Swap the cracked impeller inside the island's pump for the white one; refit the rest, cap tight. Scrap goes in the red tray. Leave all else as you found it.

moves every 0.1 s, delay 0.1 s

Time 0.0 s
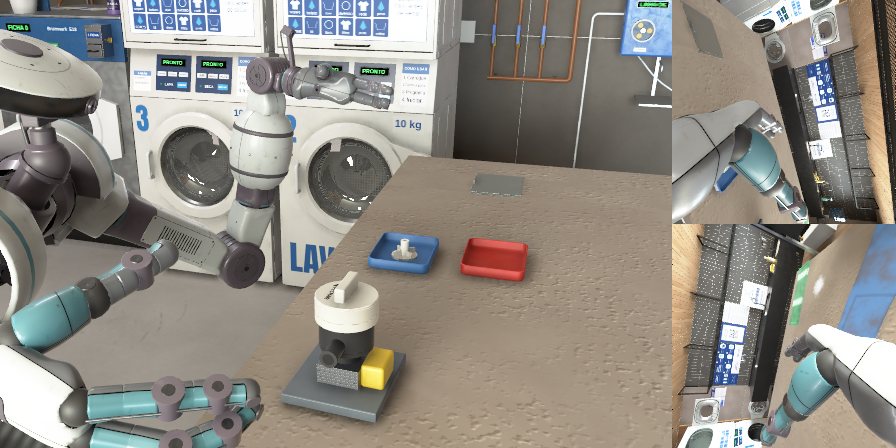C521 R475560366586487550550544425119t521486652i530630654m506630655e386666371 L510554595531485406410463476119t521513652i530370654m506370654e441664631

hold
R500497500 L500497500e494496508
R499490500e497490499 L499490500e484488520
R498481500e494482498 L498481501e477477528
R497474500e494475497 L497474501500500499500e475469530
R498471500e496471495 L498470501e477464529
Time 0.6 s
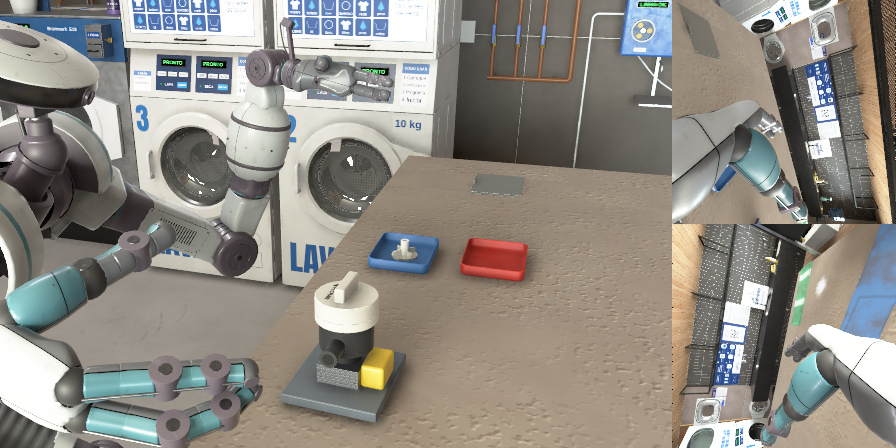C521 R474556366585487550551543425119t521486652i530630654m506630655e385662370 L510550595531485406410463476119t521513652i530370654m506370654e436659638

R500472500500500500500e497472496 L500472500e481465525
R502476500e497476498 L501476500e483469519
R502478500e498478499 L501479500e484471516
R501479500e498478499 L501480500e483471517
R500482500e498481501 L501483501e481472518
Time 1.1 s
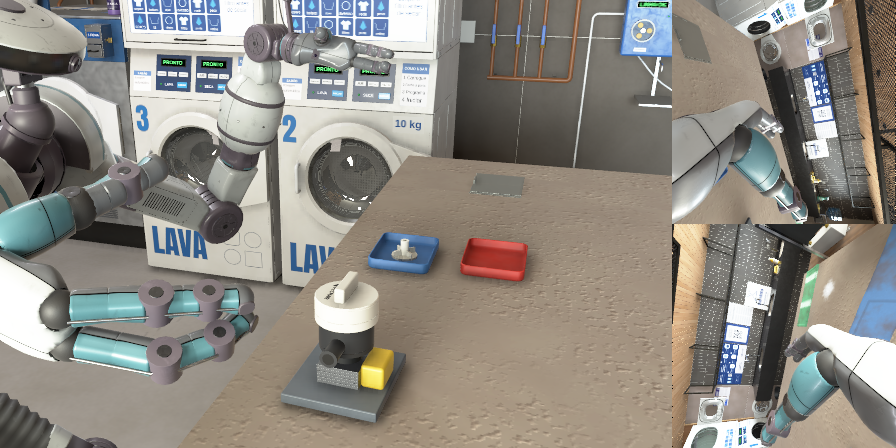C521 R474541366585487550551543426119t521486652i530630654m506630655e383649369 L510535595531485406410464476119t521513652i530370654m506370654e426642649

R501489500e497487504 L501490501500500501500e478477517
Le483486513
L501501500
hold
hold
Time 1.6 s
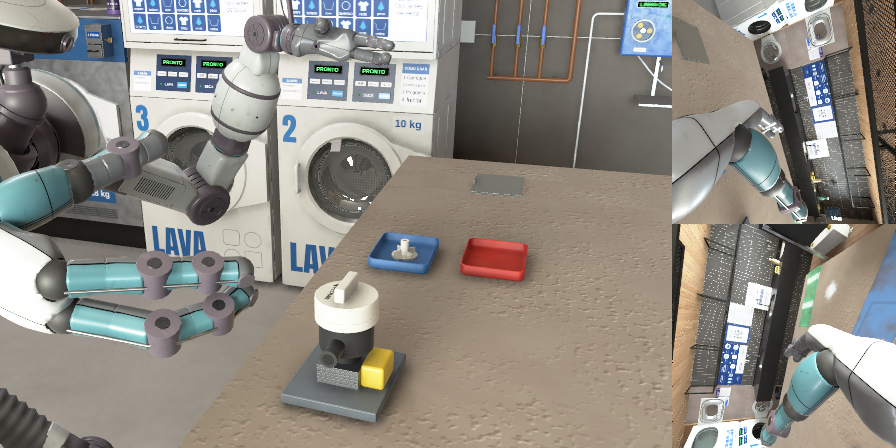C521 R475537366585487550551543425119t521486652i530630654m506630655e382643370 L510532595531485406410463476119t521513652i530370654m506370654e418632656

hold
hold
Ri501500500
Ri502500500m502500500
Ri503500500m503500500
hold
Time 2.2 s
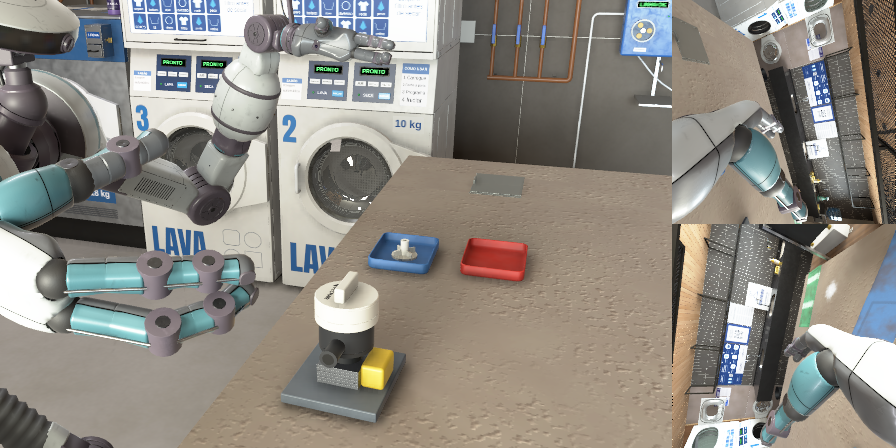C521 R475537366585487550551543425119t521486652i531629654m507630655e383643370 L510531595531485406410463476119t521513652i530370654m506370654e418632656

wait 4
Lm500501500
Li498500500m500515501
Li495500500m500553484
Li493500499m502569455
Li494500499m503551447
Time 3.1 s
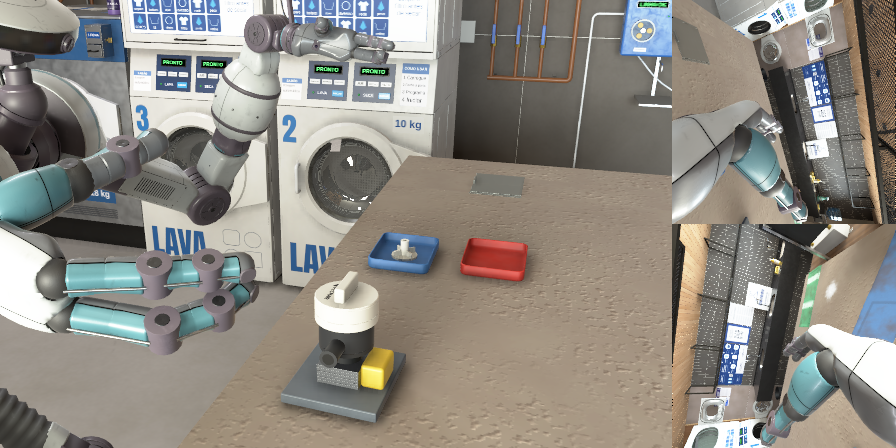C521 R475537366585487550551543425119t521486652i533629654m509630655e383643370 L510531595531485406410463476111t521514652i528371654m505394653e418632656

Lm502521462
hold
Lm500502492
Lm500500494
hold
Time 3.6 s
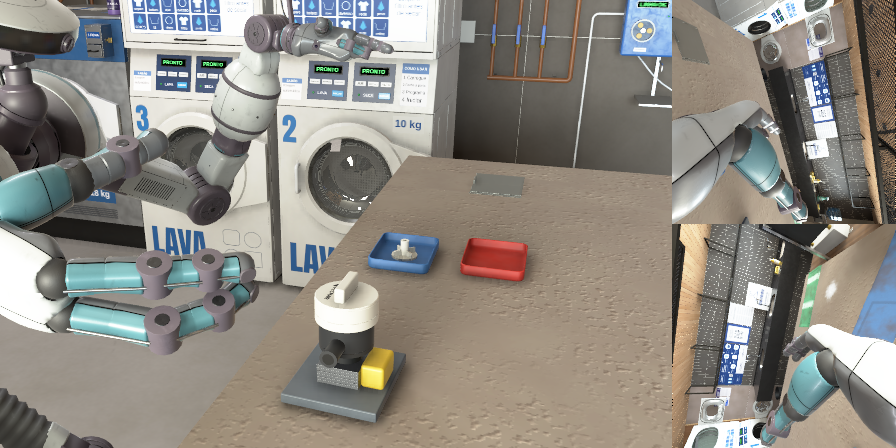C521 R475537366585487550551543425119t521486652i533629654m509630655e383643370 L510531595531485406410463476085t521514652i522371653m508446598e418632656

hold
R503504510497500505500t500503501i501494501m500497500 L504506495505501500500t500497501i500510502
R506509520494500510500t500506501i501492501m500493500 L508513489511501500500t500494501i500514502
R509512529491499513500t500509501m500491500 L512518484516502500500t500491501i500514501
R511514533490499515500i500495500m500495500 L513521481518503500500t500490500i500511500
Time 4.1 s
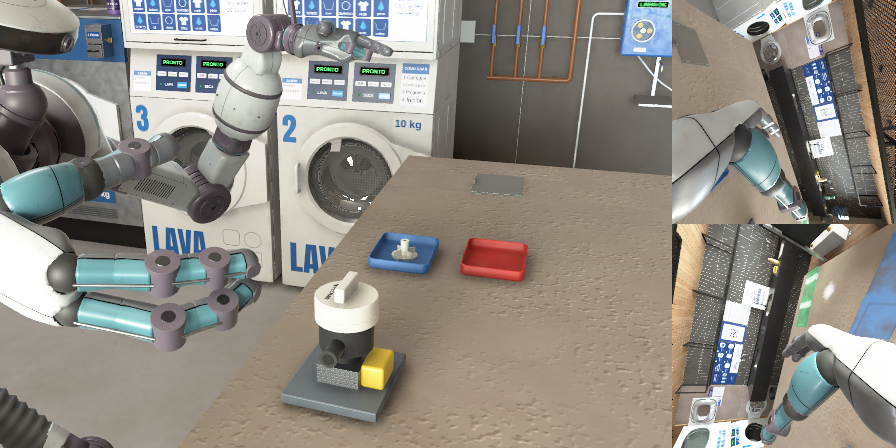C521 R476539370586494551548544424115t522489653i534623655m509627654e381640367 L512534592530492405410465475077t522511653i522380654m508446593e419630657

R512514535489499516500t500505500m500495500 L514522479519503500500t500490500i500510500
R512515536488498517500t500503501m500498500 L515523479520503500500t500490500i500510500
R512515537488498517500t500509501i500496500m500495500 L515523479520503500500t500490500i500511500
R512515537488498517500t499500500i500501500m501500500 L515523478520503500500t500489500i500511500
R513515537488499517500t500503500i500499500m500498500 L514523478520503500500t500489500i500511500
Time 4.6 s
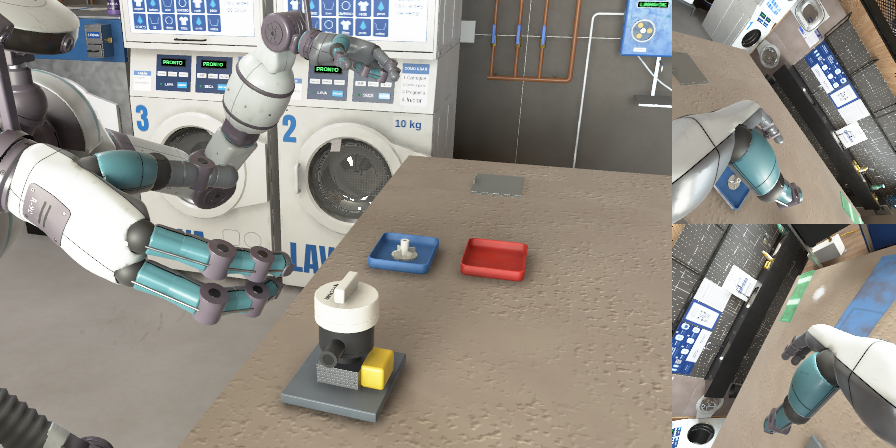C521 R482548388582527550538540417098t522499654i534617655m509619654e377622356 L519547582525524406408475470052t522494653i522398654m508446593e423622660

R513515537488499517500t500496499i500501500m500501500 L514523478520503500500t500489500i501511500
R513514537489498517500 L514523478520502499500t500489500i501511500
R512514537489498517500 L514522478519502499500t500490500i500504500
R511513533490499515500 L513520480517502500500t500490500i500504500
R510512530491499514500 L512518482516502500500t500490500i500503500
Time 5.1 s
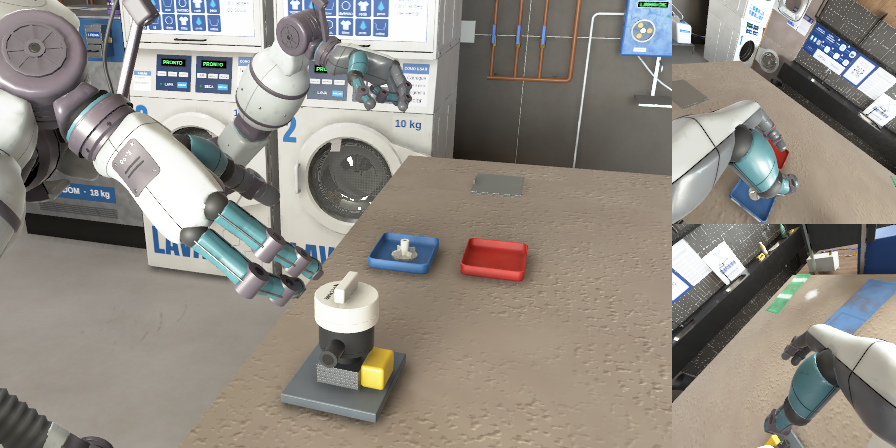C521 R488558407568559543528532410100t521498653i534618655m509619654e376584345 L526560571520554419406487468027t522478653i523414655m508446592e431614658

R510512529492498513500e505412507 L511518482516502500500t500497499i500506499
R511512531491498514500e516413515 L512519480516502500500t500501500i500501500
R513514534491498515500e530420523 L513521479517503500500t500499500
R515515537490498515500e539426529 L513521480517503500500i500501500
R515516538490498516500e545431536 L511519482515502499500t500500501i500500501
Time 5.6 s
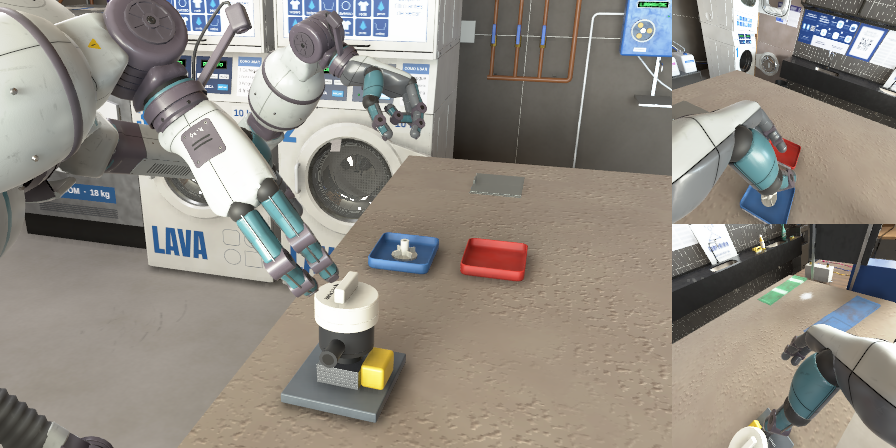C521 R492565420552579533523524406100t521498653i534618655m509619654e382539350 L531569563517573434405494469020t521471653i523417654m508446592e441608652

R514516539489499516500e548433544 L509515485512502499500t500498500
R514516539489499516500 L506511489509501500500t500492499i501506499m500500499
R514517539489498516500 L503506494505500500500t500497500i500500499m500500501
R514517538489498516500e553461555 L501502498m500500501
R513517536490499515500e553476551
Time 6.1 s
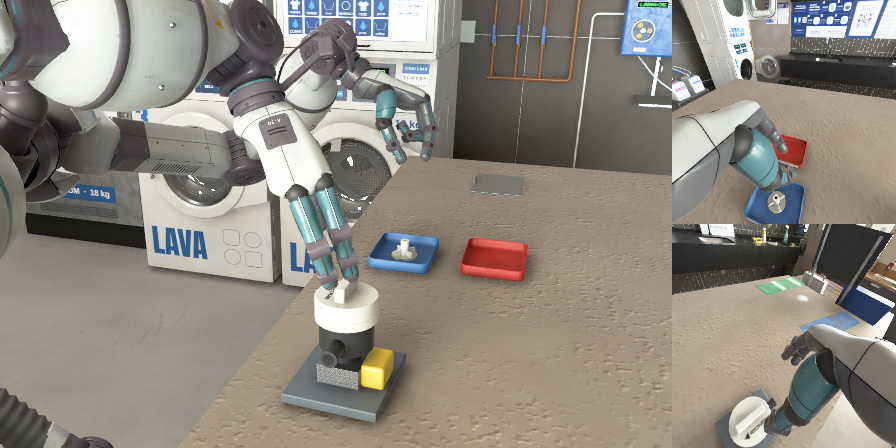C521 R499575440524596515520510403100t521498653i534618655m509619654e407506373 L536578556515586452404502472012t522465653i524420654m508446592e447605647

R512515533491499514500e548485547
R510513526493499511500
R507509518495499508500
R503505509
R500501503499500502500
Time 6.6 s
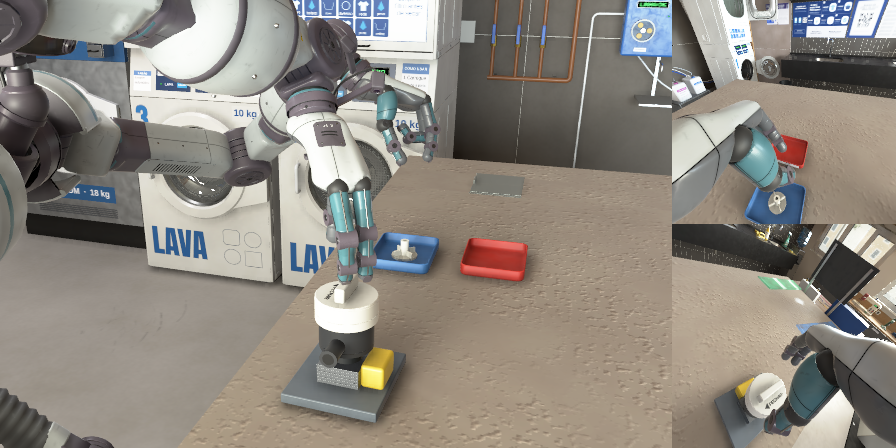C521 R504582455501600500520500402100t521498653i534618655m509619654e428497396 L536579556516586452404502472015t521467653i523417654m508446593e447605647

hold
hold
R502514498t500502500i500499500m500499500
R504527496i500501500
R504536495t500506501i500498500m500497500
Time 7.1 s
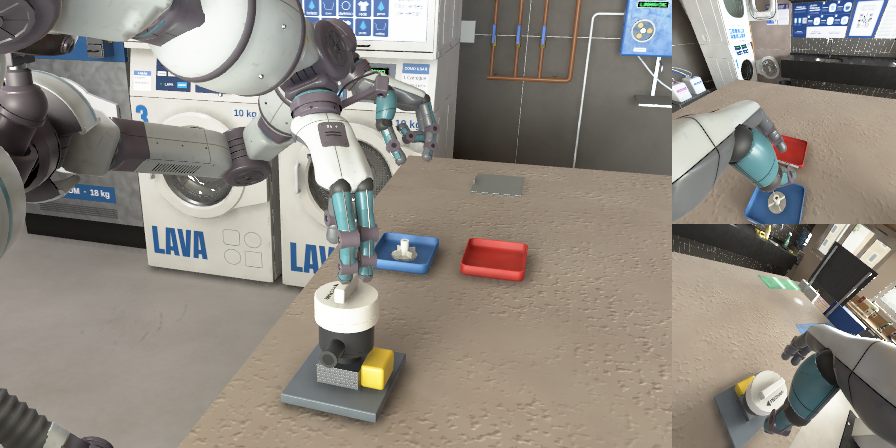C521 R504584455500600499520500402099t521498653i534618655m509619654e430497397 L535578556516586452404502472015t521467653i523417654m508446593e447605647

R502534497t500501500i500499500m500499500e512514497
R500528499t500502500m500499500
R499521500t500507500i500498500m500497500
R500511500t500499500i500501500m500499500
Ri500499500
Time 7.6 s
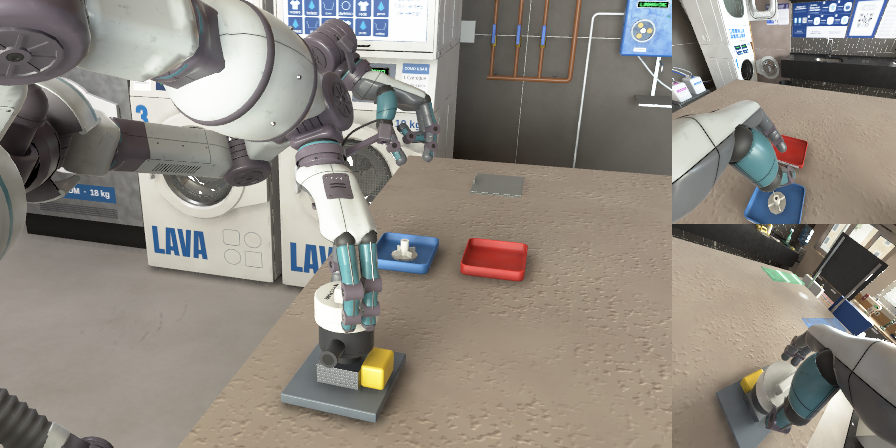C521 R505599454499600499520500402092t521503653i534616655m509616654e436503397 L536579556516586452404502472015t521467653i523417654m508446593e447605647

R500500500
hold
Rt500501500m500498500
Rt500504500i500496500m500495500
Rt500508500i500492500m500491500
Rt500510500i500490500m500495500
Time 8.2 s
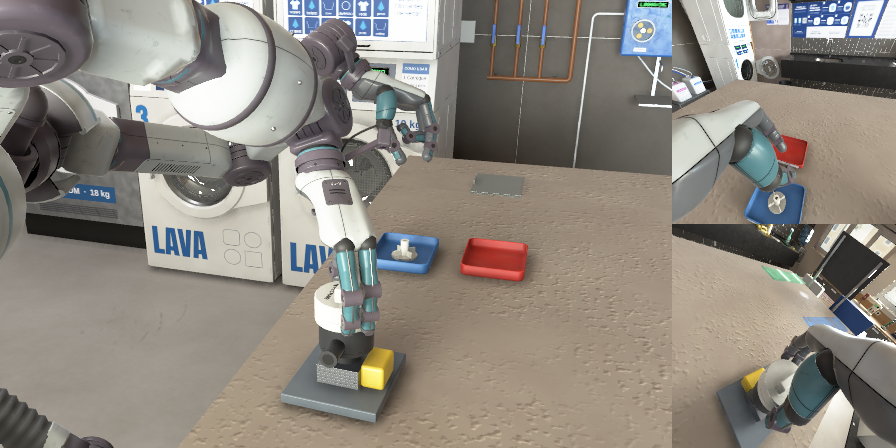C521 R505600454500600500520500402091t521502653i534614655m509613654e436503397 L536579556516586452404502472015t521467653i523417654m508446593e447605647

Rt500503500i500496500m500495500
Rt500497500i500496500m500495500
Rt500508500i500496500
Rt501520499i499491500m500492499
Rt502529498i499488500m500488498
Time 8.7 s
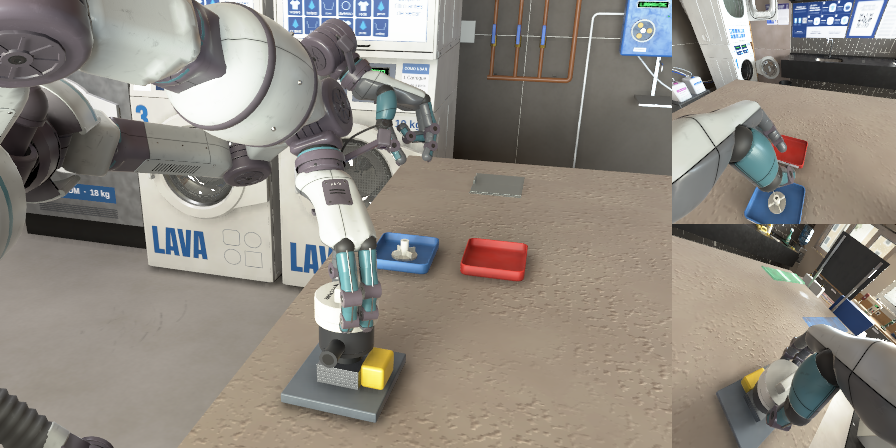C521 R505601454500600500520500402078t521507653i534605655m509605655e436503397 L536579556516586452404502472015t521467653i523417654m508446593e447605647

Ri499489499
Ri499487499m500487498
Rt501524498i499488499m500488498
Rt501522498i499489499m500489498
R500500500t501521499i499490500m500490499
Rt501520499i499491500m500491499
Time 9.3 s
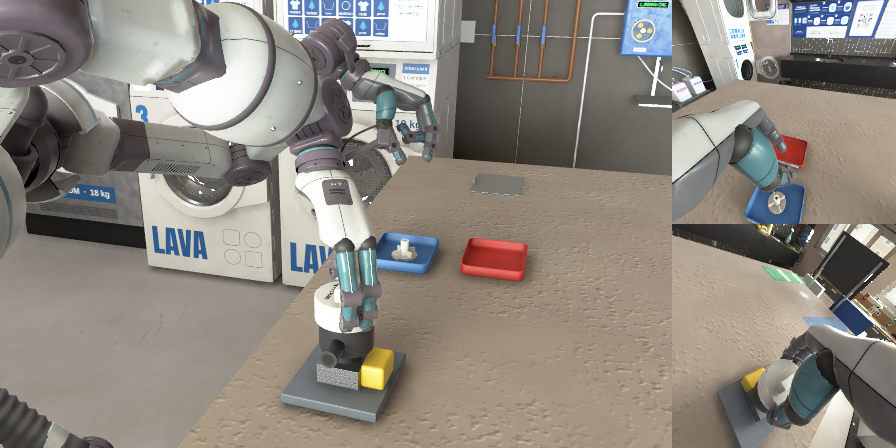C521 R505601454500600500520500402076t521508653i534604655m509604654e436503397 L536579556516586452404502472015t521467653i523417654m508446593e447605647

R500500500500498500500t501518500i499492500m500492499
R500500500500488500500
R500500500501476500500t500517500
R501500499501460500500t498518499
R501500499501448499500t497520498i500490499m501491498
R500500499500443499500e459533442
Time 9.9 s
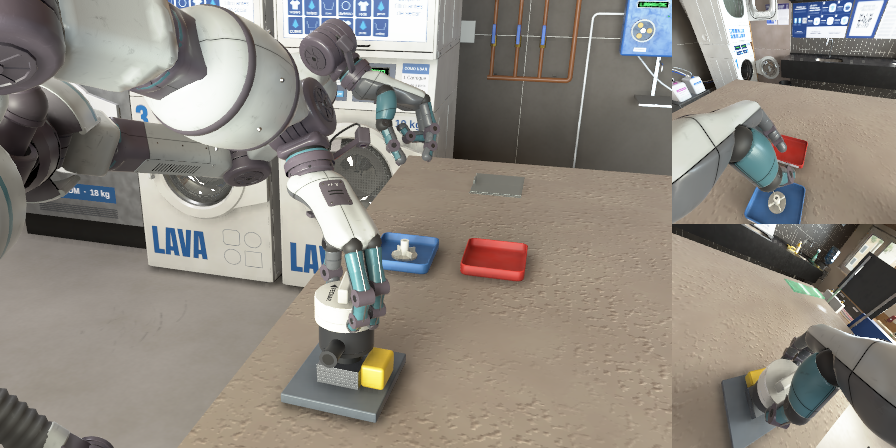C521 R504600454499600500541500409076t524508654i533605655m508605655e431505390 L536579556516586452404502472015t521467653i523417654m508446593e447605647

R500500499501444499500
R500499498501448499500t499519499i499492500e457537451
R500499498501452499500t499518499i499493500m500493499
R500499499501455500500t498516500i499494500m500494500
R500499498502459500500t497515500
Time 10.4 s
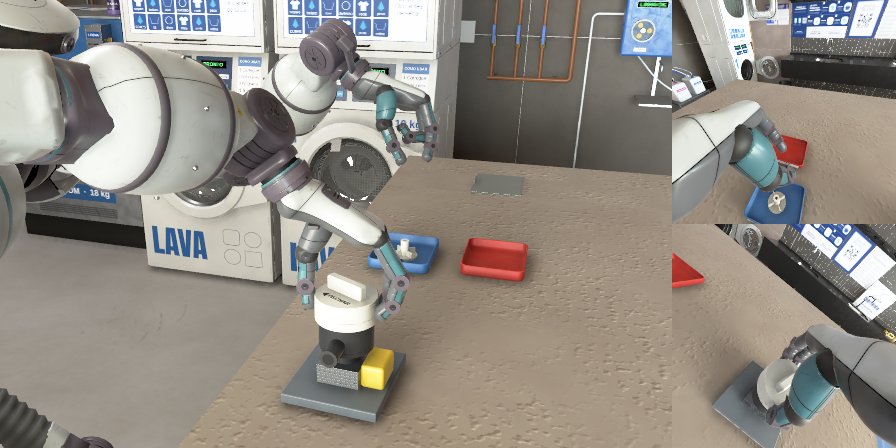C521 R505601454500600498599500488076t523508653i534604655m509604654e411520367 L535579556516586452404502472015t521467653i523417654m508446593e447605647

R501499498502462500500
R501499498502464500500i499492500
R501499498501465500500t497517499m500491499e496523490
R501499498501465500500t498518499i499491500
R502499498501465501500
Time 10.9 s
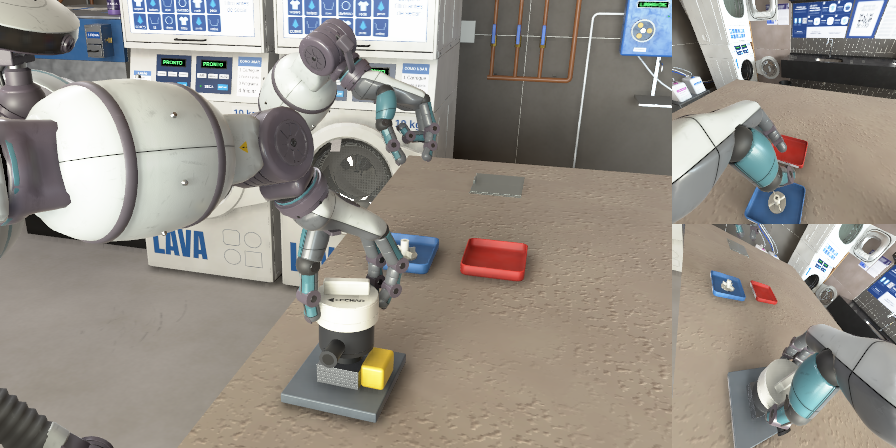C521 R504600455501600499584500554076t522509654i534605655m509605655e404533358 L535578556516586452404502472015t521467653i523417654m508446593e447605647

R502499498501465501500t497518499i498490499m500490498
R502499498501464501500
R502499498500463501500t497517499
R502499498500460501500
R502499498500455501500
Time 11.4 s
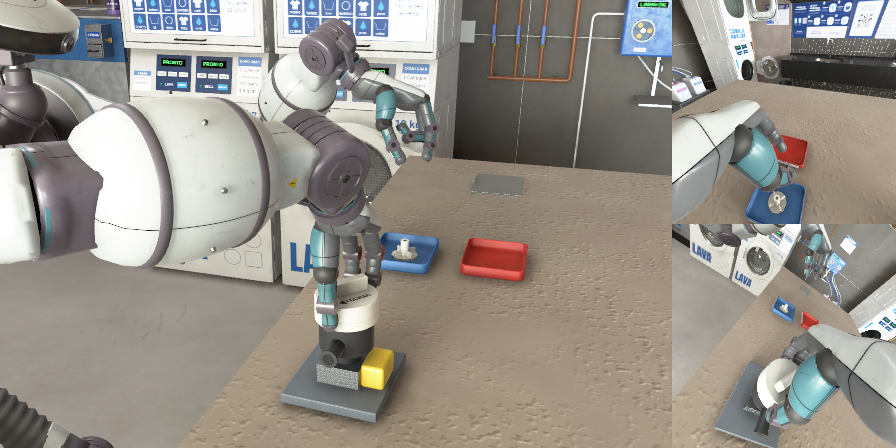C521 R504600454501600500542500591076t523509654i534605655m509605655e411539358 L535578556516586452404502472015t521467653i523417654m508446593e447605647

R503499498500451501500
R503499499500447502500t496515499
R503499499499444502500e551499534
R503499500499442501500
R503499500499441501500t498514499i499489500
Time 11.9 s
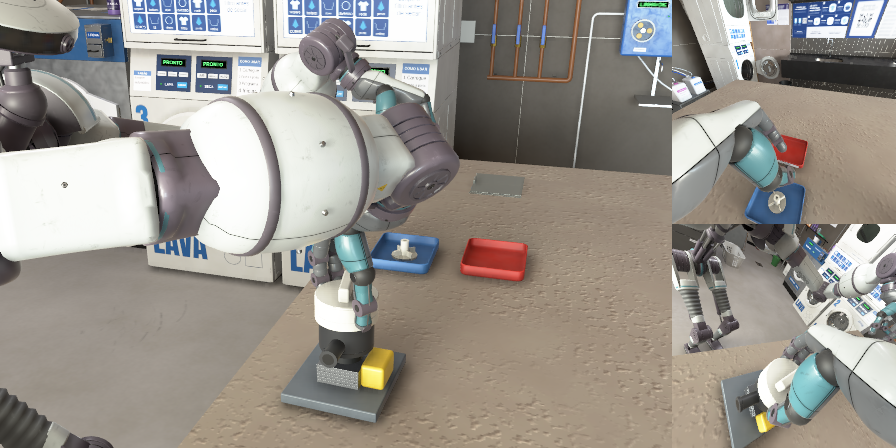C521 R504600454501600501451500587076t521510653i534606654m509607654e431539370 L535578556516586452404502472015t521467653i523417654m508446593e447605647

R502499500498441501500e540485542
R502499500498445501500t499509500i499493500m501493499
R502499500498456500500t500502500i500498500m500498500
R502499500498470500500t501500500i500501500m500501500
R501499500498485500500t500499500
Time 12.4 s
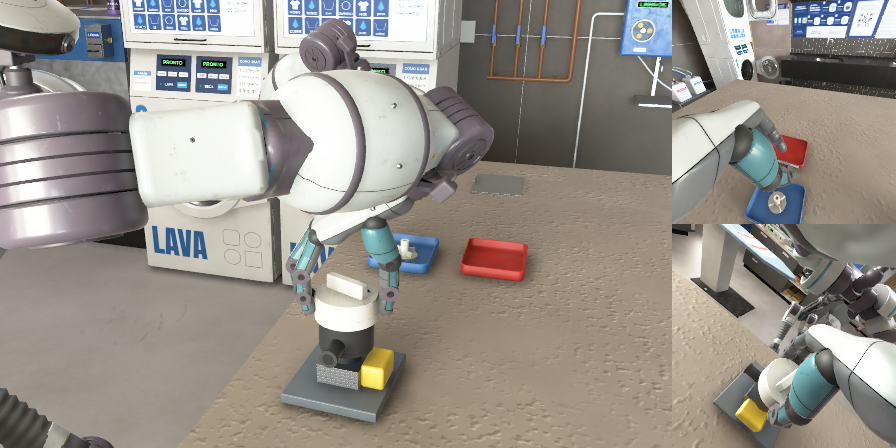C521 R504600454500600502401500516076t520510653i535606654m509607654e448535386 L536579556516586452404502472015t521467653i523417654m508446593e447605647

Ri500501500
R501500500t500499500m500501500
Rt500496500i500503500m500503500
Rt500494500i499506500m500506500
hold
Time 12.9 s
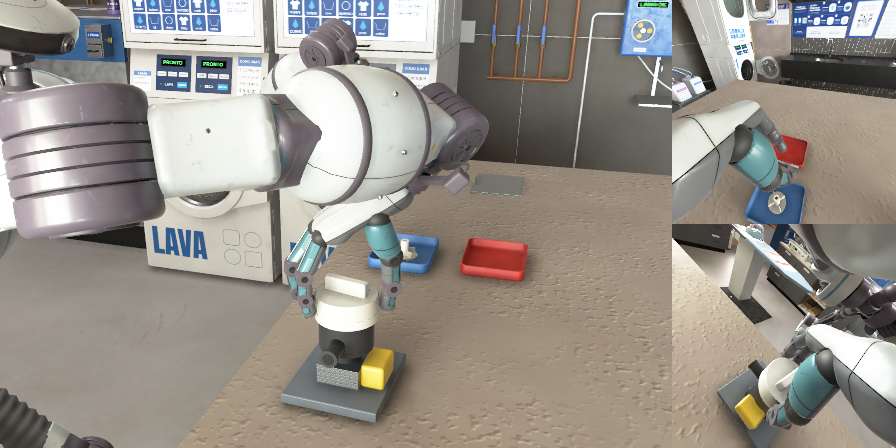C521 R505600454500600500400500497082t521508653i535610654m509610655e450534389 L536579556516586452404502472015t521467653i523417654m508446593e447605647

Ri499502500m500502500
R500500500500506500500m500499500
R500500500500521500500i500499500
R500500499500537500500
R499500499500549500500
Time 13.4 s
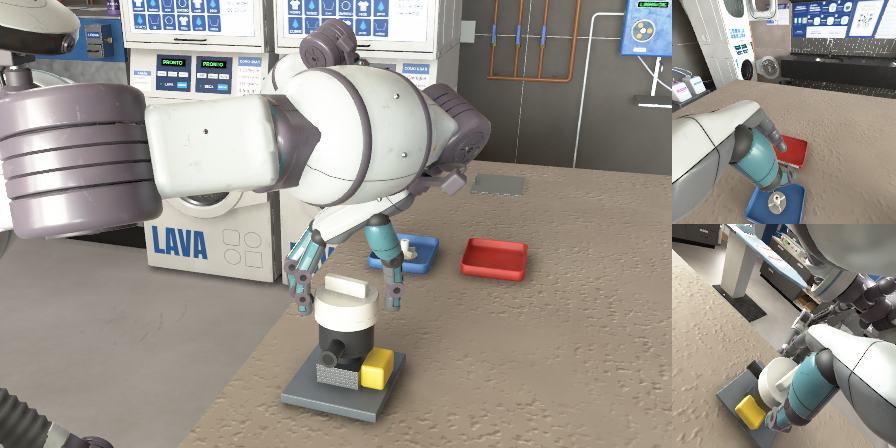C521 R505600454500600500400500509091t521503653i534614654m509614655e449535387 L536579556516586452404502472015t521467653i523417654m508446593e447605647

R499500499501555500500
R499499499501558500500
R499499499502559499500
R499499500502559499500
R499499499502557499500
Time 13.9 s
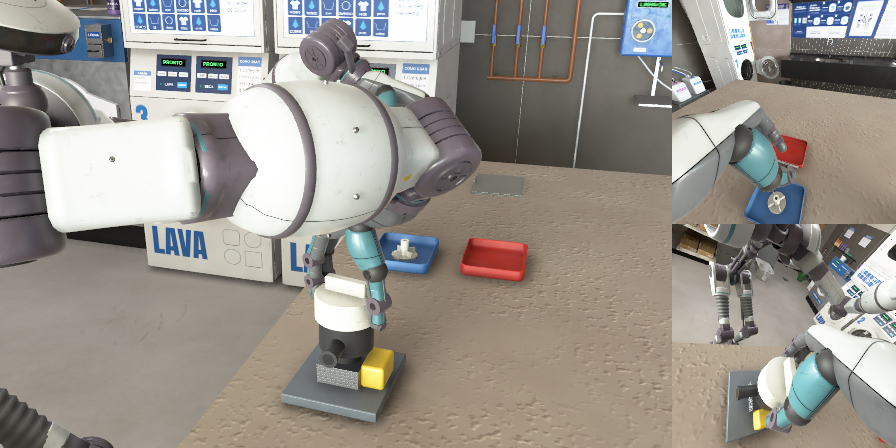C521 R505600454500600498449501586091t521503653i534614654m509614655e432536372 L536579556516586452404502472015t521467653i523417654m508446593e447605647

R500499500502553499500
R500499500502549499500e459504477
R499499501502543499500
R499499500501539498500
R499499500501536498500
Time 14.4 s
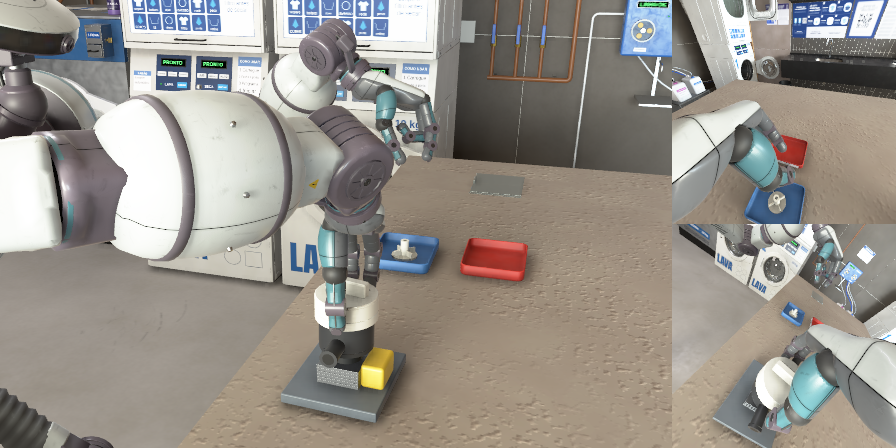C521 R505600454499600499536501593091t521503653i534613654m509614655e411536360 L535578556516586452404502472015t521467653i523417654m508446593e447605647

R499500501500535498500
R499500501500534499500
R500500501500533499500e492479505
R500500501500533499500
R500500500499534499500e502476512
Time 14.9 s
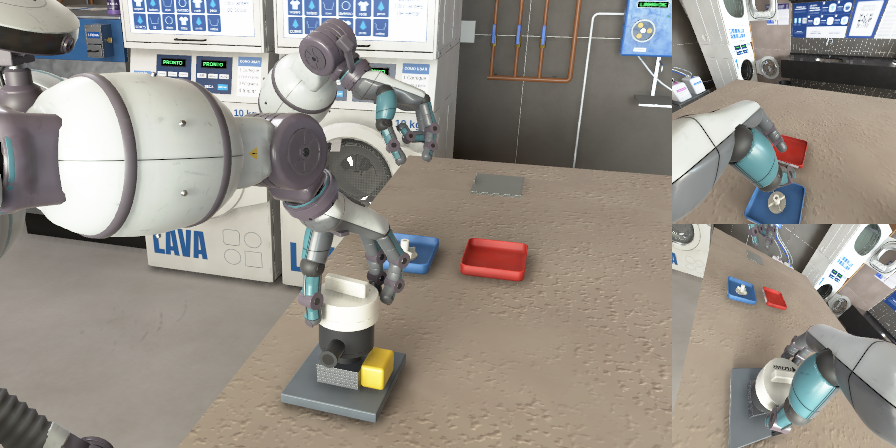C521 R505600454499600500584500555091t521503653i534613654m509614655e403528360 L535578556516586452404502472015t521467653i523417654m508446593e447605647

R500500500499535499500e509486511
R500500500499536499500e517499508
R500501500499540500500e528506509
R500500500499546500500e538502517
R500500501499551500500e544485531
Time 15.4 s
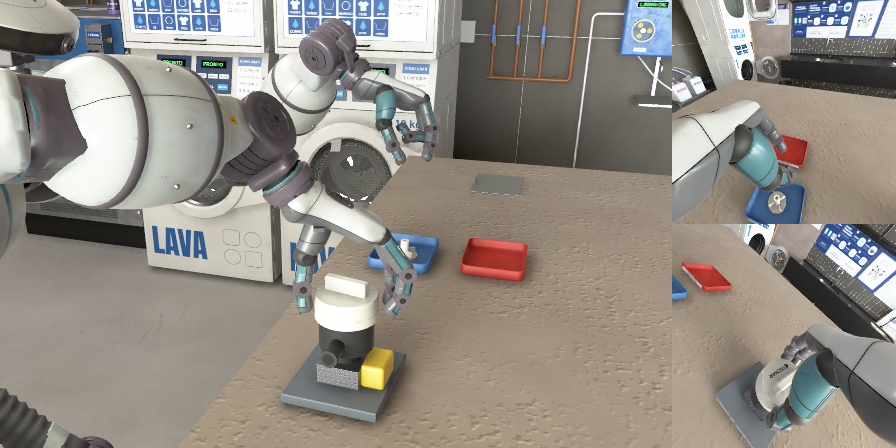C521 R505600454500600501600501494091t521503653i534613654m509614655e409523364 L535578556516586452404502472015t521467653i523417654m508446593e447605647

R500500502499555500500
R500500503498552500500t501502500i500496500m500497500
R500500502498542500500t501506500i500494500m500493500
R500500501498528501500t500509500i500494500m500495500e524486530
R500500499498514501500t500504500i500494500m500495500
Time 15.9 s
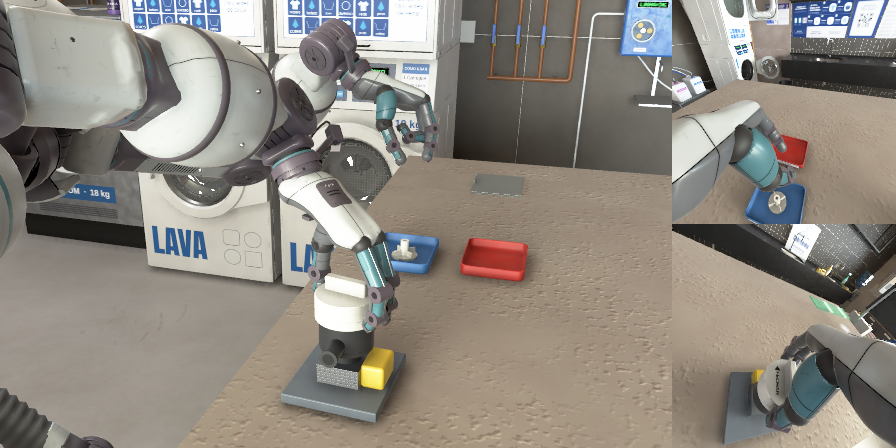C521 R505600454501600501560501420085t521505653i534610654m509610655e429512382 L536579556516586452404502472015t521467653i523417654m508446593e447605647

Rt500499500i500499500m501500500
Rt501509500i500496500m500496499
Rt501521500i499492500m500491499
R500500500500495500500t502529498i499488500m500488498
R501500499500485500500t502526498
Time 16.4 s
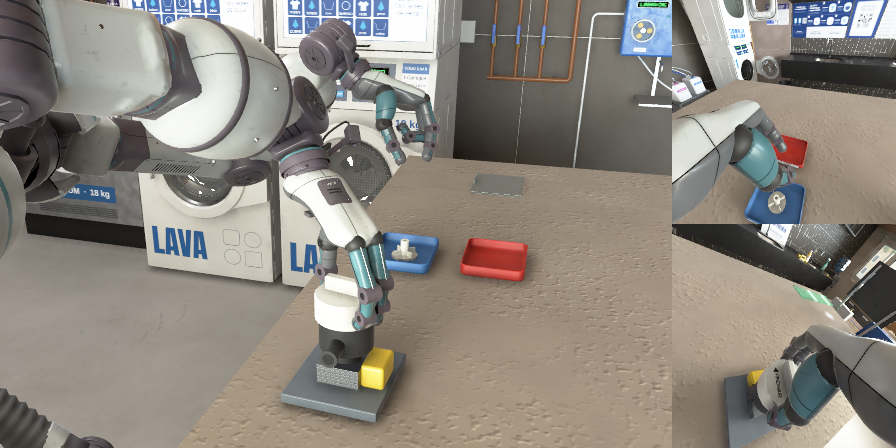C521 R505600454500600500550500413077t521508653i534604654m509606654e432511386 L535578556516586452404502472015t521467653i523417654m508446593e447605647

R501500498500472500500i499487499m500487498
R500500498500458500500t502524498i499489499m500488498
R500500498500450500500t501523498m500490498e462536452
R500500498501447499500t500522499i499491500m500491499
R500500498501449499500t499520499i500492500m500492499e459537459
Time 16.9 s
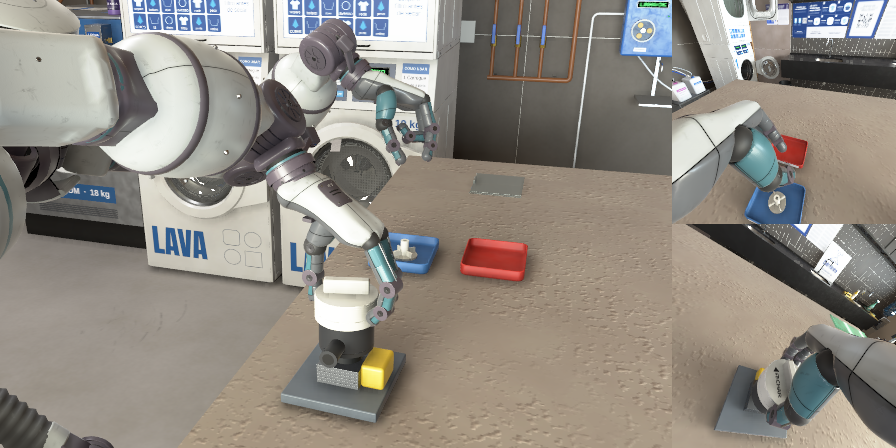C521 R505600454499600499587500451075t522508653i534604654m509605654e421519372 L535578556516586452404502472015t521467653i523417654m508446593e447605647

R500500498501453499500t499519499m500493499
R501500499501457500500t497518499i499492500
R501500498501460500500t497517499
R501500498501462500500i499493500
R501500498501463500500
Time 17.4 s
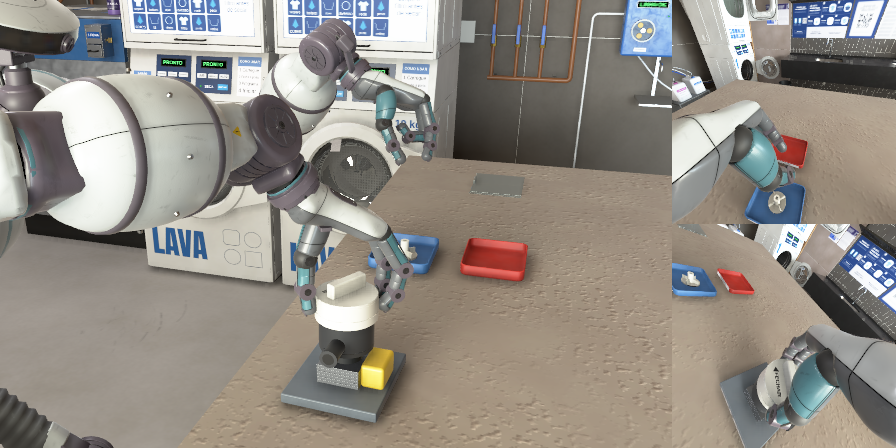C521 R504600454500600499597501523076t523508653i534604655m509605654e406533358 L535578556516586452404502472015t521467653i523417654m508446593e447605647

R501500498501463500500e500518494
R502500498501463500500
R502500498501464501500
R502500498500462501500
R502500498500460501500
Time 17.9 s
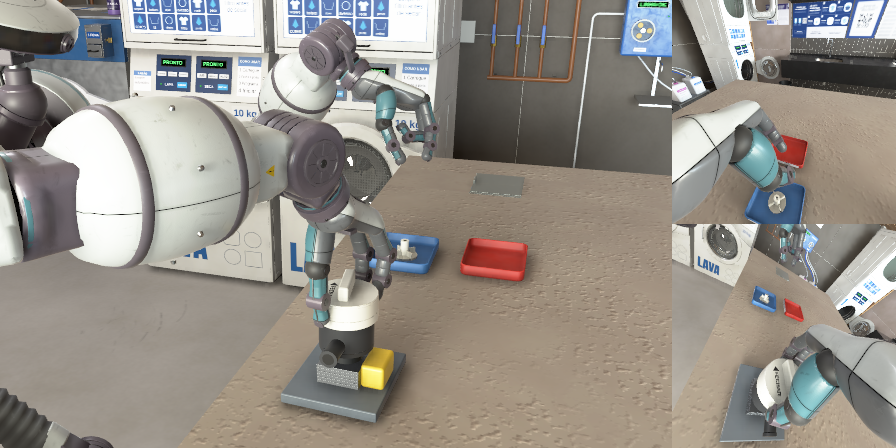C521 R504600454501600499559500581076t523509653i534605655m509606654e407541357 L535578556516586452404502472015t521467653i523417654m508446593e447605647

R502500498500457500500t496515499i499491499
R502500498500453500500e537503518
R502500499500448501500
R503500499499446501500
R503499500499445501500
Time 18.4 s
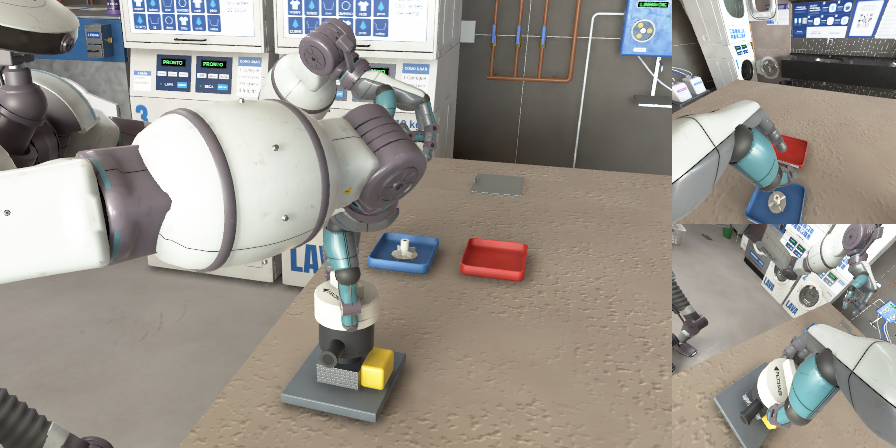C521 R504600454501600500484500599076t521510653i534606654m509607654e423542363 L535578556516586452404502472015t521467653i523417654m508446593e447605647

R502499500499445501500t498512499i499490500
R502500500499445501500
R502500500498445500500t498512500
R502500500498447500500t499509500i499493500m500493499
R502500500498457500500t500503500i500498500m500497500
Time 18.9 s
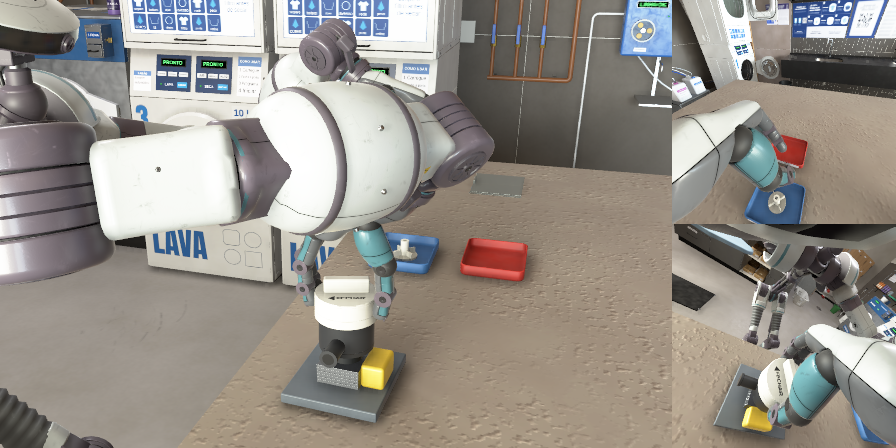C521 R504600454500600502410500543076t520510653i534606654m509607654e443539380 L536578556516586452404502472015t521467653i523417654m508446593e447605647

R502500500498469500500t501500500i500501500m500501500
R501500500499483500500
R501500500t500499500i500501500
Rt500499500m500501500
Rt500497500i500503500m500503500
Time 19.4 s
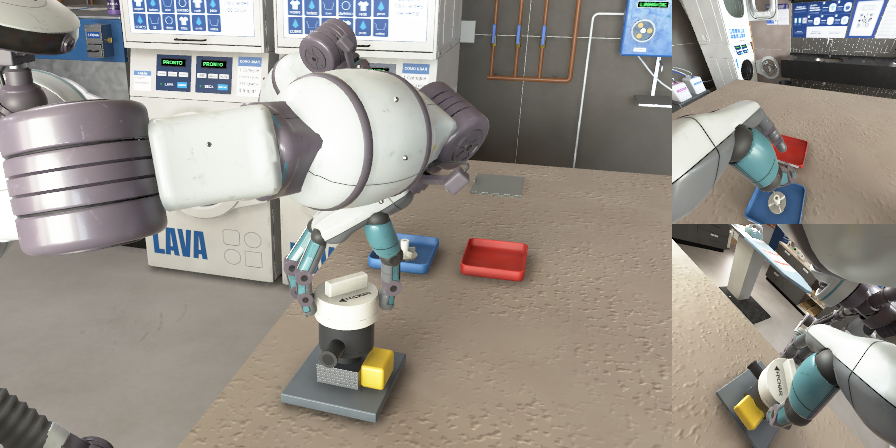C521 R505599454499600501400499497079t521509653i534608654m509609654e450537387 L536579556516586452404502472015t521467653i523417654m508446593e447605647

Rt500493500i500506500m500506500
Rt500494500
Rt500497500i499502500m500502500
R500500500500503500500m500499500
R500500500500517500500m500498500
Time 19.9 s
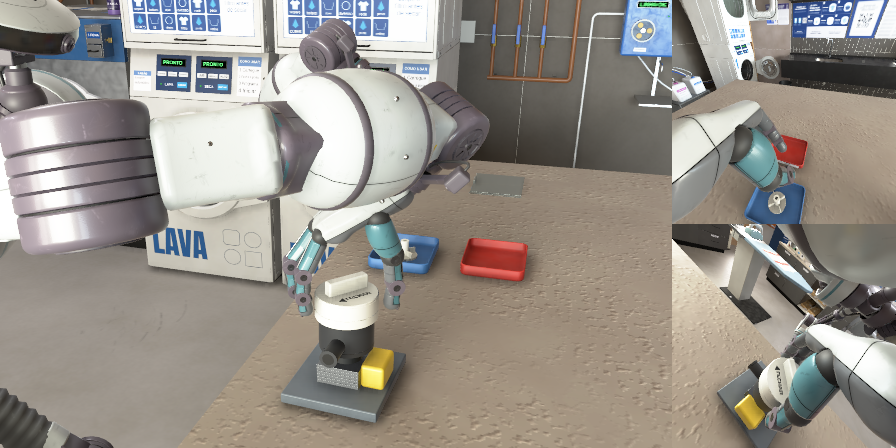C521 R505600454500600500400500497092t521503653i534614654m509615654e450537388 L536579556516586452404502472015t521467653i523417654m508446593e447605647

R500500500500534500500
R500499499500547500500
R499499499501555500500
R499500499501558500500
R499499499501559499500
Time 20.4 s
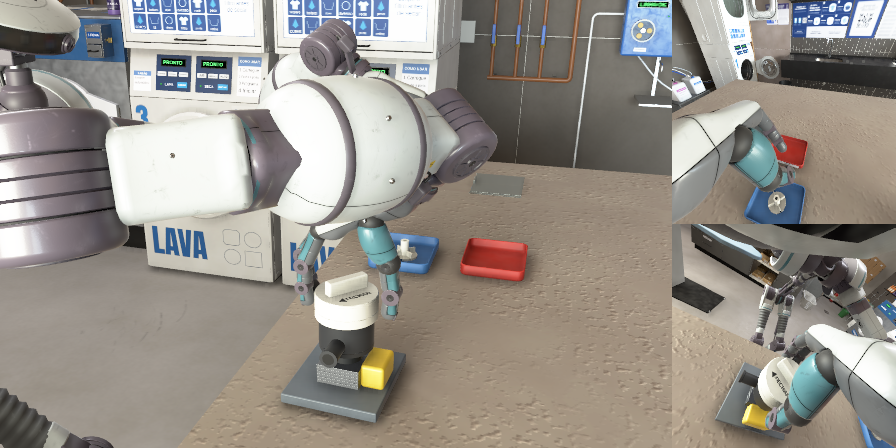C521 R505600454500600499411500546091t521503653i533614654m509613654e442538379 L536579556516586452404502472015t521467653i523417654m508446593e447605647

R500499499502559499500
R499499500502558499500
R499499500502554499500
R499499500502549499500
R500499500502545498500e464502482
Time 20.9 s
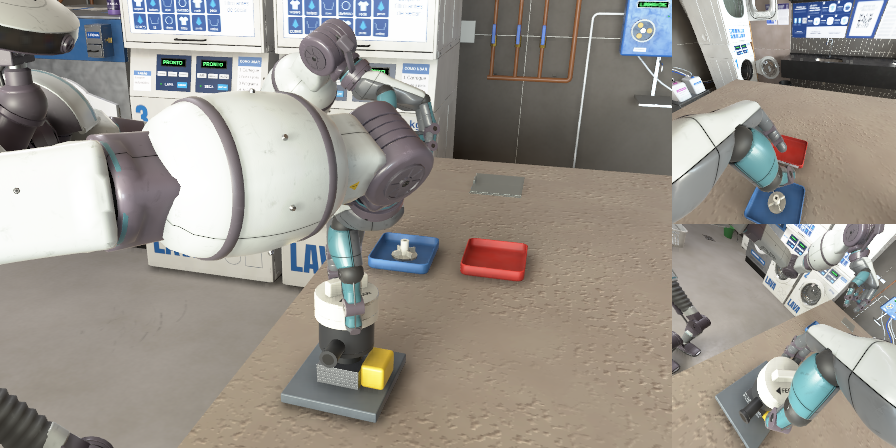C521 R505600454499600498493502600091t521503653i533614654m509613654e419538363 L536578556516586452404502472015t521467653i523417654m508446593e447605647

R500500501502540498500
R499500501501537498500
R499499501501536499500e481492495
R499499501500536499500
R500500501500536499500
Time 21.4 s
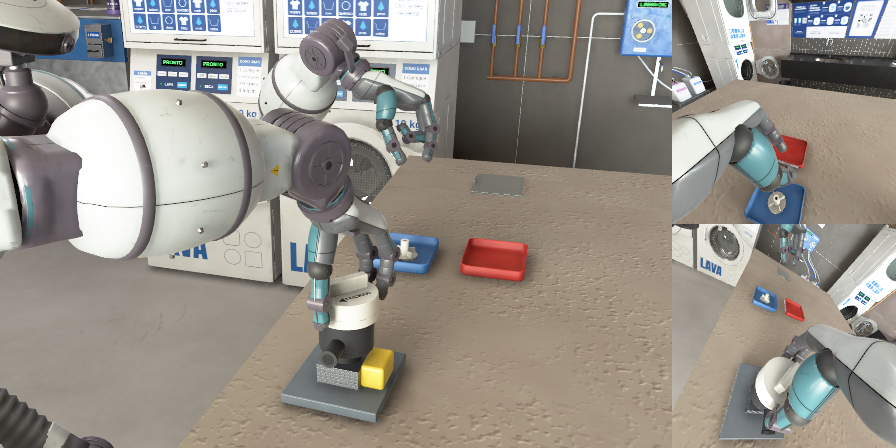C521 R505600454499600500563501578090t521503653i533614654m509613654e406536357 L536578556516586452404502472015t521467653i523417654m508446593e447605647

R500500501500536499500e498482506
R499500501500536499500e504483508
R500500500499537499500e512491508
R500500500499538499500e521500509
R500501501499542500500e530495516
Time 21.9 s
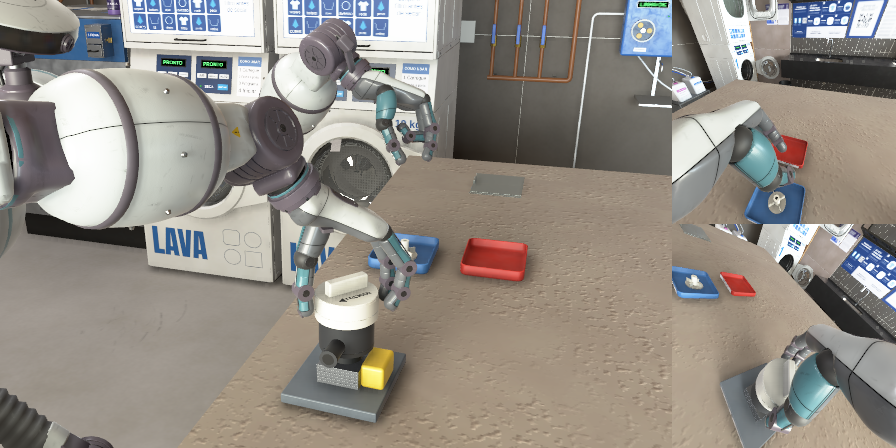C521 R505599454500600501598500519090t521503653i533614654m509613654e406529360 L535578556516586452404502472015t521467653i523417654m508446593e447605647

R500500501499546500500
R501499502499551500500e541463540
R500499502498555500500i500498500
R500500502498551500500t500504500i500495500m500496500
R500501501498540500500t500507500i500494500m500495500
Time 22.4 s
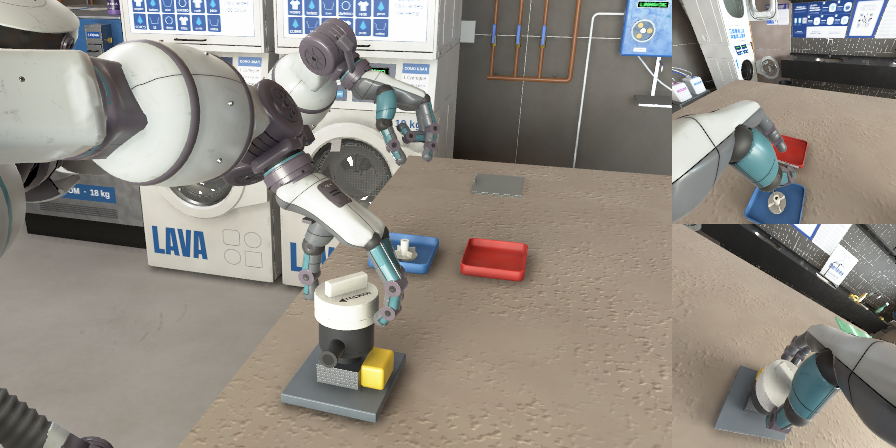C521 R505599454500600502579501439090t521503653i533613654m509613654e423518374 L535578556516586452404502472015t521467653i523417654m508446593e447605647

R501500500498525501500t500505500i500494500m500495500e521488526
R500500500498511501500t501499500i500494500m500495500
Rt501499500m500495500
Rt501505500i500499500m500499500
R500500500t501517500i500495500m500496499
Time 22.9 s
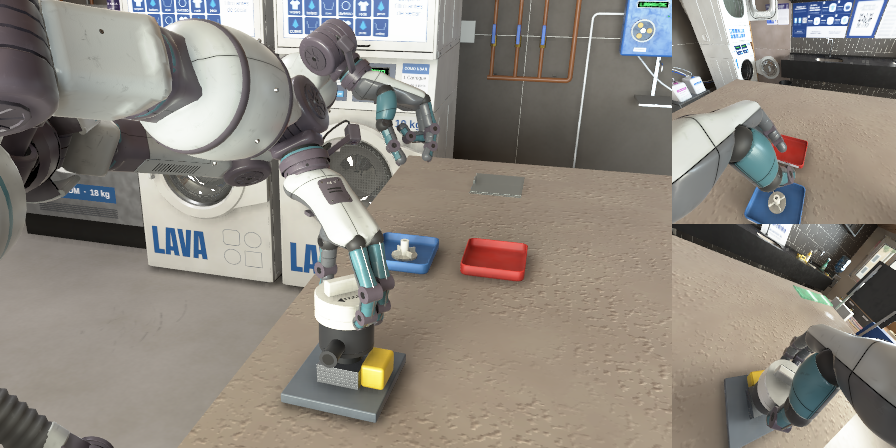C521 R505600454500600500550500413080t520505653i533605654m509606654e432512385 L536579556516586452404502472015t521467653i523417654m508446593e447605647

R500500500500494500500t502527499i499490500m500491499
R500500499500483500500t502528499i499488500m500490499
R500499499500469500500t502526498i499486499m500488498
R501500498500456500500t502524498i500487499m500489498
R501499498501448500500t501523498i499488499m500490498e460538451
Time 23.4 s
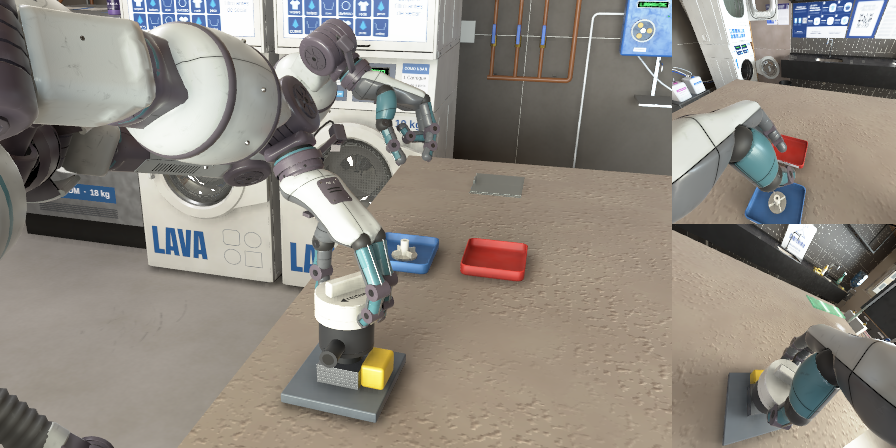C521 R505599454499600499568500426076t521508653i533604655m509605654e428514380 L536579556516586452404502472015t521467653i523417654m508446593e447605647

R500499498501447499500t501522499i499489500m500492499
R500499498501450499500t500520499i499491500m500493499e460537461
R500499498501454499500t499519499m500494499
R501499499501458500500t498517499
R501499498502460500500i499491499
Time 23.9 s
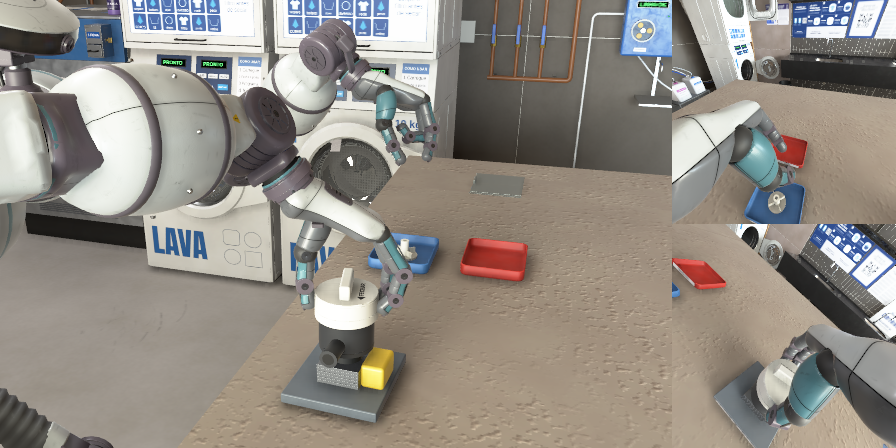C521 R505599454500600498600500505076t523508653i534604655m509604654e410530361 L535579556516586452404502472015t521467653i523417654m508446593e447605647

R501499498502462500500t497517499m500494499
R501499498501463500500i499491500
R501499498501464500500t497515500
R501499498501464500500i499491500e507513499
R501499498501463500500
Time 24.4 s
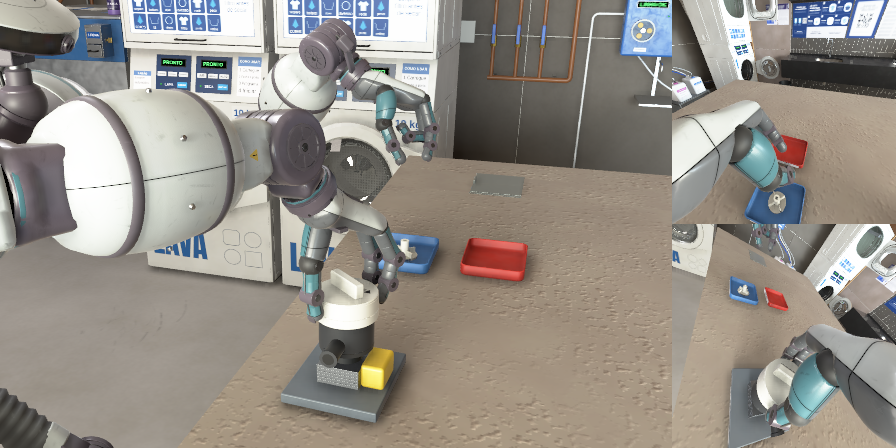C521 R504599454500600499575500566076t523508653i534605655m510605654e405539356 L535578556516586452404502472015t521467653i523417654m508446593e447605647

R502499498500461501500t497517499i499489499m500492499
R502499498500460501500t497519499i499488499m499491499
R502499498500457501500m499490499
R502499498500452501500e538502519
R502499498500447501500t497517499
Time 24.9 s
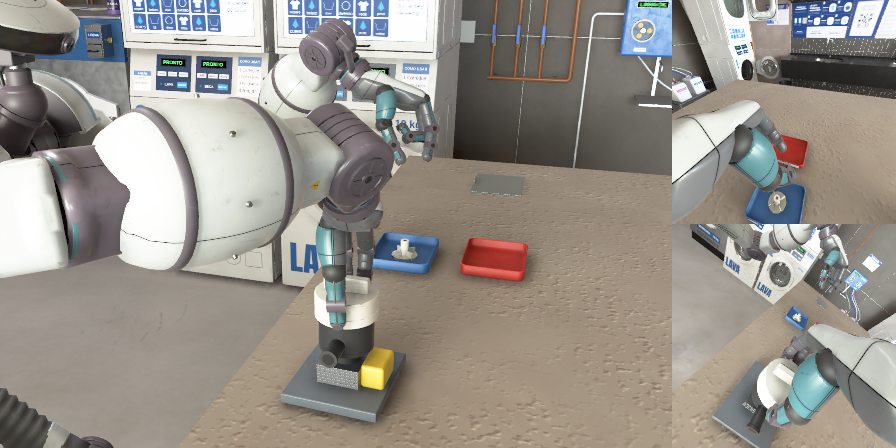C521 R504599454501600499524500597076t522509654i534606654m509606654e415542360 L535578556516586452404502472015t521467653i523417654m508446593e447605647

R503499499500445501500
R503499499500445500500
R502499499499445500500
R502499500498445500500
R503499500498445501500
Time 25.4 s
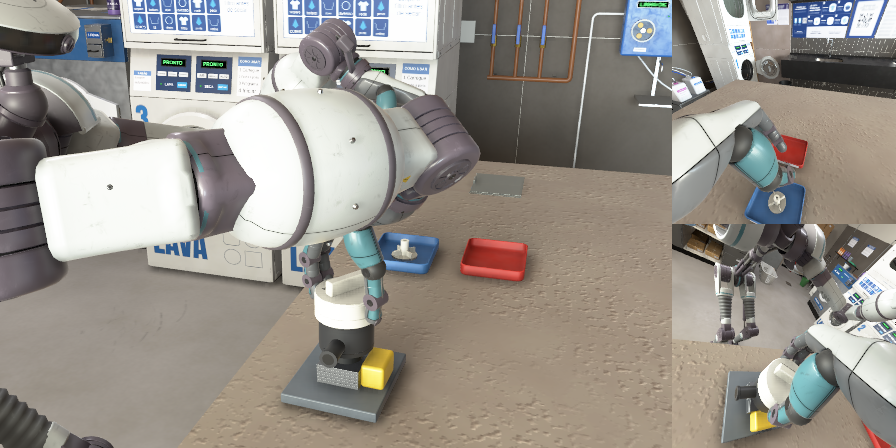C521 R504599454501600501429500571076t520510653i534606654m509606655e437541374 L535578556516586452404502472015t521467653i523417654m508446593e447605647

R503499500498449501500
R502499500498460500500
R501498500498472500500
R501496500499486500500t501516499
R501495500499495500500
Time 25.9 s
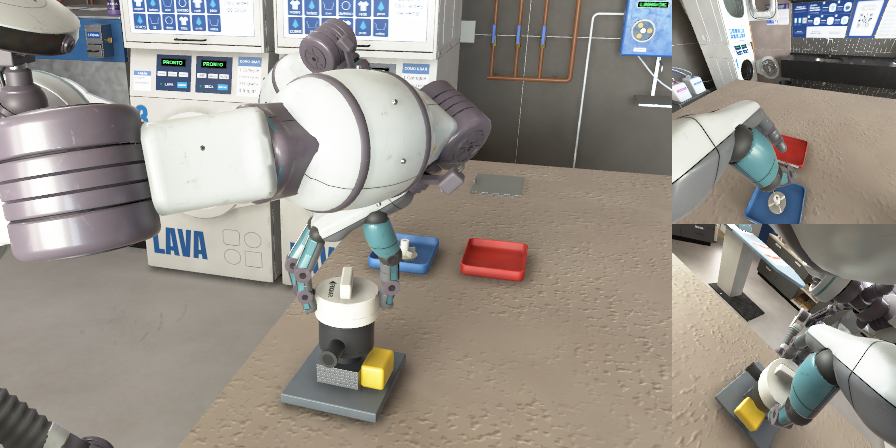C521 R504599454500600501400500501076t518510653i534606654m509606655e449538387 L535578556516586452404502472015t521467653i523417654m508446593e447605647

hold
hold
Rt503516500i499489500m500491499
hold
R501496500
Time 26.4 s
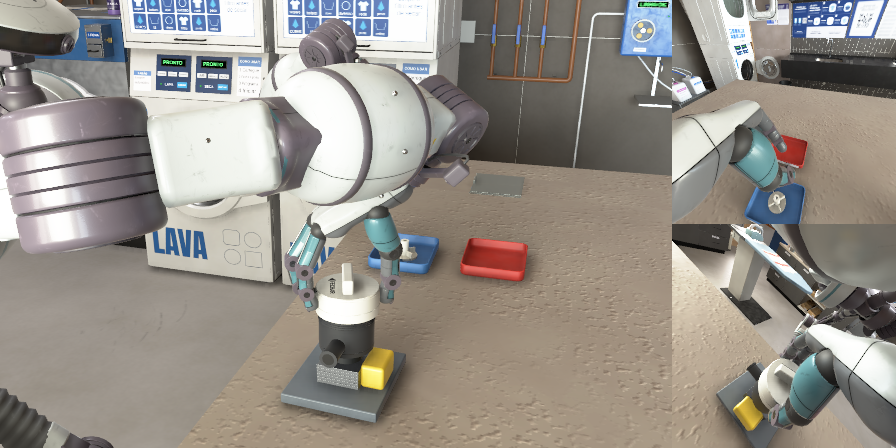C521 R504598454500600500400500497076t519509653i534605654m509606655e450537388 L535578556516586452404502472015t521467653i523417654m508446593e447605647

R501485500t502517499
R499475498500501499500t502519499i498488499m500491498
R494470493500502498500
R487473485499505497500t501519499
R478484473499509494500i499490500m500492499e465486472
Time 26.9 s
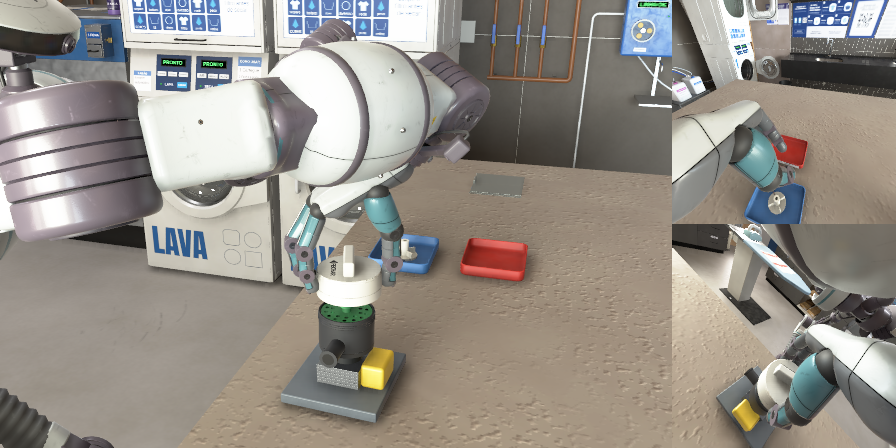C521 R504589453501600500400501498076t521508653i533604654m509604654e448533387 L536579556516586452404502472015t521467653i523417654m508446593e447605647

R470497463498513492500e452490461
R466503458498515491500
R465506458499515491500 L498500495
R467510459499515490500 L495501483
R469515461499515490500 L490503469
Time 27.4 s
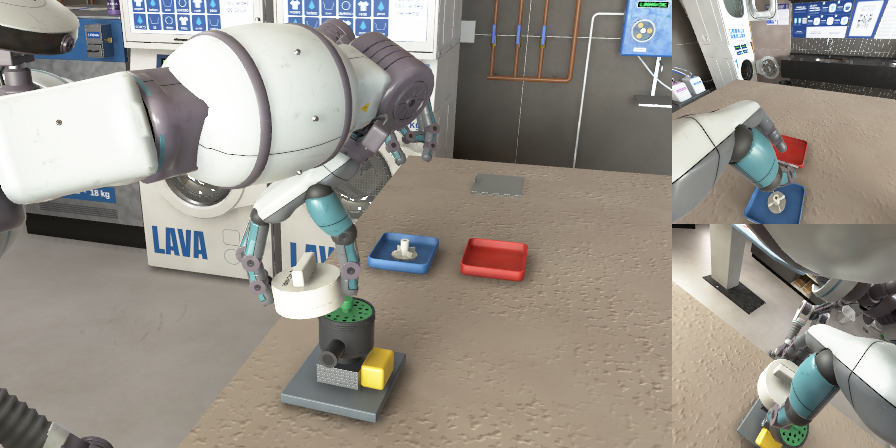C521 R490587435515599495403516520076t520508653i533604655m509605654e425532368 L535578555516586452404502472015t521467653i523417654m508446593e447605647

R470520463498515491500 L485503456
R471524465498515491500 L483503450
R472528466498515491500 L482503447
R474528468499514491500 L482503447e523498468
R477526472499513492500 L482503446e522498468
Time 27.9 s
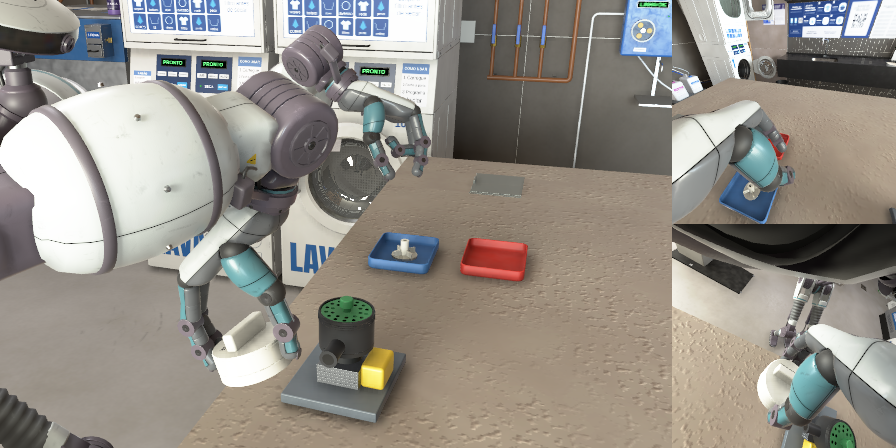C521 R475597416530594486416533543076t520508653i533604655m509605654e397550351 L528580535516586452404502472015t522467653i523417654m508446593e456607635

R480522477499511493500 L482503447e522497464
R485517482499509495500 L481504447e521498461
R489512488499506497500 L482504447500501500500e520498459
R495506494499503498500 L482504447e519497458
L482504448e518486465
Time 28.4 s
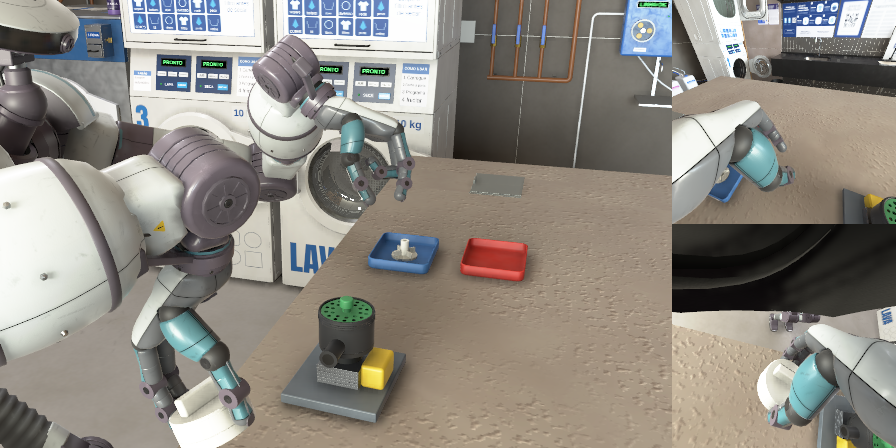C521 R467607405537590479429542556076t520508653i533604655m509605654e379567345 L519582510516586452404502472015t521467653i523417654m508446593e467605616

R500500500500500500500 L482504448e517479468
L482504448e517476466
R500500500 L481506447e516475466
L482506449e513476466
L484507454e511472471
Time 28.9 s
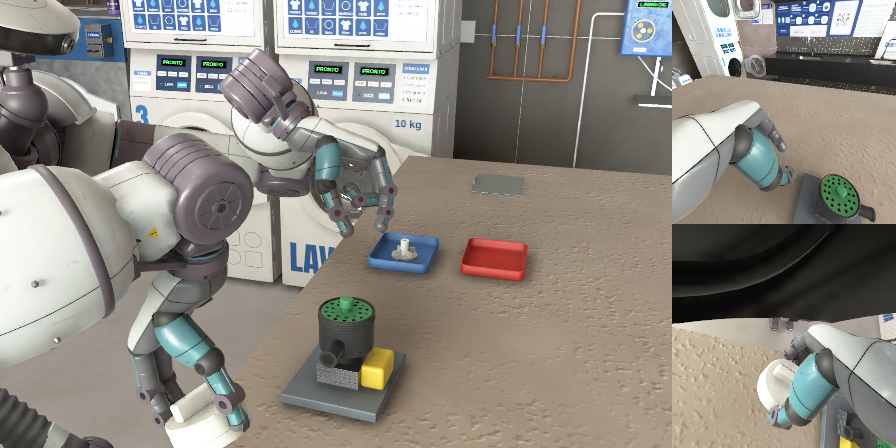C521 R466609405538590478430543557076t520508653i533604655m509605654e378569345 L509584480516587452404502472015t522467653i523417654m508446593e475596598

L486507461e509468478
L489507471e507468487
L492504480e504474492
L496503491e501486496
hold
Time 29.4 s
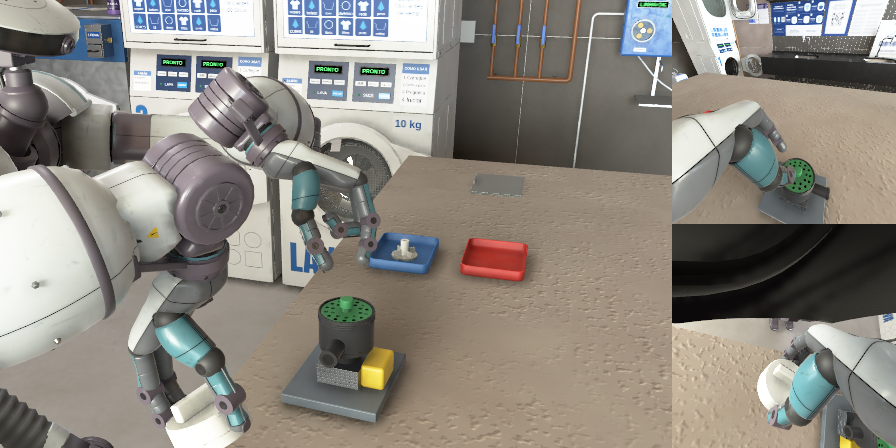C521 R466609405538590478430543557076t520508653i533604655m509605654e378569345 L503588463516587453404503472015t522467653i523417654m508446593e480581588

L501500501
hold
L500502499t500499500i500501501
L501511497t500497499i499500500e500493503
L502520495t500499500e500490505
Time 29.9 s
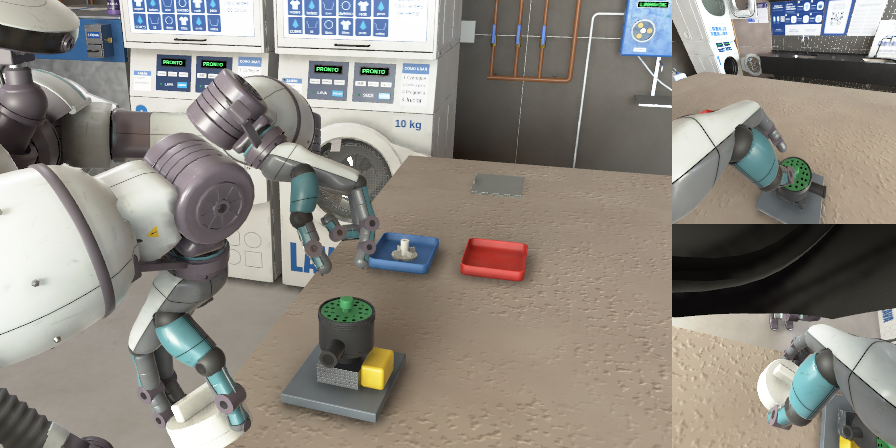C521 R466608405538590478430543557076t520508653i533604655m509605654e378568345 L502588461516586452404502472015t522467653i523416655m508446593e480580587

L503523493i500501500e500497500
L502522492e500507495
L502518492i500501500e500509494
L502513493e500507495
L501507496e500504497
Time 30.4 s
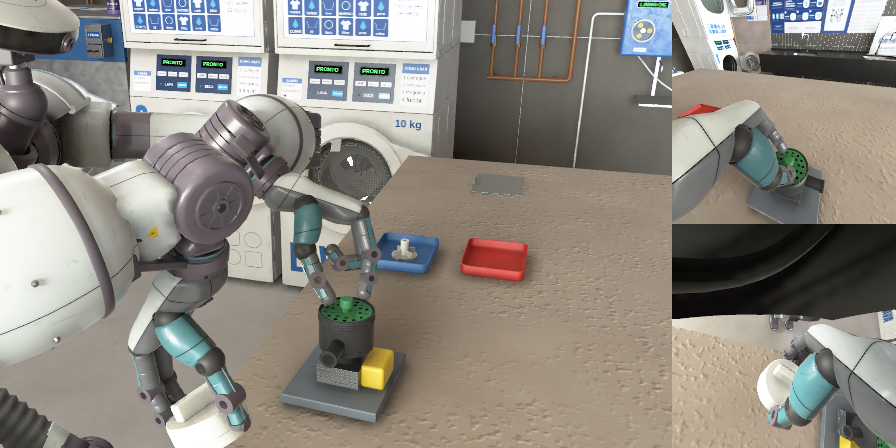C521 R466608405538590478430543557076t520508653i533604655m509605654e378568345 L503598458516586452404502472014t522466653i523417655m508446593e480580587

Lt499501500
hold
Rt501518499m500493499
Lt498503500
L502501499t497503500
L502500499t498500500i500502500
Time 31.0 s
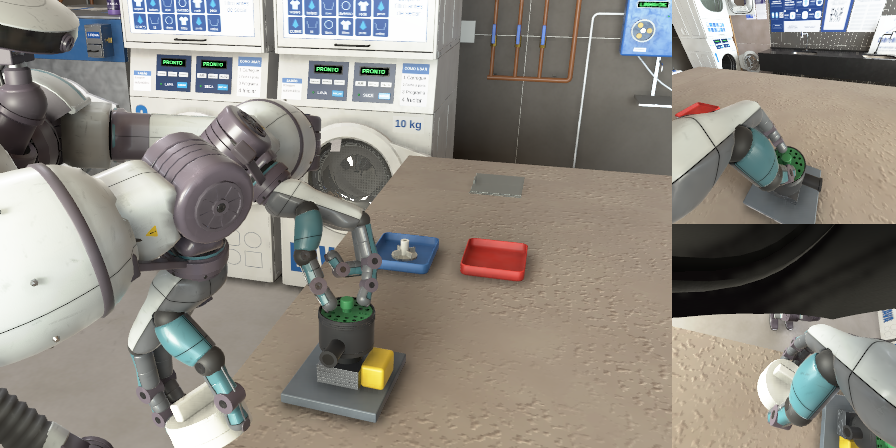C521 R466608405538590478430543557076t520508653i533604655m509605654e378568345 L503599457516586452404502472012t523464653i523418655m508446593e480581586

Lt499497500i501504500
L501500500i501505500
Rt500517499 Lt500497500i501505500
Lt499497500i500504500
Lt499497500i500504500
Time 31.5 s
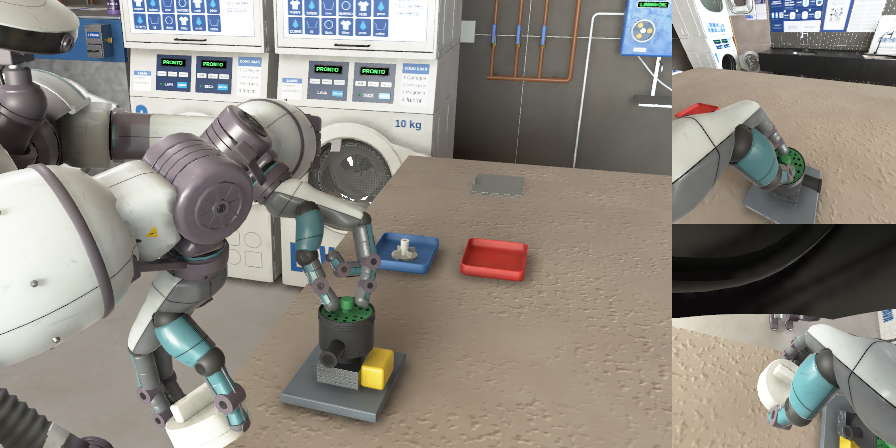C521 R466608405538590478430543557076t520508653i533604655m509605654e378568345 L504599457516586452404502472008t522463653i524422655m508446593e480581586

Ri499490499 Lt499497500i500504500
Lt500501500i500501500
Rt502516500i499491500 Lt500496499i501505498m500500498
Lt500491498i501509497m500501496
Rm500494500 L500499500t500493498i501506498
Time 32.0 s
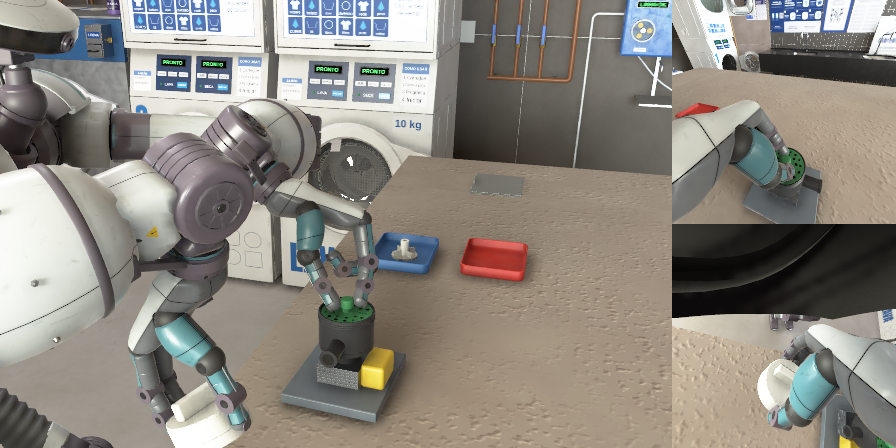C521 R466608405538590478430543557076t520508653i533604654m509605654e378568345 L504599457516586452404502472005t522461653i524426655m508446593e480581586

Ri499491499 L500497500t500494499i501505499m500500496
Rt501517499i499490499m500493499 L500493500m500500496
L500489500m500500496
L500485500m500500496
Rt501516500i499491500 L499484500
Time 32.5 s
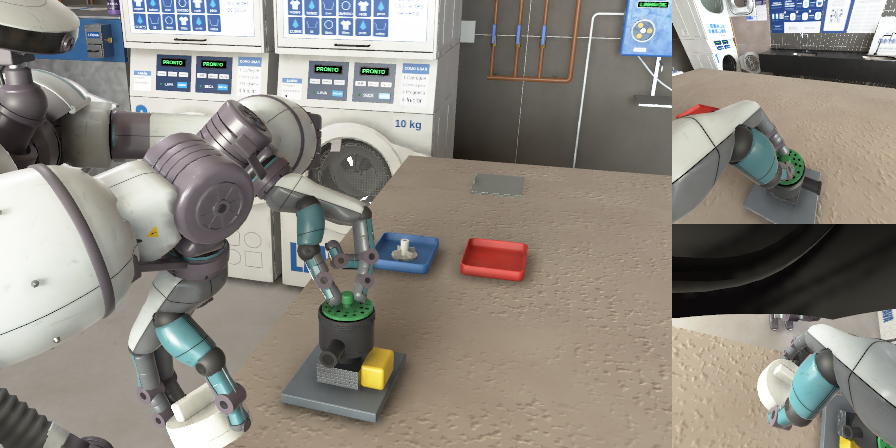C521 R466608405538590478430543557076t520508653i533604655m509605655e378568345 L504597457516586452404502472003t522460653i524426655m508446586e480580586

Rm500494499 L499486500m501500496e501489499
Rt501515500 L500492500
Lm500499497
Rt501516499 L500500500
hold
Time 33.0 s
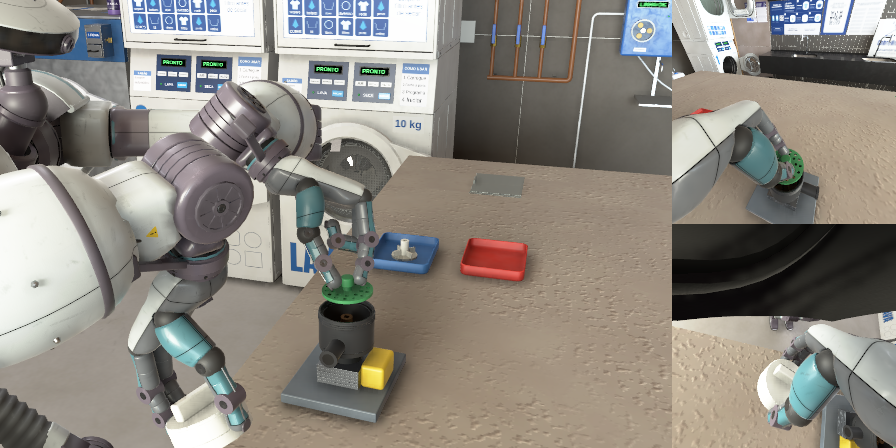C521 R466608405538590478430543557076t520508653i533604655m509605655e378568345 L504591457516586452404502472004t522460653i524426655m509445580e480576585

L502500504
L508499517
L516499533
L522499546e490503546
Rt501515500 L525499552e487502551
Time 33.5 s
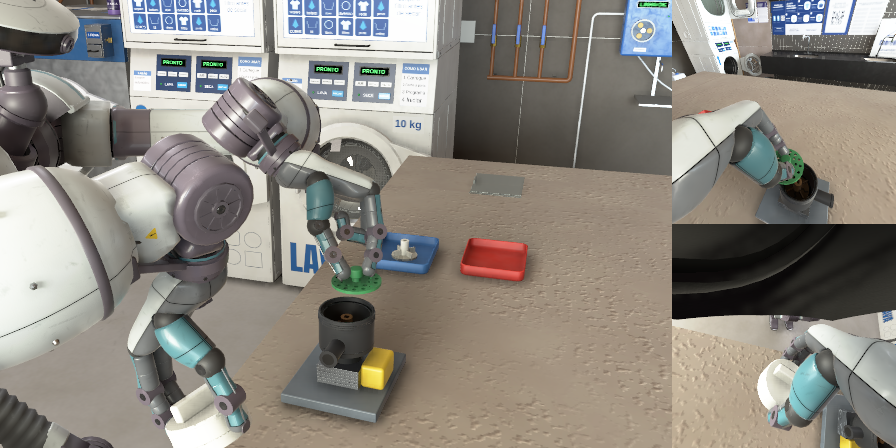C521 R466609404538590478430543557076t520508653i533605655m509605655e378568345 L507591463516586452404503472004t522460653i524426655m509445580e479577592

L526498554e484503553
L525503553e482508550
L525512549t501494498m500499499e481512546
L522527543t501495498e481519539
L515542530e483525529
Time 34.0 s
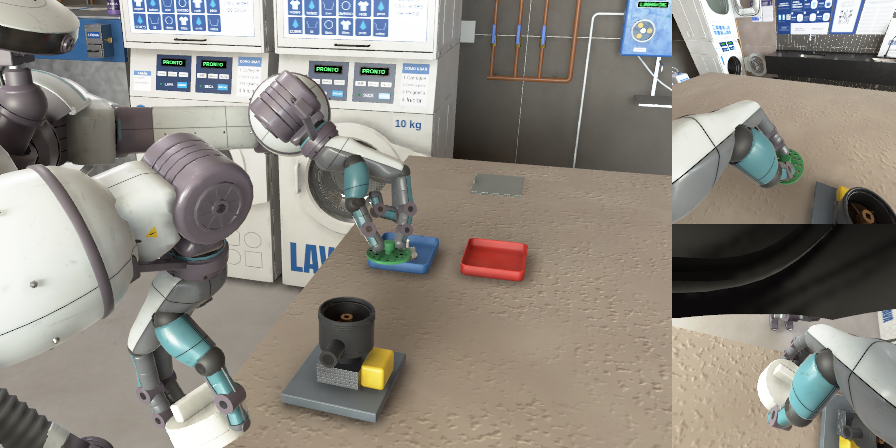C521 R466608405538590478430543557076t520508653i533604655m509605654e378568345 L520593489516586452404502472004t522460653i524426655m509445580e471580617

L508551517500500500500t501494498e486529519
L503554506t502492498i501507497e490530510
L501549501i501508497e492527506
L499540499t501495499i500505499e494521503
L499529499i500504499
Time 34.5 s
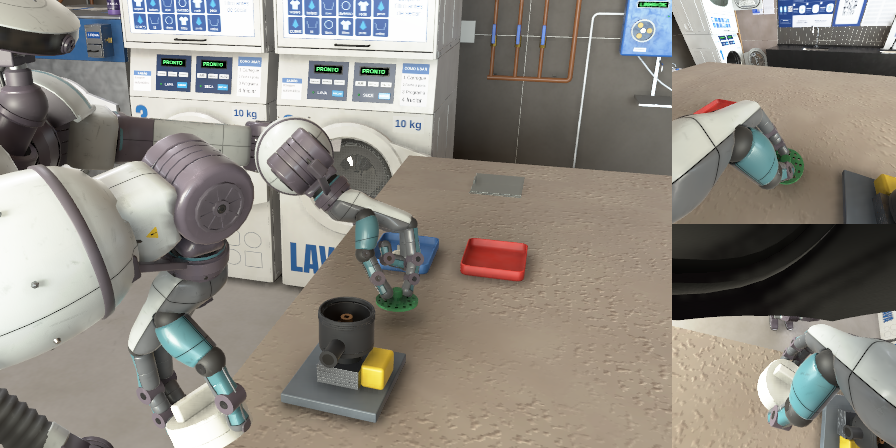C521 R466608405538590478430543557076t520508653i533604655m509605654e378569345 L524619498515586452404502472004t522460653i524427654m509444579e465594627

L499521500
L500515500
L500508500
hold
Lt500494499i501506499
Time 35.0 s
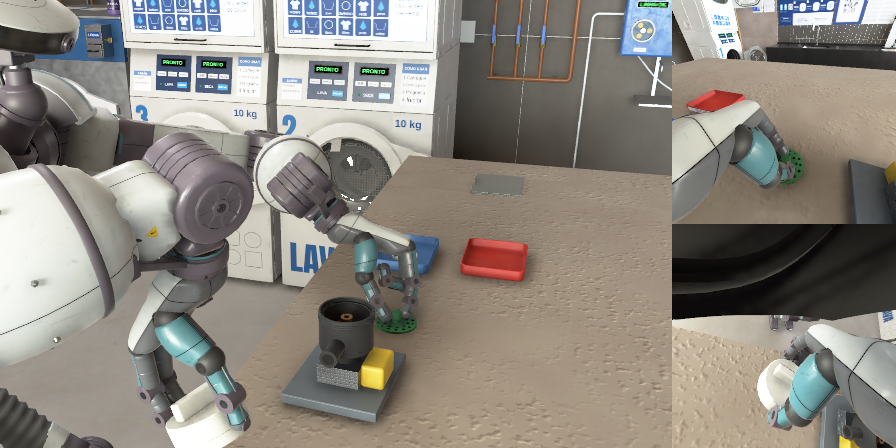C521 R466608405538590478430543557076t520508653i533604655m509605654e378568345 L524626498516586452404502472004t523460653i524426655m509444579e463600627

Lt500493498i501508498
Lt500495499i501505499
L500501500t500499500i500501500
L500500500t500501500i500499500
L500499500
L500497500t500501500i500499500
L500490500t500501500i500499500
L500481499501501500500t500504500i499496500e504487499
L500470499503504500500e506478499
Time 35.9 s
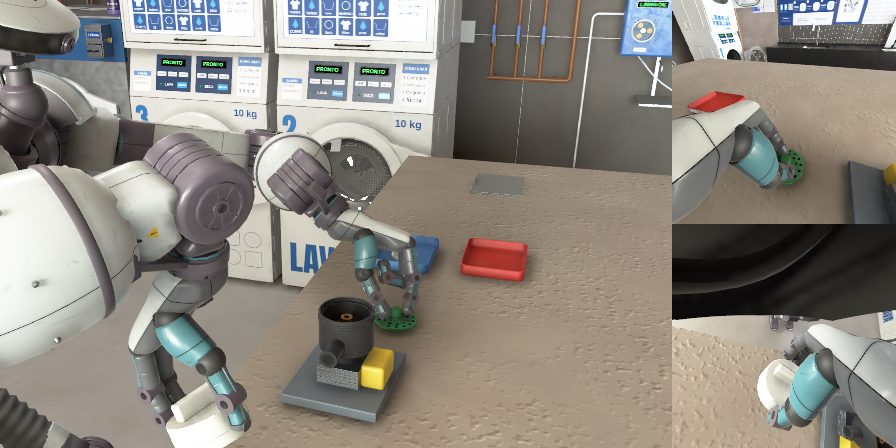C521 R466608405538590478430543557076t520508653i533604655m509605654e378568345 L524624498516586452404502472007t523462653i524424655m509444579e463599627

L500462499505506500500i500496500m500500502e507472499
L501453499507509499500t500501500i500497500m500502508e508464497
L500448496509511499500t499497500i500503500m500501513e509459494
L497449490511513499500t499495500e511458487
L492456481512514500500e513461480
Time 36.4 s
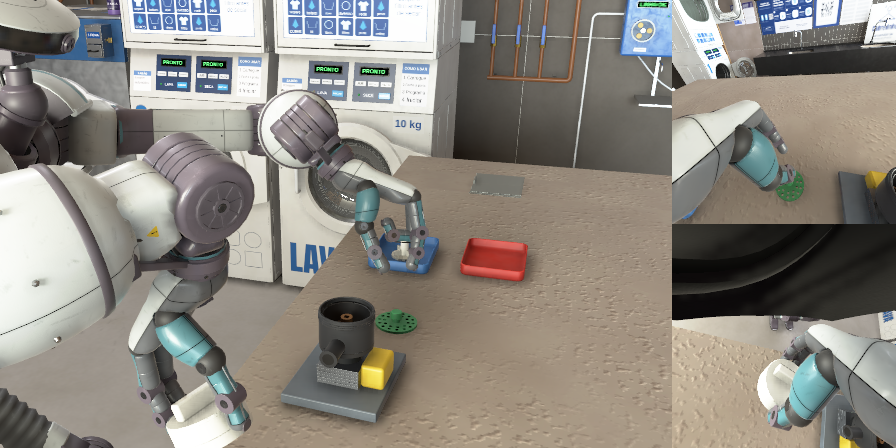C521 R466608405538590478430543557076t520508653i533604655m509605654e378568345 L524602497511591460401506487010t522463653i523421655m509446590e467584626

L488467471512515500500i501504499m500500501e515466471
L484477462512515499500t500501500i500501500m500500501e516472464
L481488455512515499500t500501500i500501500e516475458
L478494451512515499500t500497499i500504499m500500499e515478455
L478498449512515499500t500499500i500499500m499500500e514481450
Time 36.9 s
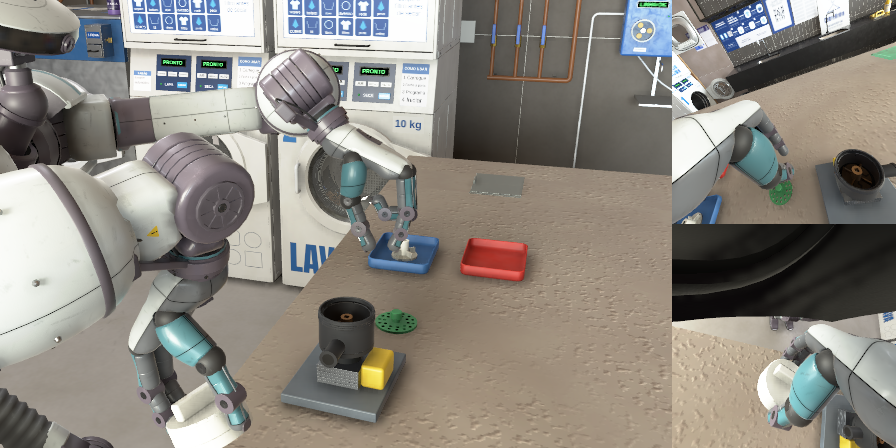C521 R466608405538590478430543557076t520508653i533604655m509605654e378568345 L516590480504598479401507515005t522461653i524425655m509445593e474567610

L478499451511515499500e511481452
L480500456510513499500m500500501e508483456
L483499464508510499500i500499500
L487500474506507499500
L492500483503505500500
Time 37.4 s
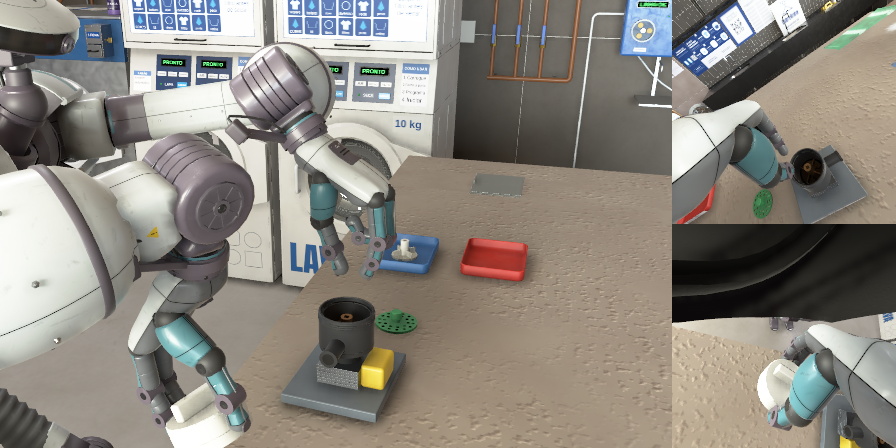C521 R466608405538590478430543557076t520508653i533604655m509605654e378568345 L506589459502600497407503537005t522460653i524424655m508445593e479558586

L497500492501503500500
hold
hold
hold
L499510500
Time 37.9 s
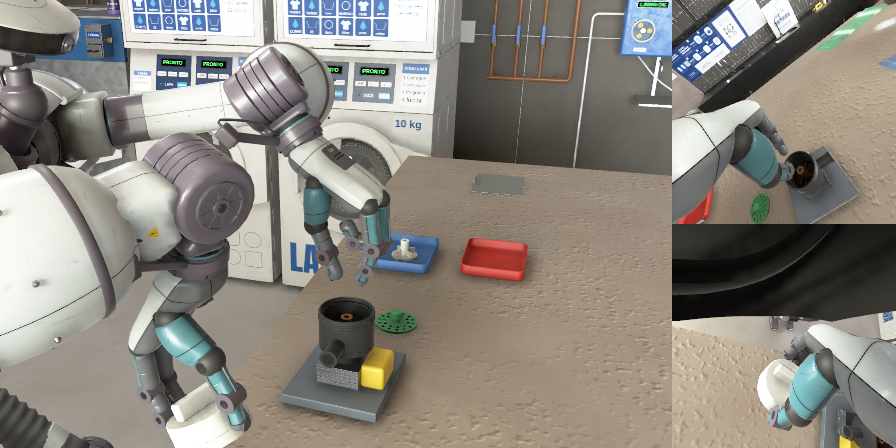C521 R466608405538590478430543557076t520508653i533604655m509605654e378568345 L504589456502600499409503541005t522460653i524424655m508445593e480557582

L498520500
L499528500
L500527500e501513501
L500524501e500509502
L499519501
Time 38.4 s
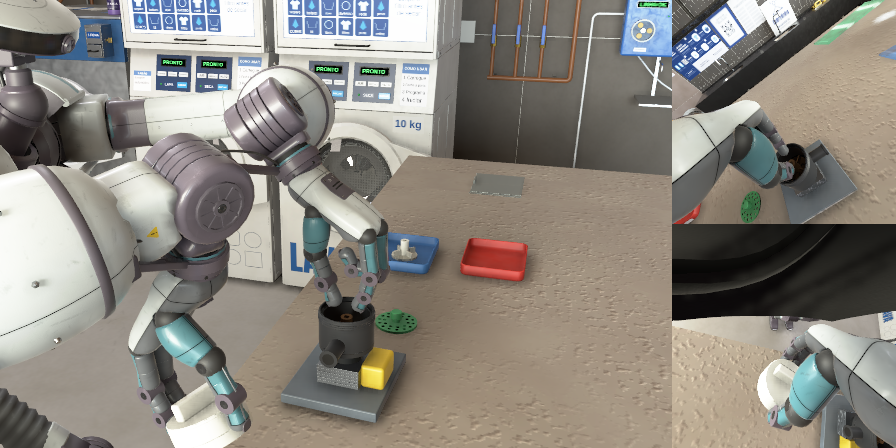C521 R466608405538590478430543557076t520508653i533604655m509605654e378569345 L504599456502600499409503541005t522460653i524424655m508445593e480562582

L499513500
L500511500
L500506500
L500505500
L500505500t499503501
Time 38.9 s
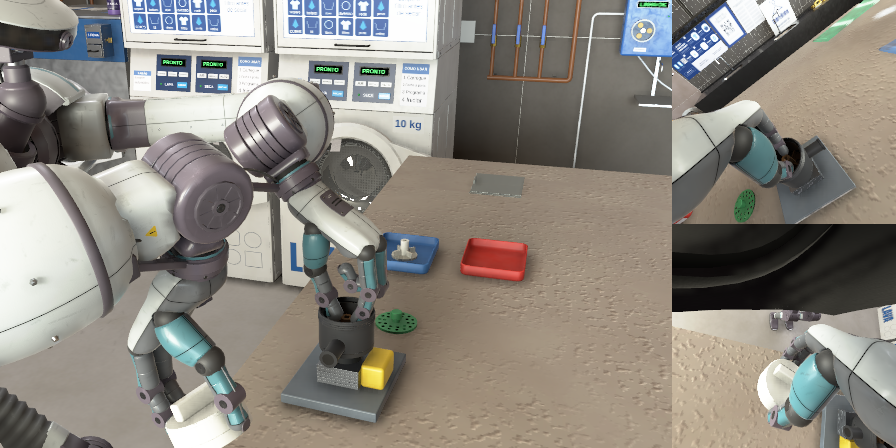C521 R466608405538590478430543557076t520508653i533604655m509605654e378568345 L504604456503600498409503541002t522458652i524425654m508445593e480565583

hold
Lt499504502
Lt499505502i499499501
Lt499500500i500501500
Lt501492497i501509497m500500497
Lt502486495i503514495m500501496
Lt502488496i502511496m500501496
L500504500i502512496m500500496
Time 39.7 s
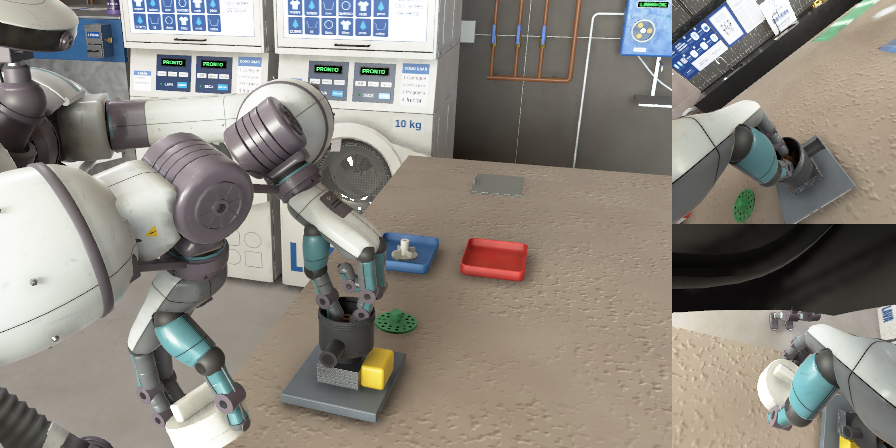C521 R466608405538590478430543557076t520508653i533604655m509605654e378568345 L504605456503600498409503541000t522456652i524426654m509446590e480566583

Lt502487496i502513496m500500496
L500503500m500500496
L501500500i502514495m500500496
L501496500m500500496
L500492500
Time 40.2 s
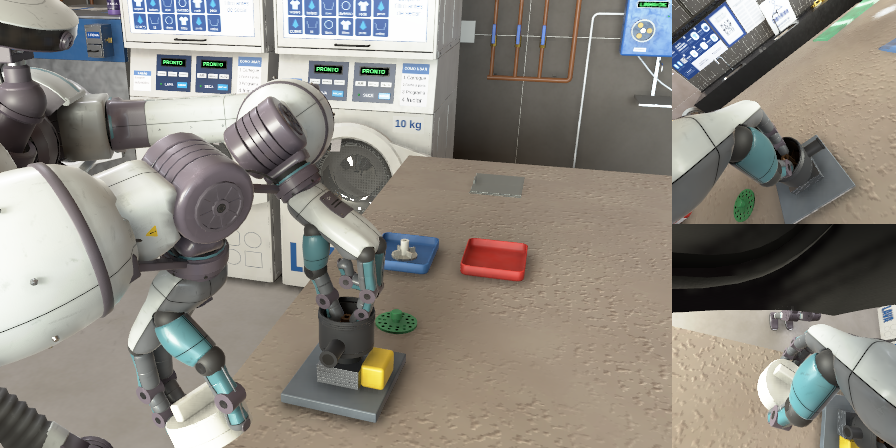C521 R466608405538590478430543557076t520508653i533604655m509605654e378568345 L504605456503600498409503541000t522456652i524426654m509446584e480566583

L500487500i502513496m500500496
L500484500
L500482500
L500481500m500498499
L500480500e499486498
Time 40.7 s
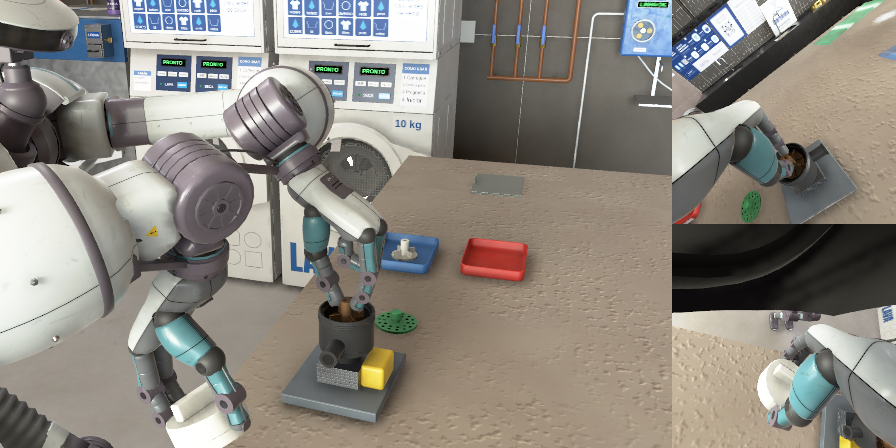C521 R466608405538590478430543557076t520508653i533604655m509605654e378568345 L504598456503600498409503541000t522456652i524426654m509446579e480563583

L500483500
L500487500
hold
L500497500
L500500500
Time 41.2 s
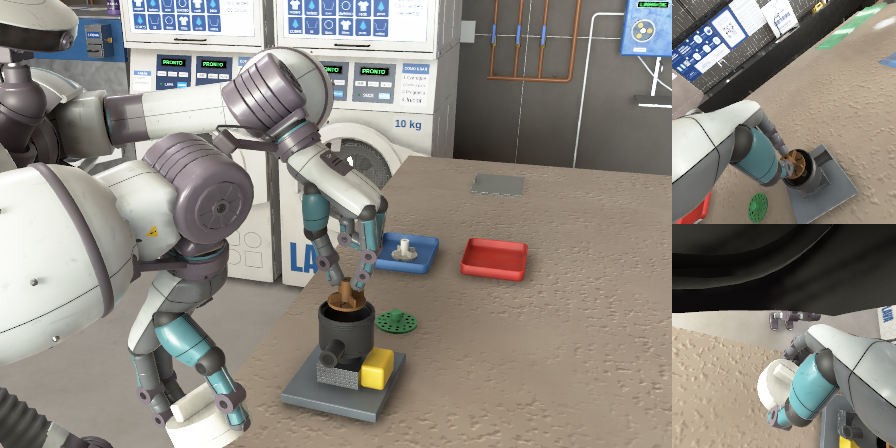C521 R466608405538590478430543557076t520508653i533604655m509605654e378568345 L504591456502600499409503541001t522456652i524426654m509444578e480558582

hold
L501500502500500499500
L508498512498500496500
L516496525496500492500
L524494538494500488500e492506548
L528493544493501486500
L530494547493501485500
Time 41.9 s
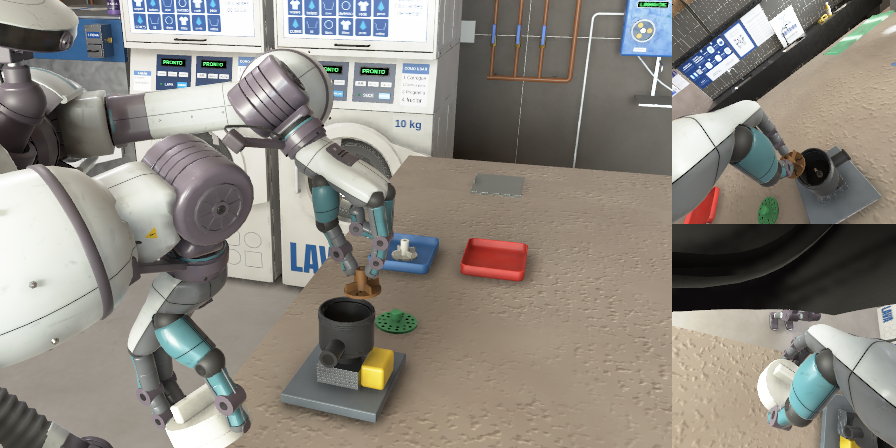C521 R466609404538590478430543557076t520508653i533604655m509605654e378567345 L510590464513599494410514540001t522456652i524426654m509444578e478560593

L530497547494501486500e484517554
L531496546495501488500e482513550
L532497546497500489500e481511546
L532496546498500490500e480511543
L532499547499500492500e480509538
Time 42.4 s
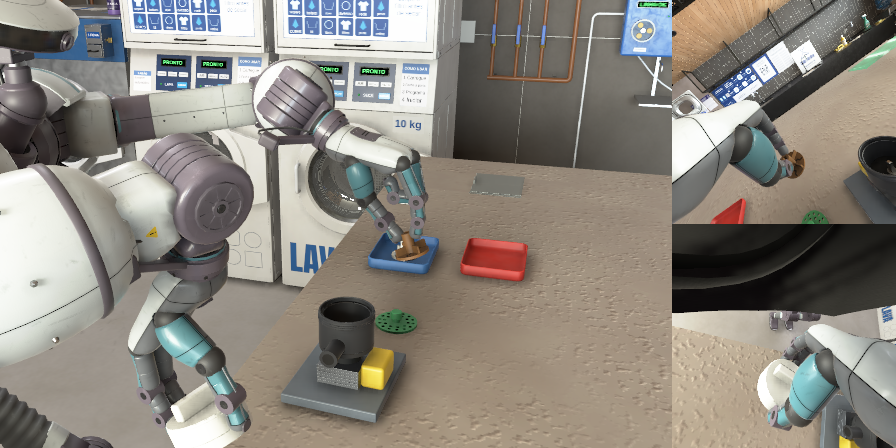C521 R466608405538590478430543557076t520508653i533604655m509605654e378568345 L527587487535592484416538539001t522456652i524426654m509444578e470566620

L533499546500500495500
L534501545502500498500
L534504545503500501500
L534505545504500503500e487495519
L534508545504500506500e489491515
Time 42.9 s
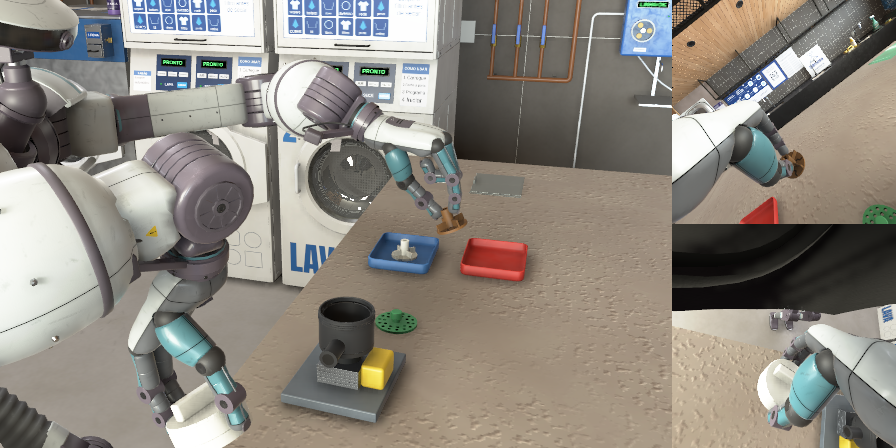C521 R466608405538590478430543557076t520508653i533604655m509605654e378568345 L544587511541590486419543540001t522456652i524426654m509444578e461569636

L535511544504500508500e491492512
L535513543504500511500
L535517543504500513500
L535517542504501514500
L534519541505501515500
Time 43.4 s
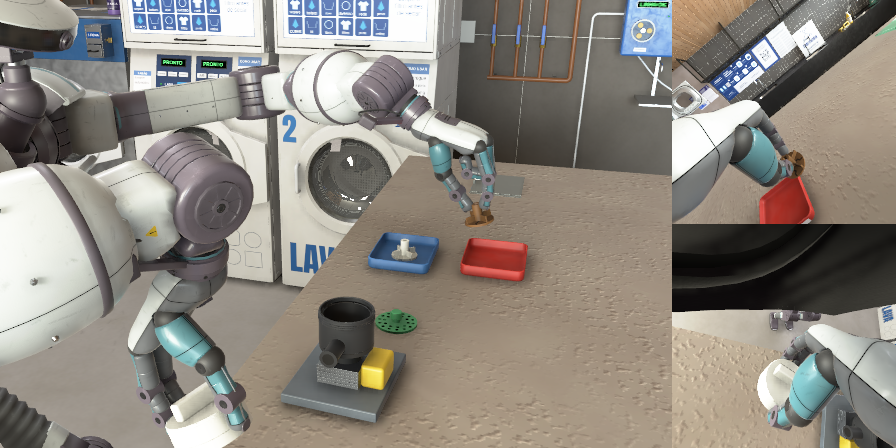C521 R466608405538590478430543557076t520508653i533604655m509605654e378568345 L561593533526596492414527543001t522456652i524426654m509444578e458566641

L530517536504500514500
L525515530504500512500
L518512522503500509500e510496486
L512508515502500507500
L506503508
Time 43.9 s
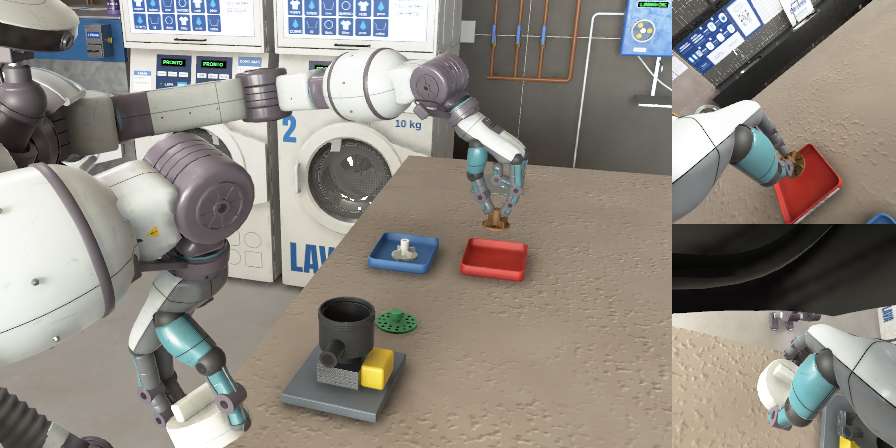C521 R466608405538590478430543557076t520508653i533604655m509605654e378568345 L575602550503600498411503546001t522456652i524426654m509444578e462566634

L502501503
hold
L500500500
L500503500501500500500
L500516500
L500532501
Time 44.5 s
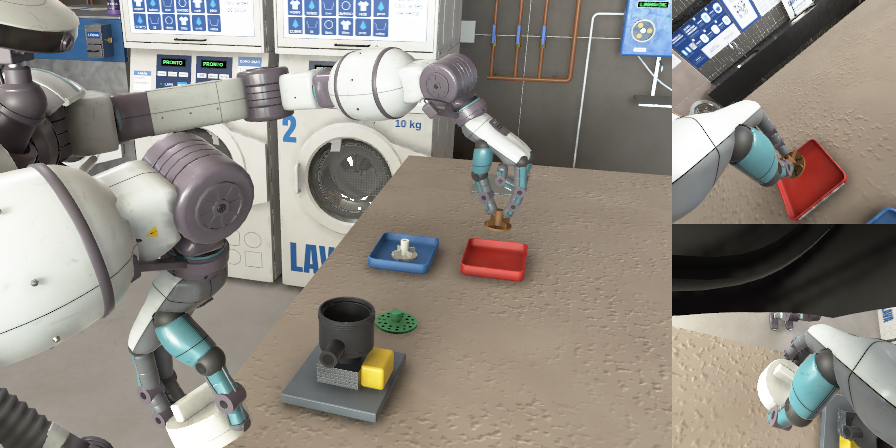C521 R466608405538590478430543557076t520508653i533604655m509605654e378568345 L576603552500600499411500546001t522456652i524426654m509444578e463565633

L501540501
L501537501e499515502
L500528500
L499518500
L499510500
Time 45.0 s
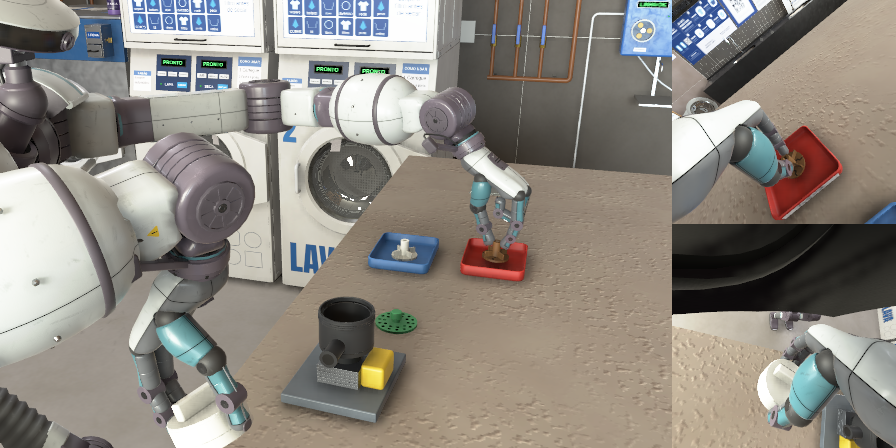C521 R466608405538590478430543557076t520508653i533604655m509605654e378568345 L576620553500600500411500546001t522456652i524426654m509444578e463573634

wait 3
L501501500t501494498i501507498
L500500500t500499500i500500501
L500500500t500501500i500499500
L500498500
L501492500t500501500i500499499
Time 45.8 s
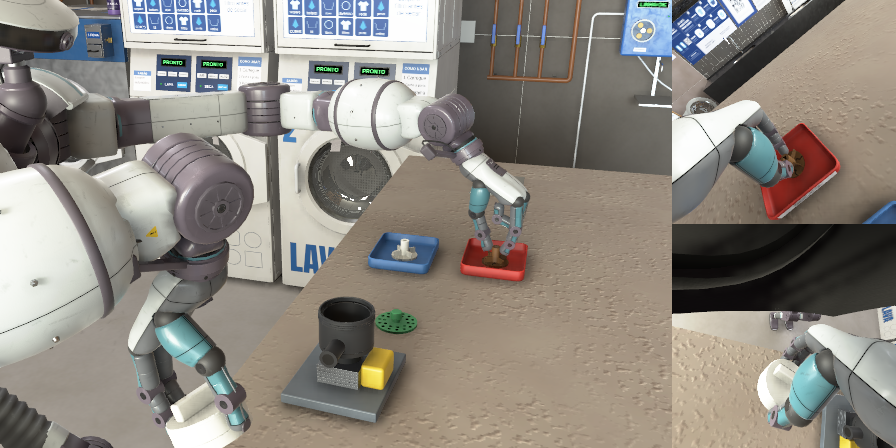C521 R466608405538590478430543557076t520508653i533604655m509605654e378568345 L576621553500600500411500546004t521458653i524424655m509444579e462574634

L500483500
L499472500t500505500i499495500m500500501
L494466501t500507500i499494500m500499504e498482503
L479470505m500502508e490483515
L463479510i499499500m500502510e478489530
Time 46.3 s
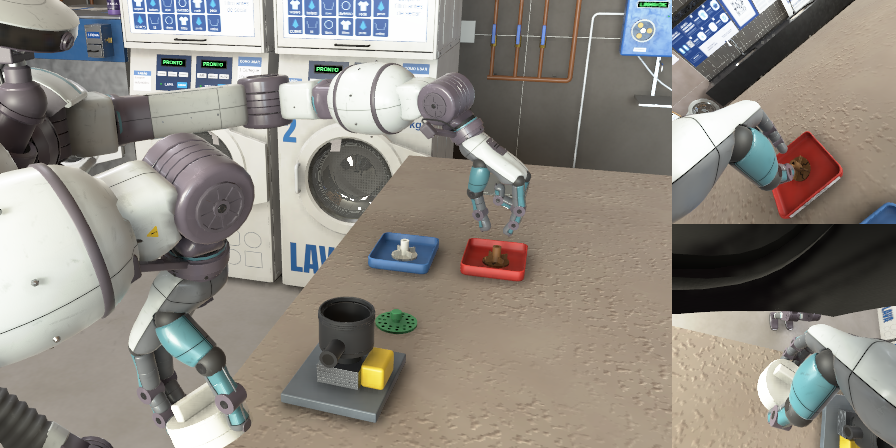C521 R466608405538590478430543557076t520508653i533604655m509605654e378568345 L575610553500600500411500546012t521464653i523418654m509443581e462569634

L451491513t500502500e471497538
L448497513m500500503e470499537
L447502513m500500503e468500536
L449502512
L455502510m500500503
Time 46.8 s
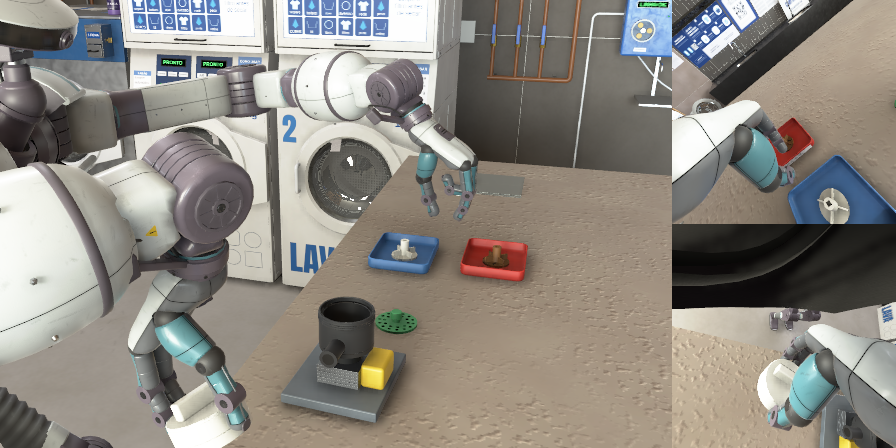C521 R466608405538590478430543557076t520508653i533604655m509605654e378567345 L550606559501600500411501545014t521466653i523418655m509446591e449567651

L462503509
L472502507
L480502505
L490501502
hold
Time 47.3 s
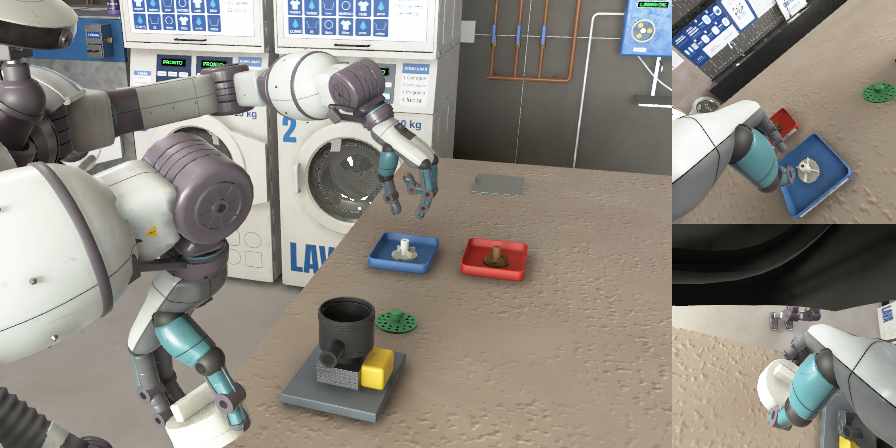C521 R466608405538590478430543557076t520508653i533604655m509605654e378567345 L534607563501600500411501545014t521466653i523418655m509446593e438568662

hold
hold
L500511497e500502501
L499522494e501507500
Rt500516500i499491499m501494499 L499530494e501511500
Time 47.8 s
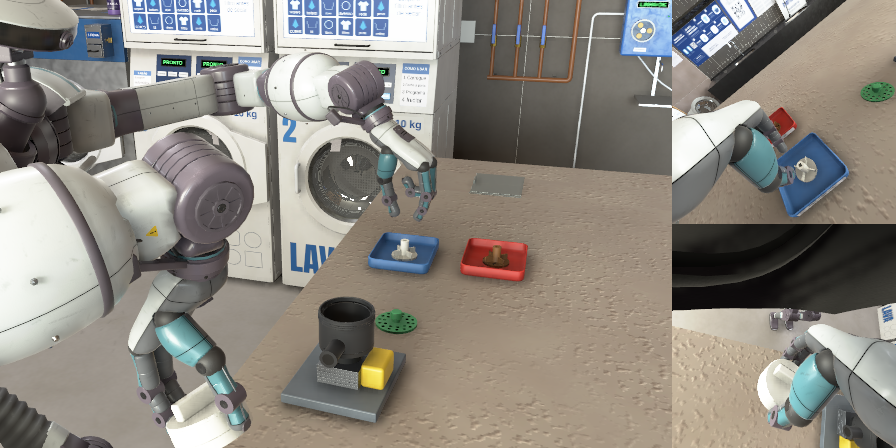C521 R466609405538590478430543557076t520508653i533604655m509605654e378567345 L534610562500600500411500546014t521466653i523418655m509446593e438568662

L501525496e500509500
L500525498e500509500
L500517499
L499511500
hold
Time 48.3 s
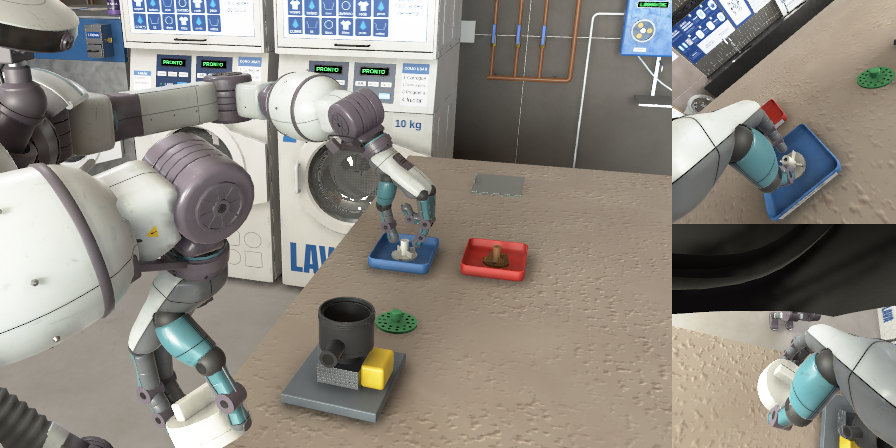C521 R466608405538590478430543557076t520508653i534604654m510605654e378568345 L534621561500600500411500546014t521466653i523418655m509446593e438573662

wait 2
Rt502517500 Lt500498500i500502500
Lt500496500i500504500
hold
Lt500497500i500504500
Rm500493499 Lt500497500i500504500
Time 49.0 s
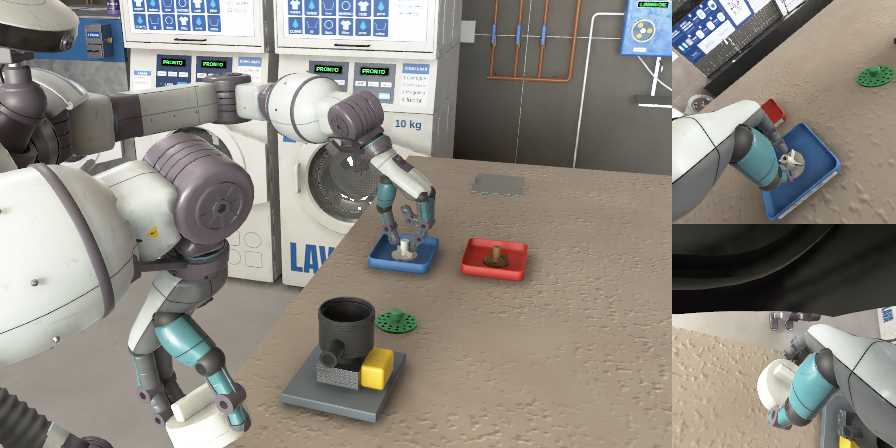C521 R466608405538590478430543557076t520508653i534605654m510605654e378568345 L534622561500600500411500546009t521463653i523421655m509446593e438573662

Rt502518499i499490499 Li500504500
Lt500497500i500504500
Lt500497500i500504500
Lt500501500i500501500
Rt501516500 Lt501495499i501506498m500500498
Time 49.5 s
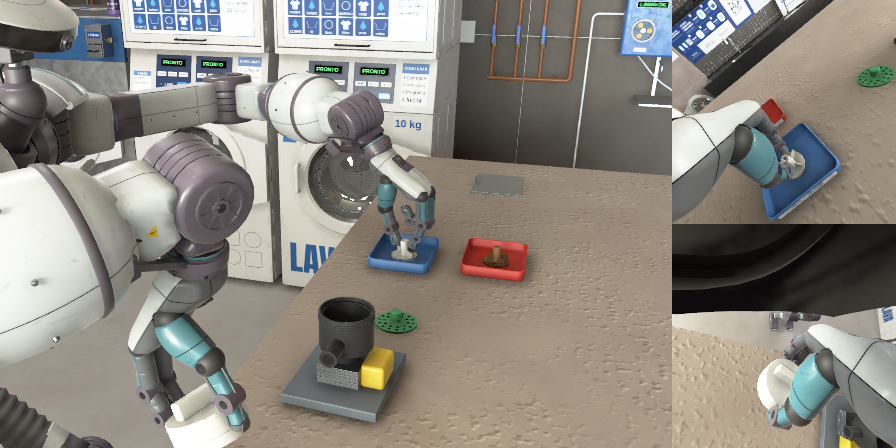C521 R466608405538590478430543557076t521508653i534605654m510605654e378568345 L534622561500600500411500546004t521460653i524426655m509446593e438573662

Lt501488496i502512495m500501496
Lt502483495i503516494
Ri499491500 L500497500m500500496
L500491500m500500496
Rt501517500 L500483500m500500496
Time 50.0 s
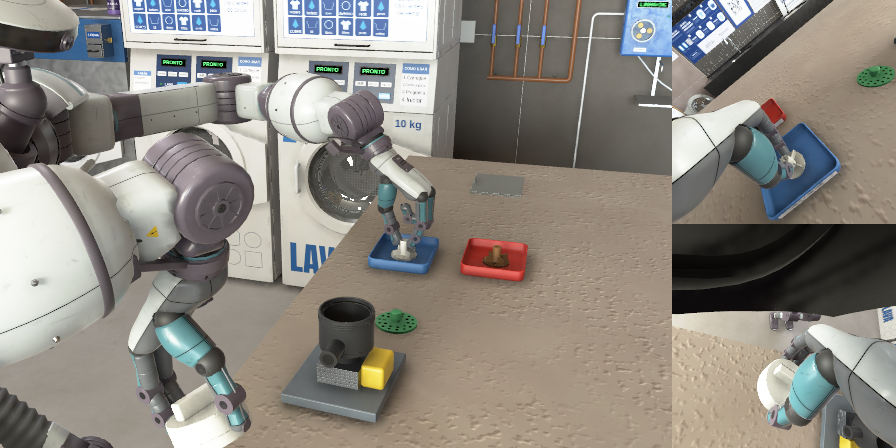C521 R466608405538590478430543557076t521508653i534604654m510605654e378568345 L534621561500600500411500546001t521459653i525428654m509446589e438573662

Rt501518500i498490500 L500476499m500500496
Rt501518499 L500473499
Rt501519499i499489499m500492499 L500474500m500500496e501488499
Rt501520499 L500481500e500490500
L500491500m500499497e500495500
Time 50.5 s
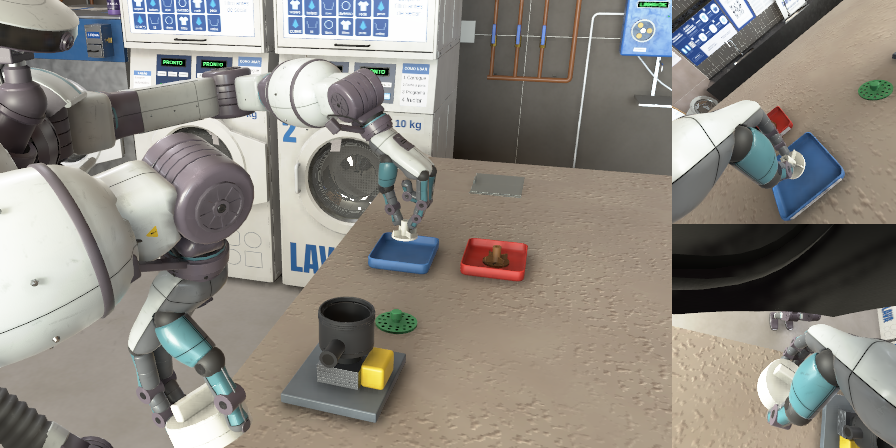C521 R466608405538590478430543557076t521508653i533605654m509605654e378568345 L534610561500600500411500546001t521458653i525428654m509446583e439569661

Le500499500
hold
Rt501519499 Lt503484495m500499499
L498496494499500498500
L493487482498500494500
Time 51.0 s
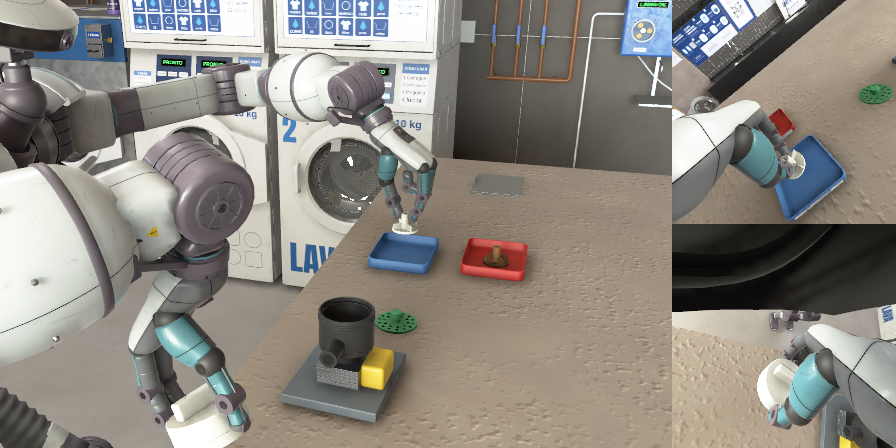C521 R466608405538590478430543557076t521508653i534605654m509605654e378567345 L534608561500600500411500546002t521458652i525428654m509445580e439567661

L489479468497500490500
L485474458496500487500e505494496
Rt501518499 L484473453496499486500
L483473452496499486500
L483475450496500487500
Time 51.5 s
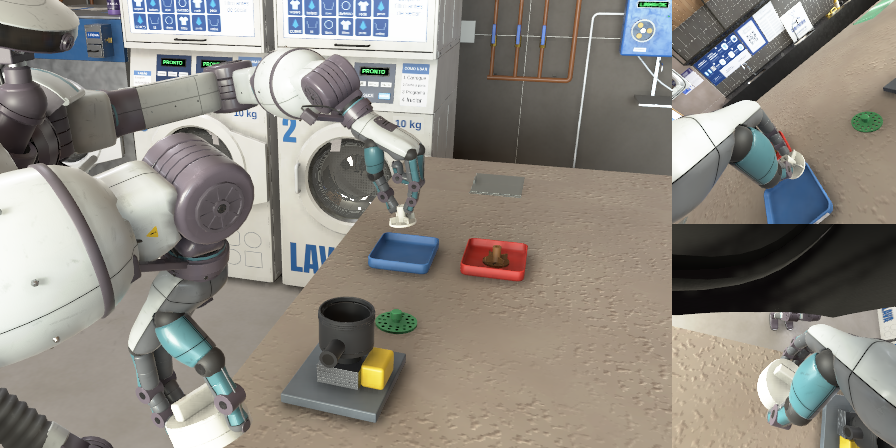C521 R466609405538590478430543557076t521508653i534605654m509605654e378568345 L530599547515599495412515545002t521458652i525428654m509444579e441566659

L483479449496500489500e521498480
L483483447495500491500e524495475
Rt501517500i499490500m501493500 L484486446495500493500
L484492446496501496500
L484496445497501499500t504484495e530498461
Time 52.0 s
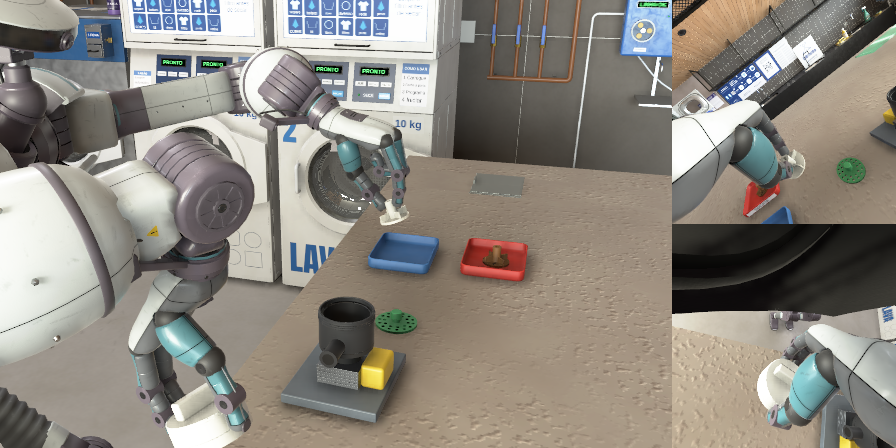C521 R466609405538590478430543557076t521508653i534604654m510605654e378568345 L522587518535593488417537541002t521458652i525428654m509444579e453564647

Rm500493499 L485500445498500503500e531494455
Rt501519499m500492498 L486502444500500506500e531490450
Ri498489499 L486504444502500508500e530490445
Rm500492499 L486504443503500509500e528489440
L486506444504499512500e525488438
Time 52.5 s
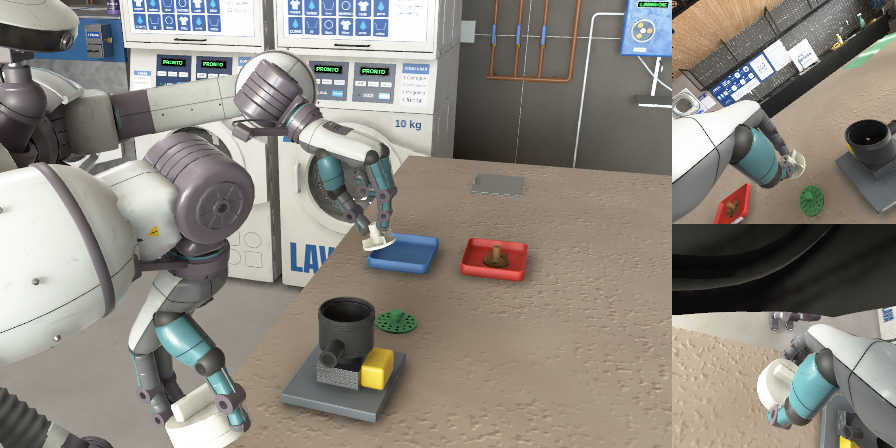C521 R466608405538590478430543557076t521508653i534605654m510605654e378567345 L514587490529595486415533541002t522458652i525428654m509444579e468561623

L487507444506499513500e522488435
L488506448506500513500e517489438
L489507453506500512500e512490445
Re499501500 L492505464505500510500
L495503474504500507500
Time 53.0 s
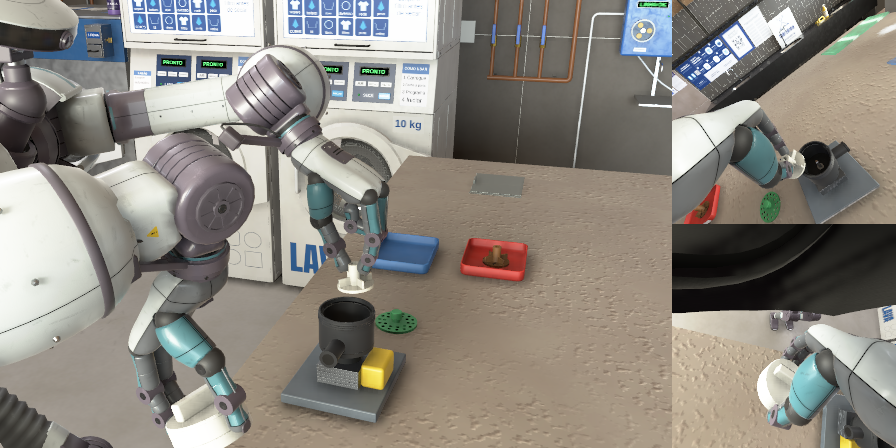C521 R466609404538590478430543557076t521508653i534604654m510605655e378567345 L506591463508600496410509542002t522458652i525428654m509444579e478556592

L497505485502500505500
hold
hold
hold
hold
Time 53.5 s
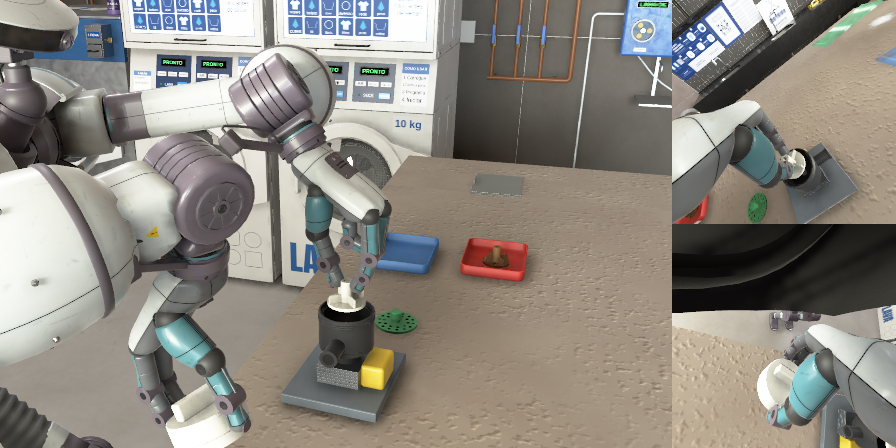C521 R466608405538590478430543557076t521508653i534604654m510605655e378567345 L504592456500600500409500542002t522458652i525428654m509444579e479555582

L500505499500502500500
L500511499500503500500e500503503
L500514500500504500500e500505505
L500513501500503500500e500506505
L500512500500503500500e501510501
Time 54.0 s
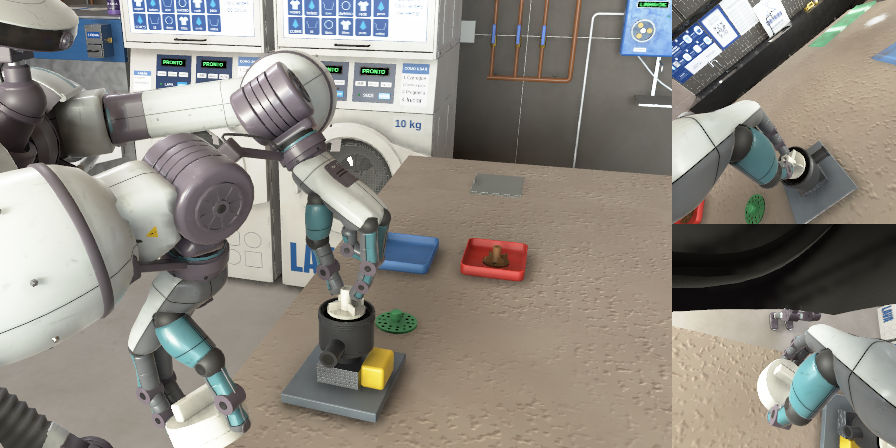C521 R466608405538590478430543557076t521508653i534604654m510605655e378567345 L504595456500600500411501546002t522458652i525428654m509444579e479557583

L500509500500501500500e501508500
L500506500500496500500e501504496
L500502500500491500500e500495495
L500503500500495500500
L500503500500501500500t505484495i502514495
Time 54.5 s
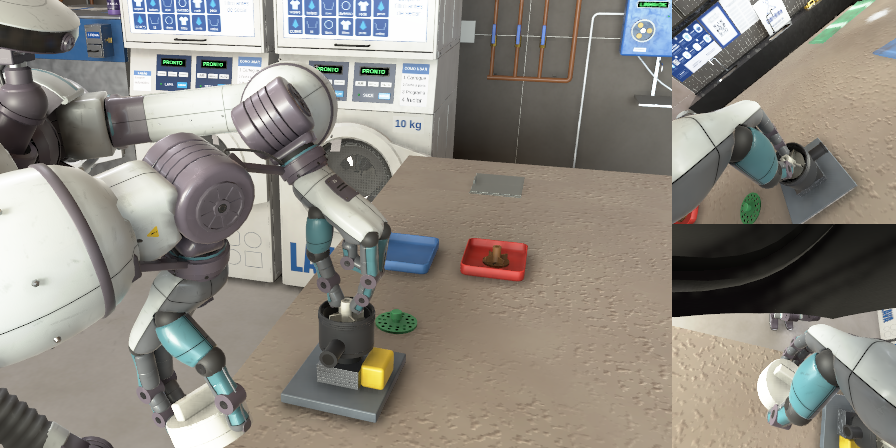C521 R466608405538590478430543557076t521508653i534604654m510605655e378568345 L504600456500600500409500542002t522458652i525428654m509444579e480559583

L500503501500503500500
hold
hold
hold
L500504499
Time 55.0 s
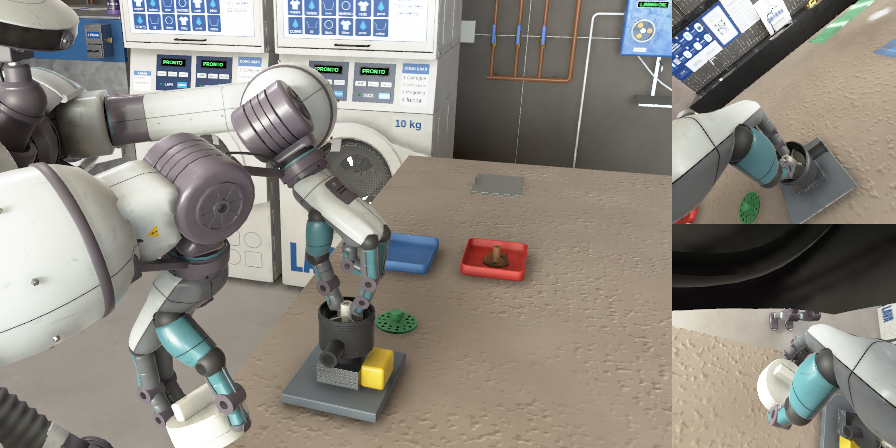C521 R466608405538590478430543557076t521508653i534604654m510605655e378567345 L504600456500600500410500544002t523458653i525428654m509444579e480559583

L500508500
L500511500
L500510500
L500507500
L500504500t501488497i501511497
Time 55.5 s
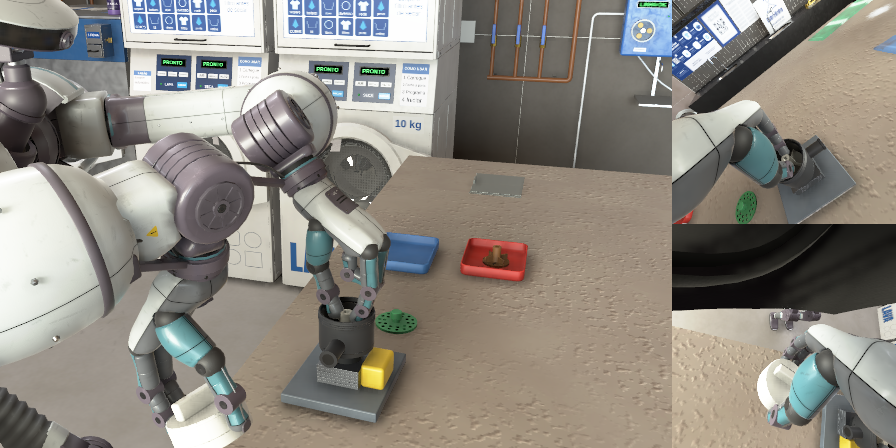C521 R466608405538590478430543557076t521508653i534604654m510605655e378567345 L504604456500600500410500544002t523458653i525428654m509444579e480562583

L500502500t500496499i500504499
Lt500501500i501500500
Li501499500
Li500499500
Lt500502500i500498500
Lt500504500i499496500
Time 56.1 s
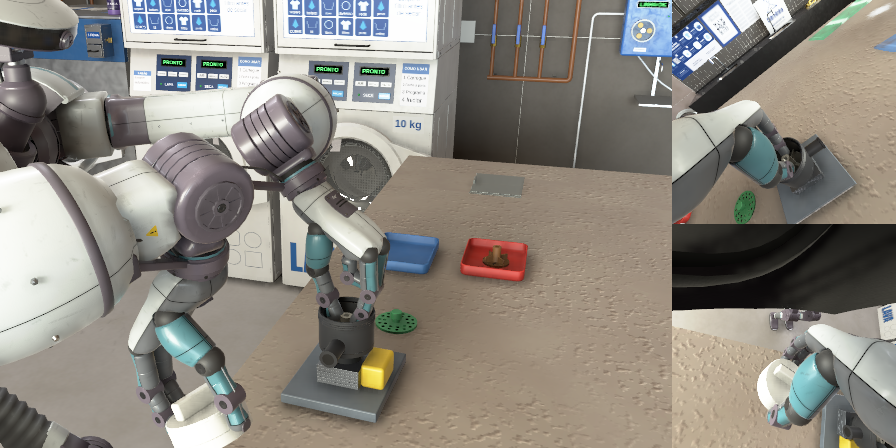C521 R466608405538590478430543557076t521508653i534604654m510605655e378567345 L504605456501600499410501543003t523459653i525427655m509444579e480562583

Lt500505500
Rt501518499i499490500 Li499494500
Lt501506501
Lt501507501i500493500
Lt501508501i500492501
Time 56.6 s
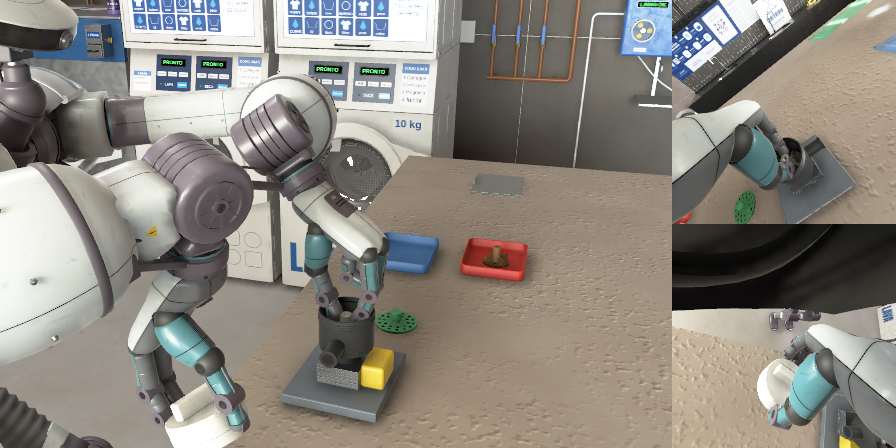C521 R466608405538590478430543557076t521508653i534605654m510605655e378567345 L504605456501600499410501544003t523459652i524428653m509444579e480562583

hold
Lt501509502i499491502
Lt500509502i498490502
Lt500510502
Li498489502
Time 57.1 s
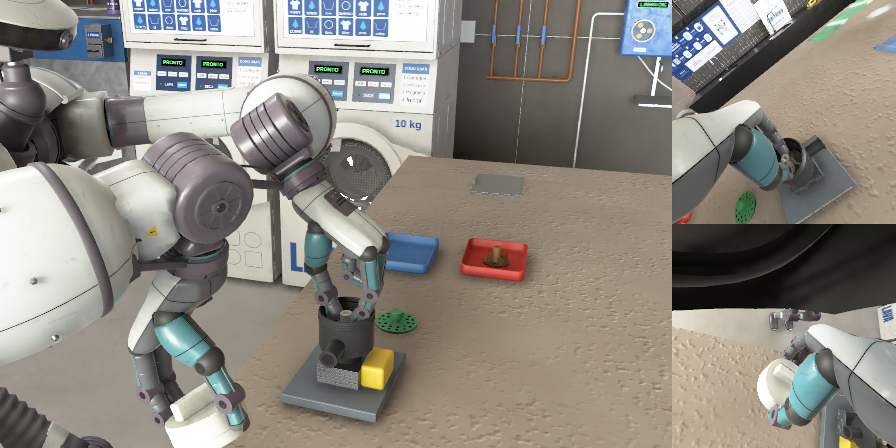C521 R466608405538590478430543557076t521508653i534605654m510605655e378567345 L504604456501600499410501544004t523460652i525427653m509444579e480562584

Lt501511502
L500502500i499488503
L500501500t501512503
L500500499i499488503
L500499499t500512503
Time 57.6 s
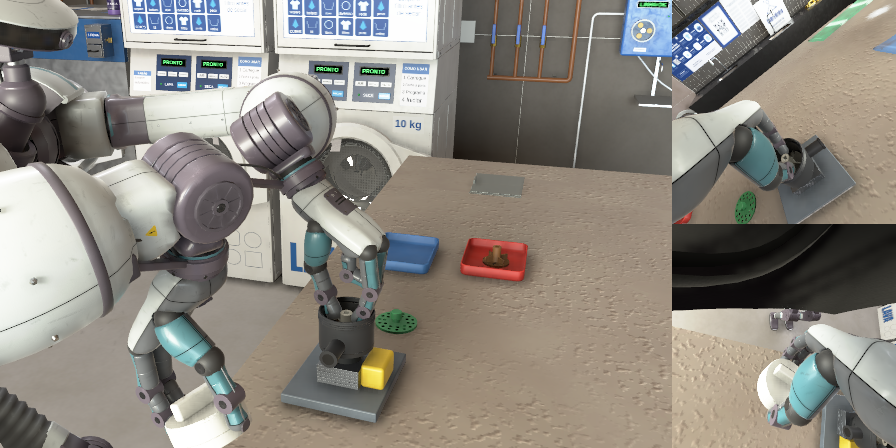C521 R466608405538590478430543557076t521508653i534605654m510605655e378567345 L504604456501600499410501544006t524460652i524424654m509444579e480562584

L500496500t499514502i498487501m500500502
L500488500t499516502i498485501m500501507
L501479502t497516501i497485500m500502509
L502470507498498500500t498515501i498486501m500501509e498485505
L506472518496495501500t498509500i499494500m500500506e496487519
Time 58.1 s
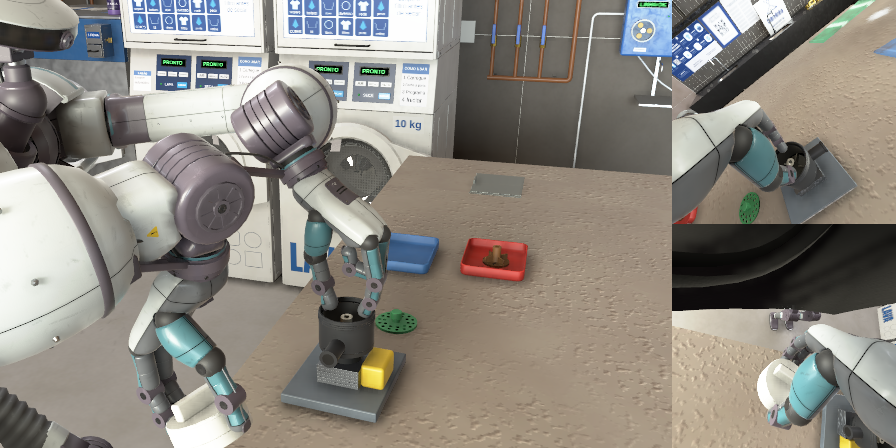C521 R466609405538590478430543557076t521508653i534605654m510605655e378567345 L504599456500600500410501544021t523471654i523413655m509446586e480559583

L513483536492490501500t499494500i501507500m500499504e494501536
L519493550489486501500t500489499i501510499e491512550
L520503557488484501500t500489499i501509499e488520557
L520500556488484501500i500504500e485517554
L519501554488484501500e482517554
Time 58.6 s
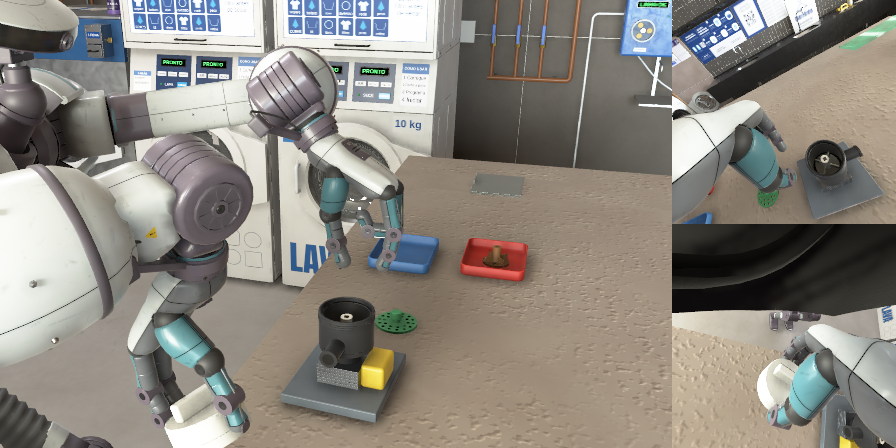C521 R466608405538590478430543557076t521508653i534605655m510605655e378568345 L511591474501599485404505526018t521469654i523416655m509445592e476561602

L518504551489484501500
L516510548489484501500
L514517541488484500500
L511529531488485500500e483529531
L507538520489485501500
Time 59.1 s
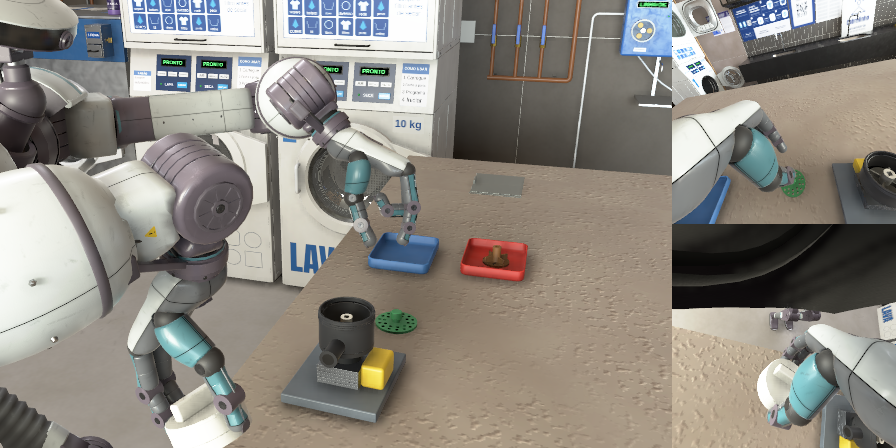C521 R466608405538590478430543557076t521508653i534605655m510605655e378567345 L520595498507594466400506496015t521466653i523417655m509445592e467572627

L503542510491487501500
L500539503492489500500
L499531501494492500500e495523502
L499521501496494500500e497513501
hold
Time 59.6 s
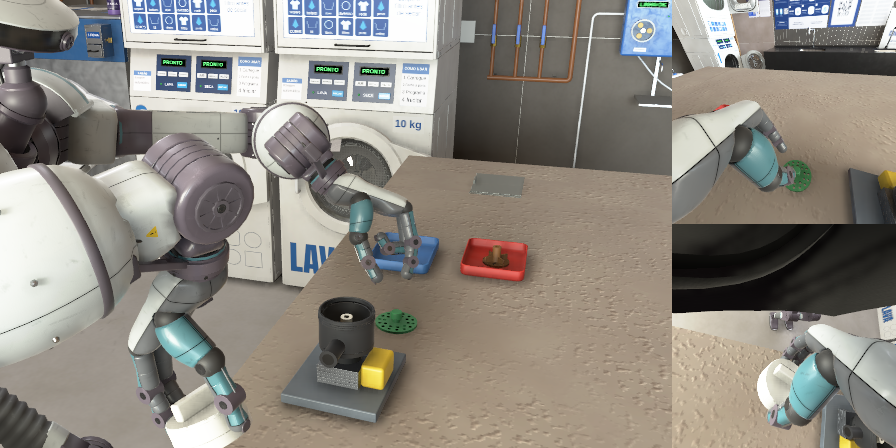C521 R466608405538590478430543557076t521508653i534605655m510605655e378568345 L522613503515587453403502475015t521466653i523417655m509445592e462588633

L499504500
hold
hold
L503513493
L506525487
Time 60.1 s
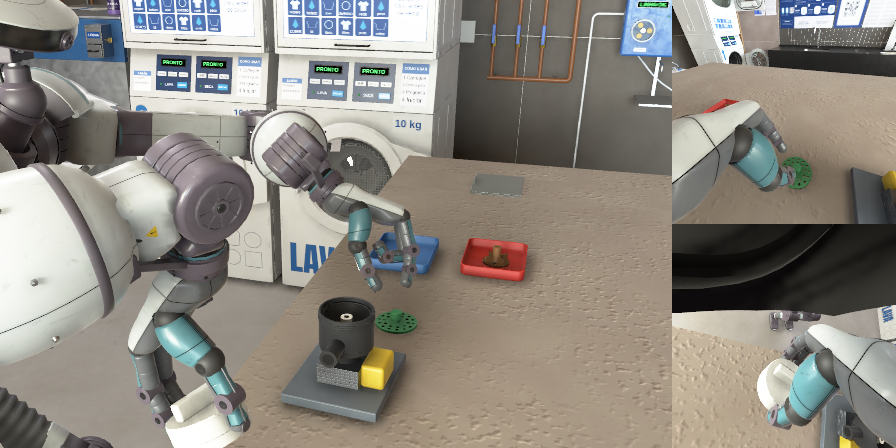C521 R466608405538590478430543557076t521508653i534605655m510605655e378568345 L522615503516586452404502472015t521466653i523417655m509445592e462589633

L507529484
L506522488e504510489
L502513493
hold
hold
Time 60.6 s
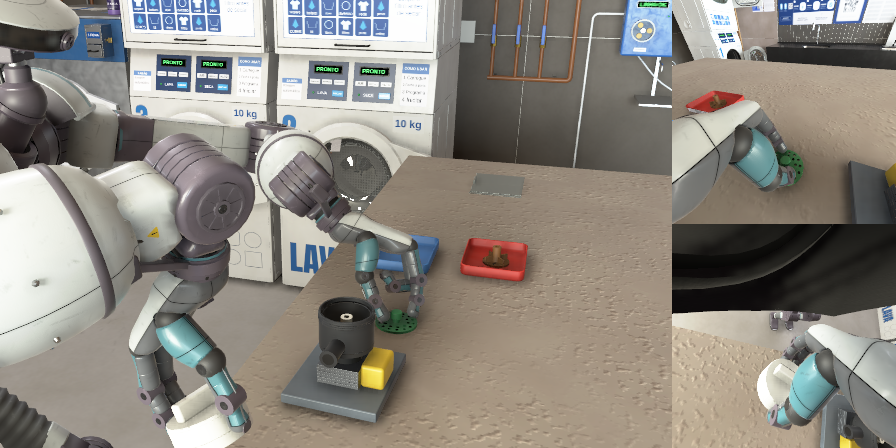C521 R466609405538590478430543557076t521508653i534605655m510605655e378568345 L525626497516587452404502472014t522466653i523417655m509445592e464595628

hold
Li500503500
Lt500497500i501506500
Li501507500
Lt500496500i501507500
Lt499496500i501506500
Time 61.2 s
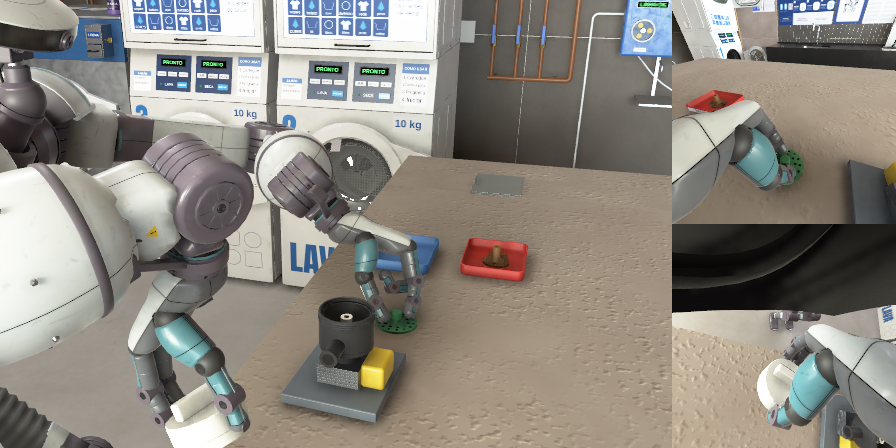C521 R466608405538590478430543557076t521508653i534605655m510605655e378568345 L525626497516586452404502472009t522464653i524423655m509445592e464595628

Lt499496500
Lt499496500i500501499
Lt499498499i500505498
Lt500493498i502511497m500501498
Lt500488496i502516495m500501496
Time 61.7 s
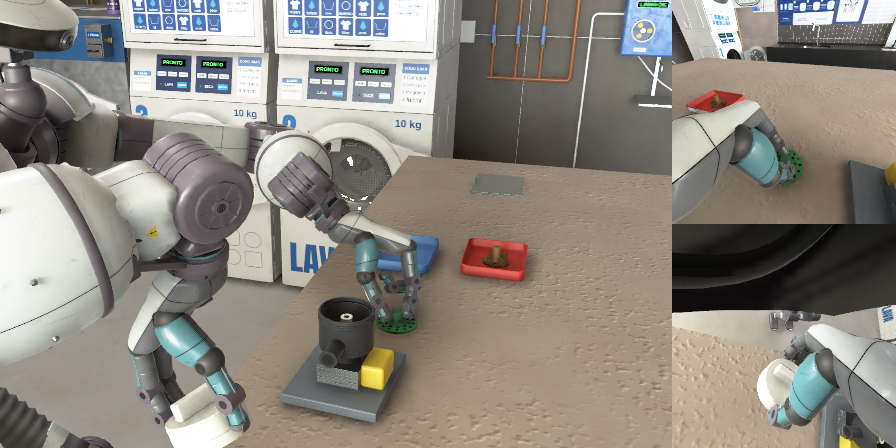C521 R466608405538590478430543557076t521508653i534605655m510605655e378568345 L525626497516586452404502472005t522460653i524426655m509445592e464595628

L500499500t500486496i502516495
L500495500m500500496
Rt502517500i499490500m499492499 L500488500t500491498i502510497m500500496
L500480500t501494498i501507498m500500496
L500476500m500500496
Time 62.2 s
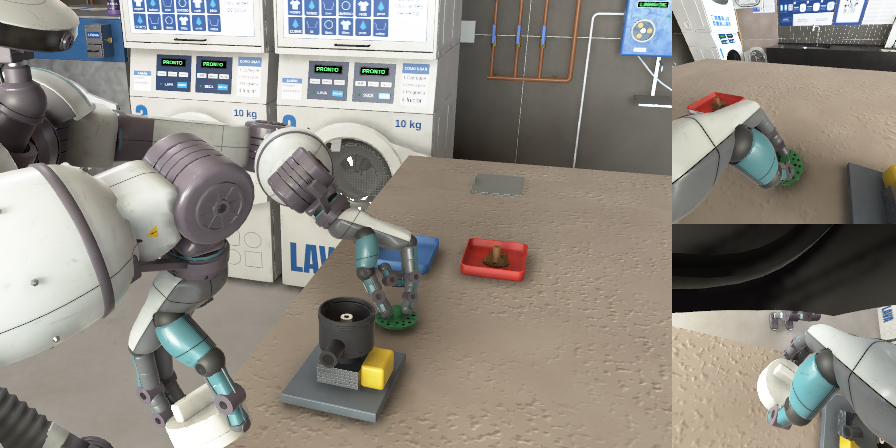C521 R466608405538590478430543557076t521508653i534605655m510605655e378568345 L525624497516586452404502472003t521460653i524428655m509446586e464594627

Rt501519499 L500476500m500500496e504483498
Rt501520499i499489499m500491499 L500479499i501506498
L500488500m500499498
L500496500
hold
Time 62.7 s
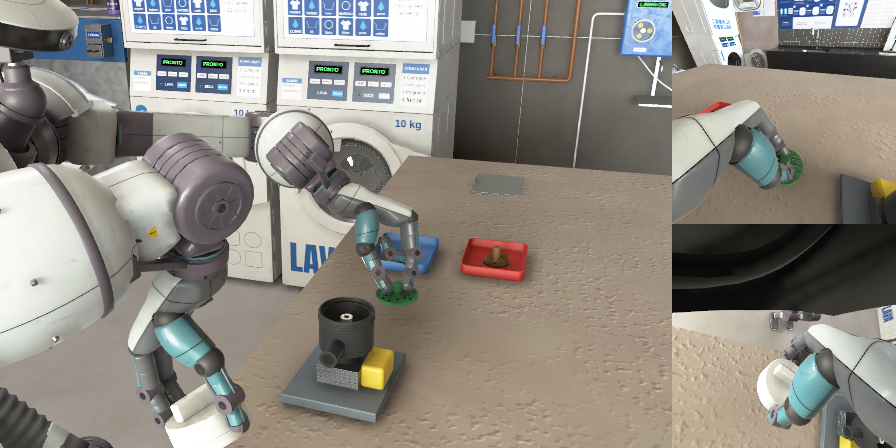C521 R466608405538590478430543557076t521508653i534605654m509605655e378567345 L525614497516586452404502472004t521461653i524428655m509445581e465588627

Rt500519499m500492499 L500500500
L500497500
L500485500
L500470499
Rt501518499 L498457495t502493498i501507498m500500499e507475493
Ri499490500 L494452488t502493499e510470487
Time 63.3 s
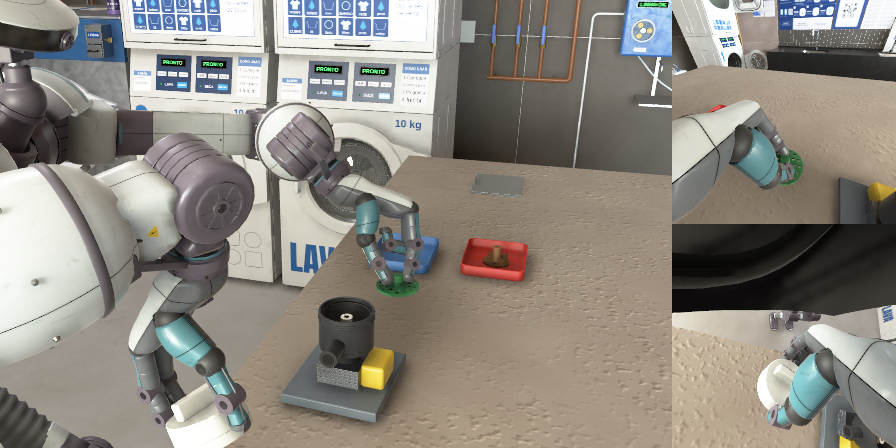C521 R466608405538590478430543557076t521508653i534604654m509605655e378568345 L525608497516586452404502472004t521461653i524428655m509445581e466586627

L487459475e514474477
L481472462e518481463
L477487452e519488457
L476496449e518492453
L475501449t501492498i501508498e516495453
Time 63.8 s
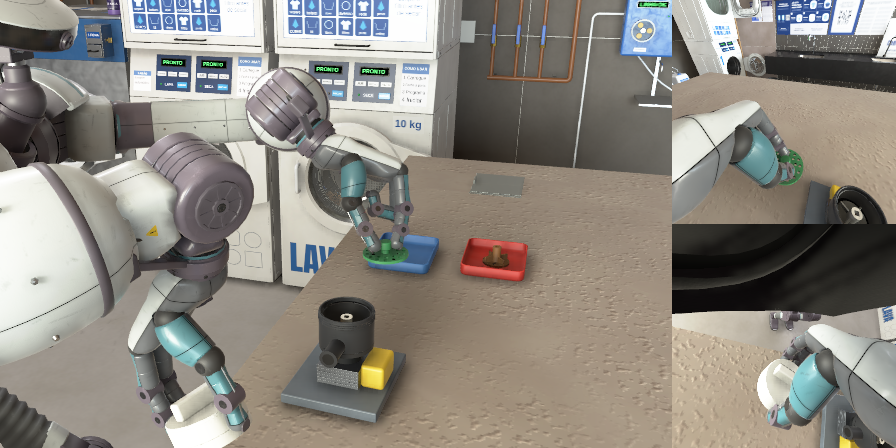C521 R466608405538590478430543557076t521508653i534605655m509605655e378567345 L517591483516586452404502472004t522461653i524428655m509445580e473575613

L475502451i501507498m500499499e514497452
L478503457t501493498e511499456
L481505464e508499465
L488509476
L494511487i501506498
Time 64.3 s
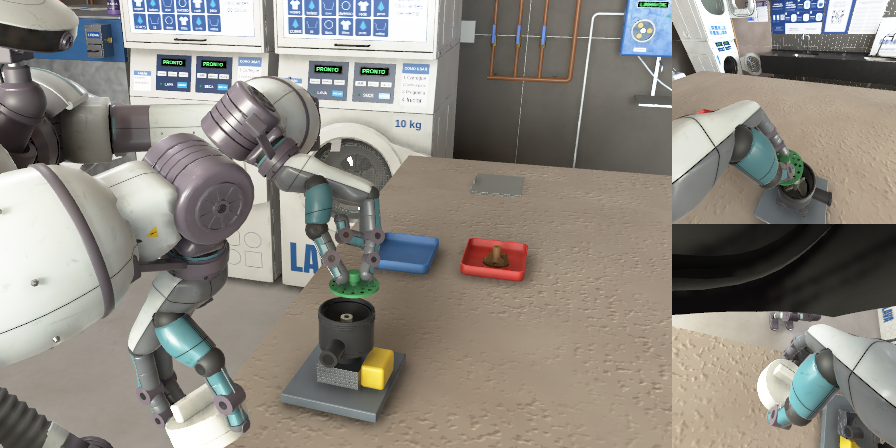C521 R466609405538590478430543557076t521508653i534605655m509605655e378568345 L507592462516587453404502472005t522461653i524428655m509444579e479573590

L498509496t501492498i501507498
Lt501493498i501506498m500500501
hold
hold
L500502500506500502500
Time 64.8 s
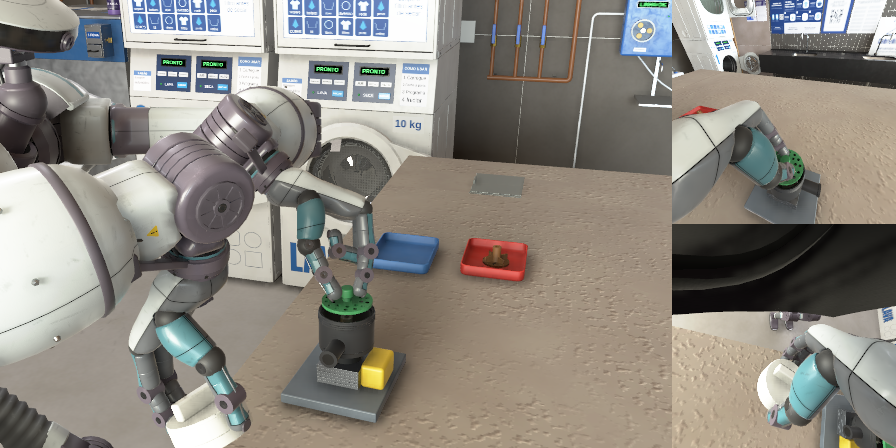C521 R466608405538590478430543557076t521508653i534605655m509605655e378568345 L504595457516586452404502472005t522461653i524428655m509444579e480574587

L500503499512500504500
L500504498510500503500i501507498
L500505499t501491498i501509498m500500499
L501504500t501493498i501507498
R500499501 L501501498
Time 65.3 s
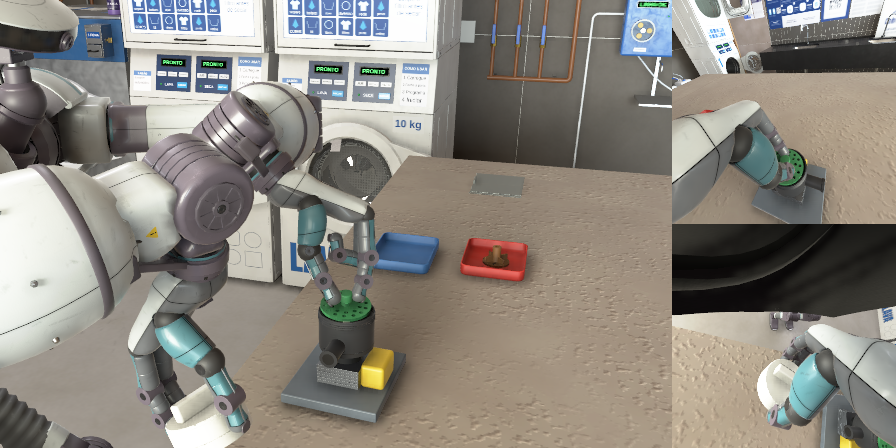C521 R466609404538590478430543557076t521508653i534605655m509605655e378568345 L504597457513592463404502473005t522461653i524428655m509444580e480571582

L501500496t501494499
L501501496m500501501e500497498
L501502498497500499500
L500503501494500498500
L499506504492500498500t502491498i501507498
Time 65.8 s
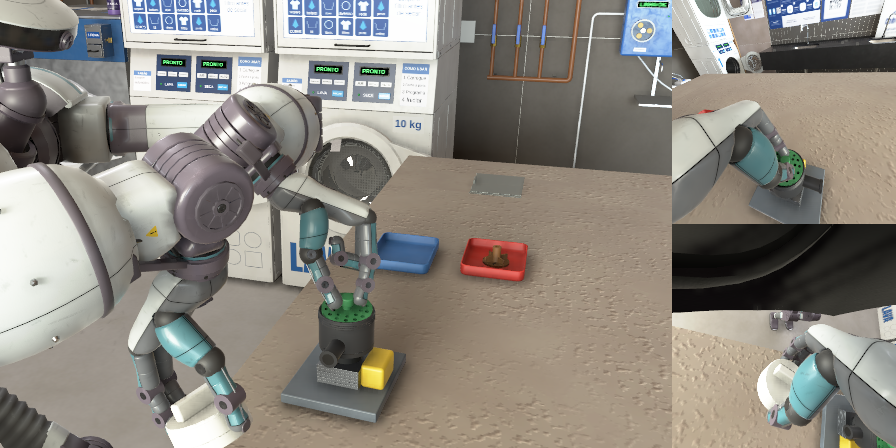C521 R466608404538590478430543557076t521508653i534605655m509605655e378567345 L504598456513592462404502472005t522461653i524428655m509445579e480571581

L499505505492500498500t502493498i501506498
L499503503494500498500t500498499i500502499
Lt499501500i500499500
Lt499501500
Lt499501500
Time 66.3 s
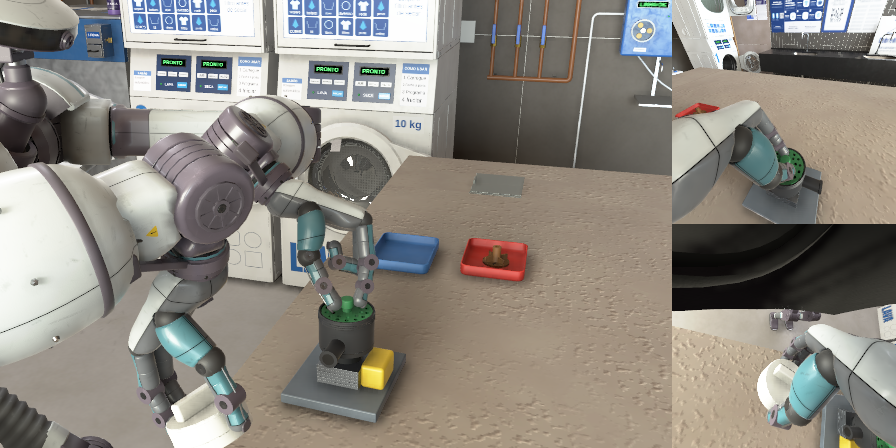C521 R466608405538590478430543557076t521508653i534605655m509605655e378567345 L504599457516586452404502472005t523462653i524427655m509445580e480577587

Lt500502500i500499500
Lt500504500i500497500
Lt499508500i499491499m500500502
Lt499508500i499492500
Lt498507500m500501508
Lm499500507
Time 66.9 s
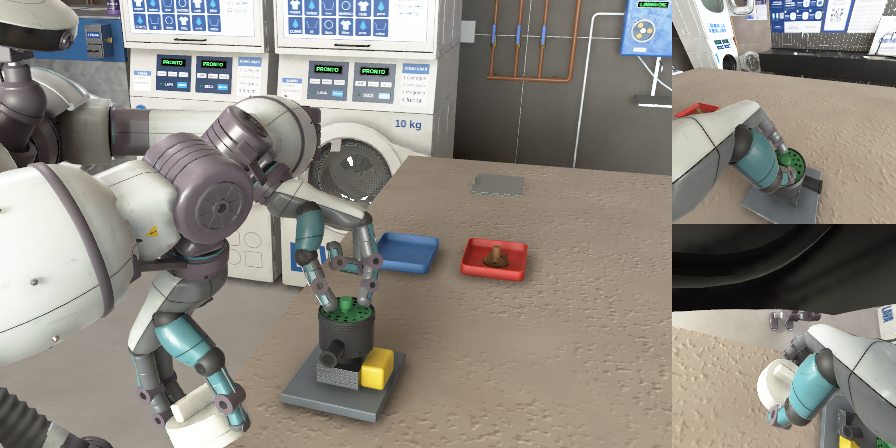C521 R466608405538590478430543557076t521508653i534605655m509605655e378567345 L504599457516586452404502472016t522468653i523419655m509445581e480577587

Rt500518499 Lm500500504
Lm500500503
Lm500500503
Lt499501501
Lt498500501m500500503
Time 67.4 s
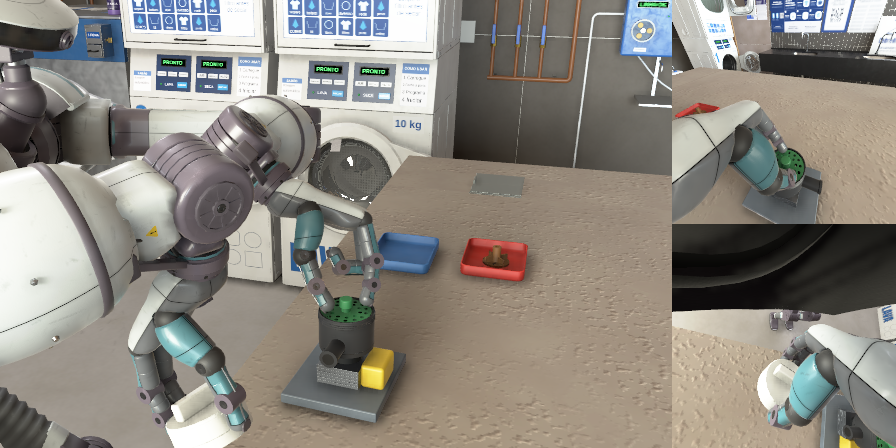C521 R466608405538590478430543557076t520508653i534604655m509605655e378567345 L504599457516586452404502472019t522471653i523417655m509446590e480577587

hold
L500499500m500500502
L500490500t498500500
L501479501t498502500i499498500e501485501
L503469510t501505500i499494500
L506468521t501508500i499491500
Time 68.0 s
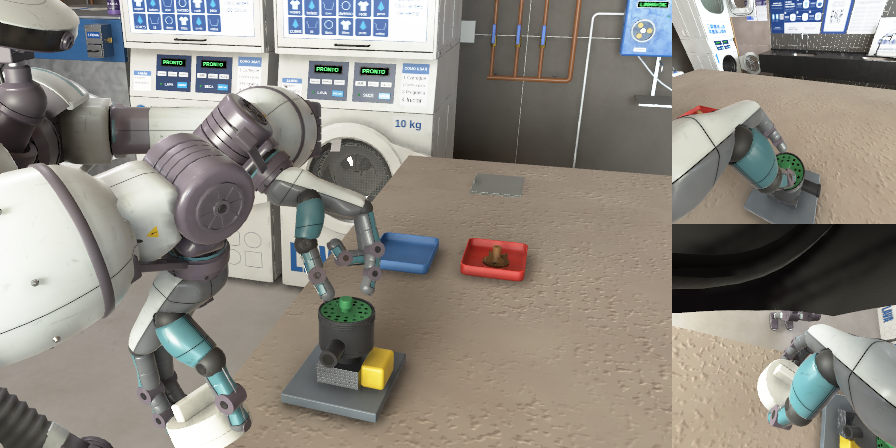C521 R466609405538590478430543557076t520508653i534604655m509605655e378568345 L504594457516586452404502472020t520471654i523416655m509446593e480574587

L511476538t501510500i499490500e493491535
L516489550t501510500i499489500e489499548
L519495557t500511500i499489500e485504554
L518496557t500511500i500489500e482504555
L518495557t500510499i500491499e479503554
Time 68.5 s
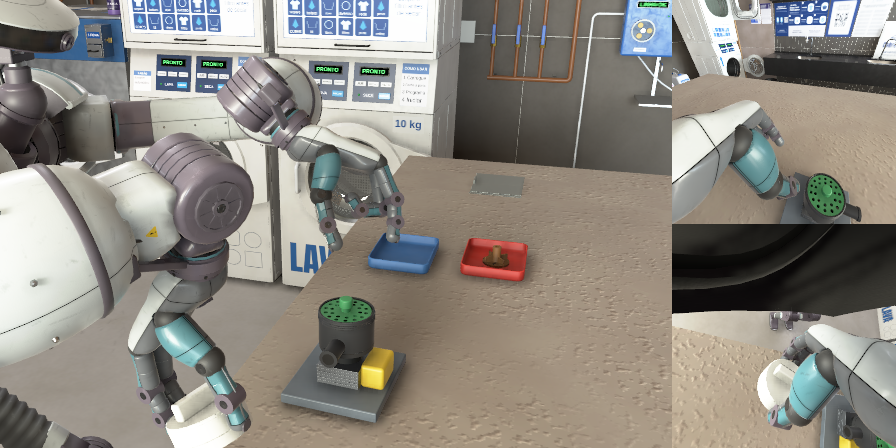C521 R466608405538590478430543557076t520508653i534604655m509605655e378568345 L511585479516586452404502472044t521486654i521399655m509446593e476571605

L517495556t500505499e477503552
L517495556t500501500i500497500e476504548
R501498502500499501500 L517495557t500499500e474504546
R508491509500496503500 L518496557e472503545
R515482518501492506500 L518495557e470502544
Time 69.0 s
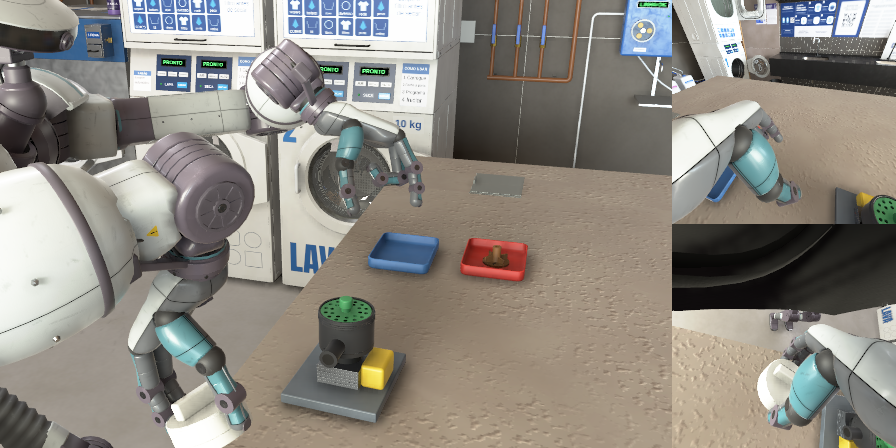C521 R466608405537590479429543556076t520508653i534604655m509605655e378567345 L520582508516586452404502472054t521492653i521392655m509446593e464573631

R522475527501488508500 L518496557e470503540
R527470532501485510500 L518496557e470502536
R529469535501484511500 L518496557e469502535
R530470536502484511500 L518495556500500500500
R530475537502484510500 L516496552
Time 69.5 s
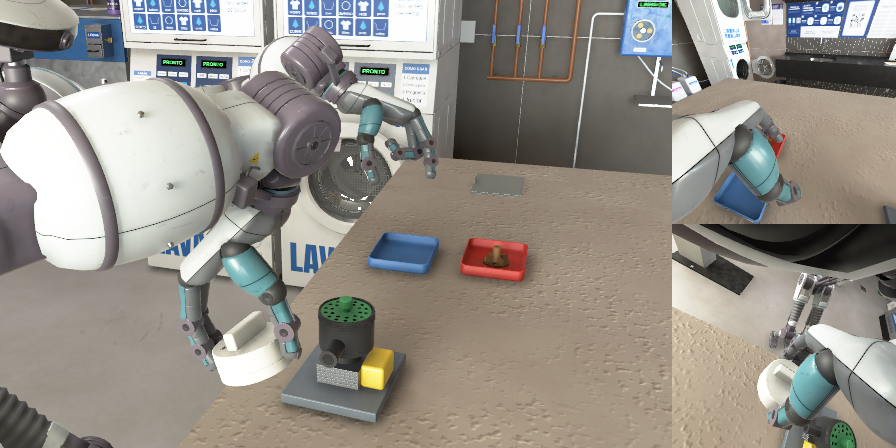C521 R477596418528595487414531541076t520508653i534604655m509605655e400546352 L529580534516586452404502472053t521492653i521392655m509446593e449574652

R532481539502484510500 L514496546
R534488541502484510500 L511498536
R536494543502485510500e557480545 L509498526e487498511
R536498543502485510500 L505499513
R534503541501485509500 L502499505
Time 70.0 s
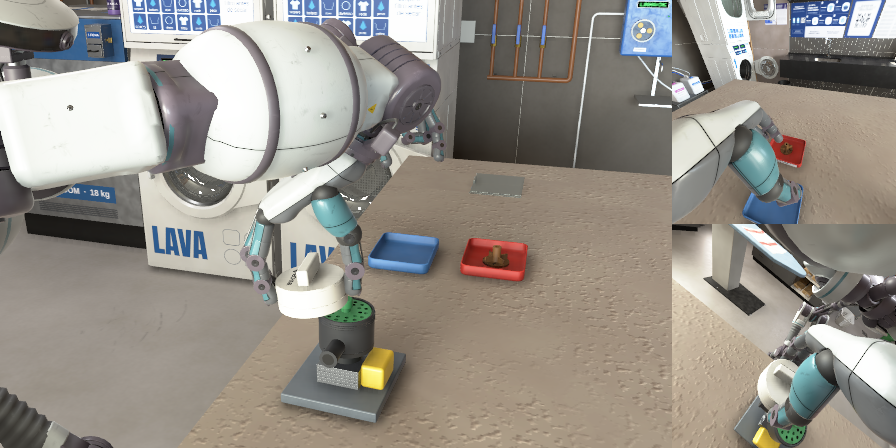C521 R495587441509600498401510513076t520508653i534604655m509605655e429529372 L535579556515586452404502472053t521492653i521392655m509446593e438575662

R527510534501488507500
R519517524501492504500t502517499i499490499m501493499
R509520511501496502500
R503517503
R499510499
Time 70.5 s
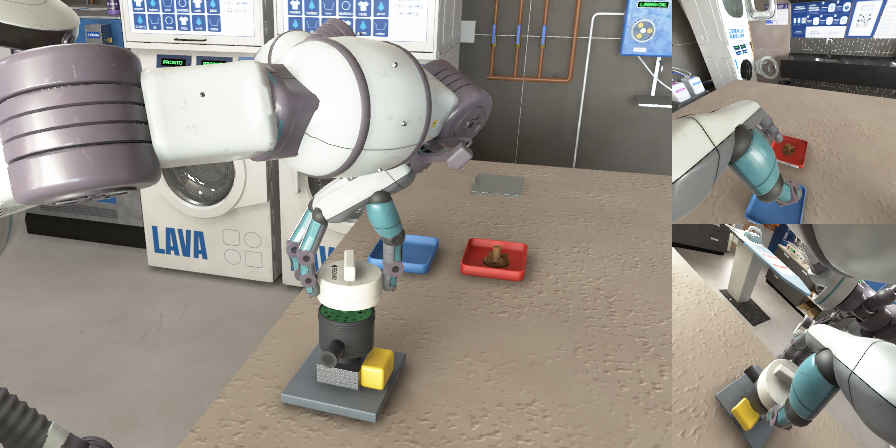C521 R505594454499600500400499497076t520508653i534604654m510605655e449528390 L536579556516586452404502472053t521492653i521392655m509446593e438574662

R499503499500500499500t501516500i499491500m500494499
Ri499492500
Rt501515500
R500500500
R499503500t501516500i499491499
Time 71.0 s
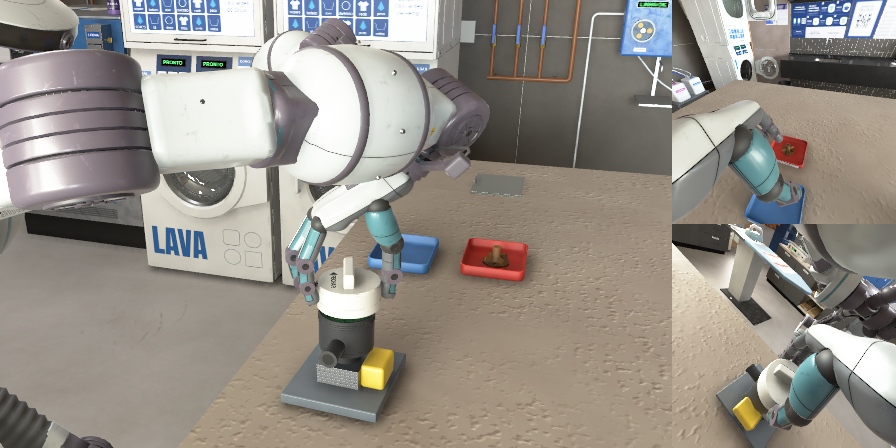C521 R505596454500600500400500497076t521508653i534605655m510605655e449529390 L536579556516586452404502472053t521492653i521392655m509446593e438574662

R498506501
R498507501t501517500
R499506501
R500506500m500493499
R500506500
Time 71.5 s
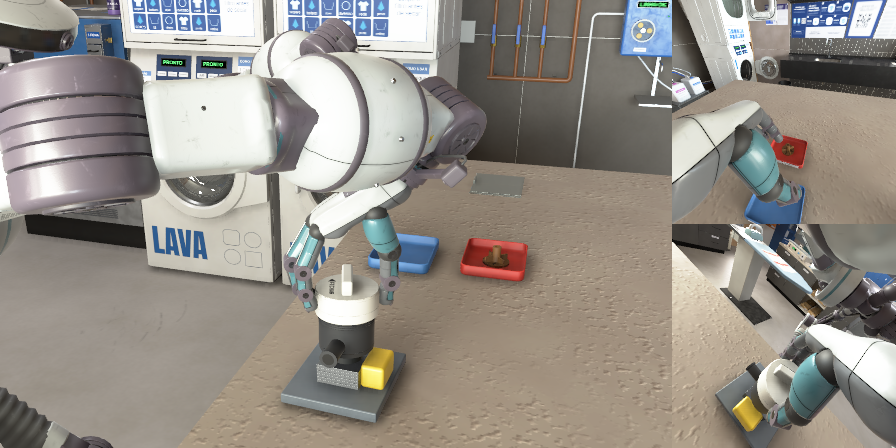C521 R504598454500600500400500497076t521508653i534604654m510605654e449530390 L536579556516586452404502472053t521492653i521392655m509446593e438575662

R500504500
hold
Rt502518499i499490500
hold
R500502500500502500500
R500502500500512500500
R500502500500524500500
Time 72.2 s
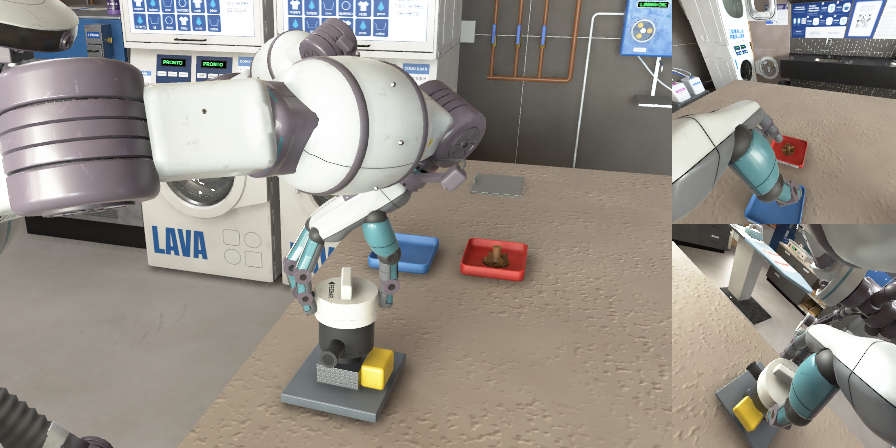C521 R504599454500600500400500498076t521508653i534605654m510605654e449530389 L536578556516586452404502472053t521492653i521392655m509446593e438575662

R500502500500539500500t501517500
R500502499500551500500
R501502499501558500500
R501502499501560499500
R500502499501560499500
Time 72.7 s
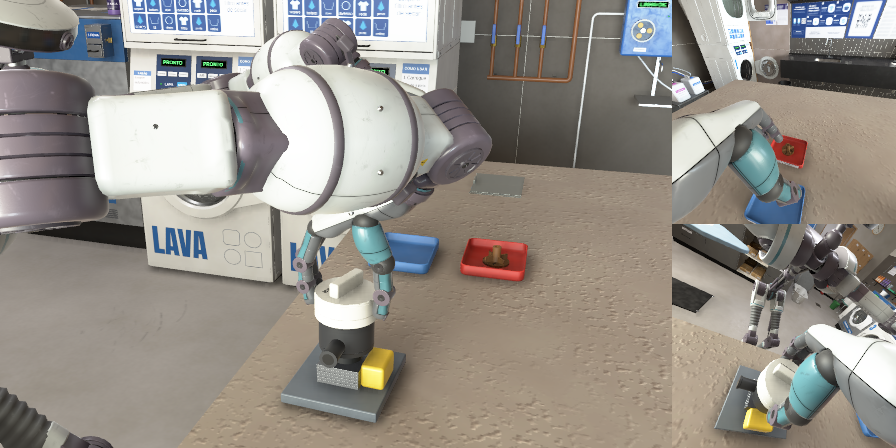C521 R504599454500600499416500554076t521508653i534605654m510605654e439531379 L536579556516586452404502472053t521492653i521392655m509446593e438575662

R500502498502559499500
R500502498502555499500t502519499i498489499m500492499
R500501499501552499500
R500501499501547499500
R500501499501541499500e467495486
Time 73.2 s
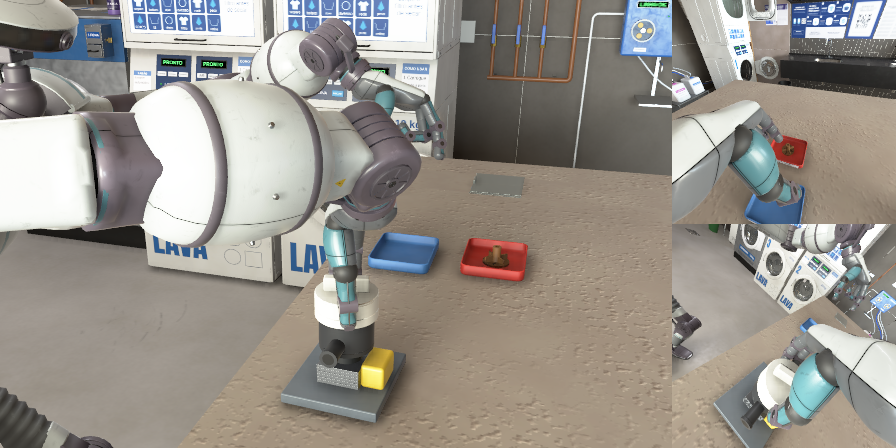C521 R504600454499600499510501599076t521509653i534605654m510605654e416532363 L535578556516586452404502472053t521492653i521392655m509446593e437575662

R500501499501538499500
R500501499501536499500
R500501499500534499500t501517500i499489500
R500501500500532499500
R500501500500531499500e490456519
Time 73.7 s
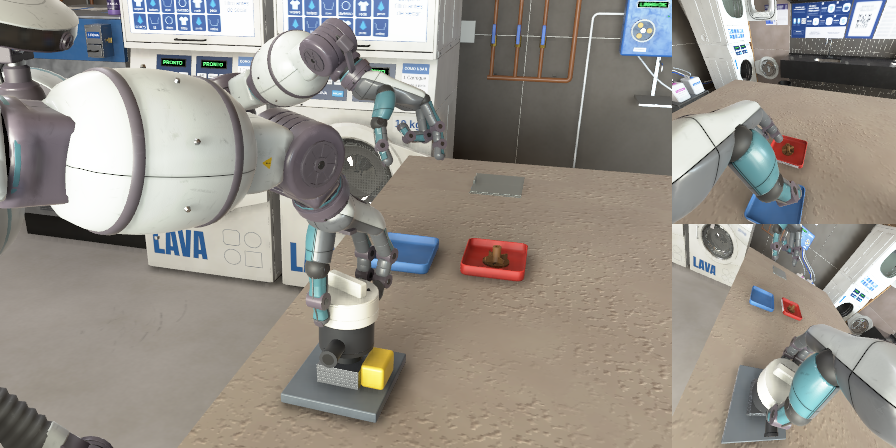C521 R504600454500600500570500572076t521509653i534605654m510605654e404524361 L536578556516586452404502472053t521492653i521392655m509446593e438575662

R499501499500531499500
R499501499500531500500t502520499i498488499e498463522
R499502500500531500500t502521498m499491499e505485512
R500502499499531499500t503521499e512502504
R500502499499536499500t503520499e521511502
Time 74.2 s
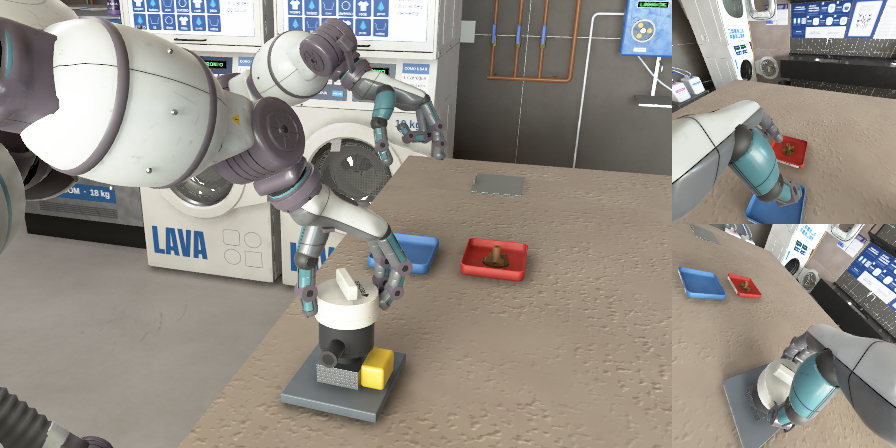C521 R504600455499600500597501525076t520509653i534605654m509605654e402507370 L536579556516586452404502472053t521492653i521392655m509446593e438574662

R500502500500543500500t502518499e532513506
R500501500500548500500e541511514
R500501500499552500500t500517500i499489500m500492500e546493531
R500502501499555500500t500516500m500493500
R500501501499557501500i499490500
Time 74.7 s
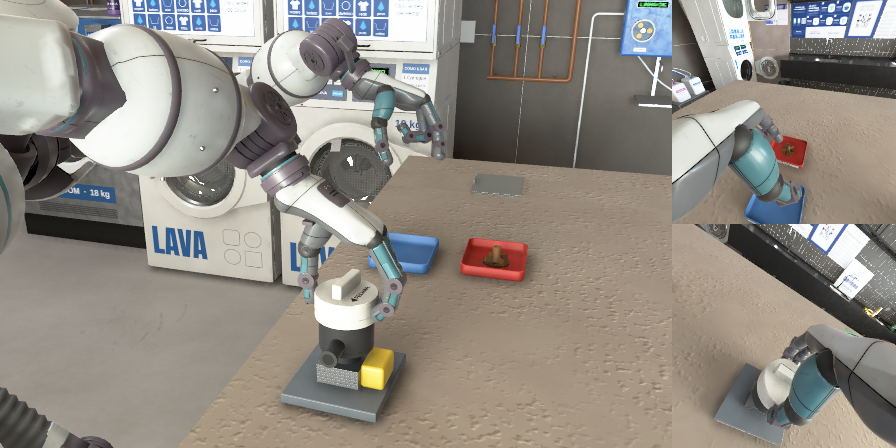C521 R504600454500600501588501452076t522508653i533605654m509604654e418511375 L536579556516586452404502472053t521492653i521392655m509446593e438574662

R500502501499554501500t501511500i499494500m500496500e542480552
R500502501498544501500t501503500i500499500m500499500e536499533
R500502501499530501500t501499500i500501500m500499500e526508518
R500502500499515501500m500500499
Rt502499500m500501500
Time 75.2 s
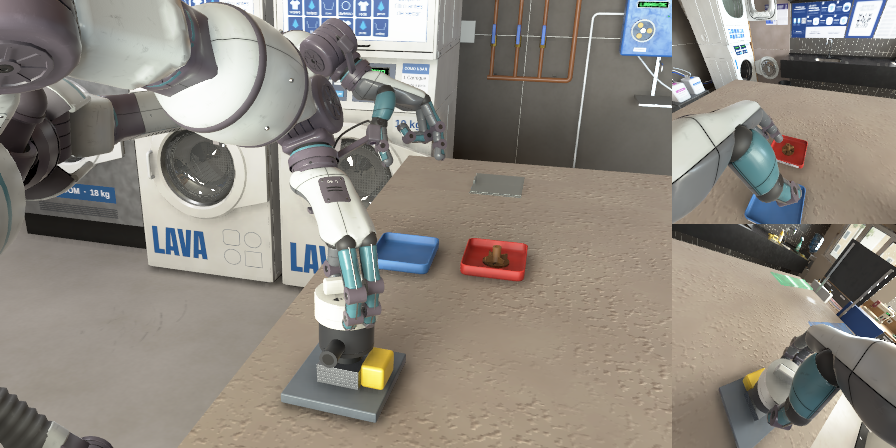C521 R504600454501600500525500403078t520507653i534606654m509606655e435504394 L536579556516586452404502472053t521492653i521392655m509446593e438574662

R500501501500501501500t502499500i500501500
Rt501496500i500504500m500503500
R500500500t500495500i500508500m500508500
Rt500497500m500508500
Ri500503500m500504500
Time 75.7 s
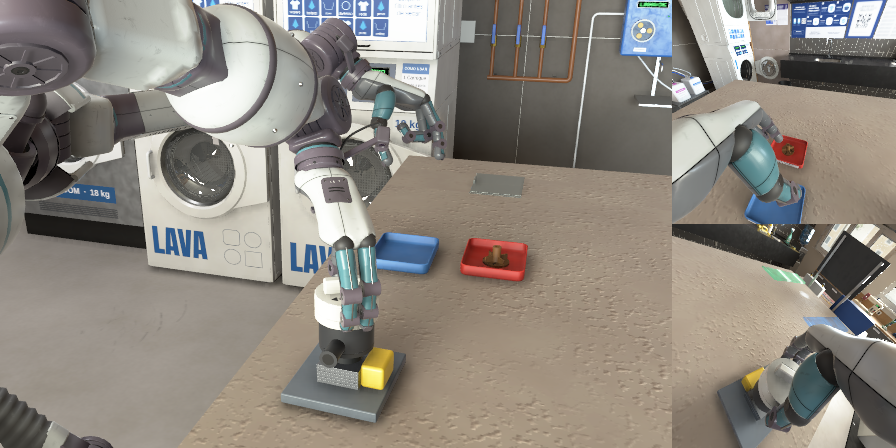C521 R504600454500600500520500402087t521503653i534611655m509610654e437505395 L536578556516586452404502472053t521492653i521392655m509446593e438574662

R500500500500493500500t500501500i500499500m500499500
R500500500500478500500i500499500
R500500499500463500500m500499500
R499499498500451499500e467520455
R499499499501446499500
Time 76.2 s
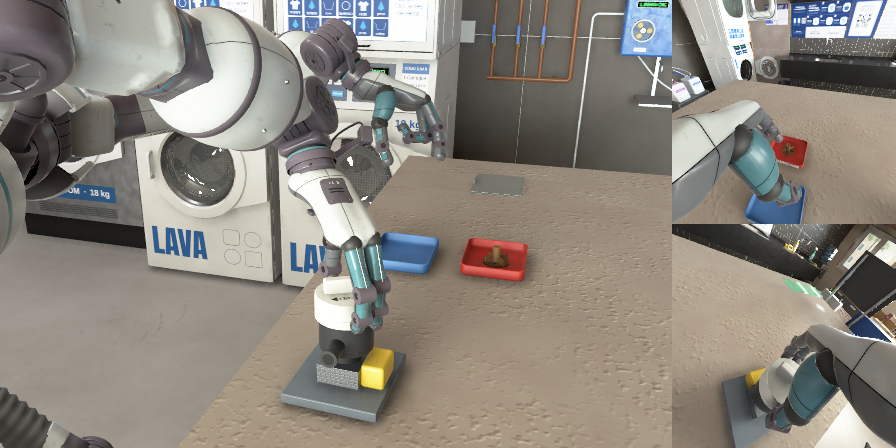C521 R505600455499600500546500411090t521503653i534613655m509613655e432506390 L536579556516586452404502472053t521492653i521392655m509446593e438574662

R499500499501444499500
R500499499501446499500
R500499499501450499500
R500499500501454499500
R500500500502458500500
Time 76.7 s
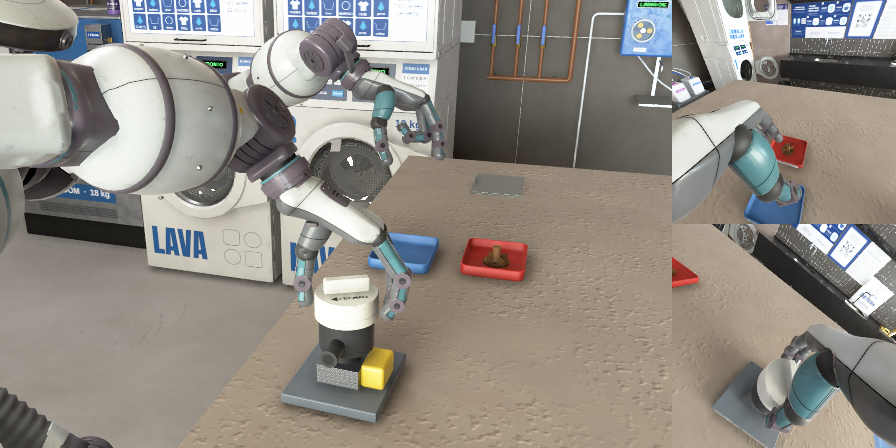C521 R504600454499600499597500477090t521503653i534613655m509613655e413522366 L536578556516586452404502472053t521492653i521392655m509446593e437574662

R501500500502462500500
R501500499502464500500
R501500499501465500500
R501499500501465500500
R501499500501465500500
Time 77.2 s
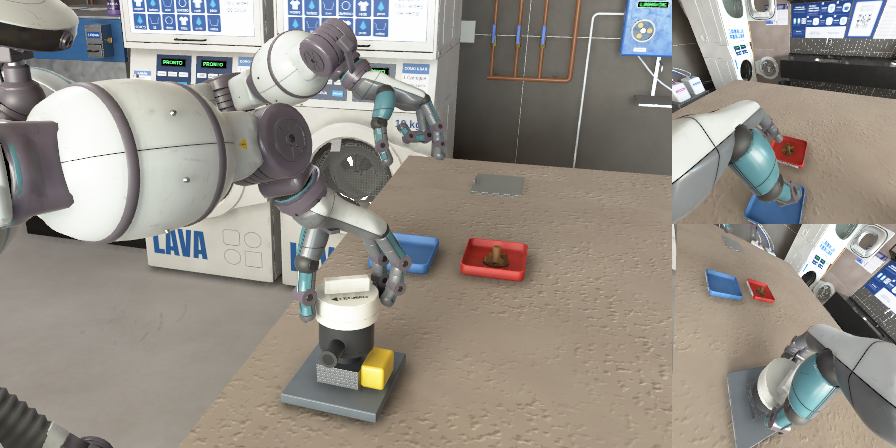C521 R504600454500600499586501551090t521503653i534613655m509613655e405533357 L536578556516586452404502472053t521492653i521392655m509446593e437574662

R501500500502465501500
R501500500501464501500
R501500500501462501500e521510506
R500500500501460501500
R500500500500457501500
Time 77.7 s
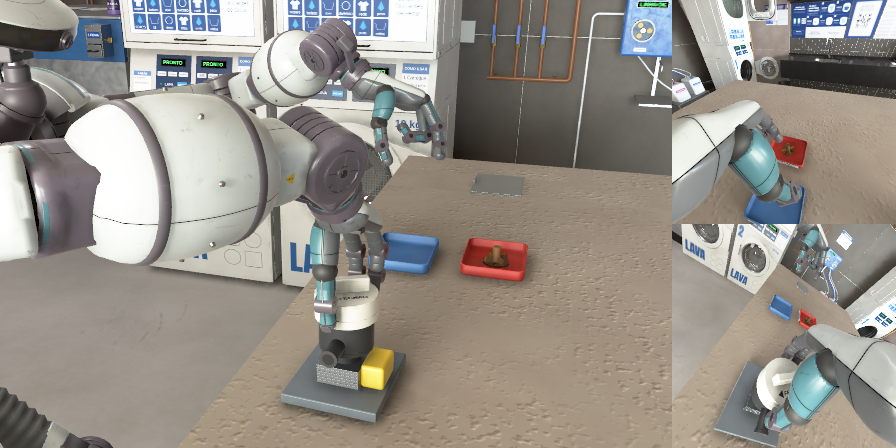C521 R504600454501600499545500589090t521503653i534613655m509613655e410539358 L536578556516586452404502472053t521492653i521392655m509446593e438574662

R501499501500452501500
R501500502500448501500
R501501502500445501500
R501500501499443501500
R501500501498442501500e548496539
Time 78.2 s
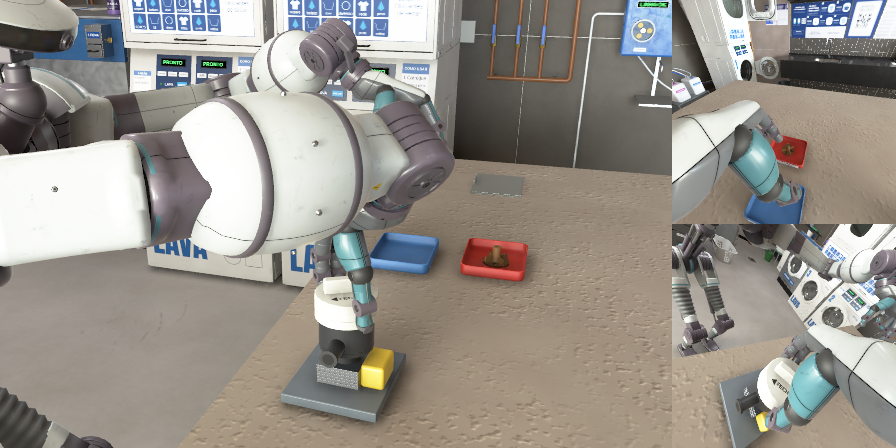C521 R504600454502600501456500590090t521503653i534613655m509613655e429539368 L536579556516586452404502472053t521492653i521392655m509446593e438574662

R500500502498442501500e543490541
R500500502498444501500t500501500i500498500m500499500
R500499501498453501500t500504500i500495500m500495500
R500499501498464501500t500508500i500495500
R500499500498479501500t500504500i500494500m500495500
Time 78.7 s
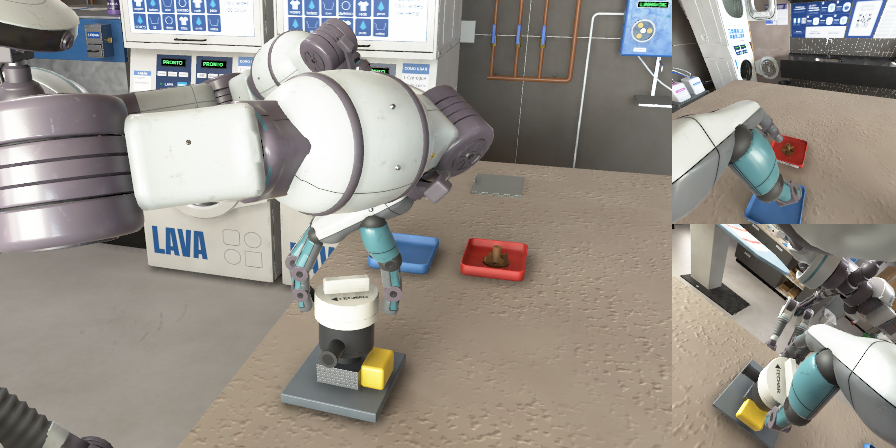C521 R505600454501600502401500515087t522504653i534611654m509612655e447535385 L536579556516586452404502472053t521492653i521392655m509446593e438574662

Rt500504500i500499500m500495500
Rt500499500i500499500m500499500
Rt500509500i500495500m500496499
R500500500500501500500t501520499i499490500m500491499
R500500500500510500500t502528497i499486500m500487498
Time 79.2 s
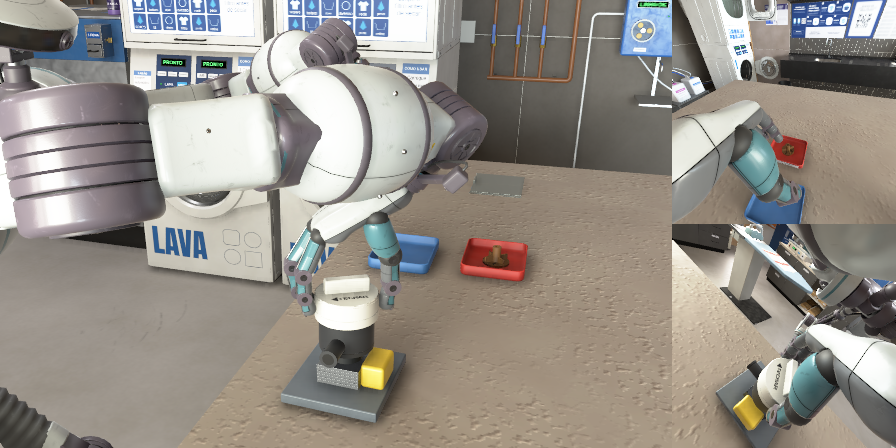C521 R504600454500600500400500497079t521509653i534608654m509608655e450534388 L536578556516586452404502472053t521492653i521392655m509446593e438574662

R500500500500521500500t502526498i499487500
R500500499500535500500i499486499m500487498
R500500499500547500500t501523498i499487499m500488498
R500500499501553500500t501521499i498488500m500489499
R500500499501554500500t501520499i498489500m500490499
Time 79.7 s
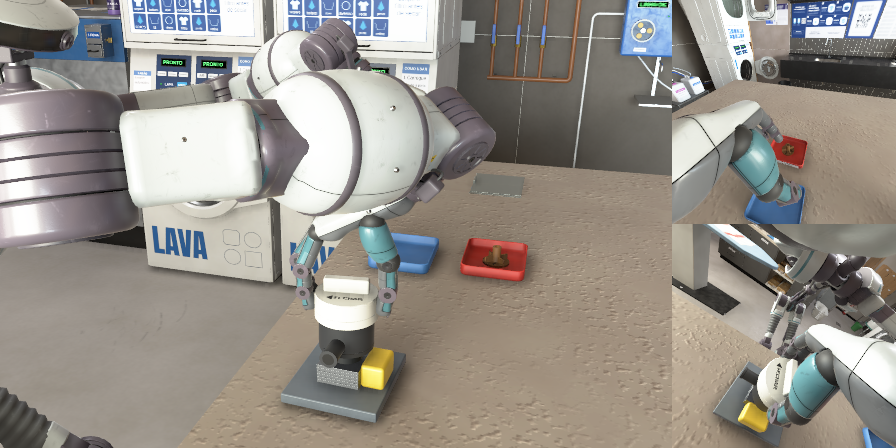C521 R504600454500600499409500541075t521511653i534606654m509607654e444535382 L536579556516586452404502472053t521492653i521392655m509446593e438574662

R500500499501554499500t501519499i498490500
R500500500501555499500t501518499e454509463
R500500500501554499500
R500500499502552499500
R500500500501548498500
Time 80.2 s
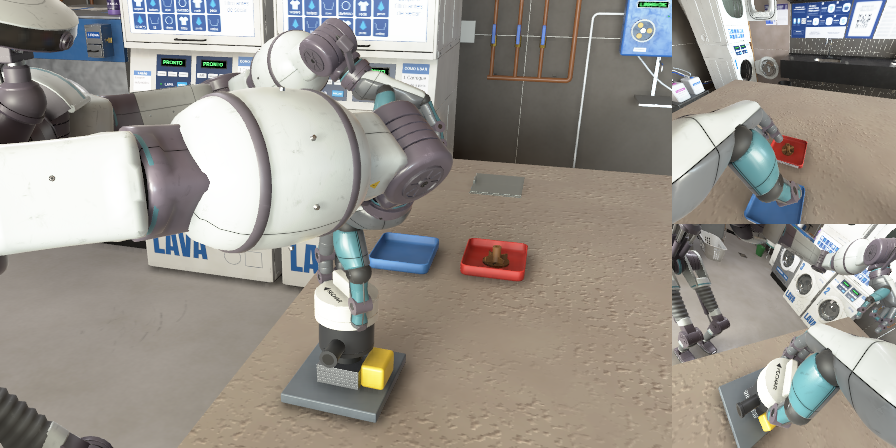C521 R504600454499600499482501598076t522510654i534606655m509607654e424537366 L536578556516586452404502472053t521492653i521392655m509446593e437575662

R500500500501544498500
R500500500501540499500
R500500500501537499500
R500500500500535499500t501520499
R500500500500534499500e486485500
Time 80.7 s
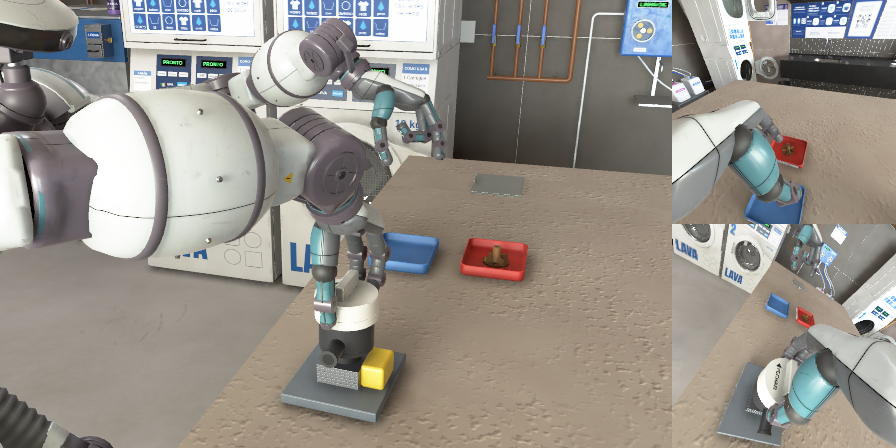C521 R504600454499600500555501583076t522510654i534606655m509606654e407535358 L536578556516586452404502472053t521492653i521392655m509446593e437575662

R500500500500534499500
R501500500500534499500e496481506
R501500501500534499500
R500501501500536499500e509489509
R500501501499538500500e519502507
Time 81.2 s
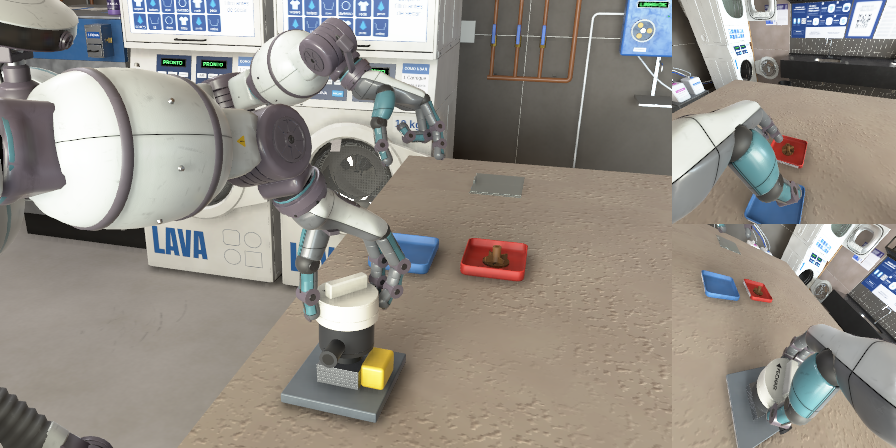C521 R504600454500600500590500543076t522510654i534606655m509606654e404526360 L535578556516586452404502472053t521492653i521392655m509446593e437574662

R501501500499540500500e528510508
R501501500499545500500e536497518
R501501500499549500500
R501501501499552500500e543465543
R501501501499554500500
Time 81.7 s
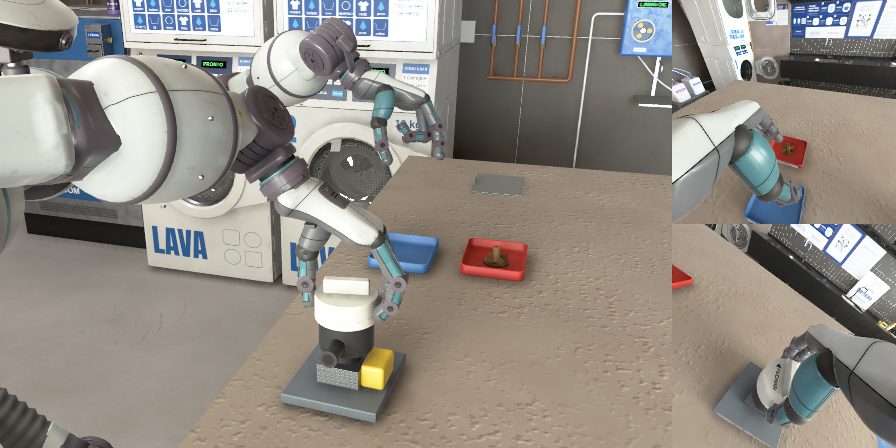C521 R504600454500600501596500472076t522509654i534606655m509606654e417523368 L535578556516586452404502472053t521492653i521392655m509446593e438574662

R501501501499555501500
R501501501498554502500t501517499i499493500m500493499e542478550
R501501501498544502500t501507500i500497500m500497500
R501501501499532502500t501500500i500501500m500501500
R500501500499517501500t502499500
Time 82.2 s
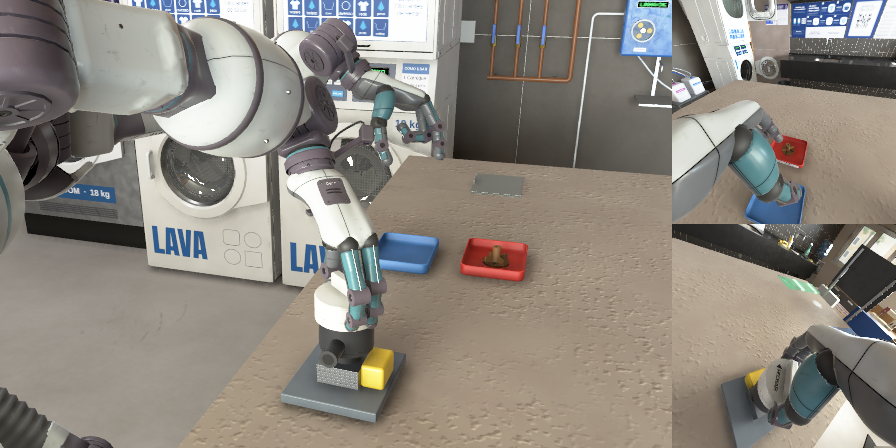C521 R504600454501600501529500404076t519509653i534606655m508606654e436511390 L536579556516586452404502472053t521492653i521392655m509446593e438575662

R500501500499507501500i500501500
Rt502500500i500501500m500501500
Rt501498500i500503500m500503500
Rt501495500i500506500m500507500
Rt501494500m501505500
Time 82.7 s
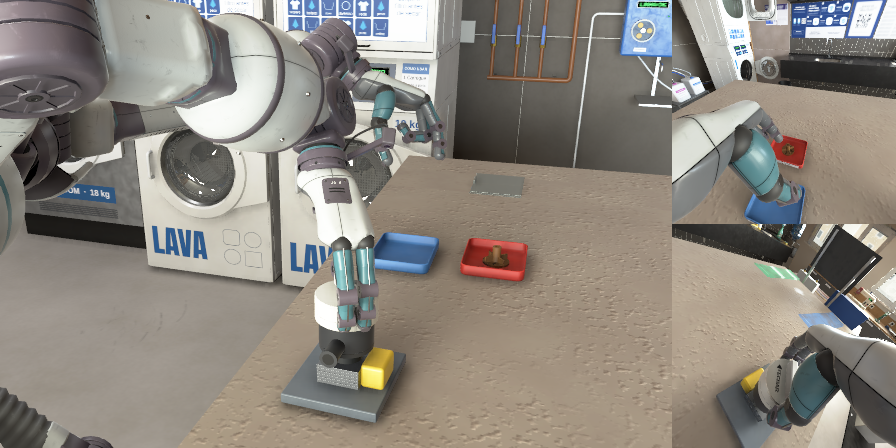C521 R505600454500600500514500401081t521507653i534608655m508608654e439509394 L536578556516586452404502472053t521492653i521392655m509446593e438575662

R499500500500499501500t500497500
R499500500500487500500
R500500500500471500500t500501500
R499500499501456500500e472513463
R499499499501448500500
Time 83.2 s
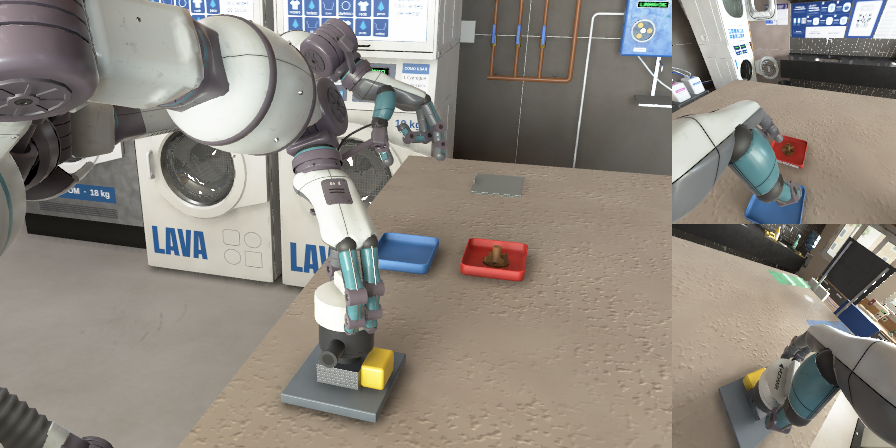C521 R505600454500600499532499405091t521502653i534613655m509613654e436510390 L536579556516586452404502472053t521492653i521392655m509446593e438575662

R499499499501444499500
R499500499501444499500e455539447
R499500499501447499500
R500500499501451499500e459534461
R500499500502455499500
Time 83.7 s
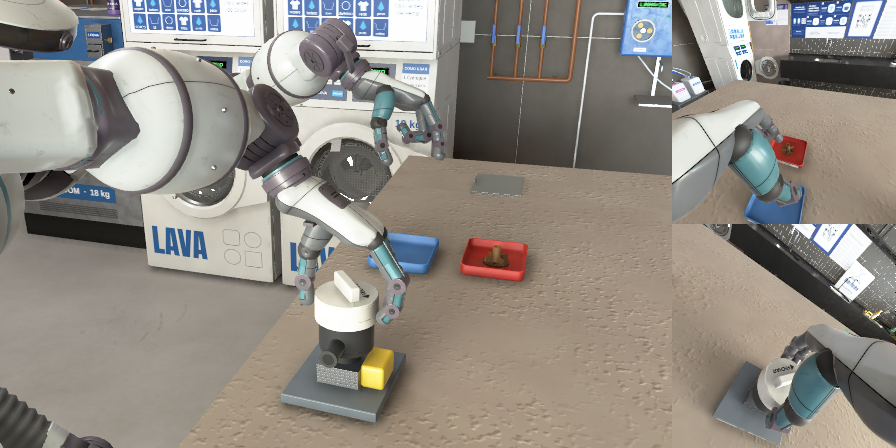C521 R504601454499600498595501470090t521502653i534613655m509613654e417524367 L536579556516586452404502472053t521492653i521392655m509446593e438575662

R500499500502458499500
R500499500502461500500
R501499499502462500500e488525487
R501499500502463500500
R501500499502464500500
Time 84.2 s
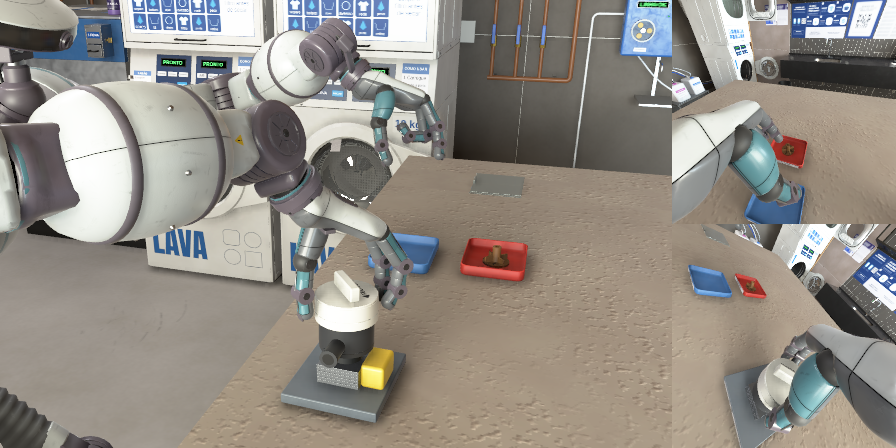C521 R504600454500600499591501542090t521502653i534613655m509613654e406536357 L536578556516586452404502472053t521492653i521392655m509446593e437574662

R501500500501465500500
R500500500501465500500
R500499501501464501500
R501499500501462501500
R501500500500459501500e529505512
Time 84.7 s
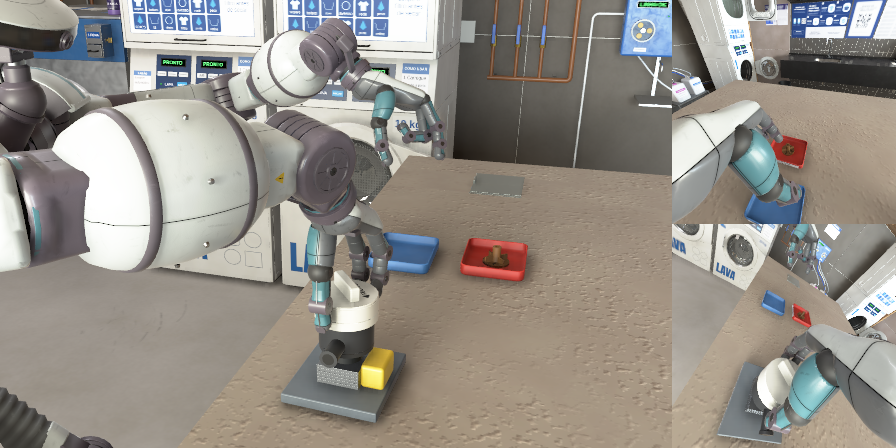C521 R504600454501600499549500587090t521502653i534613655m509613654e409541357 L536578556516586452404502472053t521492653i521392655m509446593e438574662

R501501501500456501500
R501500501500452501500
R501499501500447501500
R501500501500443501500
R500501502499442501500
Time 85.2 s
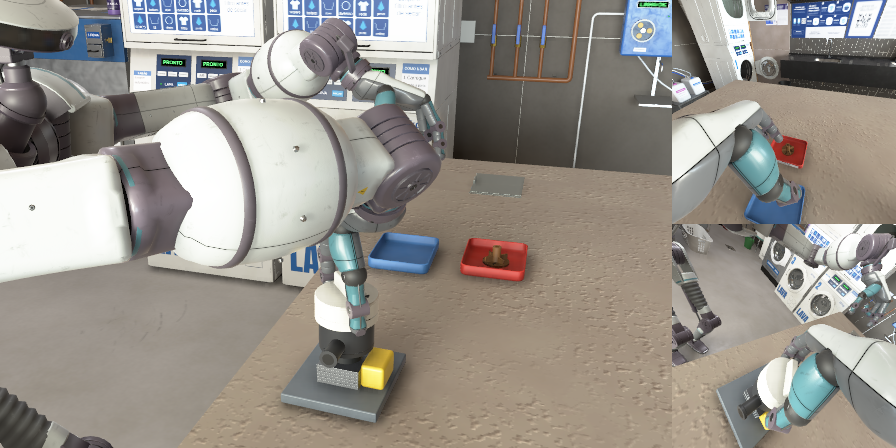C521 R504600454502600500471500596090t521502653i534613655m509613654e426541365 L536578556516586452404502472053t521492653i521392655m509446593e438574662

R500500502499442501500
R500500502498442501500
R501499501498445501500t500502500i500498500m500498500
R500500501498455501500t500506500i500495500m500495500
R500499501498468501500t500505500
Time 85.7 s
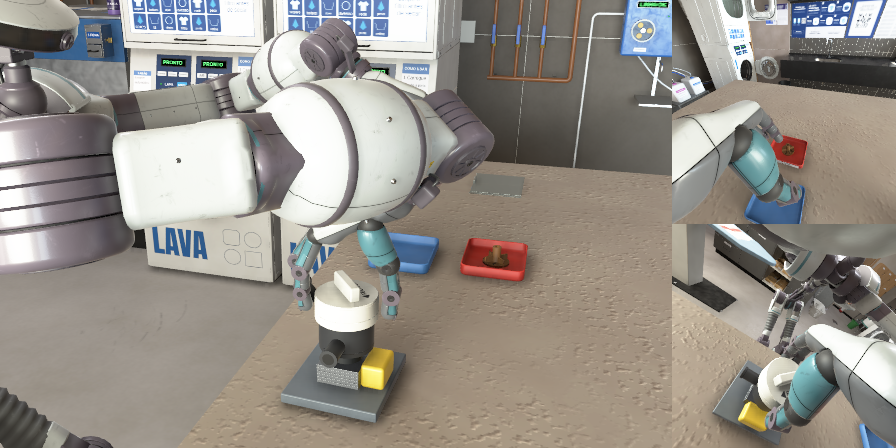C521 R504600454501600502403500526089t521503653i534612655m509613654e446538383 L536579556516586452404502472053t521492653i521392655m509446593e438574662

R499500500498483501500t500505500i500495500m500495500
Rt500504500i499500500m500495500
R500500500t500504500i500501500m500495500
Rt500507500i500496500m500498500
R500500500500503500500t501517500i500491500m500493499
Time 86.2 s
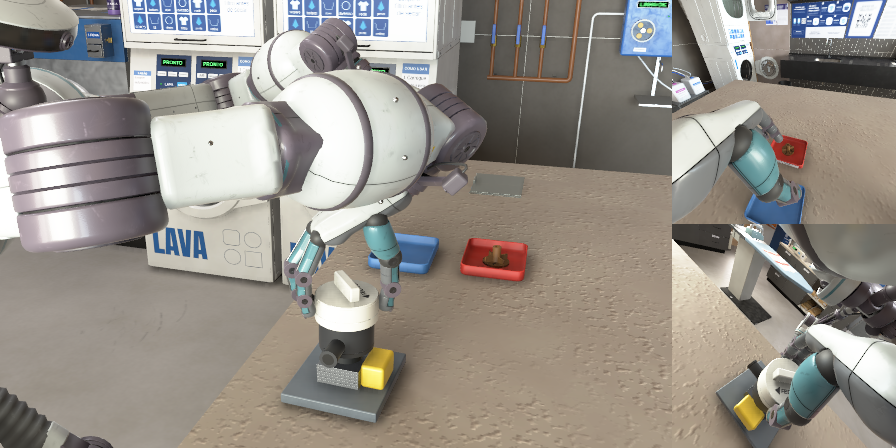C521 R504600454500600500400500497079t521508653i533609655m509607655e450537388 L536578556516586452404502472053t521492653i521392655m509446593e438574662

R500500500500513500500t501527498i499486500m499487498
R500500499500526500500
R500500499500539499500i499487499m499487498
R500500499501549499500t501524497
R500500500501554500500t502523498i499488499m500488498
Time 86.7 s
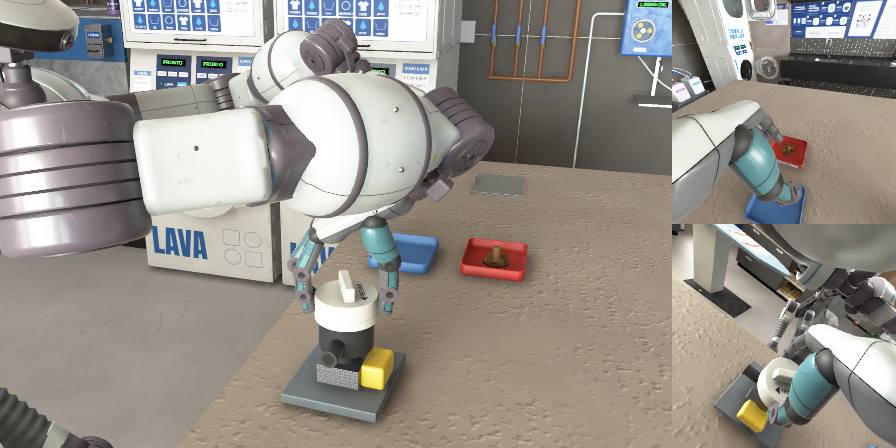C521 R504600454500600499402500521076t521510653i534607655m509606654e447537384 L536579556516586452404502472053t521492653i521392655m509446593e438575662

R500500499501555500500t502521498i499489500m500489499
R500500500501555499500t502520499i499490500m500490499
R500500500501554499500t501518499i499491500m500491499
R500500499502553499500t500517499
R500500499501551499500m500492499e455508471
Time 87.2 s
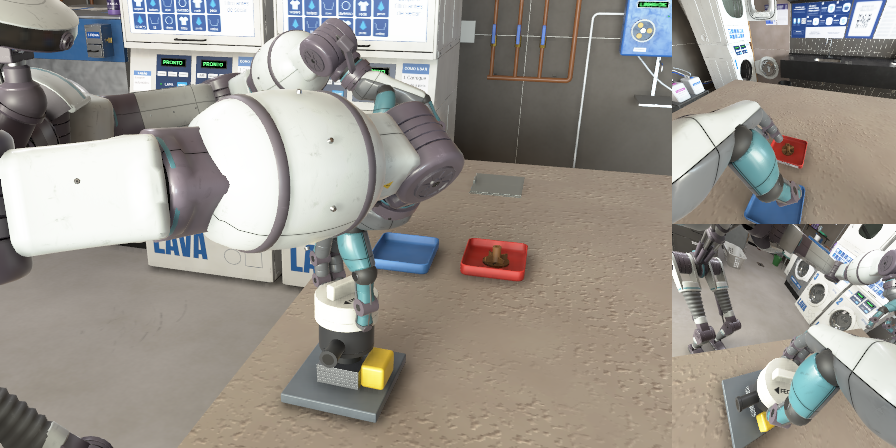C521 R504601454499600499460501592076t522510653i534606654m509606654e428538368 L536579556516586452404502472053t521492653i521392655m509446593e438575662

R500500500501547498500i499492500
R500500500501543498500
R500499500501540498500t500517499
R500500500500537499500
R500500500500535499500
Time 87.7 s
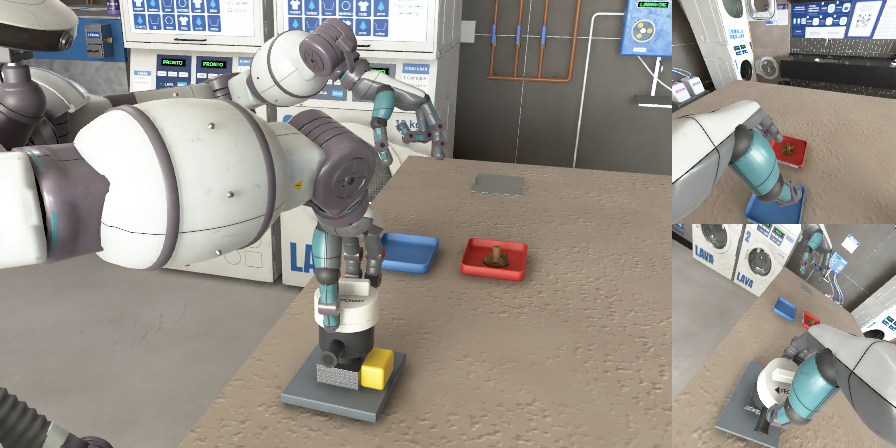C521 R504601454499600500541500591076t522510653i534607655m509606654e409539358 L535578556516586452404502472053t521492653i521392655m509446593e437574662

R500500500500535499500
R500500500500535499500e494486503
R501500501500535499500
R501500501500536500500e506486507
R501500501500538500500e515495508
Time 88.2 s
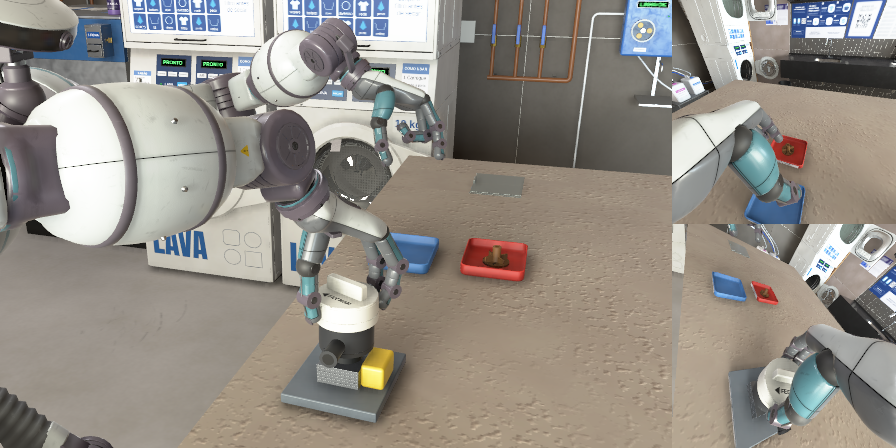C521 R504601454500600500590500544076t522510653i534606655m509606654e404532358 L535578556516586452404502472053t521492653i521392655m509446593e438574662

R501500500499541500500e524502509
R501500500499544500500e531491518
R501500500499547500500
R501500501499550500500
R501501500499553501500t504517499e544463546
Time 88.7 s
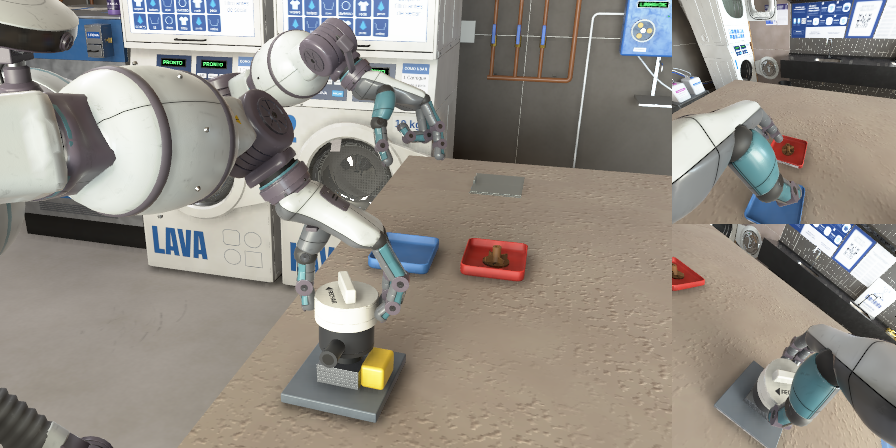C521 R504601454500600501596500472076t519509653i534606655m510606654e416527365 L536578556516586452404502472053t521492653i521392655m509446593e438575662

R501501500499554501500
R501500500498555502500t514517500e545474552
R501500502498551502500t515516501i498494500m499494500
R502500503498541502500t517515501i498495500m499495500
R503500502499527501500t511513501i499495500
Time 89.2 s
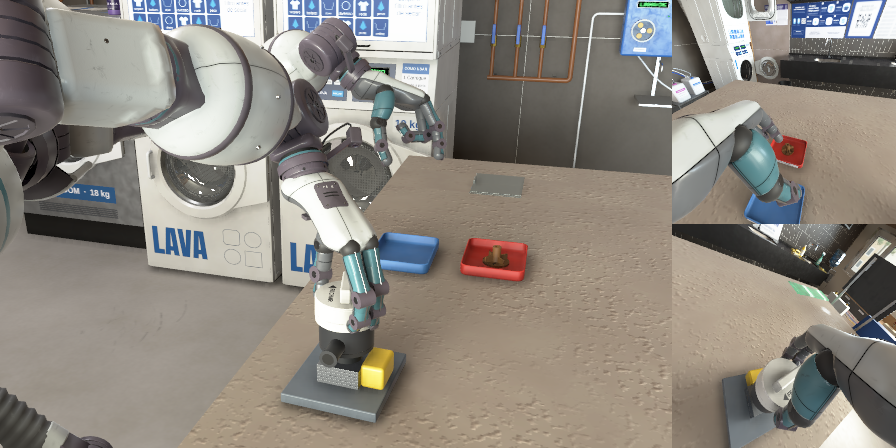C521 R504601454501600501538501407074t511510652i534605655m509603654e435513386 L535578556516586452404502472053t521492653i521392655m509446593e438575662

R501501500499514502500t504513500
Rt504516500i499494500m499491499
Rt505518500i499493500
Rm499490499
R499501500500503501500
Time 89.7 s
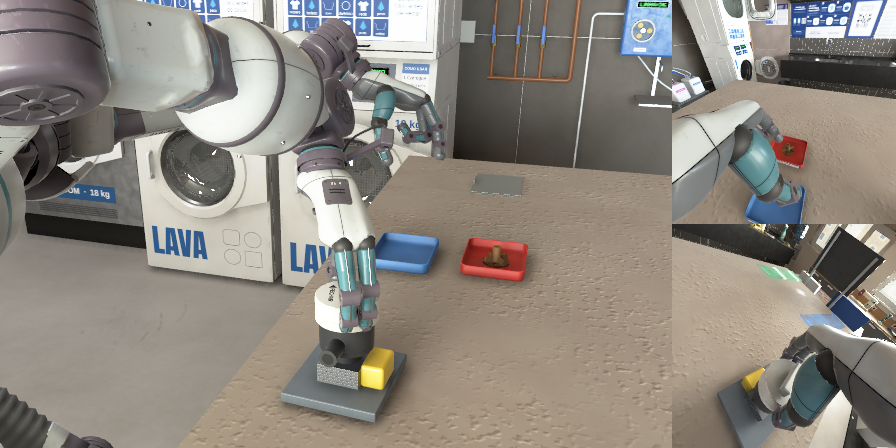C521 R505601454500600500516500401076t514509653i535605655m510606655e440511393 L536579556516586452404502472053t521492653i521392655m509446593e438574662

R499501499500506501500t505518500
R499501499500508501500
R499501499500509500500e505503503
R498501500500508500500
hold
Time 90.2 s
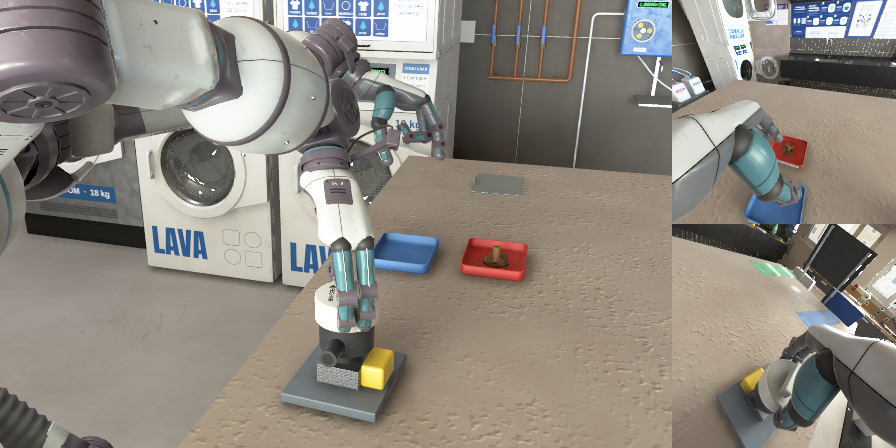C521 R505601454501600499509499400076t511509652i535604655m510606655e441511394 L536579556516586452404502472053t521492653i521392655m509446593e438575662

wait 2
Rt505509500i499497500m500495499
Rt500501500i500499500m500499500
Rt500499500i500501500m500501500
hold
Rt500499500i499501500m500501500
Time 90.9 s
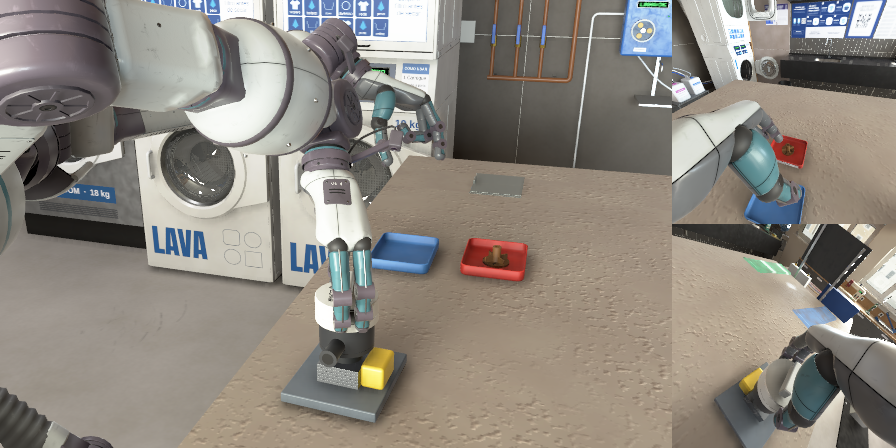C521 R504601454500600499505499400078t510508652i536605655m510607655e441511394 L536579556516586452404502472053t521492653i521392655m509446593e438575662

Ri499501500m500501500
Rt500496500i500505500m500505500
Rt506494501i499508500m500506500
Rt508496501
Rt508499501i498502500
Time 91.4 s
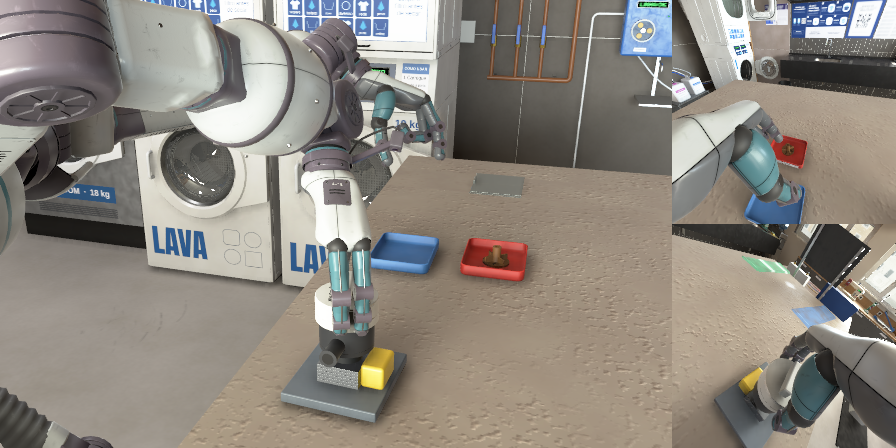C521 R504601454500600499504499400090t513502653i535613655m510612655e442511394 L536579556516586452404502472053t521492653i521392655m509446593e438575662

R501500500501494500500t505501501
R501500500500482500500t503501500
R500499499500468500500t502500500
R499499499500458500500e475510467
R498499499501453500500t501500500
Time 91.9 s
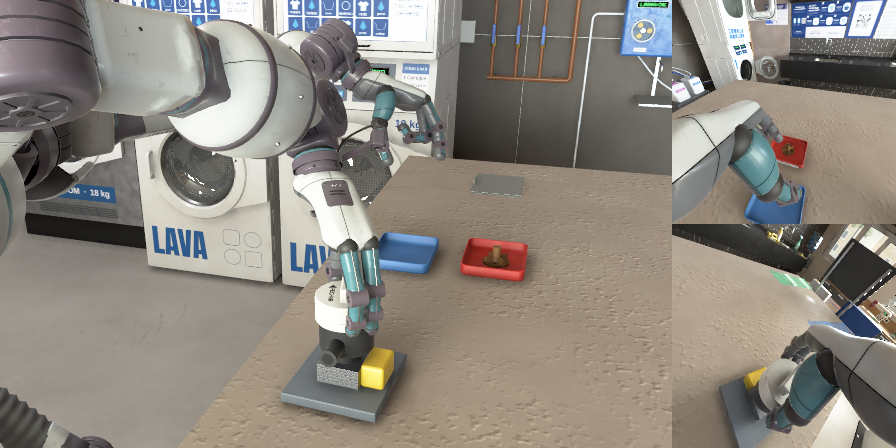C521 R505601454499600500534500406090t520503653i534613655m510613655e438511391 L536579556516586452404502472053t521492653i521392655m509446593e438575662

R499500499501451499500
R499500499501455499500t501503500i500498500m500497500
R500500499500464499500t500506500i500495500m500494500e470525466
R500500500501476499500t500505500i500492500m500495500
R500500500501489499500t500505500i500496500m500495500
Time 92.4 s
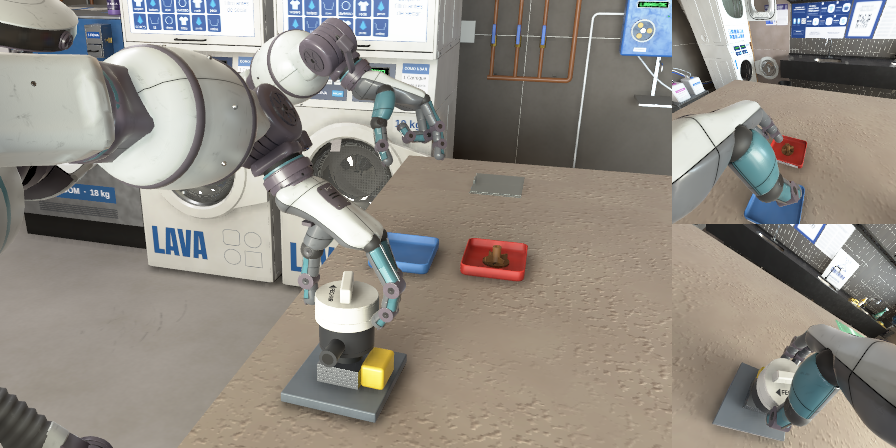C521 R504601454499600499589500454083t521506653i534610655m509609655e422521372 L535578556516586452404502472053t521492653i521392655m509446593e438574662

Rt500499500i500496500m500495500
Rt500503500i500499500m500498499
Rt500514500i500494500m499495499
R500500500500502500500t501526498i499489499m499490498
R500499500500507500500t501528498i499487499m499488498
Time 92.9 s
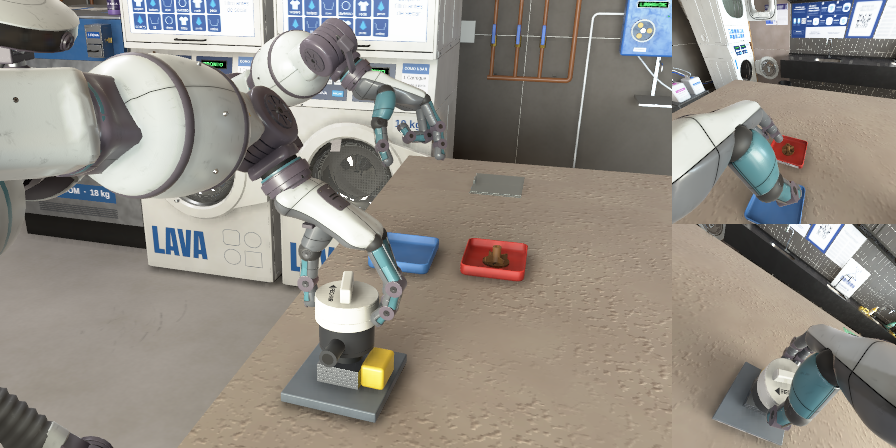C521 R504601454500600500591500458077t521508653i534606655m509605654e420524369 L536579556516586452404502472053t521492653i521392655m509446593e438575662

R501499500500511500500i499486499m500487498
R501499500500512500500t503524498i499488499m500488498
R500499499500511500500t507522499i498490500m499489499
Rt510520500i498491500m499490499
Rt512518500i497492500m498490499
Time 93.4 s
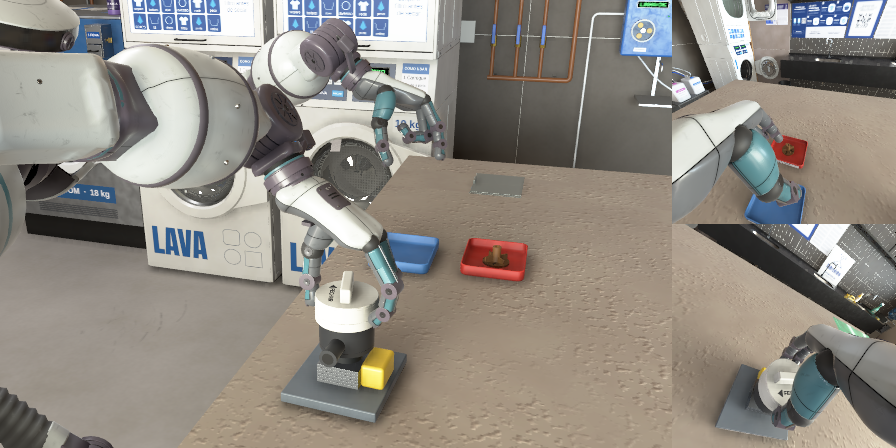C521 R505601455500600500584500446075t514509653i535604655m510606654e423521372 L536579556516586452404502472053t521492653i521392655m509446593e438575662

Rt513517500i497493500m498491499
Rt513517500
Rt507510501i498496500m499495500
Rt500501500i500499500m501500500
Rt499500500i501500500m501501500
Rt499500500i500501500
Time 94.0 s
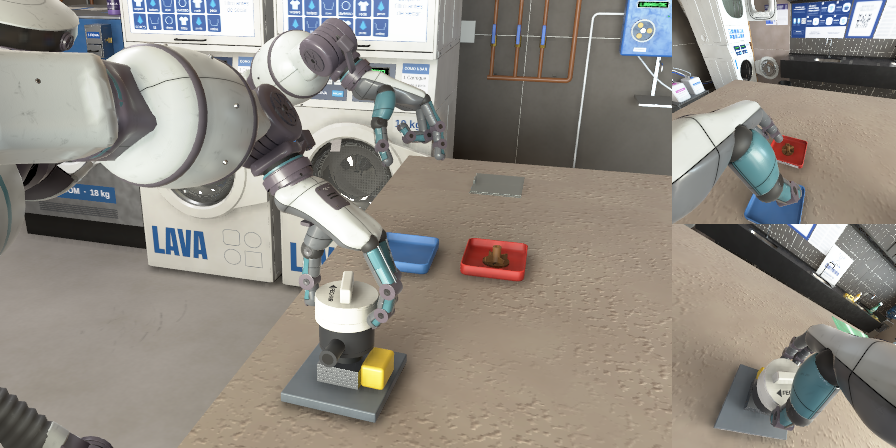C521 R504601454500600500584499446077t516508653i535605655m509606655e423520373 L536578556516586452404502472053t521492653i521392655m509446593e438575662

Rt500499500i500501500m500501500
R500500500i500501500m500501500
Rt501496500i500505500m500505500
Rt504492500i499509500m499508500
Rt505490500i499511500m499510500
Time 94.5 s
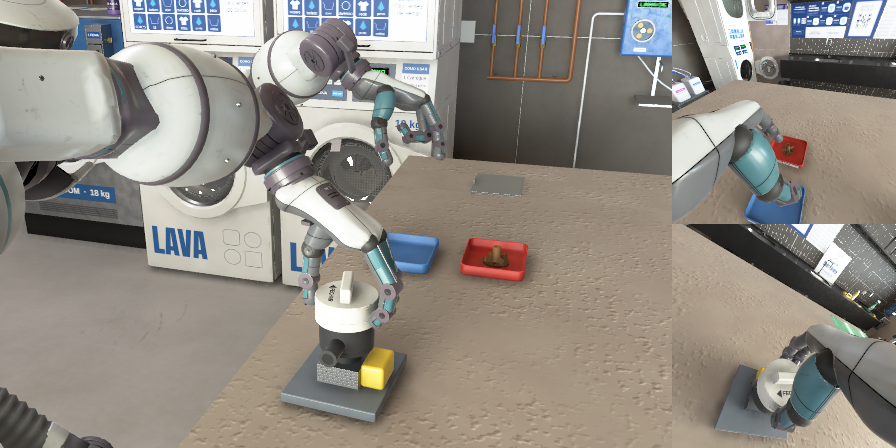C521 R504601454500600500583500444081t514506653i536607655m510608655e423520373 L536579556516586452404502472053t521492653i521392655m509446593e438575662

Rt505492500i499510500m499509500
hold
Ri499502500
hold
hold
R500494500500499500500
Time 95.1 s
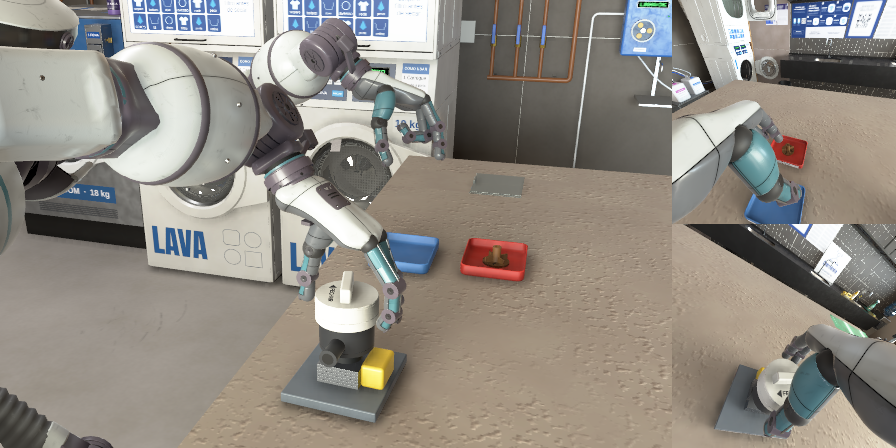C521 R504601454500600500583500444106t521494653i534621655m509621655e424520373 L536579556516586452404502472053t521492653i521392655m509446593e438575662

R500483500499497498500
R498469499498495496500e487495495
R495459496496492495500e480496489
R491458489494489493500
R485469478493486491500
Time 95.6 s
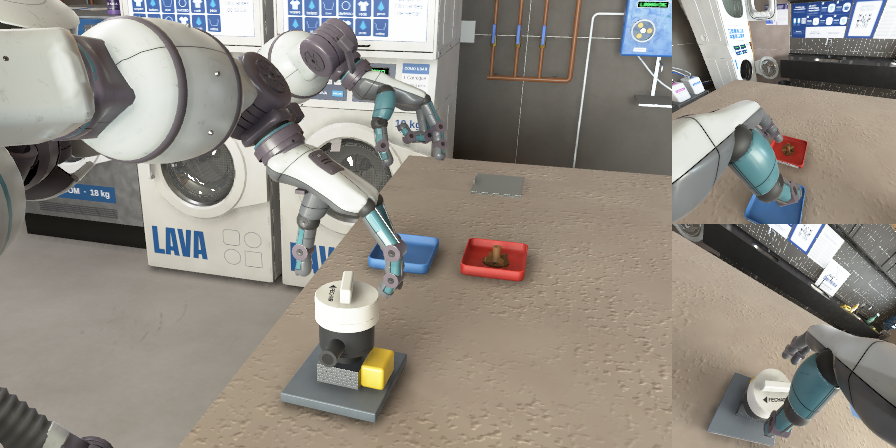C521 R504590454505600497586494450106t521494653i534621655m509621655e418518371 L536579556516586452404502472053t521492653i521392655m509446593e438575662

R480480470493484490500
R478485465493484490500
R478486464493484490500
R479486465493484490500
R479487467493485491500
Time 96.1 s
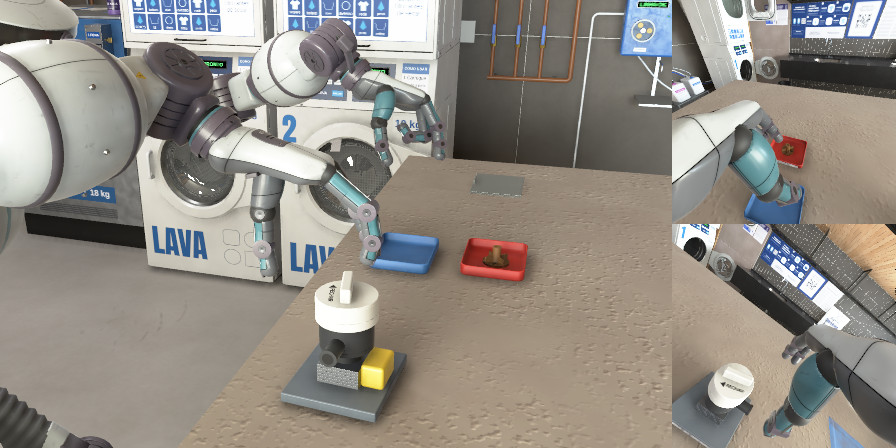C521 R495577439524596488594474476106t521494653i534621655m509621655e395535354 L536578556516586452404502472053t521492653i521392655m509446593e437574662

R481489470494486492500
R484491474495488493500
R488493480496491494500
R492495487497494496500
hold
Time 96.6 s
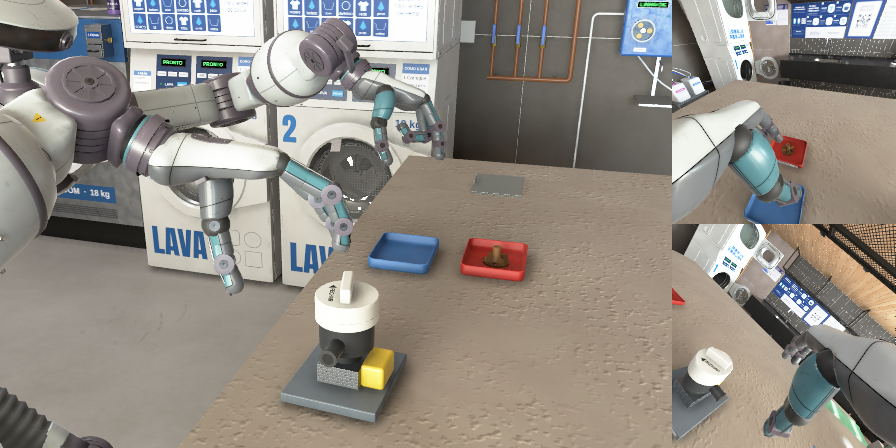C521 R486571424541590486591459503106t521494653i534621655m509621655e374570345 L536578556516586452404502472053t521492653i521392655m509446593e437574662

hold
hold
hold
hold
hold
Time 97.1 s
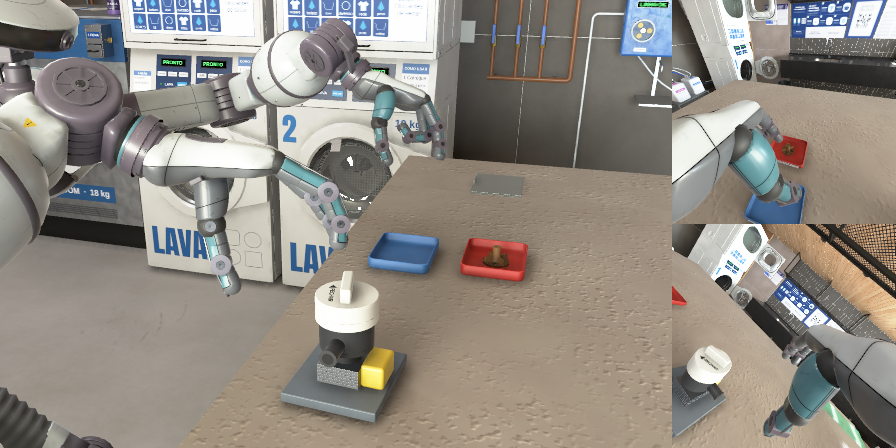C521 R486571423542590486591458504106t521494653i534621655m509621655e373574345 L536579556516586452404502472053t521492653i521392655m509446593e438574662

hold
hold
hold
hold
hold
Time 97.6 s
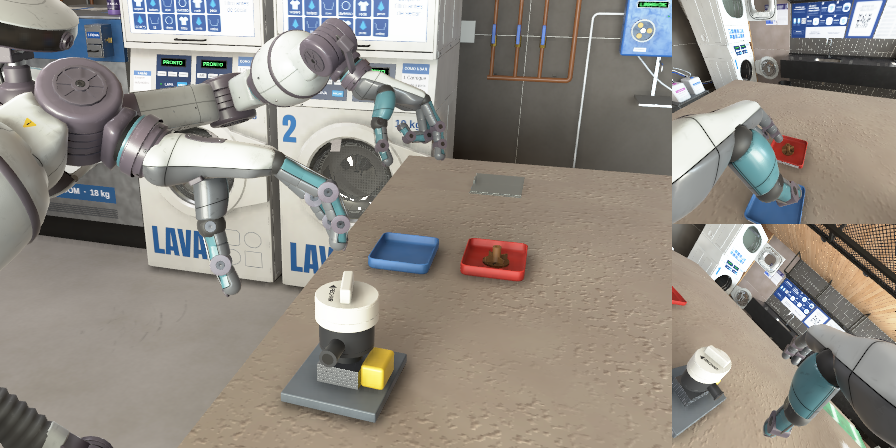C521 R486571423542590486591458504106t521494653i534621655m509621655e373574345 L536579556516586452404502472053t521492653i521392655m509446593e438574662

hold
hold
hold
hold
hold
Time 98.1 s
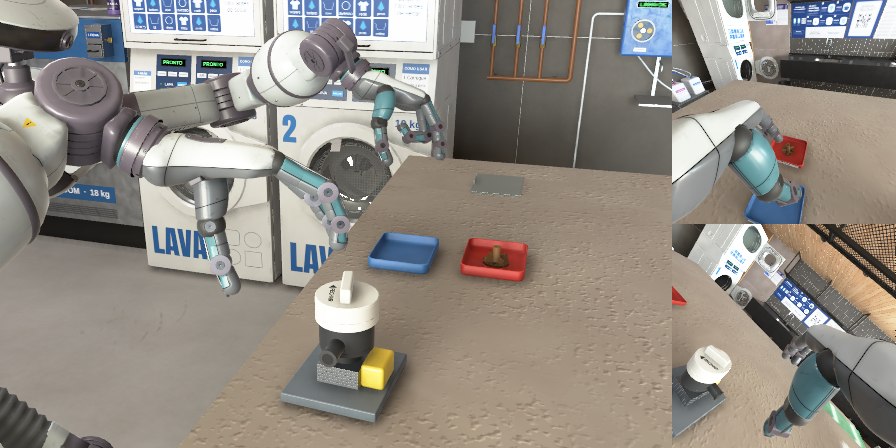C521 R486571423542590486591458504106t521494653i534621655m509621655e373574345 L536579556516586452404502472053t521492653i521392655m509446593e438574662

done
